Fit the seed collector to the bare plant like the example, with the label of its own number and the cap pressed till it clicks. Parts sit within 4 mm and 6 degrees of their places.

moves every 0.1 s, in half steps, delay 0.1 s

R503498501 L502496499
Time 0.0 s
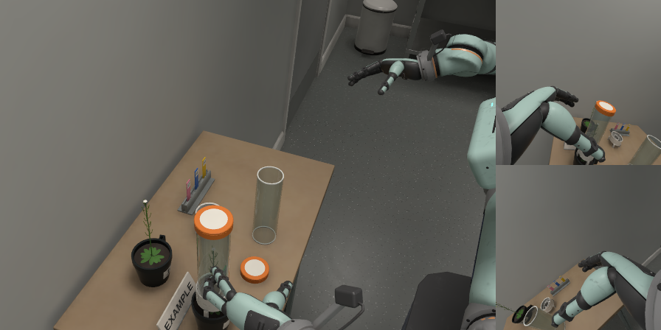C540 R572628478421537451457524587080t513490603i518589604m503590605e679634511 L510631351504545589599509492081t513510603i518411604m503411605e566667271

R504490500e498494501 L504488498
R507472497501500502500e500480500 L508472498501500502500e509472496
R509454496e497468504 L510456497e514452493
R510446497e486470509 L509446496e514440493
R504452500e481476511 L504450498e511438495
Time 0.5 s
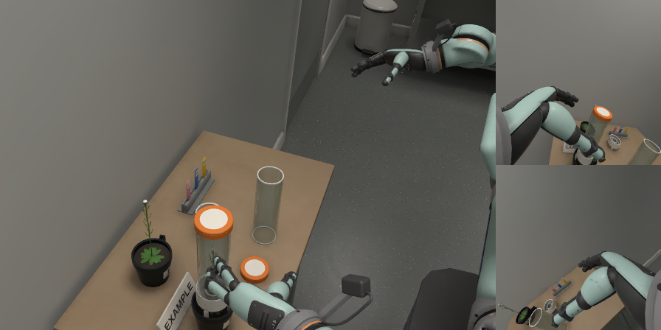C540 R574619478421536451456523587080t513490603i518589604m503590605e678629511 L511622350503545589599510491081t513510603i518411604m503411605e569658270

R499464503e483480511 L499462503e509450496
R496470502e486478509 L497472504e509456496
R495480504e497472504 L497480504e513458494
R499494503499500498500 L498494501499500498500
R502502499
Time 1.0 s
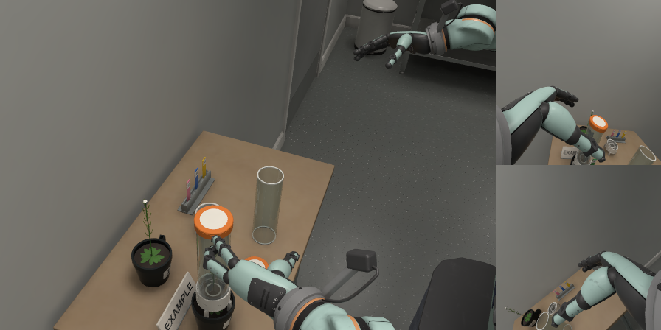C540 R573613478421537450456524587080t513490603i518589604m503590605e676622513 L510615351504545589599509491081t513510603i518411604m503411605e571646269

hold
R499496503
hold
B502500501
B510503505
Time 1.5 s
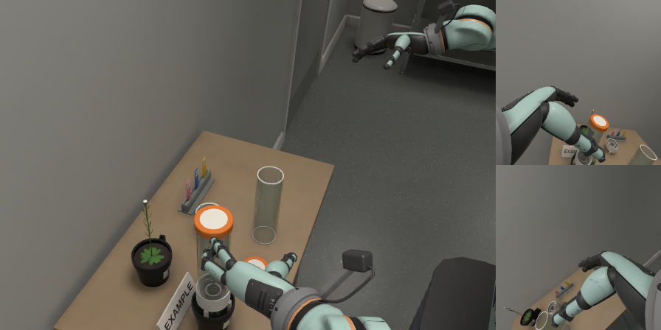C540 R572614478421537450457524587080t513490603i518589604m503590605e675623513 L510616351504545589599508491081t513510603i518411604m503411605e571647269

B523506510
B537509516
B547512521
B552514523
B553514523
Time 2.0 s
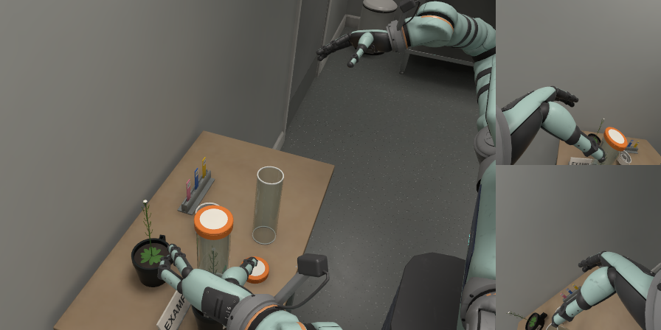C540 R544614478425537445451525584080t513490603i518589604m503590605e645623519 L490616347498545589600508498081t513510603i518411604m503411605e557647268

B549513522
B540511519
B528508513
B514504506
hold
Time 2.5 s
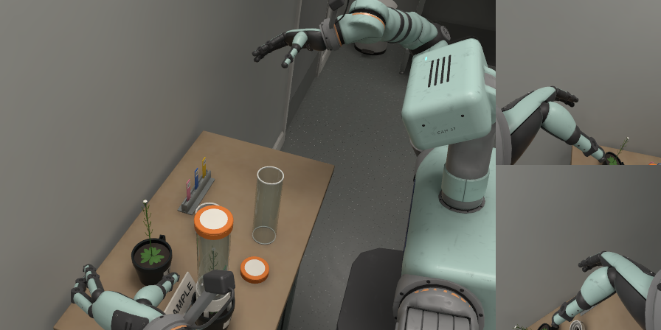C540 R518614474428537441446525581080t513490603i518589604m503590605e619622522 L472616340493545589600508504081t513510603i518411604m503411605e545647267

hold
hold
L495500503
hold
hold
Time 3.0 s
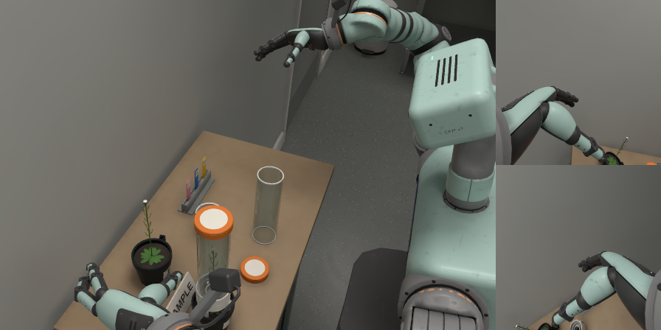C540 R520614475428537441446524581080t513490603i518589604m503590605e618623522 L474616341493545589600508504081t513510603i518411604m503411605e545647267

hold
hold
hold
hold
R500498500
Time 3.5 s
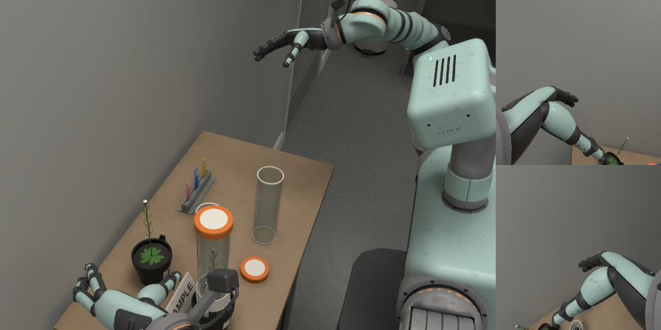C540 R520613475428537441446524581080t513490603i518589604m503590605e618623522 L474616341493545589600508504081t513510603i518411604m503411605e545647267

R502500495495498498500
R503500488488494497500
R504502480480492496500e496504502
R502502472472490493500e494500501
R503500465464486491500e490506503
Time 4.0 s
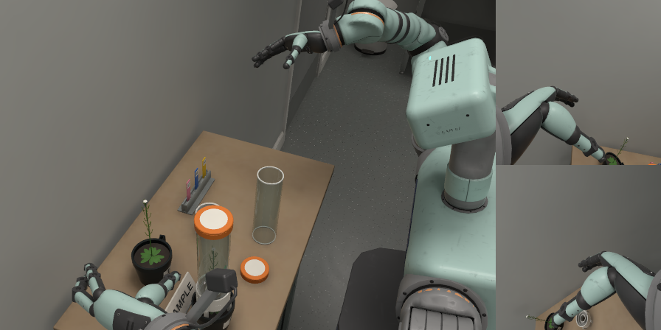C540 R520614470433530432443538573080t513490603i518589604m503590605e617623522 L474616341493545589600508504081t513510603i518411604m503411605e545647267

R503498461457484490500e488510503
R503494456449482487500e488508503
R507484454441482484500e488508503
R509476454431482482500e486510503
R506466457423482479500e484512503
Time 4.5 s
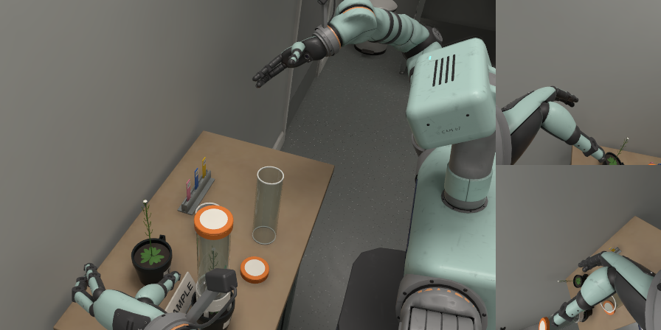C540 R521612458446502416441571539080t513490603i518589604m503590605e615625523 L474616341493545589600508504081t513510603i518411604m503411605e545647267

R502454468417484476500e482514504
R498444479409488473500e482516504
R492438493403490469500e480520505
R485436510398492465500e479518503
R475436530393494458500e479520503
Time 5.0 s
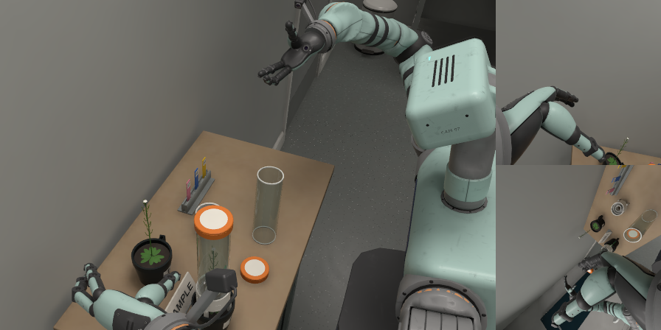C540 R519594453447442438467581452080t513490603i518589604m503590605e609629524 L474616341493545589600508504081t513510603i518411604m503411605e545647267

R461446548391498453500e477520502
R449462565391500449500e475522503
R442482577391502444500e475524503
R435510582390506438500e479526502
R431538582390506433500e479520502
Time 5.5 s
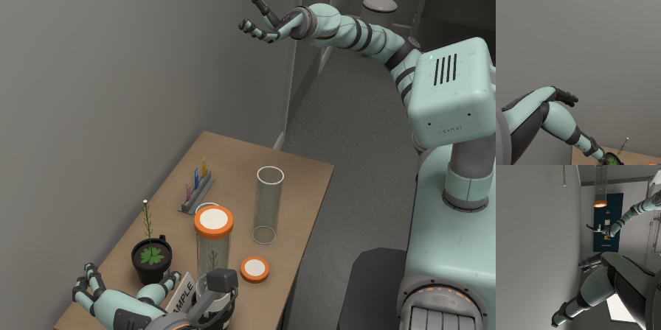C540 R502588474414450505491506401080t513490603i518589604m503590605e603635525 L474616341493545589600508504081t513510603i518411604m503411605e545647267

R432558575394506432500e478520500
R439584563398506427500e475522499
R451602546405504424500e479520499
R465614528409504422500e479520499
R477622513415504421500e481516498
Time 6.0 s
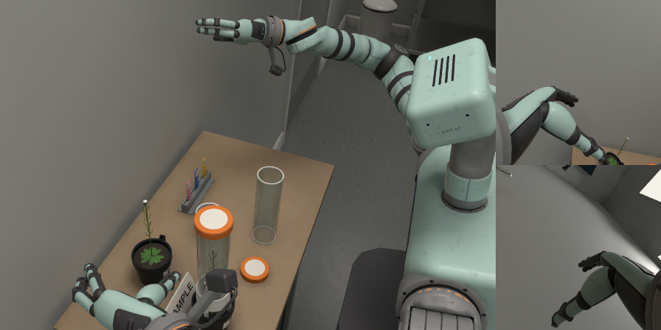C540 R486615489408535519462435434080t513490603i518589604m503590605e598640524 L474616341493545589600508504081t513510603i518411604m503411605e545647267

R492626502427504422500e481520498
R510622488437502421500e483516497
R524614477444500425500e488510497
R534598470450498429500e488510497
R542582467455494435500e483514497
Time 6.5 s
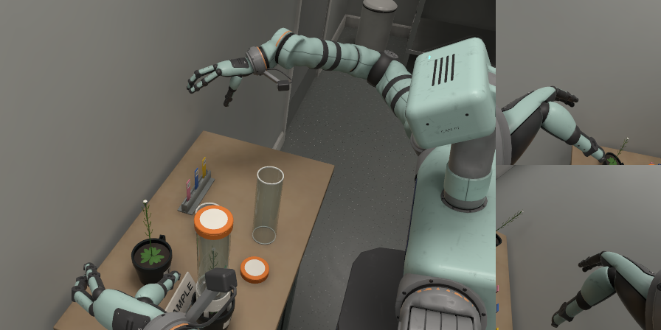C540 R490650484457588481416453473080t513490603i518589604m503590605e595644524 L474616341493545589600508504081t513510603i518411604m503411605e545647267

R544564463460492441500e486514498
R545548465466490448500e485512496
R542534468471490454500
R540524472475492461500
R535516476478492468500
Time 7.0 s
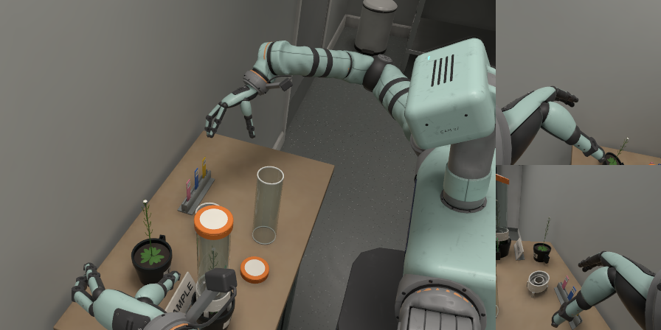C540 R503664474503587451404489475080t513490603i518589604m503590605e593646524 L474616341493545589600508504081t513510603i518411604m503411605e545647267

R527508482484492477500
R518504487489494483500
R512502492493496490500
hold
R504498500
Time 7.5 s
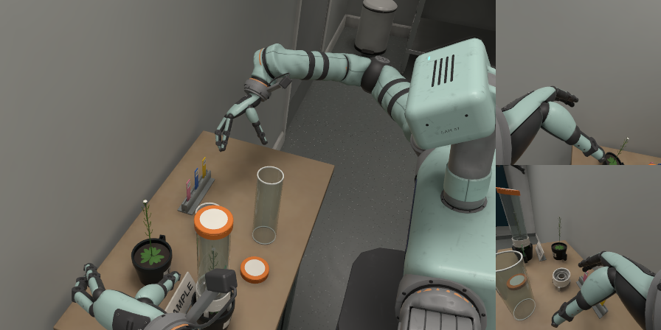C540 R508666471517580443404500471080t513490603i518589604m503590605e592647523 L474616341493545589600508504081t513510603i518411604m503411605e545647267

hold
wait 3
R503496501
R504494500
R504494500
hold
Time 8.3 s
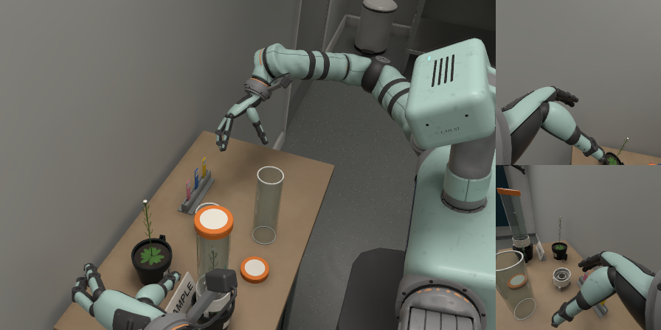C540 R508666471517581443404500471080t513490603i518589604m503590605e592647523 L474616341493545589600508504081t513510603i518411604m503411605e545647267

hold
R492506493500494500500t500501500i500499500m500499500
R481516483500488500500
R465530470500478500500
R452542456500470500500
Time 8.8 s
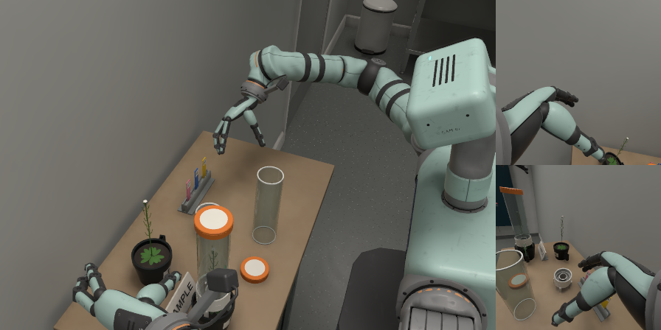C540 R505668468521580444407500464080t513491603i518588604m503589605e584651521 L474616341493545589600508504081t513510603i518411604m503411605e545647267

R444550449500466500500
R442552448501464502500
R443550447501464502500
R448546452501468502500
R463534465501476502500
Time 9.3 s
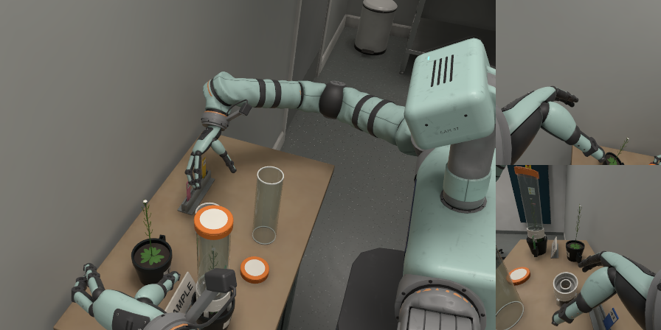C540 R490683455539580454424500435080t513491603i518588604m503589605e558659503 L474616341493545589600508504081t513510603i518411604m503411605e545647267

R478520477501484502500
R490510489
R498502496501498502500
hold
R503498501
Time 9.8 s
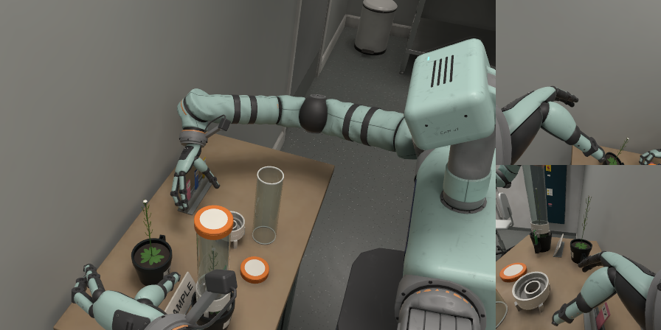C540 R485688450544580459432500427080t513491603i518588604m503589605e552660496 L474616340493545589600508504081t513510603i518411604m503411605e545647267

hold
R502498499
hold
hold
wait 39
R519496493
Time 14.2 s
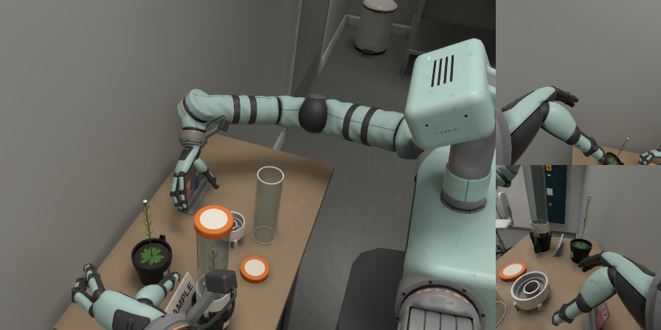C540 R484688450543580459431500427080t513491603i518588604m503589605e552660496 L474616340493545589600508504081t513510603i518411604m503411605e545647267

R535498485
R551500477501500502500
R565504469
R559514469500498500500
R543524475500498500500
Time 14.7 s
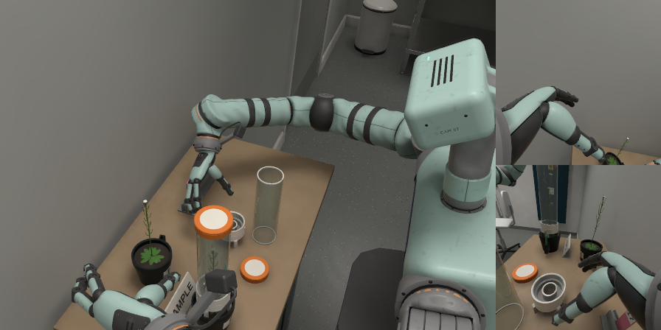C540 R496689444542581460431500427080t513491603i518588604m503589605e561665504 L474616340493545589600508504081t513510603i518411604m503411605e545647267

R531530476500500500500
R523532482
R516524488
R512514492
hold
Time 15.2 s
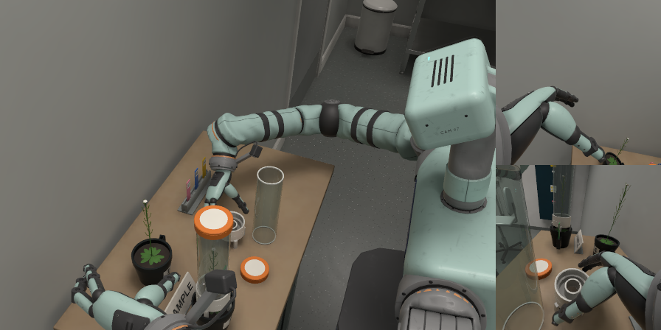C540 R503697439542581460432500427080t513491603i518588604m503589605e565670505 L474616340493545589600508504081t513510603i518411604m503411605e545647267

hold
R503498501
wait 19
Rt500501501i500499501
Rt500509501i500491501m500495500
Ri500492501
Rm500495500
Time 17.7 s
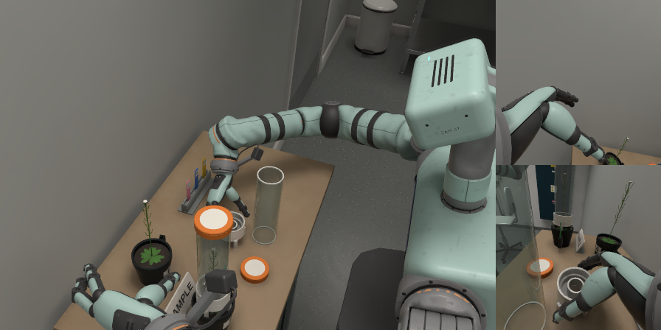C540 R503698438542581460432500427073t513497604i518581606m503585605e565670505 L474616340493545589600508504081t513510603i518411604m503411605e545647267

Rt500505500i500496500m500495500
Rt500505500i500495500m500495500
Rt500506500m500495500
Rt500506500i500496500m500495500
Rt500505500i500495500m500495500
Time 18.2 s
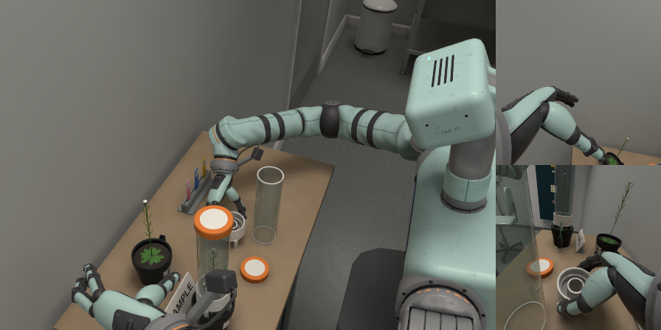C540 R503698438542581460432500427059t513504604i518576605m504578605e565670505 L474616340493545589600508504081t513510603i518411604m503411605e545647267

Rt500499500i500501500m500495500
Rt500503500i500499500m500499500
Rt500510500i500496500m500499500
Rt501516500i500491500m500497500
Rt501516499i500491500m500496500
Ri500490500m500494500
hold
Ri499490500
hold
R503490501
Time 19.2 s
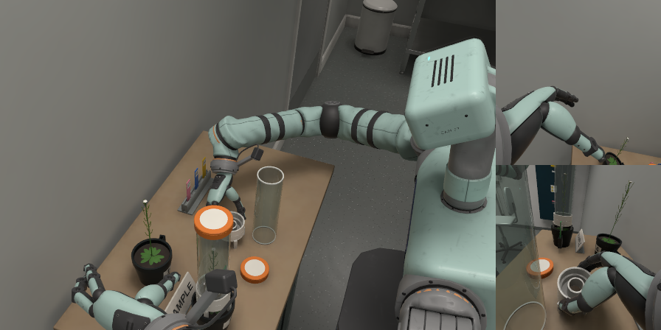C540 R503698438542581460432500427057t513506604i518575605m503577605e565670505 L474616340493545589600508504081t513510603i518411604m503411605e545647267

R500480500
R494460496500504500500
R486436489500508500500
R475420481500512500500
R466410476500516500500
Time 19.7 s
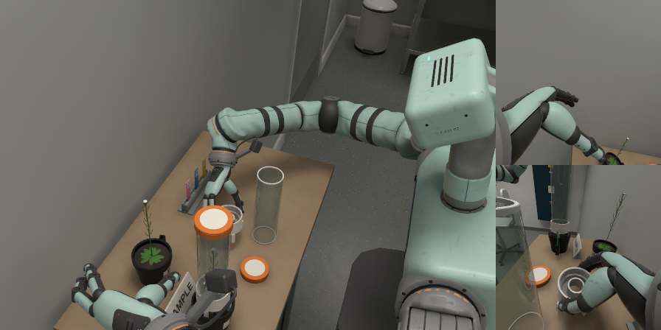C540 R500687436541581459429500430057t513506604i518575605m503577605e561663505 L474616341493545589600508504081t513510603i518411604m503411605e545647267

R463404474500518500500
R462404472498518501500
R462404472498520501500
R462404472501520502500
R462404472501518502500
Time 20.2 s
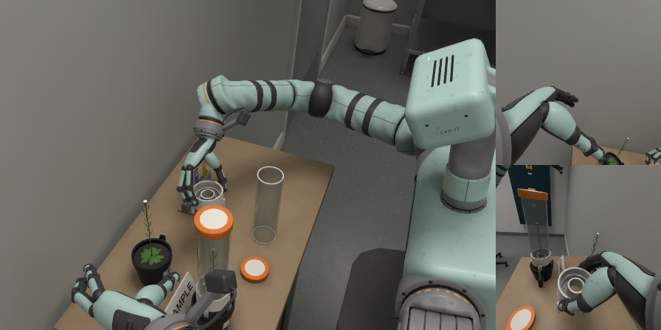C540 R488662428533581452418501443057t513506604i518575605m503577605e552646498 L474616340493545589600508504081t513510603i518411604m503411605e545647267

R462404472498518501500
R462404472498520501500
R462406472501520502500
R462424472501520502500
R459454471499520503500
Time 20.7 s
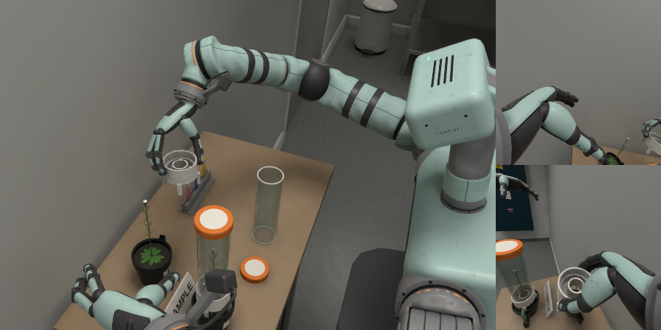C540 R476636420525581447409501459057t513506604i518575605m503577605e545629486 L474616340493545589600508504081t513510603i518411604m503411605e545647267

R456494468499518503500
R454534469501518502500
R461546474501516502500t499514499
R477536485499510503500
R490522494
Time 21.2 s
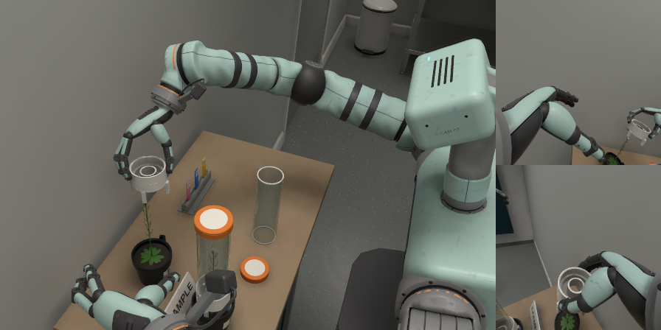C540 R464640411516581444404501473057t512506604i518575605m503577605e540630477 L474616340493545589600508504081t513510603i518411604m503411605e545647267

R498510496500502500500
R502502499500502500500
hold
R503498501
Rt502514499
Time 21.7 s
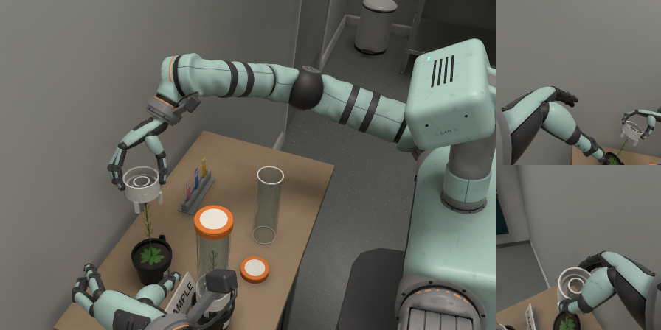C540 R463642410515581444403500475057t512506604i518575605m503577605e540631477 L474616340493545589600508504081t513510603i518411604m503411605e545647267

hold
hold
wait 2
R505496502
hold
hold
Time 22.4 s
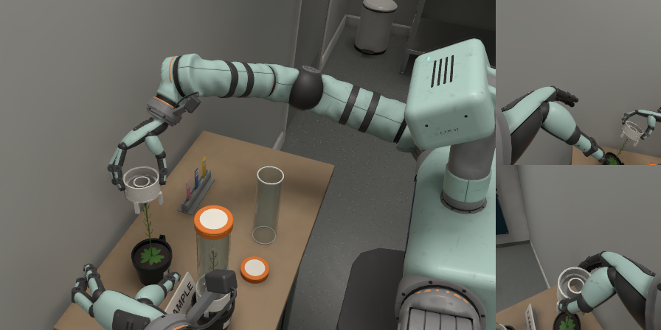C540 R463642410515581444403500475057t513506604i518575605m503577605e540631477 L474616340493545589600508504081t513510603i518411604m503411605e545647267

R504498503
R505506502503500501500
R507516501506500504500
R506538499508500503500e500512504
R505562502507500501500e499524507
R505576502e501540511
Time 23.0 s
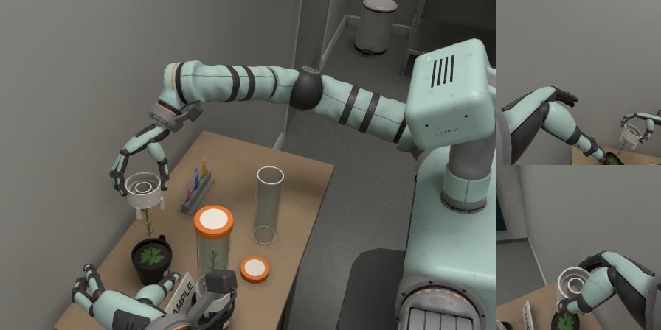C540 R463647410514584447403500475057t513506604i518575605m503577605e540632478 L474616340493545589600508504081t513510603i518411604m503411605e545647267

R505584502e501550511
R503584501
R503580501
R503566501
R504548500
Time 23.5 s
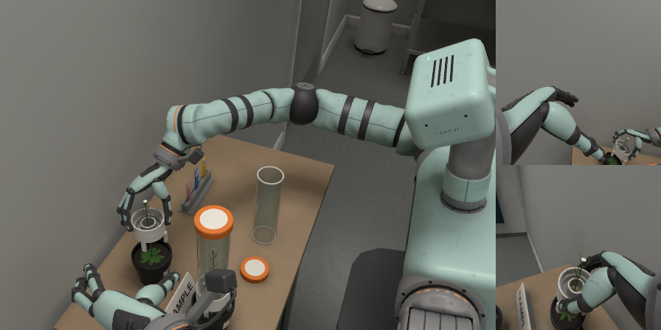C540 R464673410514584448403500475057t513506604i518575605m503577605e541647481 L474616340493545589600508504081t513510603i518411604m503411605e545647267

R505528502
R504514503
R503504501
R503500501
hold
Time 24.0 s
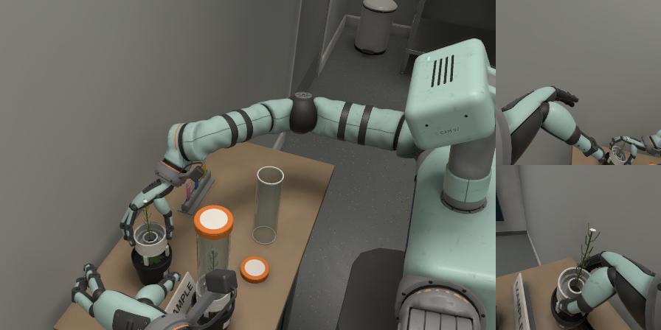C540 R464679410513584448403500475057t513506604i518575605m503577605e541650481 L474616340493545589600508504081t513510603i518411604m503411605e545647267

hold
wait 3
R503498501501500502500
R504502500
R504506500501502502500
R503510501
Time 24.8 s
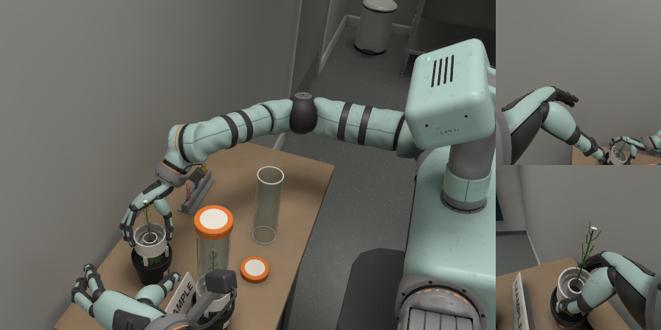C540 R464680410513585449403500475057t513506604i518575605m503577605e541650481 L474616340493545589600508504081t513510603i518411604m503411605e545647267

R503508501501500502500
R502504499
R504502500
hold
hold
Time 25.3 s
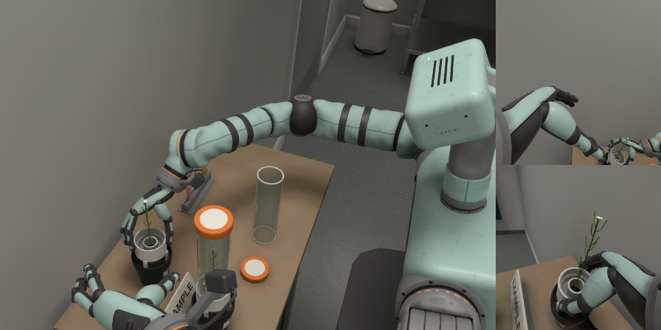C540 R464683410512585449403499476057t513506604i518575605m503577605e542652482 L474616340493545589600508504081t513510603i518411604m503411605e545647267

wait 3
Rt499514499m501495499
hold
hold
Rt500507500i500495500m500497500
R501496502t501500500i499500500m500500501
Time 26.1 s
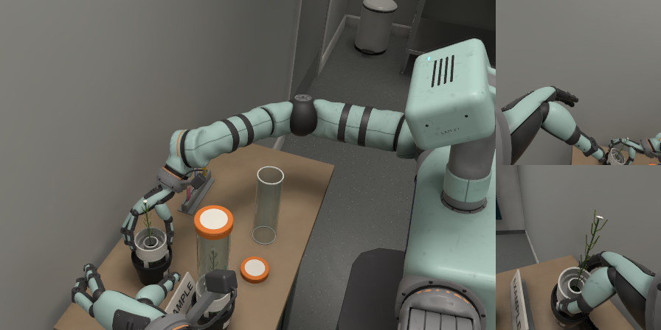C540 R464683410512585449403499476057t512506604i518575605m504577605e542652481 L474616340493545589600508504081t513510603i518411604m503411605e545647267

Rt500499500i500501500m500501500
Rt500499500i500502500m500502500
Rt500498500i500502500m500502500
R504496503t500497500i500503500m500503500
R504494505t500490500i500508500m500508500
R502490508t500489500i500509500m500509500
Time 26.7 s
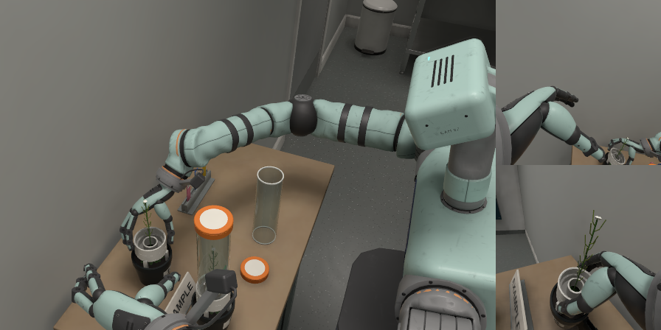C540 R464683411512585449403499476068t513500605i518580605m503582606e542651482 L474616340493545589600508504081t513510603i518411604m503411605e545647267

R498478519m500505500
R498466532
R505456547
R514448560497502499500
R530448567495504498500
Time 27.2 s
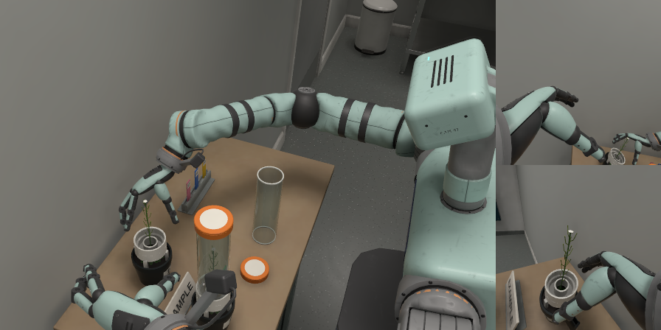C540 R464673421512585448403499477080t513492604i518587605m503587606e544648488 L474616340493545589600508504081t513510603i518411604m503411605e545647267

R545450574493506499500
R553450577493506499500e551478569
R557454577492506497500
R563460574492506497500
R569468569492506497500
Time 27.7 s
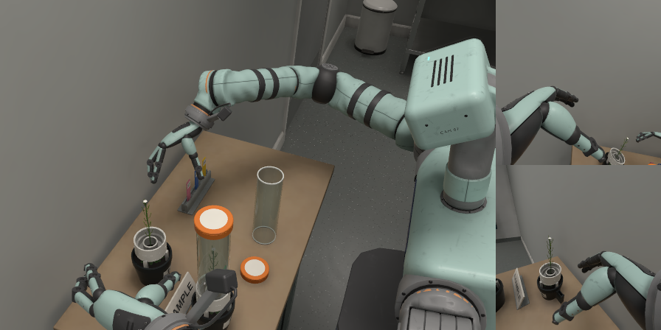C540 R478661441508581442401498483080t513492604i518587605m503587606e560643507 L474616340493545589600508504081t513510603i518411604m503411605e545647267

R580480559494506496500
R590490552494506496500
R595496550492506497500
R596498547492506497500
R593498535492506497500
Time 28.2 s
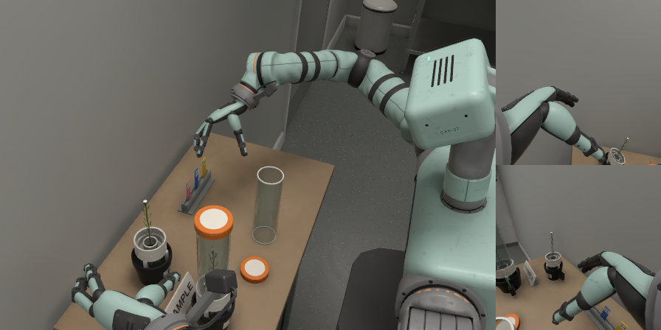C540 R501658456505577436400498491080t513492604i518587605m503587606e586640522 L474616341493545589600508504081t513510603i518411604m503411605e545647267

R587498515492504497500
R578500487492504497500
R567500463492504497500
R548498461494504496500
R529498473
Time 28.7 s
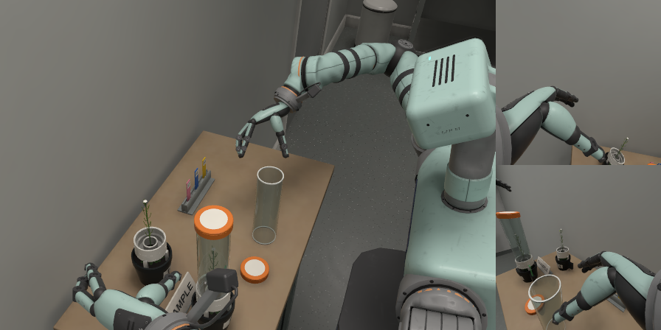C540 R521658452502573431400499497080t513492604i518587605m503587606e604635525 L474616341493545589600508504081t513510603i518411604m503411605e545647267

R515498484
R505498493
R504498498
hold
R504496498
hold
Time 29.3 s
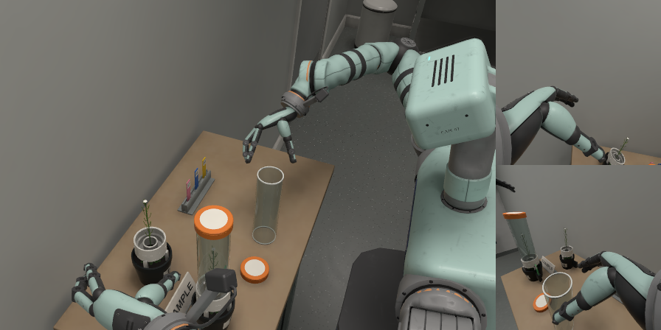C540 R522658450503572431400500496080t513492604i518587605m503587606e604634525 L474616341493545589600508504081t513510603i518411604m503411605e545647267

hold
R503498501
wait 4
R502498499
hold
hold
R502502495t500501500i500499500m500499499
R502506490
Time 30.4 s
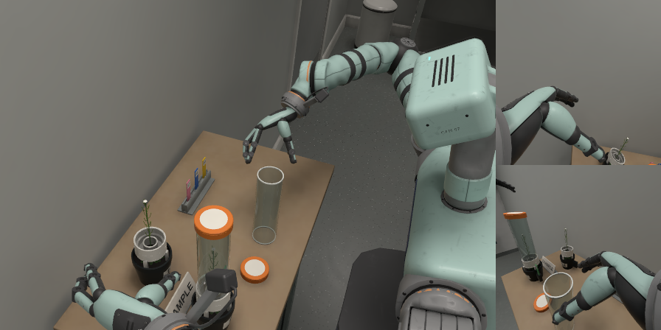C540 R522659449503572431400500496080t513492604i518587605m503587606e604635525 L474616341493545589600508504081t513510603i518411604m503411605e545647267

R501514484m500499500
R502520477
R503522474
R504522476
R504516480
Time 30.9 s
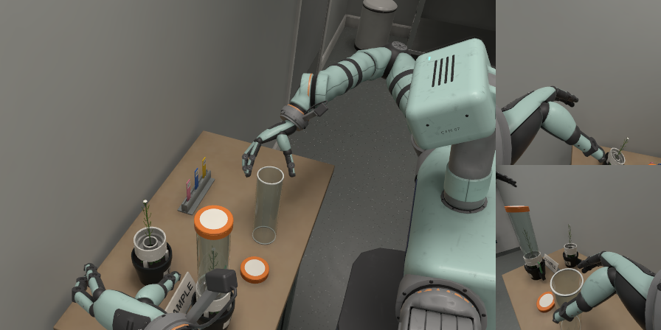C540 R522665443503572431400500496080t513493604i518586605m503585605e599638525 L474616341493545589600508504081t513510603i518411604m503411605e545647267

R503510488
hold
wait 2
Rt500507500i500494500m500495500
hold
Rt500506500i500495500m500495500
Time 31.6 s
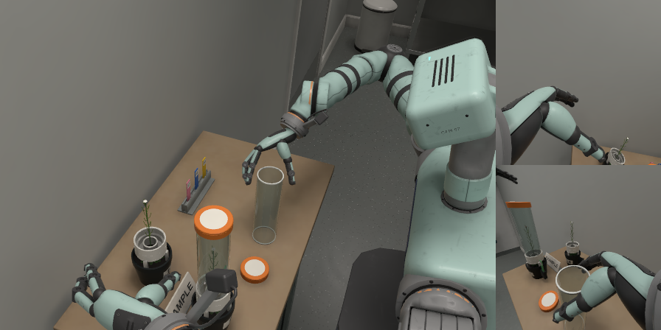C540 R522667441503572431400500496077t513495604i517584605m503584605e598639524 L474616341493545589600508504081t513510603i518411604m503411605e545647267

Rt500506500i500495500m500495500
Rt500507500i500495500m500495500
Rt500507500i500495500m500495500
Rt500506500i500495500m500495500
Rt500505500i500495500m500495500
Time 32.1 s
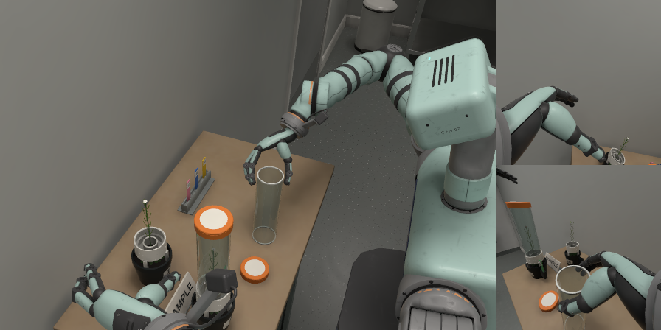C540 R522667441503572431400500496057t513505604i517575605m504576605e598639524 L474616341493545589600508504081t513510603i518411604m503411605e545647267

Rt500505500i500495500m500495500
Rt500500501i501500500m500495500
Rt500505500i500497500m500499500
Rt500511499i500494500m500499499
Rt501517498i500491499m500497499
Rt501515499i500491500
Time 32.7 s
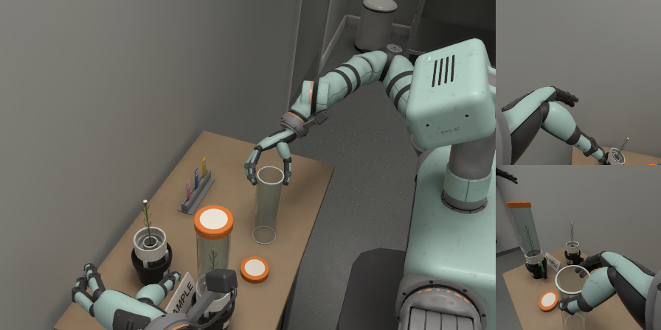C540 R522667441503572431400500496051t513508604i518572605m504573605e598639524 L474616341493545589600508504081t513510603i518411604m503411605e545647267

Ri500489500m500494500
R502492499
R499482498498502501500
R491466495498504501500
R479446488500506500500
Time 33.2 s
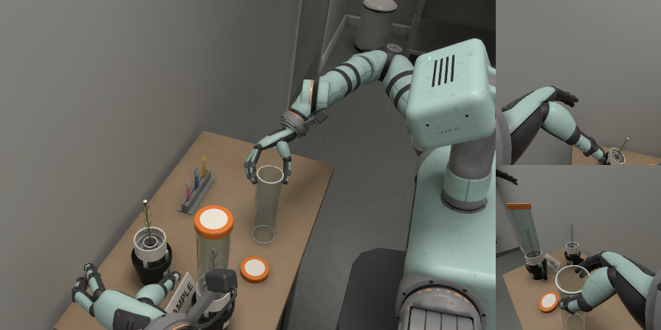C540 R522664441502572430400500497050t513508605i518571606m504572605e597638524 L474616341493545589600508504081t513510603i518411604m503411605e545647267

R464430480500508500500e448474485
R451422473500510500500e437466480
R445418469500512500500
R443418470501514502500
R443418470501514502500
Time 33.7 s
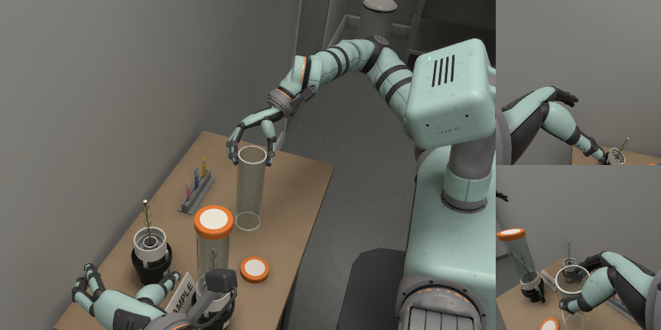C540 R510647435497572431400501505050t513508605i518571606m503572605e583631519 L474616341493545589600508504081t513510603i518411604m503411605e545647267

R443416470499514503500
R443416470499514503500t502516498i499491499m500496499
R443418470500514500500
R441418471500514500500
R441418471499514503500
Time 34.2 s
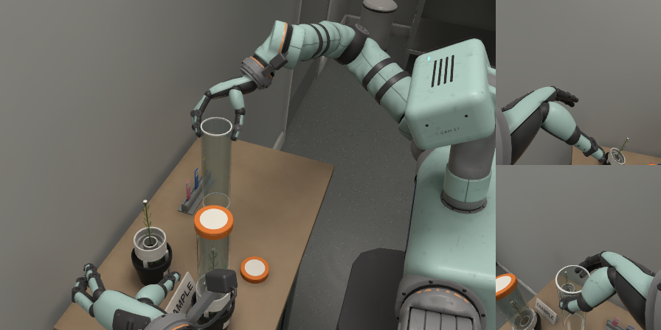C540 R491622426488573432402501518050t513509605i518572605m503572605e563616503 L474616340493545589600508504081t513510603i518411604m503411605e545647267

R440426469499514503500
R438438468499514503500
R431462467499514503500
R427490464501514502500t500514498
R436504469501512502500
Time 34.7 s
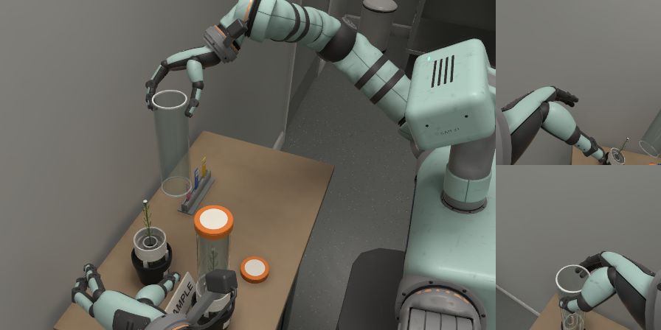C540 R474607417481572434404501529050t514509605i518572605m503572605e554608487 L474616340493545589600508504081t513510603i518411604m503411605e545647267

R457508481500508504500
R478504491
R493502499499504503500
R498500501
hold
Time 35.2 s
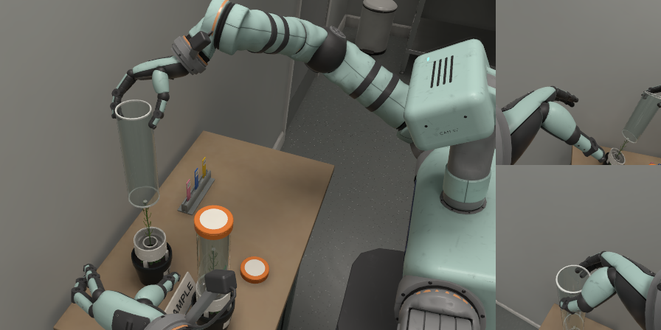C540 R463609412476572435406500535050t513509604i518572605m503572605e548608477 L474616341493545589600508504081t513510603i518411604m503411605e545647267

hold
hold
hold
hold
hold
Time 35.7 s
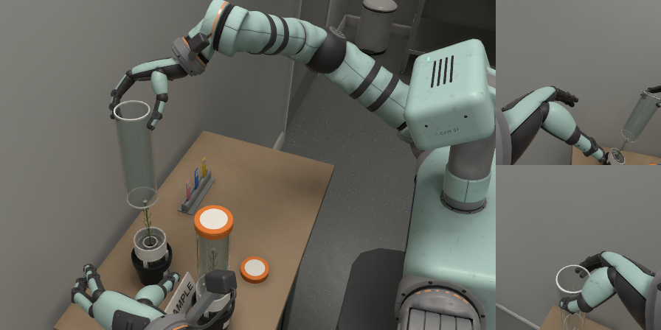C540 R463609411475572435406500535050t513509604i518572605m503572605e548608477 L474616340493545589600508504081t513510603i518411604m503411605e545647267

hold
R505496502
R506496504
hold
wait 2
R504506500
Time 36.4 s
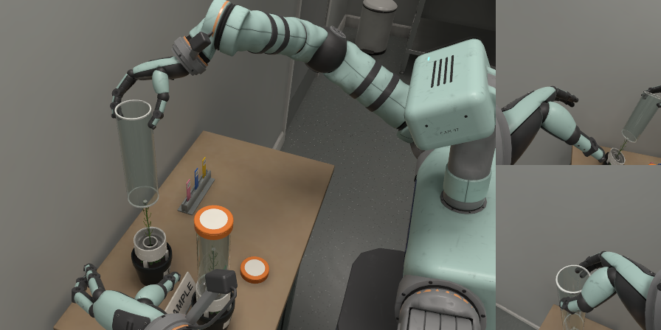C540 R463609412475572435406500535050t513509604i518572605m503572605e548608477 L474616340493545589600508504081t513510603i518411604m503411605e545647267

R504518500502500499500
R504538500
R504558500503500501500
R505570502
R505572502
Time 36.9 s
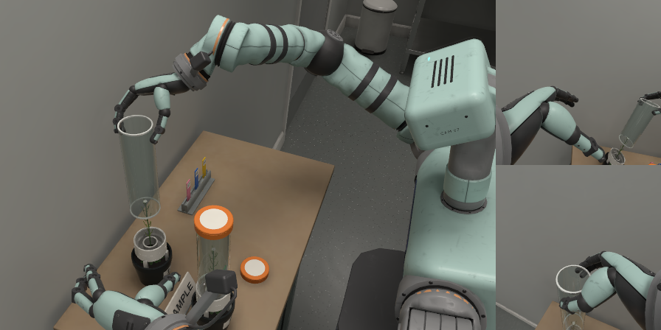C540 R463620411475573437407499536050t513509604i518572605m503572605e547614481 L474616340493545589600508504081t513510603i518411604m503411605e545647267

R504562500
R503548501
R504530503
R504516503
hold
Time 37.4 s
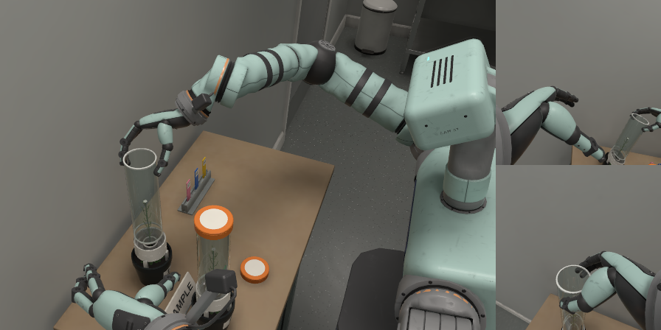C540 R463634411475574437407499535050t513509604i518572605m503572605e546620484 L474616340493545589600508504081t513510603i518411604m503411605e545647267

R503500501
hold
hold
hold
hold
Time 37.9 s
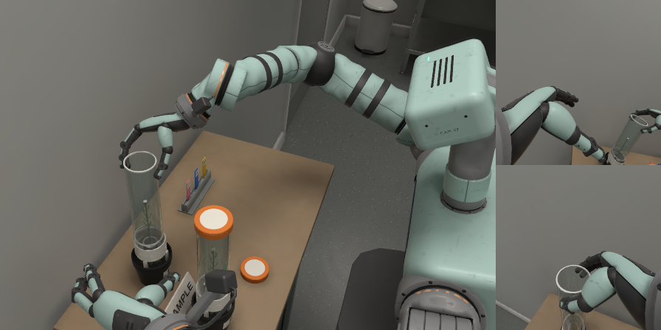C540 R463635411476574437406499535050t513509604i518572605m503572605e546620484 L474616340493545589600508504081t513510603i518411604m503411605e545647267

hold
R505498502
R505504502
R505508502
R504508503
R503506501
R503506501
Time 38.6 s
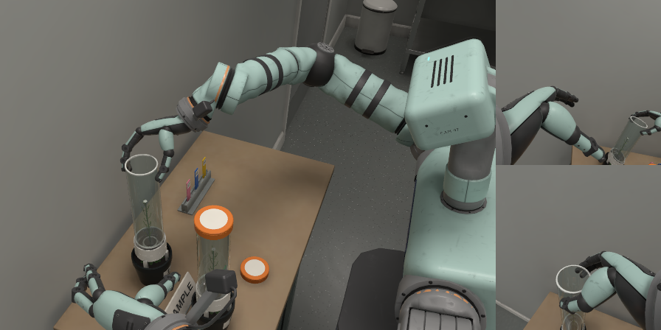C540 R464637412476574437406499535050t513509604i518572605m503572605e546621485 L474616340493545589600508504081t513510603i518411604m503411605e545647267

R503508501
R505508502
R505508502
R503508501
R503508501
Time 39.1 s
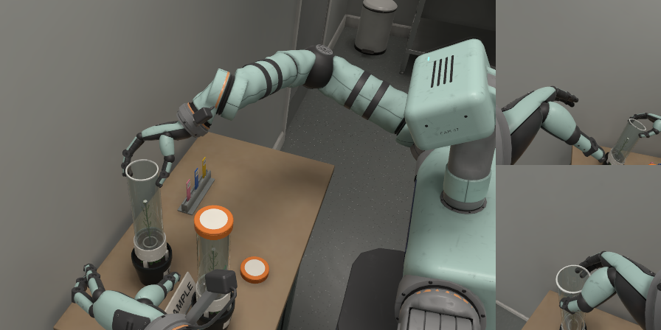C540 R464640411475574437406499535050t513509604i518572605m503572605e546623486 L474616340493545589600508504081t513510603i518411604m503411605e545647267

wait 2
R504498503t500513499m501496500
Rt500506500i500496500m500498500
R504496503t500499500i500501500m499500500
Rt500499500m500501500
Rt500499500i500502500m500502500
Rt500498500i500502500m500503500
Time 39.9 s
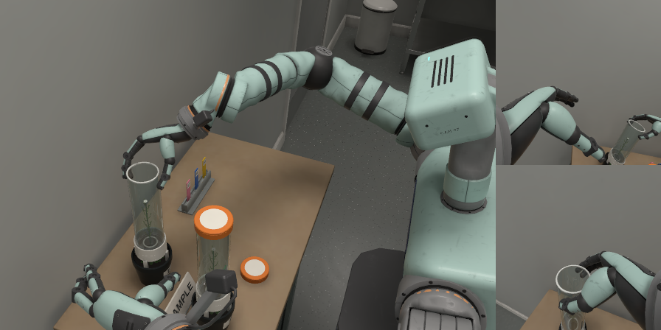C540 R464642412476574437406499535054t513507604i518574605m503573605e546624486 L474616340493545589600508504081t513510603i518411604m503411605e545647267

R504494503t500496500i500504500m500504500
R505490506t500490500i500509500m500509500
R511480517t500487500i500512500m500512500
R514472529m500509500
R519476544502500499500e521484525
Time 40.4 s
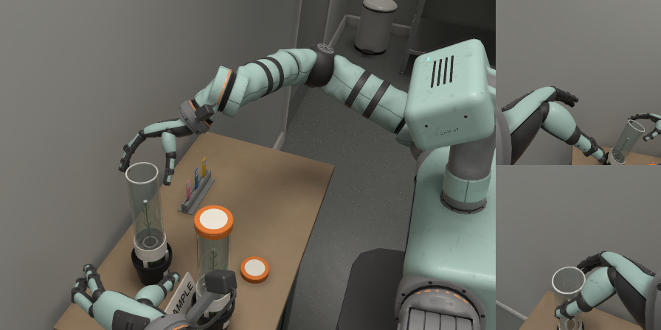C540 R465638415475573437407499536080t513494604i518587605m503586605e548622489 L474616340493545589600508504081t513510603i518411604m503411605e545647267

R522490560504500498500
R523514571505500497500i500499500
R524538577507498497500
R526548581509498496500
R527550583509500496500
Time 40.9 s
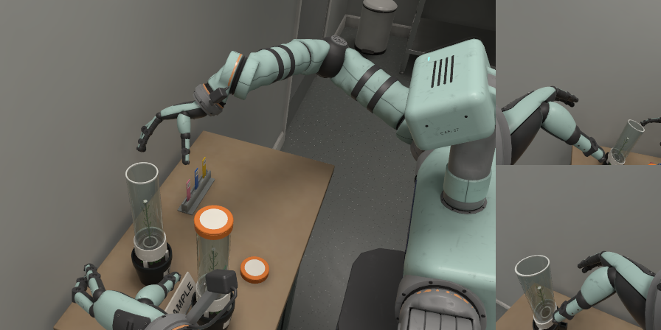C540 R470643433477577440406499535080t513492604i518586605m503587605e556623499 L474616340493545589600508504081t513510603i518411604m503411605e545647267

R526552581509500496500
R526552581509500496500
R526552581509500496500
R526552581509498496500
R527552583511498495500
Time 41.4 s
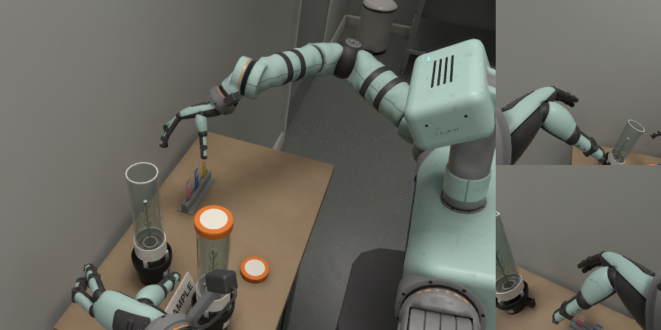C540 R478660458480583448406500535080t513492604i518586605m503587605e571632514 L474616340493545589600508504081t513510603i518411604m503411605e545647267

R525554584511500495500
R526554581509500496500
R525552579509500496500
R524548577508500498500
R523544571508500498500
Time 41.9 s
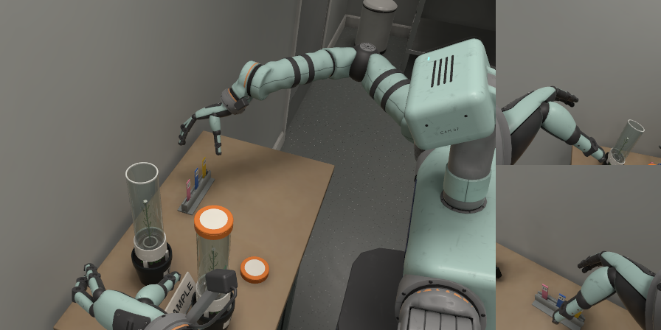C540 R484676481483588455406500534080t513492604i518586605m503587605e583638520 L474616341493545589600508504081t513510603i518411604m503411605e545647267

R518532551507500497500e519502506
R510520531
R505508515
R503502507
hold
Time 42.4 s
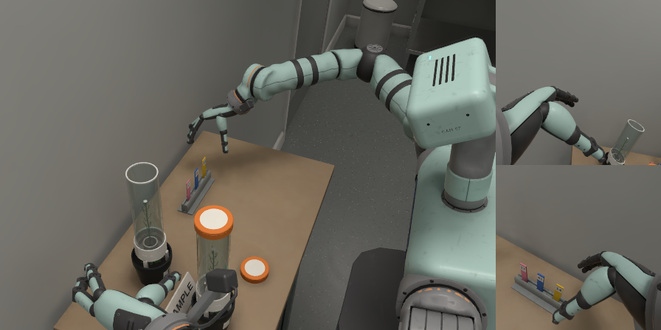C540 R486682489485590458406500534080t513492604i518586605m503587605e587638522 L474616341493545589600508504081t513510603i518411604m503411605e545647267

hold
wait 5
R502498499
R501498497
hold
hold
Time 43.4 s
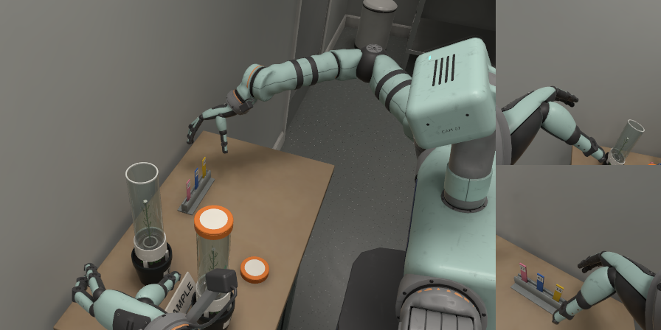C540 R486682489485590458406500534080t513492604i518586605m503587605e586638522 L474616341493545589600508504081t513510603i518411604m503411605e545647267

hold
R502500499t500507500i500493500m500495500
R501506497t500512500i500487500m500489500
R500514491t500512500i500487500m500488500
R499518489t500511500i500488500m500488500
R498520487t500512500i500487500m500488500
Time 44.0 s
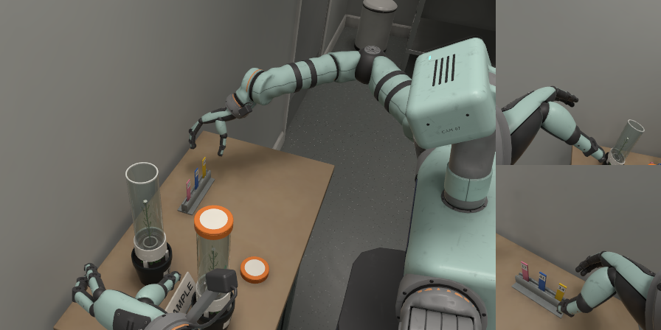C540 R486685487485590458406500534055t513505605i518571605m503574605e585640521 L474616341493545589600508504081t513510603i518411604m503411605e545647267

R498522487t500513500i500488500m500488500
R498522487t500511500i500488500m500488500
R497520490t500510500i500495500m500489500
R498514492t500503500i500496500m500494500
R501508493t500504500i500498500m500496500
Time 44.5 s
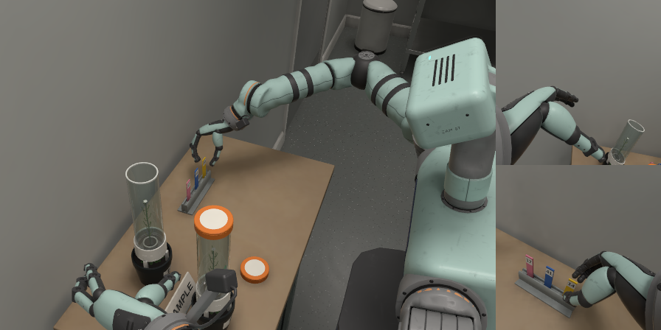C540 R484691484485590458406500534024t513521605i518557605m503557606e583643520 L474616341493545589600508504081t513510603i518411604m503411605e545647267

Rt500502499i500497499m500499499
Rt500507498i500495499m500497499
Rt500501500i500499500m500499500
Rt500505499i500498500m500498500
Rt500499501i500500501
Rt500503500i500497500m500495500
Ri500496500
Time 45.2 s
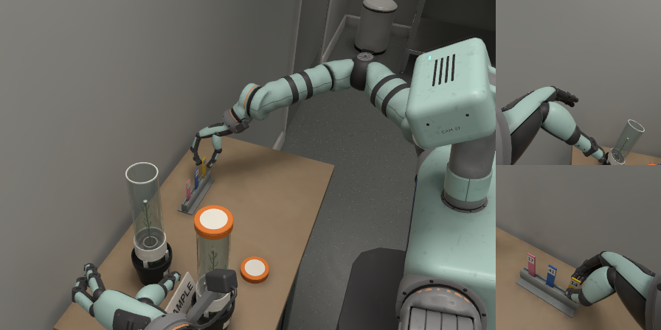C540 R484692483485590458406500534015t513526604i518553605m503554605e583644520 L474616341493545589600508504081t513510603i518411604m503411605e545647267

Rt500503500i500495500m500496500
Rt500503500i500496500m500495500
Rt499503500i500496500m500495500
Rt499503500i500495500m500495500
Rt500503500i500495500m500495500
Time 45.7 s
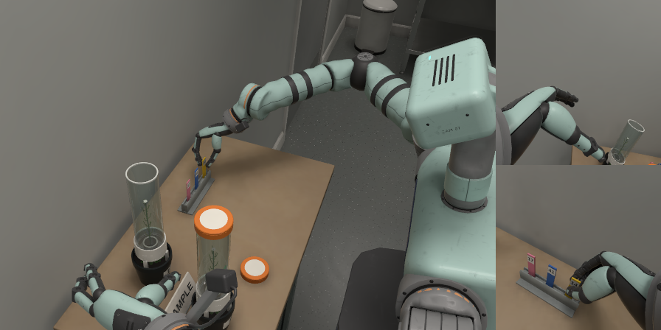C540 R484692484485590458406500534005t513529604i518547605m503546605e583644520 L474616341493545589600508504081t513510603i518411604m503411605e545647267

Rt500503500i500495500m500496500
Rt500504500
Rt500504499i500497499m500499499
Rt501509497i499495497m500497498
Rt502513495i499492496m501496497
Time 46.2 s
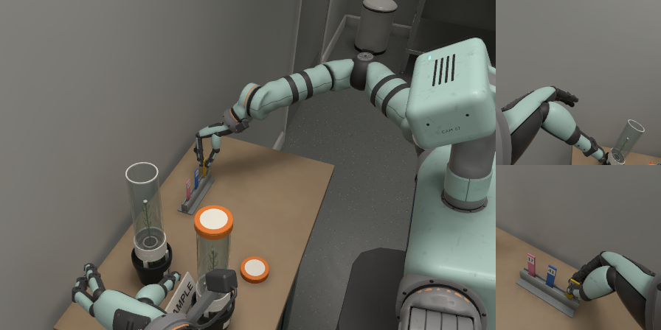C540 R484692484485590458406500534000t513531605i518543606m503543606e583644520 L474616341493545589600508504081t513510603i518411604m503411605e545647267

hold
Ri499491497m501495498
Rt501512496
hold
R503496501
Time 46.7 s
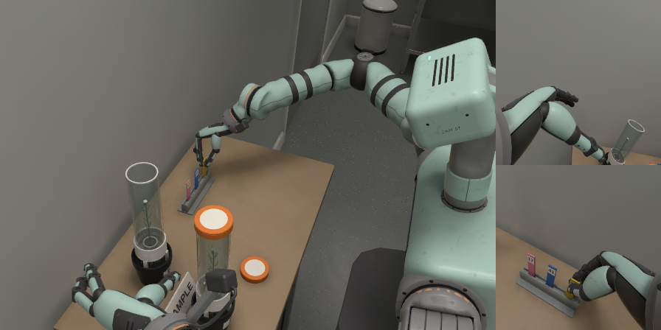C540 R484692483485590458406500534000t513532604i517542605m504543605e583644520 L474616341493545589600508504081t513510603i518411604m503411605e545647267

R503486501
R503470501
R502448499
R501430497
R501418493496498502500
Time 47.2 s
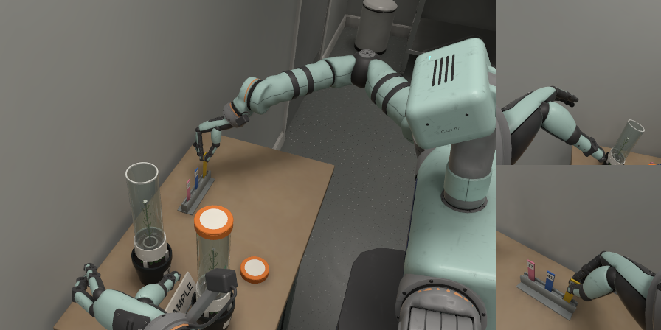C540 R484683484485589458406500534000t513532604i517542605m504543605e583639520 L474616341493545589600508504081t513510603i518411604m503411605e545647267

R497414486493496503500
R490424465488496503500
R483444442485496505500
R477468420486494507500
R473490407486494507500
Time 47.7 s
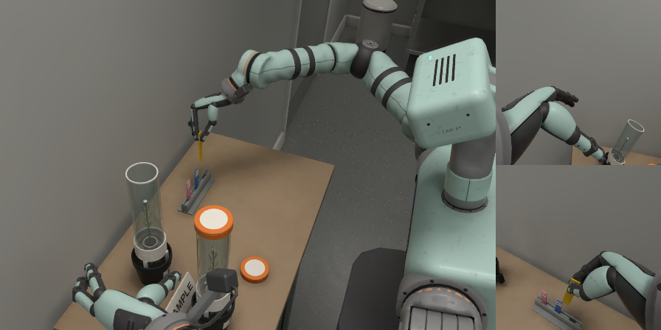C540 R481665473483584449405500531000t513532604i517542605m504543605e578635518 L474616341493545589600508504081t513510603i518411604m503411605e545647267

R469500399484494508500e444512472
R471506399484494508500
R472516400484496508500
R472524405483496506500
R476530414485496505500
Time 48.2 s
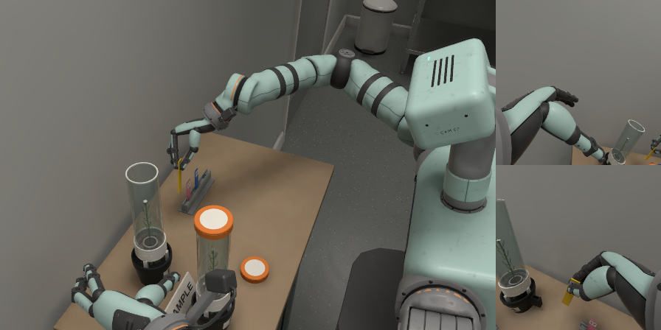C540 R472667444481575436404498526000t513532604i517542605m504543605e562641508 L474616340493545589600508504081t513510603i518411604m503411605e545647267

R480534427487496506500
R487534451492498506500
R494532474
R500522487498500501500
R503512496
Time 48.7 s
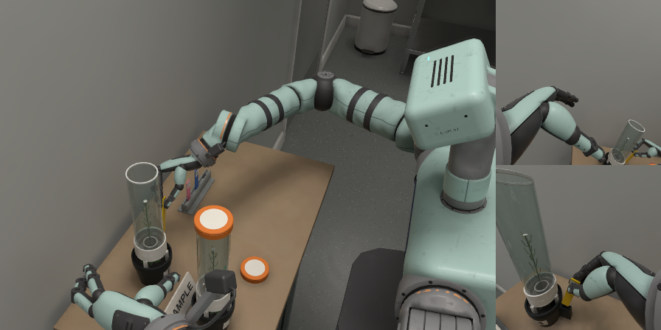C540 R467676430481569431403497524000t513532604i517542605m504543605e556649503 L474616340493545589600508504081t513510603i518411604m503411605e545647267

R503504501
R503500501
hold
R503498501
hold
hold
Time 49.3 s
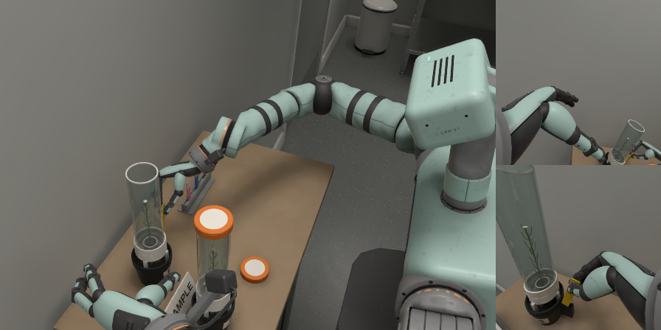C540 R467678429481569430403497524000t513532604i517542605m504543605e556650502 L474616340493545589600508504081t513510603i518411604m503411605e545647267

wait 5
R504496503499502503500
R502496504497506508500
R502500504497506508500
R503504501
R501506502
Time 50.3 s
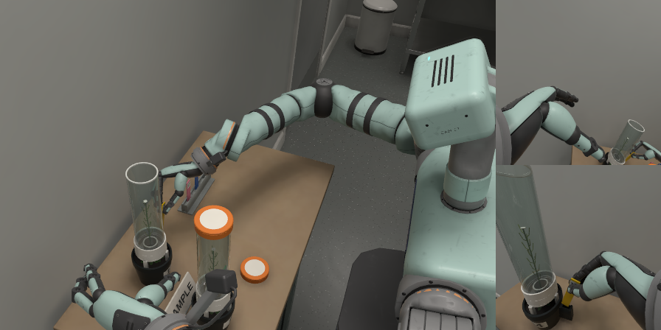C540 R467678429476567430404493527000t513532604i517542605m504543605e556653503 L474616340493545589600508504081t513510603i518411604m503411605e545647267

R499508503
R500506504
hold
R504498505503500501500
R505496506506500499500
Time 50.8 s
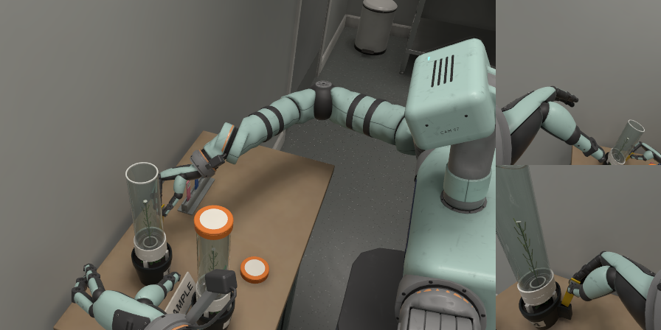C540 R466680430476568430404493527000t513532604i517542605m504543605e557654503 L474616340493545589600508504081t513510603i518411604m503411605e545647267

R505496502510500497500
R502496495516500497500
R501496488518500496500
R500496487518500496500
R501496488519500498500
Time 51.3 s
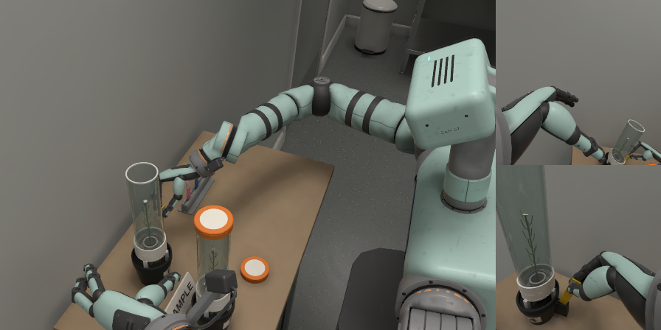C540 R466681429478576439404493526000t513532604i517542605m504543605e554651501 L474616340493545589600508504081t513510603i518411604m503411605e545647267

R501496493513500498500
Rt501513495i500492497
hold
hold
R503498501502500499500
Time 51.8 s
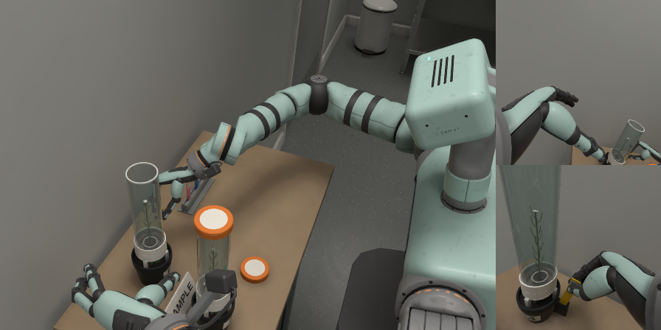C540 R466681428479581445404492526000t513532604i518542606m504543606e552648498 L474616341493545589600508504081t513510603i518411604m503411605e545647267

R503498496508500498500
R503498492513498496500
R500502487522498494500
R499506485525498492500e474472466
R500514487522498494500e479482470
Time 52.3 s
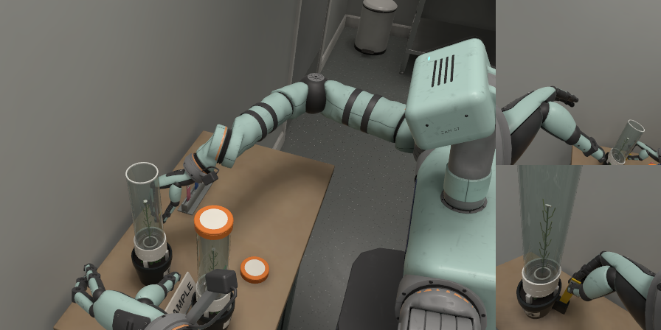C540 R466682425484589458403493523000t513532604i518542606m504543606e548643493 L474616340493545589600508504081t513510603i518411604m503411605e545647267

R501518493514498497500e486498480
R502516499
R503510501
R504504500
hold
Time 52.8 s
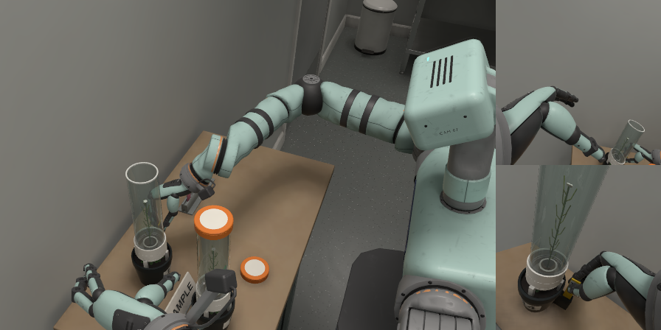C540 R465687424485592463403493522000t513532604i518542606m504543606e546644490 L474616341493545589600508504081t513510603i518411604m503411605e545647267

R503498501
hold
Rt501510497i499495498m500496498
Rt500503499i500498499m500499499
R503494501t500499500i500501500m500501500
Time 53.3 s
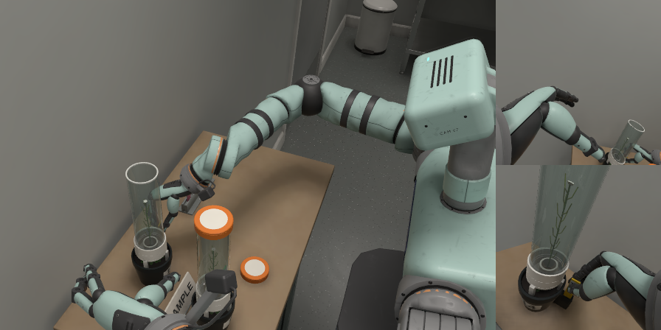C540 R465687424485592463403493522000t513532604i518543606m504543606e546644490 L474616340493545589600508504081t513510603i518411604m503411605e545647267

Rt500499500i500501500m500501500
Rt500498500i500502500m500502500
Rt500498500i500502500m500503500
R504496503t500494500i500507500m500507500
R504490503t500489500i500514501m500511500
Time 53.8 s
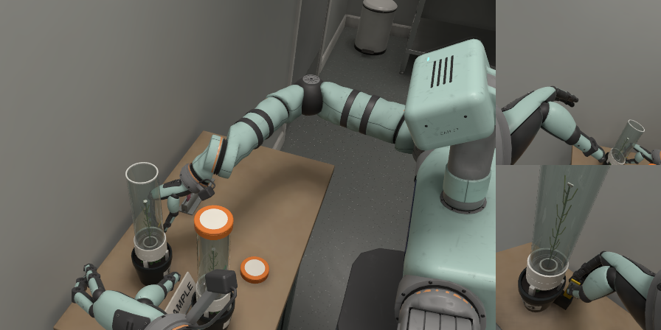C540 R465686424485592463403493522006t513528605i518546606m504547606e546644490 L474616340493545589600508504081t513510603i518411604m503411605e545647267

R504484503t500485500i500514500m500515500
R511472508500498500500t500483500i500517500m499518500
R519460515500492500500t500482500i500518499m499518500
R533460526502482499500t500481500i500520500m499518500
R546466535504474498500t501484499i500519499m500518499
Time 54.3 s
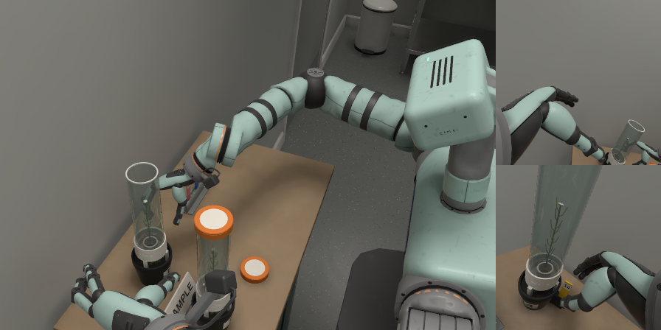C540 R469679428488592463401493515056t512504605i518573606m503573606e549639495 L474616340493545589600508504081t513510603i518411604m503411605e545647267

R555476536504468498500t500487499i499513499m500514499
R560484528504464498500t500493499
R562500512503462496500i500503500
R561516493503462496500
R558526478504462498500
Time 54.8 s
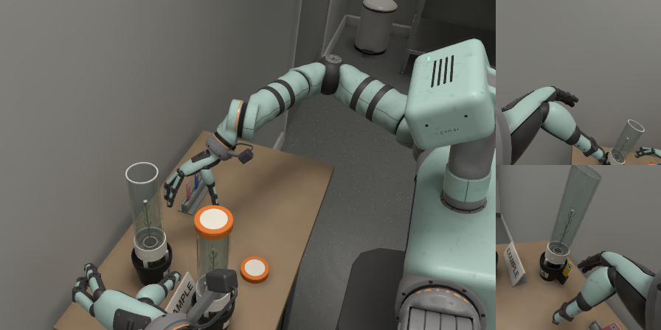C540 R485678432501594465402494482080t513492604i518587605m503586605e559639506 L474616341493545589600508504081t513510603i518411604m503411605e545647267

R559532471504462498500
R562536468505462496500
R562534468505462496500
R560534469504462498500
R559534467504464498500
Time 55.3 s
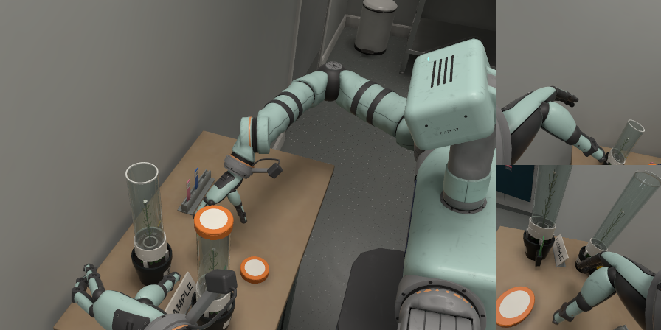C540 R502688424514595472415497448080t513492604i518586605m503586605e561645507 L474616340493545589600508504081t513510603i518411604m503411605e545647267

R558532468503466496500
R553530472503468496500
R541520478502476499500
R525512488502486499500
R513506496502492499500
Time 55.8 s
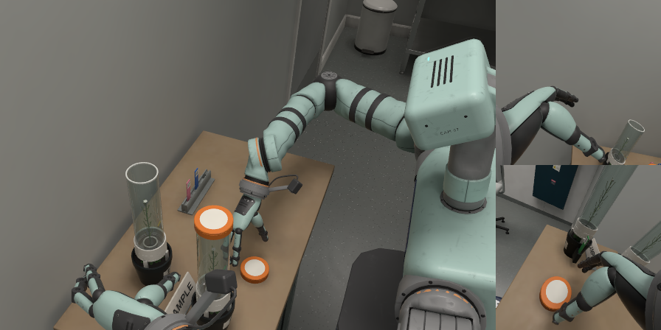C540 R514695417521595479430500428080t513492604i518586605m503586605e559650506 L474616340493545589600508504081t513510603i518411604m503411605e545647267

R506500499500496500500
R504498500
hold
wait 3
R504502498
R505508497
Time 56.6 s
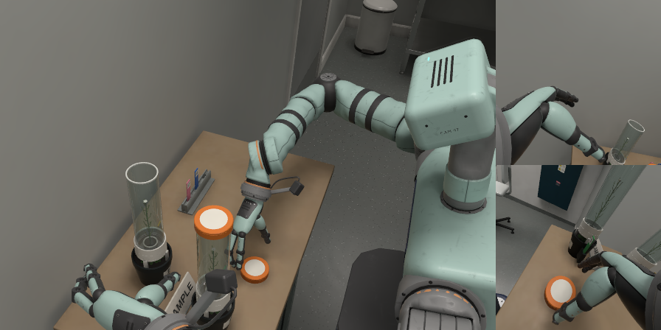C540 R514696417522595480432500427080t513492604i518586605m503586605e559651506 L474616340493545589600508504081t513510603i518411604m503411605e545647267

R507518497
R509526496
R510530493
R510528493
R509520496
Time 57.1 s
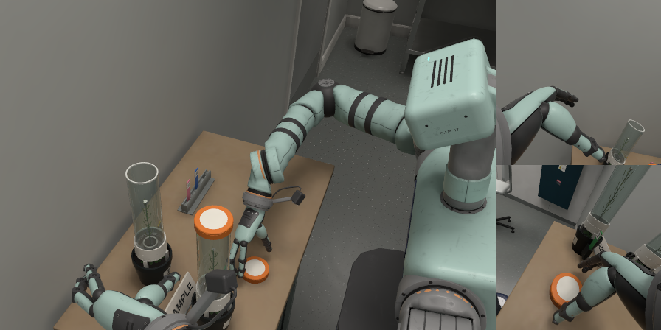C540 R516703415522595480432500427080t513492604i518586605m503586605e559656505 L474616340493545589600508504081t513510603i518411604m503411605e545647267

R507512497
hold
hold
hold
Rt500507500i500496500m500494500
hold
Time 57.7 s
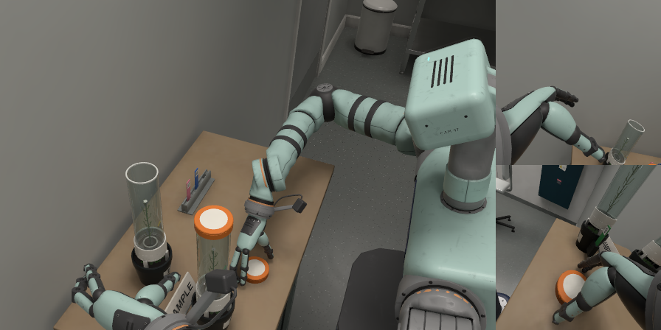C540 R517706414522595480432500427079t513493604i518585606m503585605e559657504 L474616340493545589600508504081t513510603i518411604m503411605e545647267

Rt500507500i500496499m500494500
Rt500506500i500496499m500494500
Rt500507500i500495500m500494500
Rt500506500i500493500m500495500
Rt500506500i500493500m500495500
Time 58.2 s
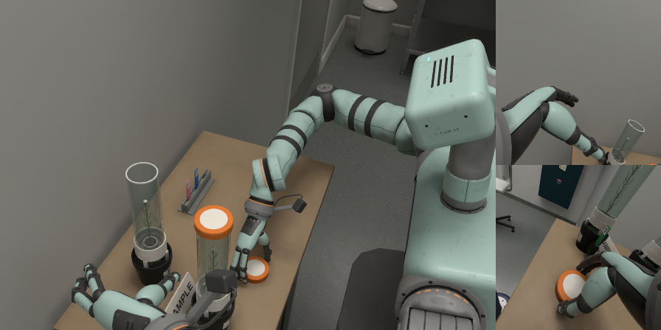C540 R517706414522595480432500427060t513504604i518577605m504576605e559657504 L474616340493545589600508504081t513510603i518411604m503411605e545647267

Rt500501500i500494500m500499500
Rt500502500i500498500
R503498501t500511500i500494500m500497500
Rt501521499i499489500m500494500
Rt501525497i499485499m500492499
hold
R501492502t501524497i499484499m500491499
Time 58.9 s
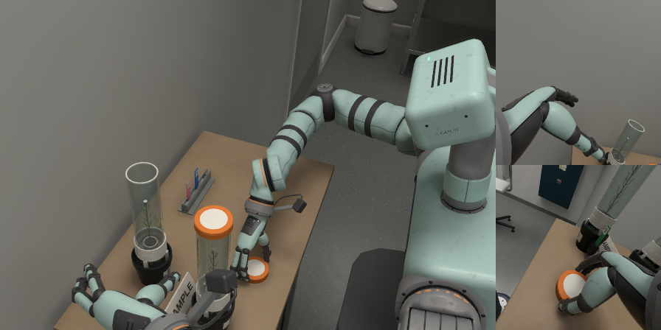C540 R517706414522595480432500427055t513507604i518573605m503575605e559657504 L474616340493545589600508504081t513510603i518411604m503411605e545647267

R501484502
R497464504500504500500
R489440505500508500500i500490500m501489499
R482422509500512500500
R475412512500516500500
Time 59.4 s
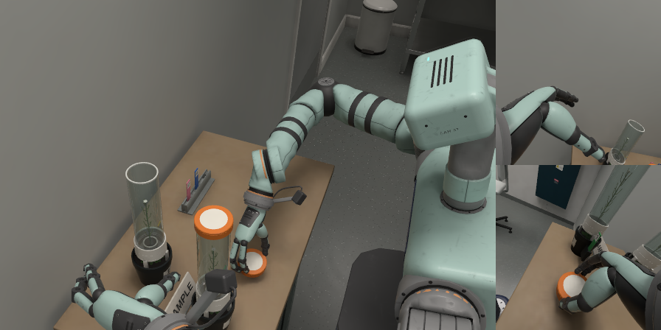C540 R515696415521595479429500430052t513508605i518569606m503576605e558649505 L474616340493545589600508504081t513510603i518411604m503411605e545647267

R471404514500520500500
R469402515500520500500
R469402513500520500500
R469404513500520500500
R469404515500520500500
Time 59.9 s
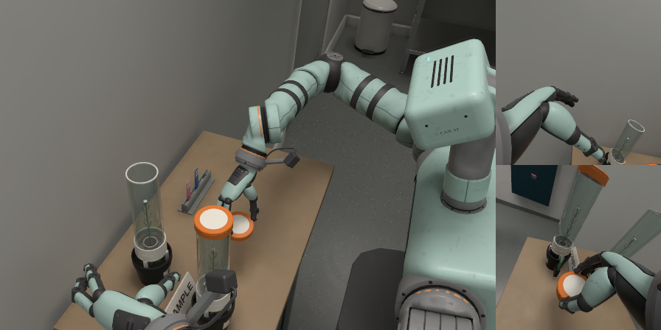C540 R506672418517595476418500443051t513509605i518569606m503576605e558635505 L474616340493545589600508504081t513510603i518411604m503411605e545647267

R469402515500522500500
R471404514501522502500
R470404512499520503500
R469404513498520501500e501446475
R469404515500520500500e498444468
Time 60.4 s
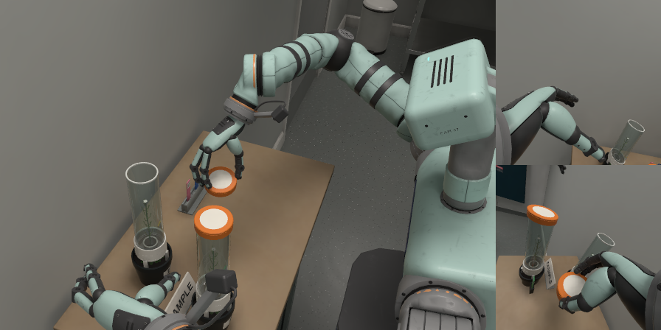C540 R496643422512595472407500462051t513509605i518569606m503576605e559615499 L474616340493545589600508504081t513510603i518411604m503411605e545647267

R464412508501520502500e493452463
R456430497501520502500
R445458482501520502500
R429484468501522502500t499522496i499490498m501488498
R420500459501522502500
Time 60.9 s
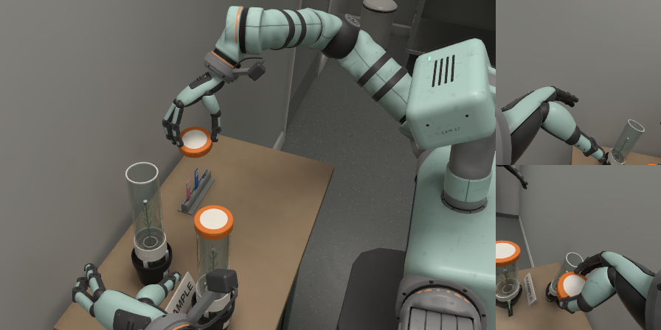C540 R484626422507595471402501479051t513509605i518569606m503576605e555606489 L474616340493545589600508504081t513510603i518411604m503411605e545647267

R420510454499520503500
R434516461499516503500
R456520473500512504500t502522496i499486498m500488499
R475520485500508504500t502513497i500488498m500491500
R506496504500500500500t500492503i500502501m500501501
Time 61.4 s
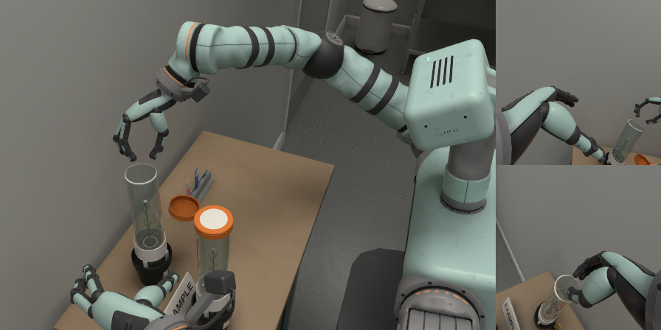C540 R464629410502595470400501496016t513531601i517556604m504563604e544608468 L474616340493545589600508504081t513510603i518411604m503411605e545647267

Rt499493504i500501502m500498501
R509494505i500501502m500497501
Rt500500502m500496501
Rt500503500i500495500m500496500
Rt500505500i500495500m500495500
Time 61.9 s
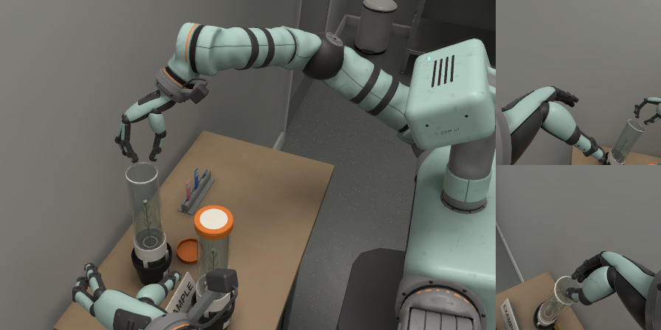C540 R465628411502595470400501495017t513526605i517554605m504559605e545607469 L474616340493545589600508504081t513510603i518411604m503411605e545647267

Rt500505500i500495500m500495500
Rt500504500i500495500m500495500
Rt500504500i500494500m500495500
Rt500505500i500494500m500495500
R504496503t500496500i500501500m500499500
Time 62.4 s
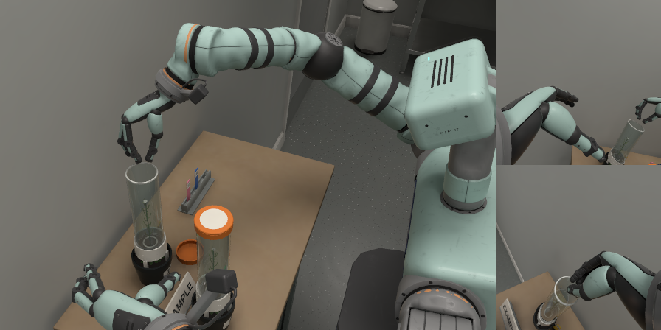C540 R465628411502595470400501495003t513533605i518546606m504551605e545607469 L474616340493545589600508504081t513510603i518411604m503411605e545647267

R499496516500504500500t500488500i500513500m500507500
R496496533498510501500t500483500i500517500m500512500
R495504549498516501500t500481500i500519500m500513500
R496516560498522501500t500481499i500519499m500514500
R507540550498528501500t500481499i500519499m500516500
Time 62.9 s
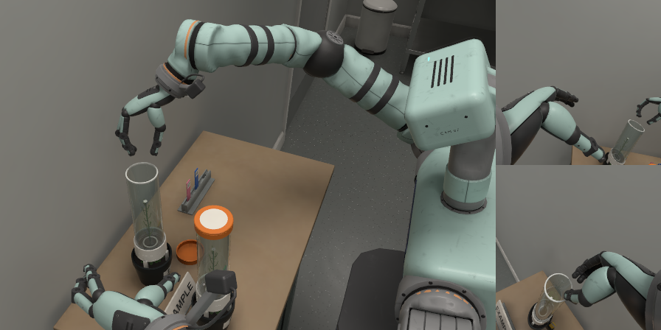C540 R463629418500595469400501502029t513519605i518561606m504560605e546608472 L474616340493545589600508504081t513510603i518411604m503411605e545647267

R519564531501528502500t500481500i500519500m500519501
R529580515500528500500i500513500m500517500
R535590508498528501500t500491499i500507499
R536592505498528501500e507502514
R536592505500528500500e499504503
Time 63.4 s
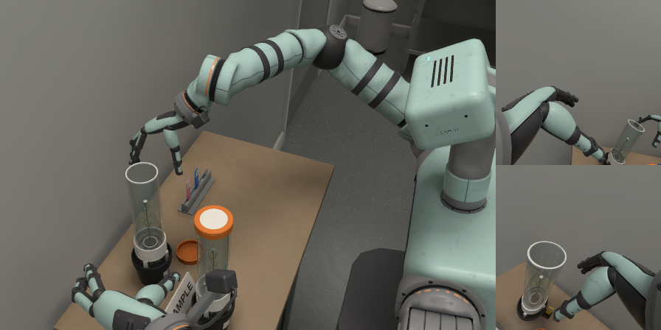C540 R468651426489595469405499532079t513494604i518584606m503585606e551609484 L474616340493545589600508504081t513510603i518411604m503411605e545647267

R537592507499530498500t500499500
R537592507497530499500
R534592506498528501500
R533592504498528501500
R533590504500528500500
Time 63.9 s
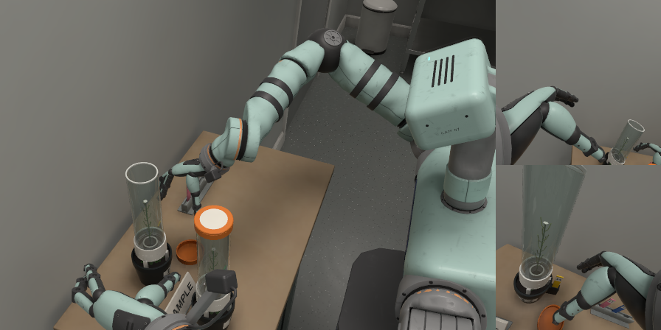C540 R477677427481594472418500557080t513492604i517583606m503586605e548614483 L474616340493545589600508504081t513510603i518411604m503411605e545647267

R532582502500526500500
R523556502498518501500
R515532504498510501500
R511516504500506500500
R505504502
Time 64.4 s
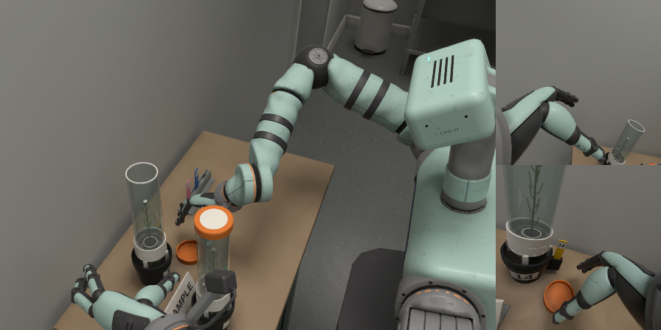C540 R483695428476594475429500570080t513492604i517583606m503586605e544620480 L474616340493545589600508504081t513510603i518411604m503411605e545647267

R503500501
hold
hold
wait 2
R502502499
R500508496
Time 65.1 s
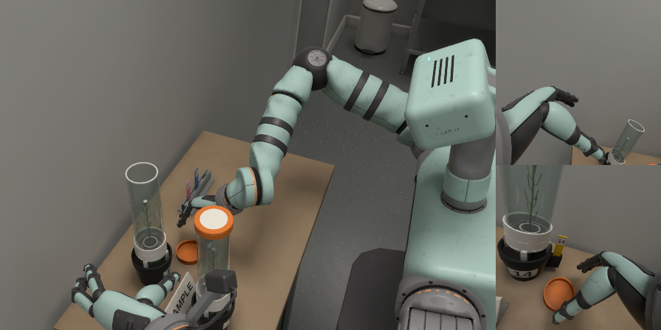C540 R483695428476594475429500571080t513492604i517583606m503586605e544621480 L474616340493545589600508504081t513510603i518411604m503411605e545647267

R497518495
R495528494
R494530492
R494528492e488522484
R496520495e490514485
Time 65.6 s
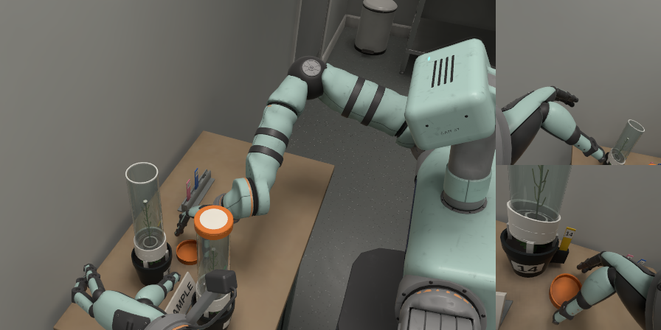C540 R481703426476594475429500571080t513492604i517583606m503586605e541627476 L474616340493545589600508504081t513510603i518411604m503411605e545647267

R498512496
R502504499
hold
hold
hold
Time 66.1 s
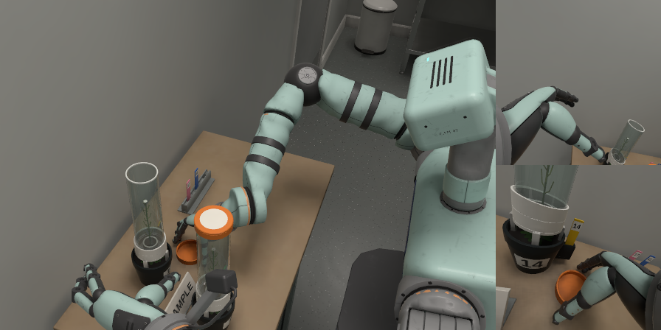C540 R481706425476594475429500571080t513492604i517583606m503586605e540628475 L474616340493545589600508504081t513510603i518411604m503411605e545647267

Rt500506500i500500499m500496500
Ri500500499
Rt500505500i500500499m500496500
Rt500505500i500502499m500495500
Rt500506500i500503498
Ri500505498m500495500
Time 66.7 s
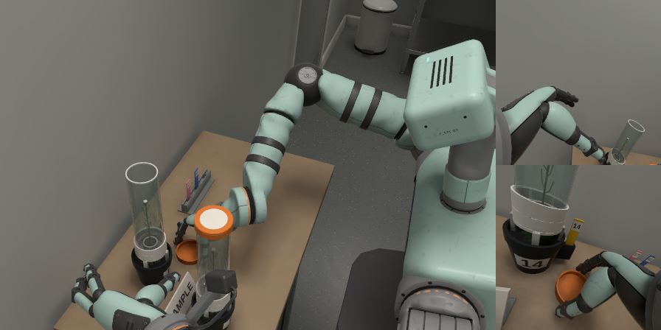C540 R481706425476594475429500571066t513501604i517579607m504579605e540628475 L474616340493545589600508504081t513510603i518411604m503411605e545647267

Rt500505500i500508498m500495500
Rt500505500m500495500
Rt500505500m500495500
Rt500508501i500498501m500498500
Rt500516499i500490502m500495499
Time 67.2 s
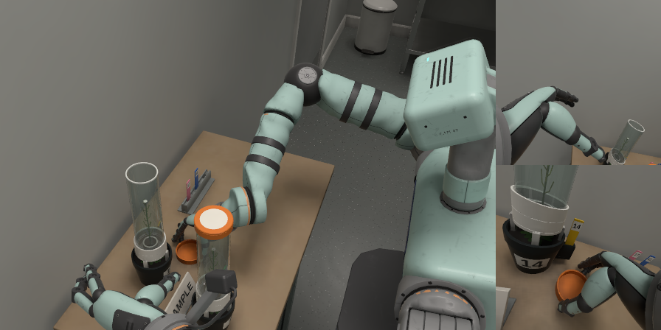C540 R481706425476594475429500571064t513505604i517586605m504576606e540628475 L474616340493545589600508504081t513510603i518411604m503411605e545647267

Rt501523498i500486503m500492499
Rt500520497i500489502m500490499
Rt500519497i500490501m500485499
hold
Rt500519497
Rt500521497i500493501m501487499
R503494501
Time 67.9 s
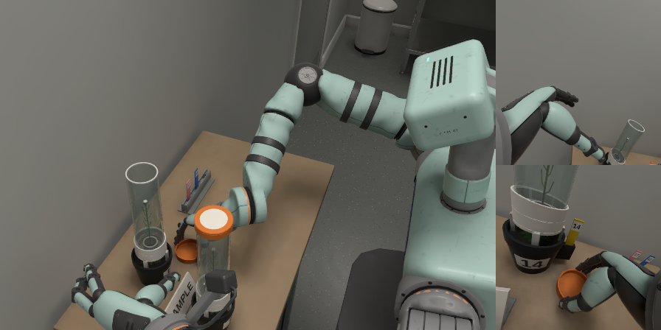C540 R481706425476594475429500571056t513508605i517577607m503577605e540628475 L474616340493545589600508504081t513510603i518411604m503411605e545647267

R503486501
R503476501
R503466501
R503458501
R503456501
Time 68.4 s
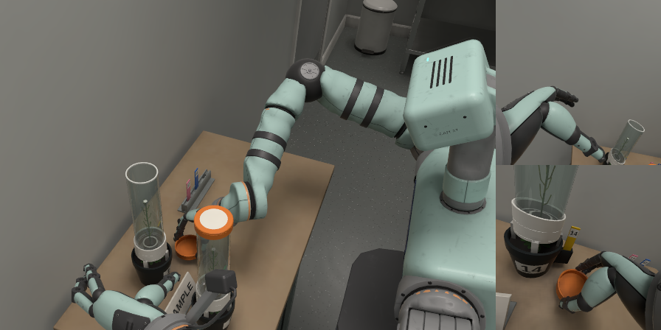C540 R481701425476594475429500571056t513509605i518577607m503577606e541625476 L474616340493545589600508504081t513510603i518411604m503411605e545647267

R503462501
R503474501
R503486501
R503492501
hold
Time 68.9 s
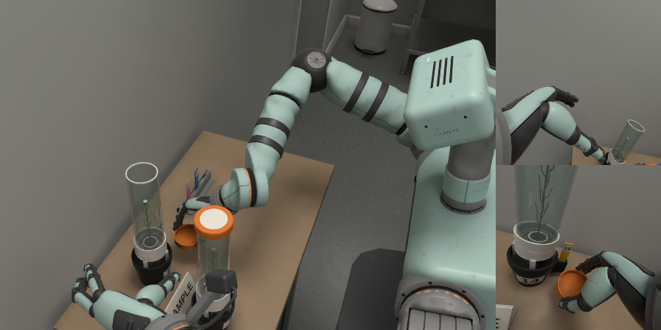C540 R481693425476594475429500571056t513509605i518577607m503577606e543620477 L474616340493545589600508504081t513510603i518411604m503411605e545647267

hold
hold
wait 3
Rt499521497e496522506
Re496554524
R503496501e496584533
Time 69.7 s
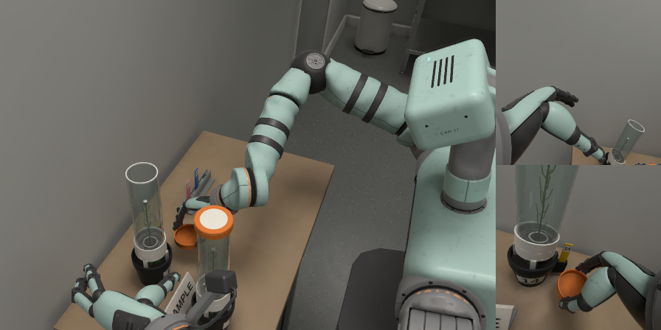C540 R481693425476594476429500571056t513509605i518577607m503577606e542625480 L474616340493545589600508504081t513510603i518411604m503411605e545646267

Re498600532
Re502604521
Re505604511
Re507606501
Re511608490
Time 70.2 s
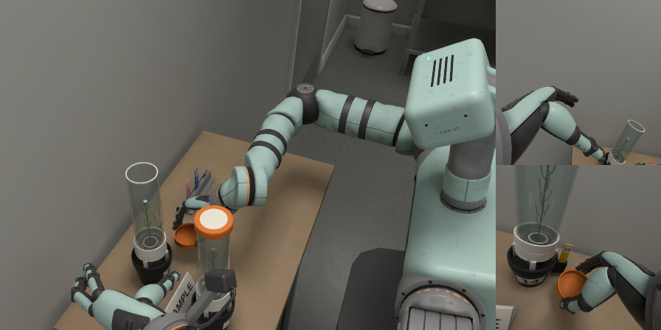C540 R481693425476594475429501571056t512509605i518577607m503577606e543652485 L474616340493545589600508504081t513510603i518411604m503411605e545647267

Re509576487
hold
R503498501
hold
hold
Rt501520497i498493500m501487498e499514494
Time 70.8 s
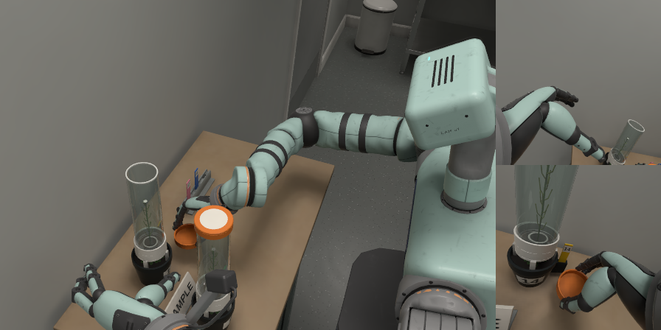C540 R481693425476594475429500571056t512509605i518577607m503577606e545662484 L474616340493545589600508504081t513510603i518411604m503411605e545647267

Re508556480
R502496499e517594461
Re522604445
Re527600431
Re529588422
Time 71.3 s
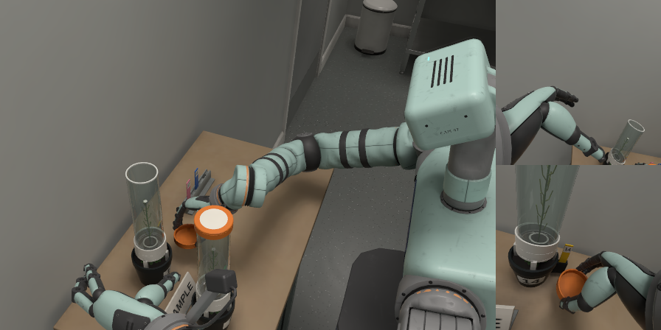C540 R480693425476594475429501570056t513509605i516577607m503577605e548679476 L474616340493545589600508504081t513510603i518411604m503411605e545647267

R503498501e529572417
Re530558415
R506498504504502500500e521536434
R500496504501500502500
hold
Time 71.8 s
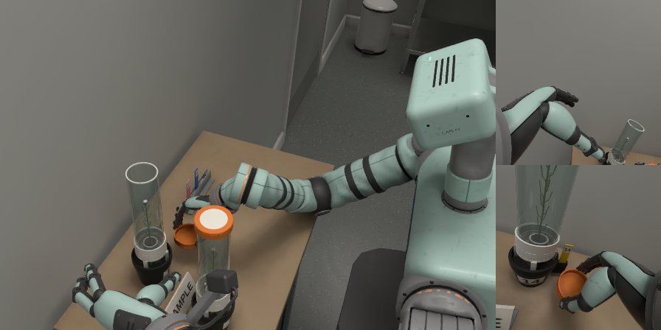C540 R481693425476594475429500570056t513509605i516577607m503577605e554694460 L474616340493545589600508504081t513510603i518411604m503411605e545647267

hold
hold
R504496500
L504496500
R504490500e496486506 L504490500
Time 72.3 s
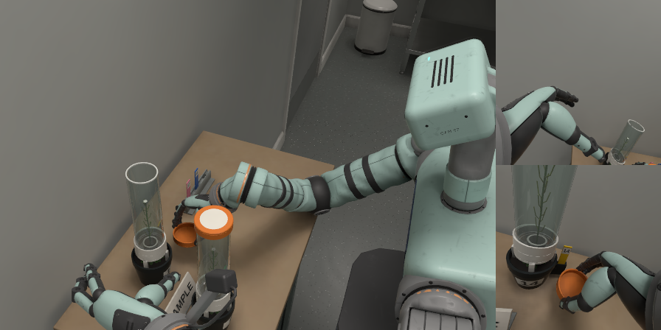C540 R480692425475594475429500570056t513509605i516577607m503577605e554694461 L474616340493545589600508504081t513510603i518411604m503411605e545647267

R504478500e494462521 L507478501e504480498
R504464500e495436531 L507464501e507464497
R505454502e497420535 L507454501501500502500e510452497
R505448502500500500500t499520497i500493501m501487499e498414532 L507448501e510444497
R503446501e500422518 L504446500e508440498
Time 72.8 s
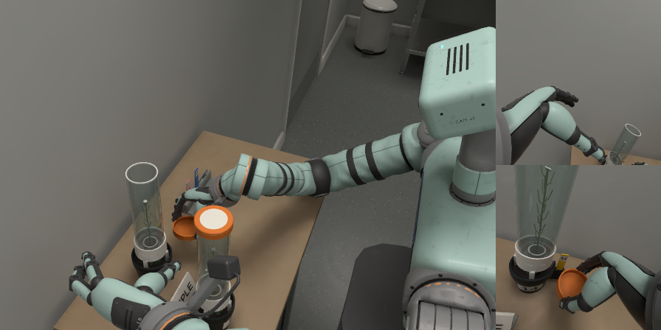C540 R480684425475594475429500571056t513509605i516577607m503577605e553677468 L475607340493544589600509504081t513510603i518411604m503411605e547636266

R503452501e505436506 L503452501e508444498
R501458502e508446503 L503460501e508448498
R503458501e509450500 L503460501e508450498
R503458501e508450498 L503458501e506450499
R503458501e508450498 L504456503e506448499
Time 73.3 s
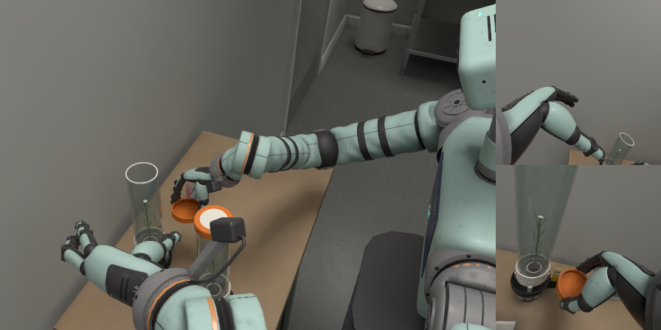C540 R480672425475594475429500571056t512509605i517577607m504578605e554664469 L475596340493544589600509504081t513510603i518411604m503411605e549624266

R504462503e509452500 L504460503e506450499
R504462503e509452500 L504462503e506452499
R503458501e505450497 L501460502e504450500
R503460501e505452497 L501460502e504452500
R503460501e505454497 L503460501e504452500
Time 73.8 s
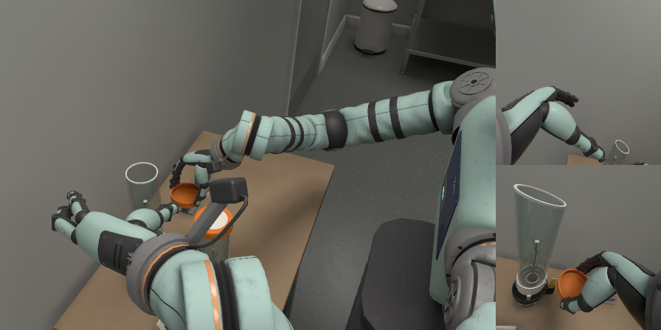C540 R480660425475594475429500571056t512509605i517577607m504578605e557648468 L474584340493544589600509504081t513510603i518411604m503411605e551607265

R503462501e505454497 L503460501e504454500
R503464501e505454497 L502462504e503454501
R502468504e505456497 L502468504e502458499
R502476504t501520497i500493501e506464499 L503476501499500498500e502470499
R503490501499500498500e504480498 L503488501
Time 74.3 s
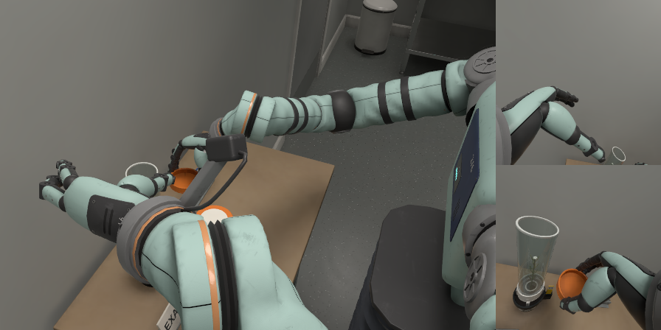C540 R480651425475594475429500571056t512509605i517577607m504578605e559636468 L474575340493544589600509504081t513510603i518411604m503411605e552596265

hold
hold
hold
hold
R505488502494500501500 L505494502t500499501i500501501m500502500
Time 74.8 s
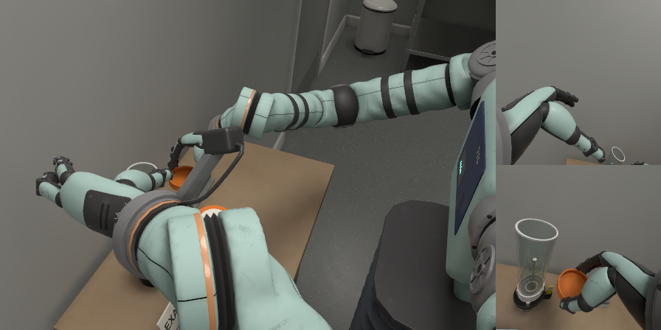C540 R480652425476594475429501571056t512509605i517578607m504578605e559636468 L474575340493545589600508504081t513510603i518411604m503411605e552595265

R506484504487500500500 Lt500496501i500502501m500501500
R505478506479500499500 Lt500487503i500508502m500505501
R504472509470502499500 Lt500499500i500501500m500502500
R506468508466502499500
R506468508463502498500
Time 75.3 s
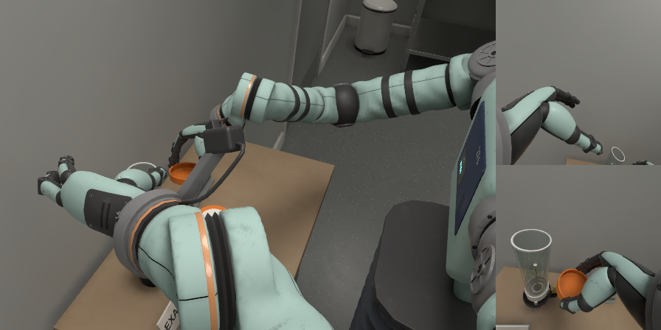C540 R481646426477588458430515570056t512509605i517578607m504578605e561637471 L474574340493545589600508504076t513504605i518416606m503414606e552595265

R506468508463502498500t502520497
R508466507463502498500 Lt500501500
R508468507463502498500
R507470510463502498500 L504496503
R506468508463500498500 L505498511499502503500
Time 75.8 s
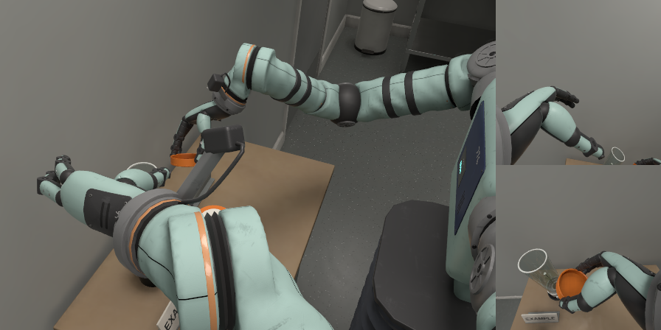C540 R482638427478568430432540561056t513509605i517578607m504578605e564639474 L474574340493545589600508504081t513508604i518414605m503414605e552595265

R508468507463500498500 L507498519499504503500
R508470507463502498500 L508500534500506504500
R507470505463502498500 L509500547499508507500
R507470505463502498500 L510502553500510509500
R508470507463502498500 L512504557500512509500
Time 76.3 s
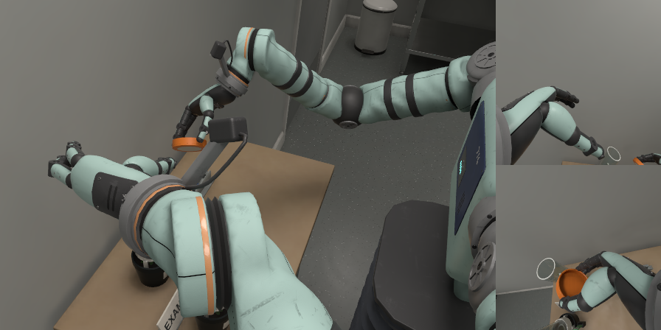C540 R483629428478540411434561544056t514509605i517578607m504578605e566642476 L475575349496545589599512498081t513508604i518414605m503414605e550591267

R507470505463502498500 L511502555499512507500
R507470505463502498500 L511502555499512507500
R507472505463500498500 L509502556500510509500
R506472504463500498500 L510504557502510508500
R506470504463502498500e506518484 L512504557502512508500
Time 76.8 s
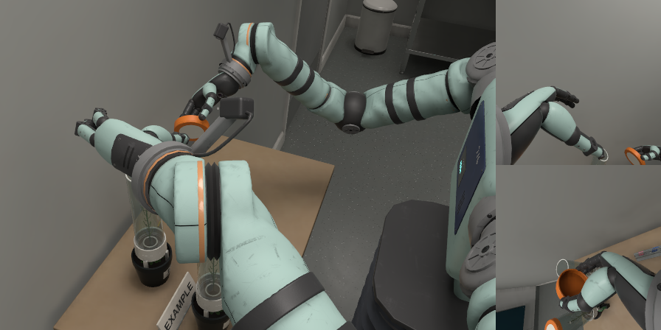C540 R484621428477511403436573523056t514509605i517578607m504578605e568645475 L477577363502546589597519488081t513508604i518414605m503414605e545589270

R508470503464502500500e506520481 L512502557500512509500
R508470503464502500500e508516489 L510502557500512509500
R509470505463502498500t499520497e511510504 L510502557500510509500
R509472505463502498500e512512501 L512504557499510507500
R508472503463502498500e511512499 L512502557499512507500
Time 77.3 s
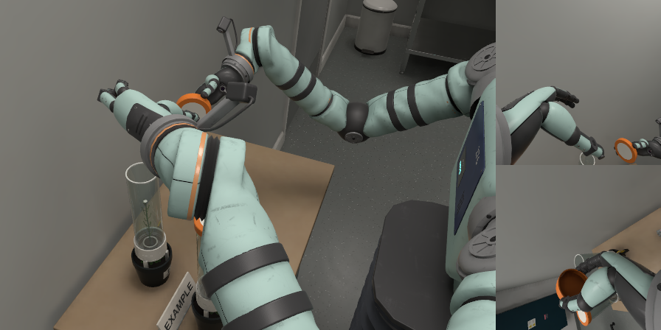C540 R485612429475474407438578495056t513509605i517578607m504578605e571650473 L479579380509546588593527477081t513508604i518414605m503414605e530598279

R507470501463500498500e511510499 L509502556500512509500
R508470503463500498500e510512493 L509504556500510509500
R508470503463502498500e512514497 L511504555500510509500
R507470501463502498500e510514497 L511502555500512509500
R509470500463502498500e510512497 L510502557501512506500
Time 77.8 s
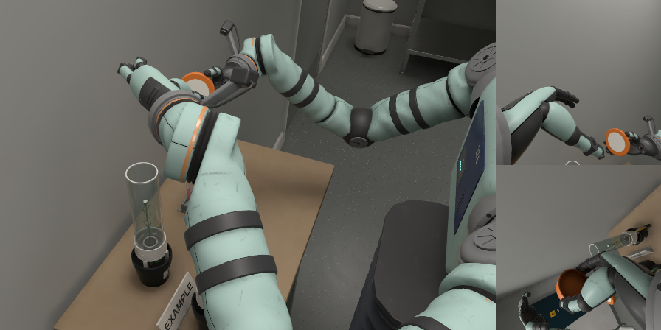C540 R486603430473444422440574469056t513509605i517578607m504578605e574653473 L481581396515548587588534466081t513508604i518414605m503414605e520603291

R509470500463502498500e510512493 L510504557501510506500
R507472501464502500500e508510489 L511504555500510509500
R507474501469502500500e507510492 L510502548499510507500
R507480501477500498500e504506498 L508500534500506504500
R506486499486500498500e501502502 L505498520502502504500
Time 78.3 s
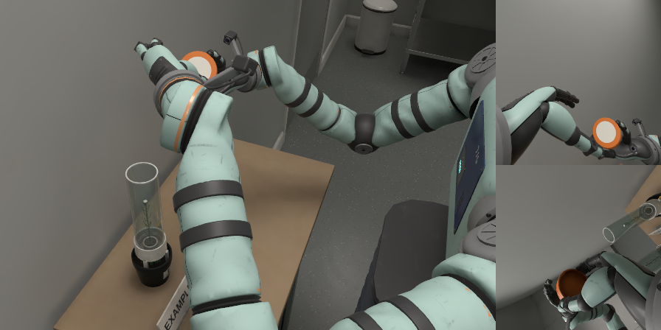C540 R487596431470423444441561448056t513509605i517578607m504578605e577656471 L483583410521549584582539457081t513508604i518414605m503414605e514606302

R504490498494500501500e501498506 L504498509501502502500
R504494498496500502500e502496508 L504498505
R504496500
hold
hold
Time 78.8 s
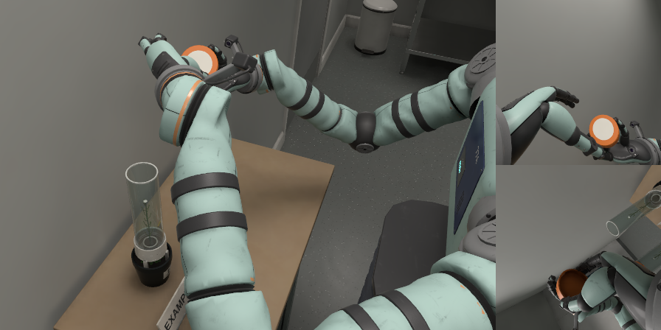C540 R488594431470420448441558444056t513509605i517578607m504578605e577656473 L483583412521549584581540457081t513508604i518414605m503414605e513607303

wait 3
L505496502
L507494501
L507494501
hold
hold
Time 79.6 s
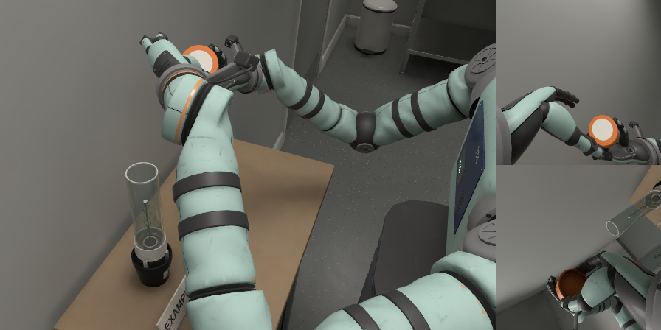C540 R488594431470420448441558444056t513509605i517578607m504578605e577656473 L484583412521549584581540457081t513508604i518414605m503414605e513606303

L504498505
L505502511
L509506518499500503500
L510510524
L510512526501498502500
L510512526
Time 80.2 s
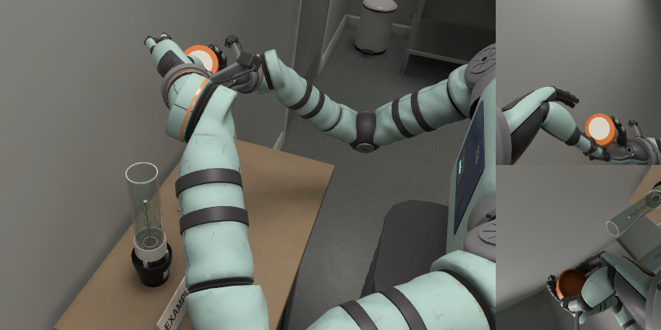C540 R488594431470420448441558445056t513509605i517578607m504578605e577656473 L485585417520550584580541457081t513508604i518414605m503414605e512608307

L510512526
L510510524
L509510522
L508510521
L508508521
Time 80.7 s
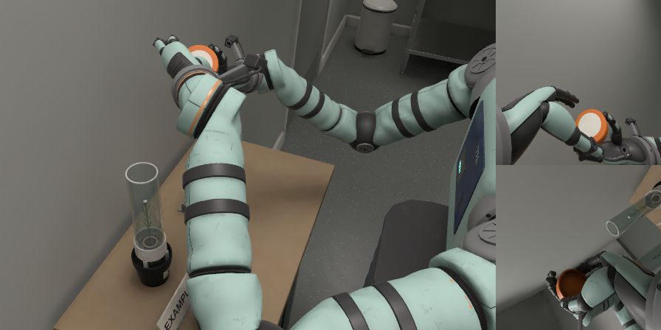C540 R488594431470420448441558444056t513509605i517578607m504578605e577656473 L486589423520549585580541457081t513508604i518414605m503414605e510611312

L507508519
L507506514
L506502508
hold
Rt501520497i500493501m500486499 L503498501
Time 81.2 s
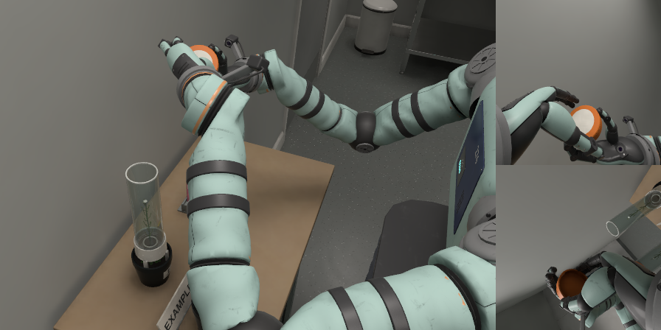C540 R488595431470420448441558444056t513509605i517578607m504578605e577656473 L487592427520549585580541457081t513508604i518414605m503414605e510613315

hold
hold
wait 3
Lt500493500i500507500m500505500
hold
Lt500494500m500505500
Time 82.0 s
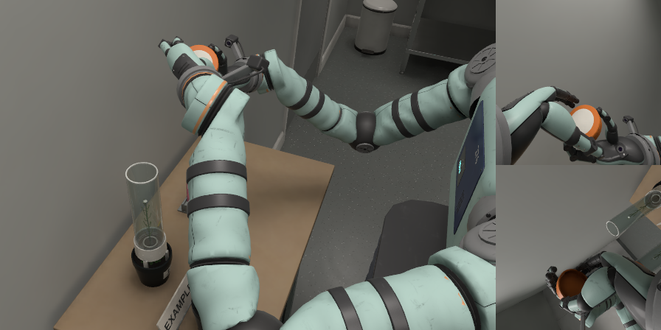C540 R488594431470420448441558444056t513509605i517578607m503578606e577656473 L487592427520549585580541457074t513504604i518418605m503416605e510613315

Lt500495500i500506500m500505500
Lt500494500i500506500m500505500
Lt500494500i500506500m500505500
Lt500494500i500506500m500505500
Lt499500500i500501500m500505500
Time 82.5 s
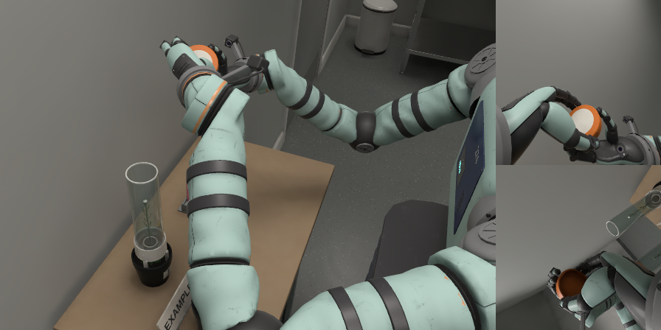C540 R488594431470420448441558444056t513509605i517578607m504578606e577656473 L487592427520549585580541457060t513497604i518426605m504424605e510613315

Lm500505500
Lt500494500i500504500m500501500
Lt501484500i500509500m500502500
Lt501476498i500514499m500505499
Lt501475497i499516499m500507499
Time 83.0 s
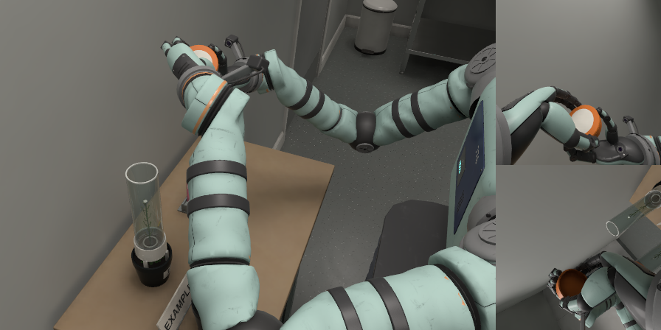C540 R488594431470420448441558445056t513509605i517578607m504578606e577656473 L487592427520549585580541457056t513495604i518427605m504426605e510613315

Lm500508499
Lt501476497i499517499
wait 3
Rt500511499i500496500m500492499
R503498501t500501500i500499500m500499500
Rt500499500i500501500m500501500
Rt500499500i500502500m500501500
Rt500498500i500502500m500502500
R504498500t500498500m500502500
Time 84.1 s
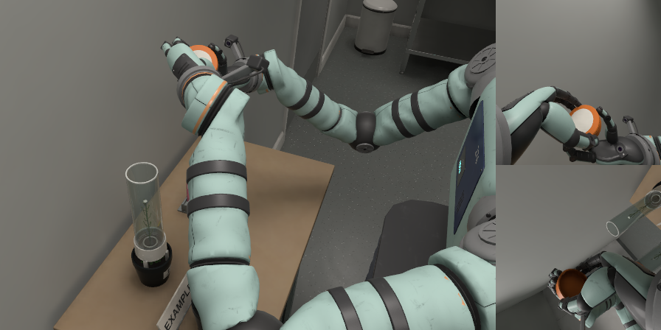C540 R488595431470420448441558444060t513507605i518580607m503580606e577656473 L487592427520549585580541457055t513495604i518428605m503426605e510613315

Rt500489500i500503499m500508500
Rt500484499i500506498m500509500
R504498503i500507498
R504502505t499493499i500507498m500502500
R509512509i500506498
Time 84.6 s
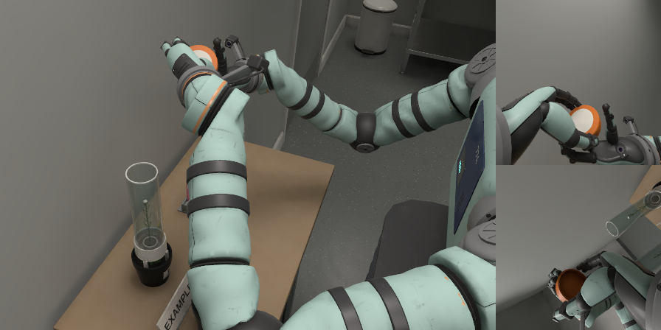C540 R488595431470420448441558444080t513491604i518584606m503589606e578656473 L487592427520549585580541457055t513495604i518428605m503426605e510613315

R513524518
R518534524
R522538532503500501500m500500499
R526532541510500502500
R532524549516500501500
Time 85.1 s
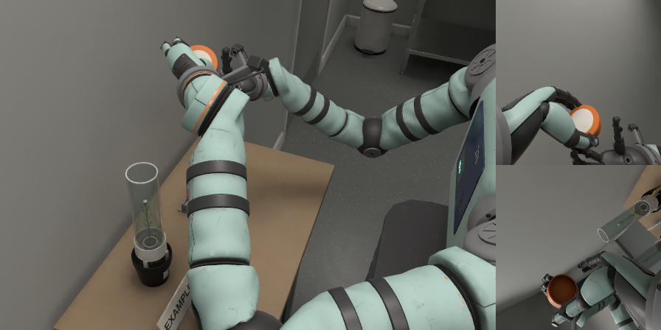C540 R492604438470421447440559446080t512491604i517587605m503589605e585660476 L487592427520549585580541457055t513495604i518428605m503426605e510613315

R539514557525500501500
R544504563533500504500
R546502567536500505500e533476559
R547500566536500505500
R547500564536500505500
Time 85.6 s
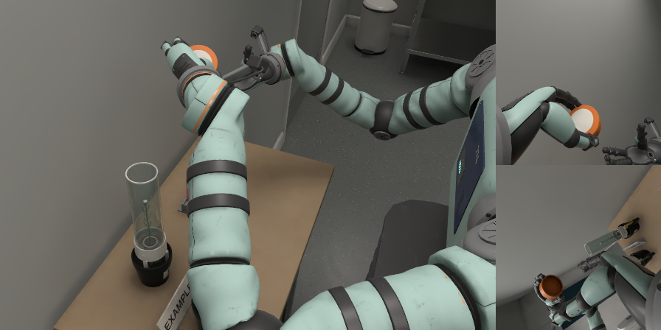C540 R503608454471438427439571465080t512491604i517587605m503589605e596655493 L487592427520549585580541457055t513495604i518428605m503426605e510613315

R545500565536500505500
R543498561535500503500
R540498556530500503500
R530498539523500502500e520480524
R518496523514500502500
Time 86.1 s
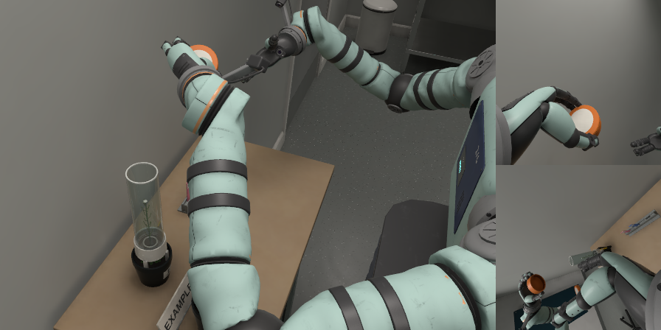C540 R514610471472463411436576488080t512491604i517587605m503589605e606646505 L487592428520549585580541457055t513495604i518428605m503426605e510613315

R509498509507500501500
R504498503
hold
R502496499501500502500 Lt500476497
hold
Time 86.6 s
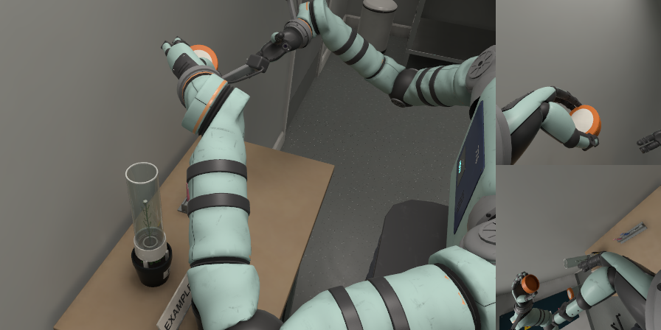C540 R516610473472467410436576492080t512491604i517587605m503589605e607645506 L487592428520549585580541457055t513495604i518428605m503426605e510613315

hold
hold
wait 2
R502498495
hold
R503496496
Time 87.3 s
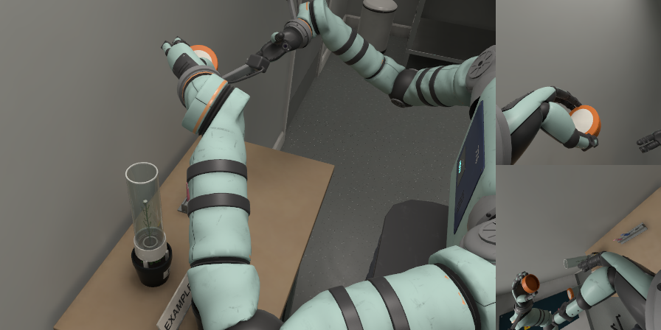C540 R516610473472467410435576492080t512491604i517587605m503589605e607646506 L487592428520550585580541457055t512495604i518428605m503426605e510613315

hold
hold
L497506495495502503500
L488516490488506503500
L479528484479510503500
L470538479473512504500
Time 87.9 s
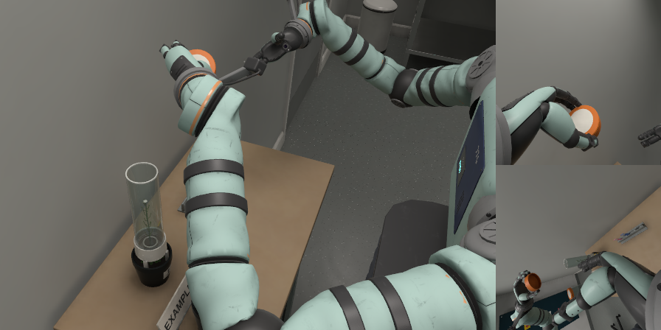C540 R516610473472467410435576492080t512491604i517587605m503589605e607645506 L485595426521555581578540452055t512495604i518428605m503426605e510610314

L466544476470514506500t502476497
L464548475466516508500
L464550475466516508500
L466550476468516507500
L465548477468516507500
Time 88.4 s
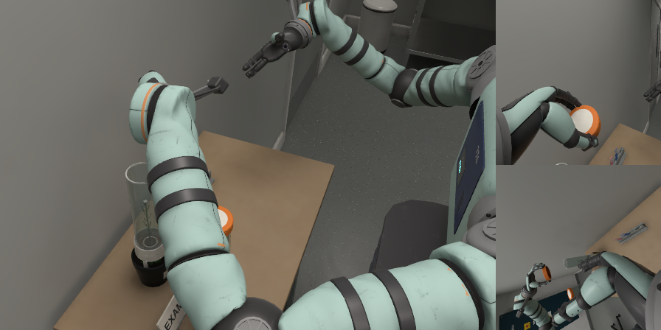C540 R516610473472467410435576492080t512491604i517587605m503589605e607645506 L475610419527578557568526431055t512495604i518428605m503426605e509607316

L465550477466516508500
L466550476466516508500
L468550480468514507500
L474546484474510506500
L483540488482508504500
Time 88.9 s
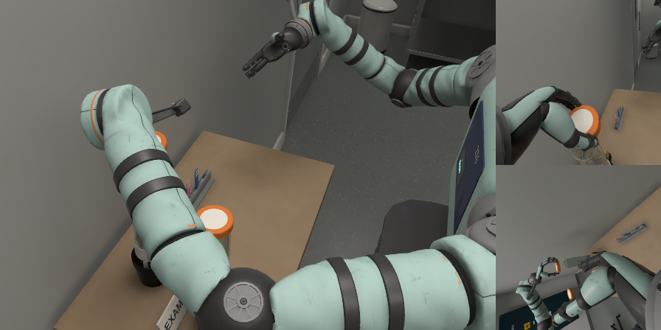C540 R516610473472467410435576492080t512491604i517587605m503589605e607645506 L465625413529592526555506417055t512495604i518428605m503426605e507605325

L492526493
L500514496496500502500t503476497
L503506496
hold
hold
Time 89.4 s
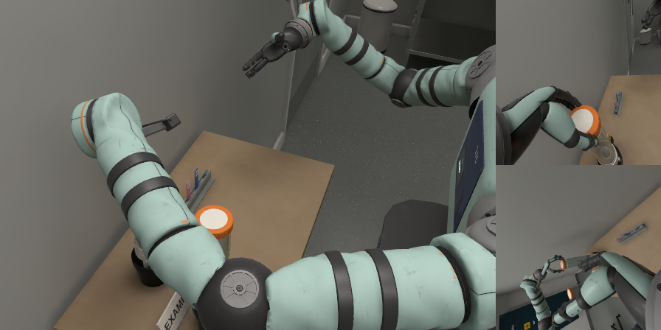C540 R516610473472467410435576492080t512491604i517587605m503589605e607645506 L463631411528594519553501415055t514495604i518428605m503426605e507606326

hold
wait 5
L500498496
hold
hold
L504496498
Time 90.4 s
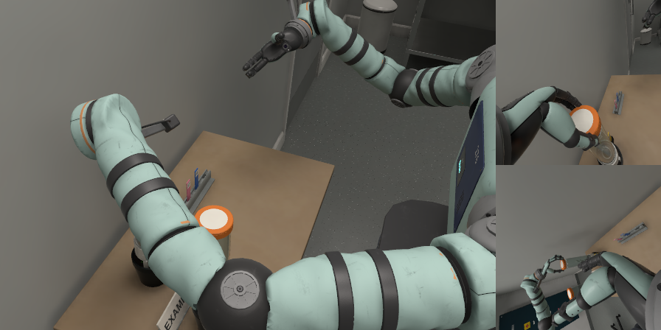C540 R516610473472467410435576492080t512491604i517587605m503589605e607645506 L463631411528594519553501415055t514495604i518428605m503426605e507606326

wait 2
L504500498503500501500t500476497
L505502497
L505506497503500501500
L503508496
L501508497
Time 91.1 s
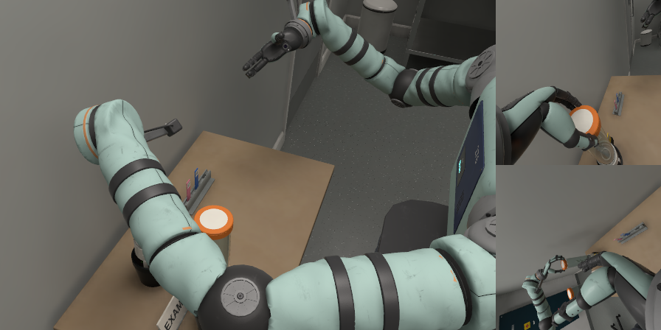C540 R516610473472467410435576492080t512491604i517587605m503589605e607645506 L464633411528594521553503415055t513495604i518428605m503426605e507608325

L502508499
L504508498
L504508498
L502508499
L501508497
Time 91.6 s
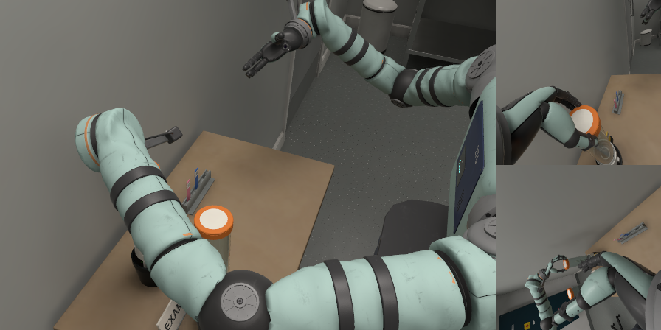C540 R516610473472467410435576492080t512491604i517587605m503589605e607645506 L464636411528594521553503415055t513495604i518428605m503426605e507610325

L503510496
L501514497
hold
hold
L499498498500500500500
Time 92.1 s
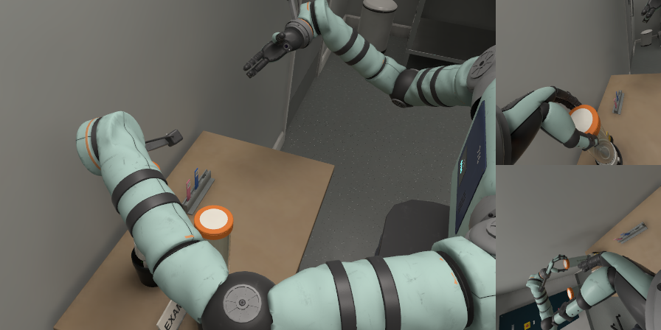C540 R516610473472467410435576492080t512491604i517587605m503589605e607645506 L464637411527594521553504415055t513495604i518428605m503426605e507610325

L502498499
hold
hold
hold
hold
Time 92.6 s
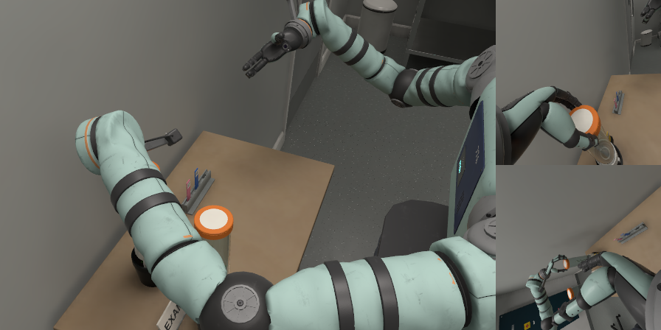C540 R516610473472467410435576492080t512491604i517587605m503589605e607645506 L464636411527594522553504415055t513495604i518428605m503426605e507610325

Lt501484499i499511499m501505500
Lt500496500i500503500m500501500
L501498497498500501500t500501500i500499500m500499500
Lt500501500i500499500m500499500
L504498498500500500500t500501500i500498500m500498500
Lt500502500i500498500m500497500
L501494497t500507500i500493500m500493500
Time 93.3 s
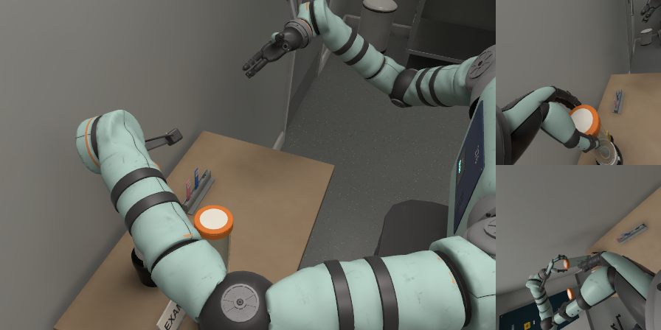C540 R516610473472467410435576492080t512491604i517587605m503589605e607645506 L464637411527594521553503415061t513497604i518425605m503423605e507610325

L500488496t500511500i500489500m500489500
L498474487500498500500t500512499m500489500
L494462474502496499500i500494499
L496456451503490496500i500497499
L499454429504482494500
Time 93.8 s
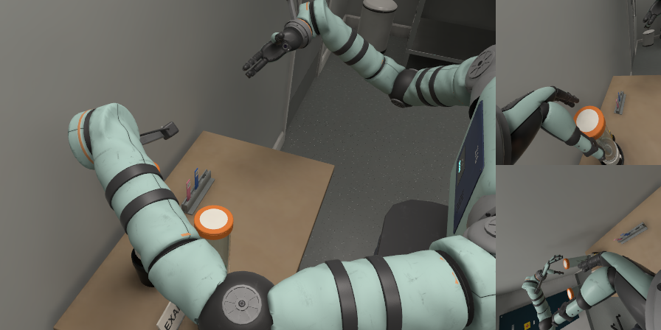C540 R516610473472467410435576492080t512491604i517587605m503589605e607645506 L462630405527593523557504418081t513510603i518413605m503411605e508606320

L504458411505478491500
L506468402506474490500
L507490399506474490500
L505508400506474490500
L505520404506474490500
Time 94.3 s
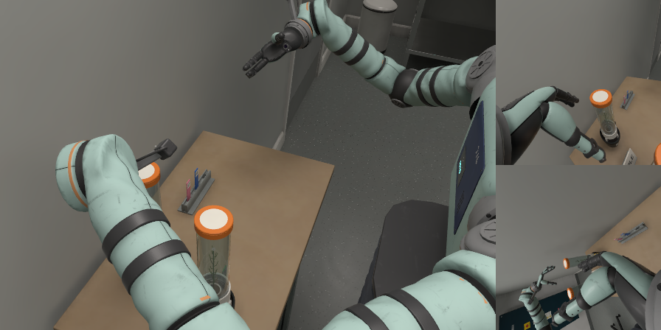C540 R516610473472467410435576492080t512491604i517587605m503589605e607645506 L463624382528590534573503432081t513511603i518413605m503411605e514603301

L506528412505478491500
L506522435503484492500
L505514460502490495500
L502506481
L502500495500498500500
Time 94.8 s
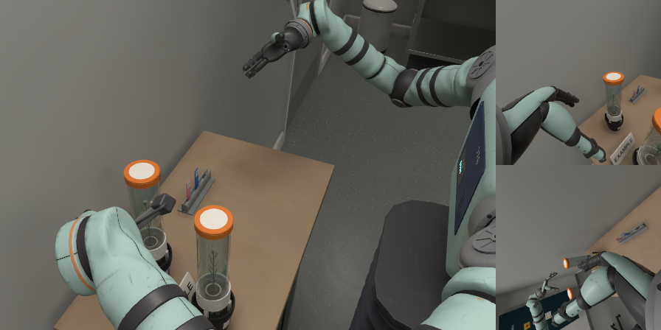C540 R516610473472467410435576492080t512491604i517587605m503589605e607645506 L464630364527587542584501445081t513511603i518413605m503411605e525604284

hold
L503496501
hold
hold
hold
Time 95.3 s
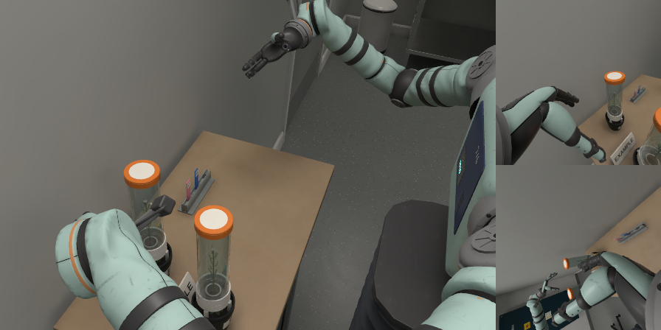C540 R516610473472467410435576492080t512491604i517587605m503589605e607645506 L464630364527587542584501446081t513511603i518413605m503411605e526603284

hold
hold
hold
hold
hold
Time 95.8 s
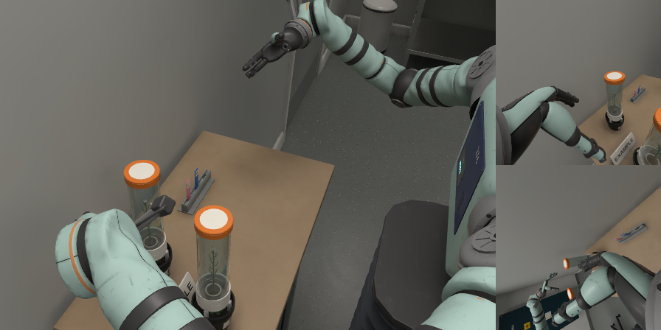C540 R516610473472467410435576492080t512491604i517587605m503589605e607645506 L464630364527587542584501446081t513511603i518413605m503411605e526603284

done
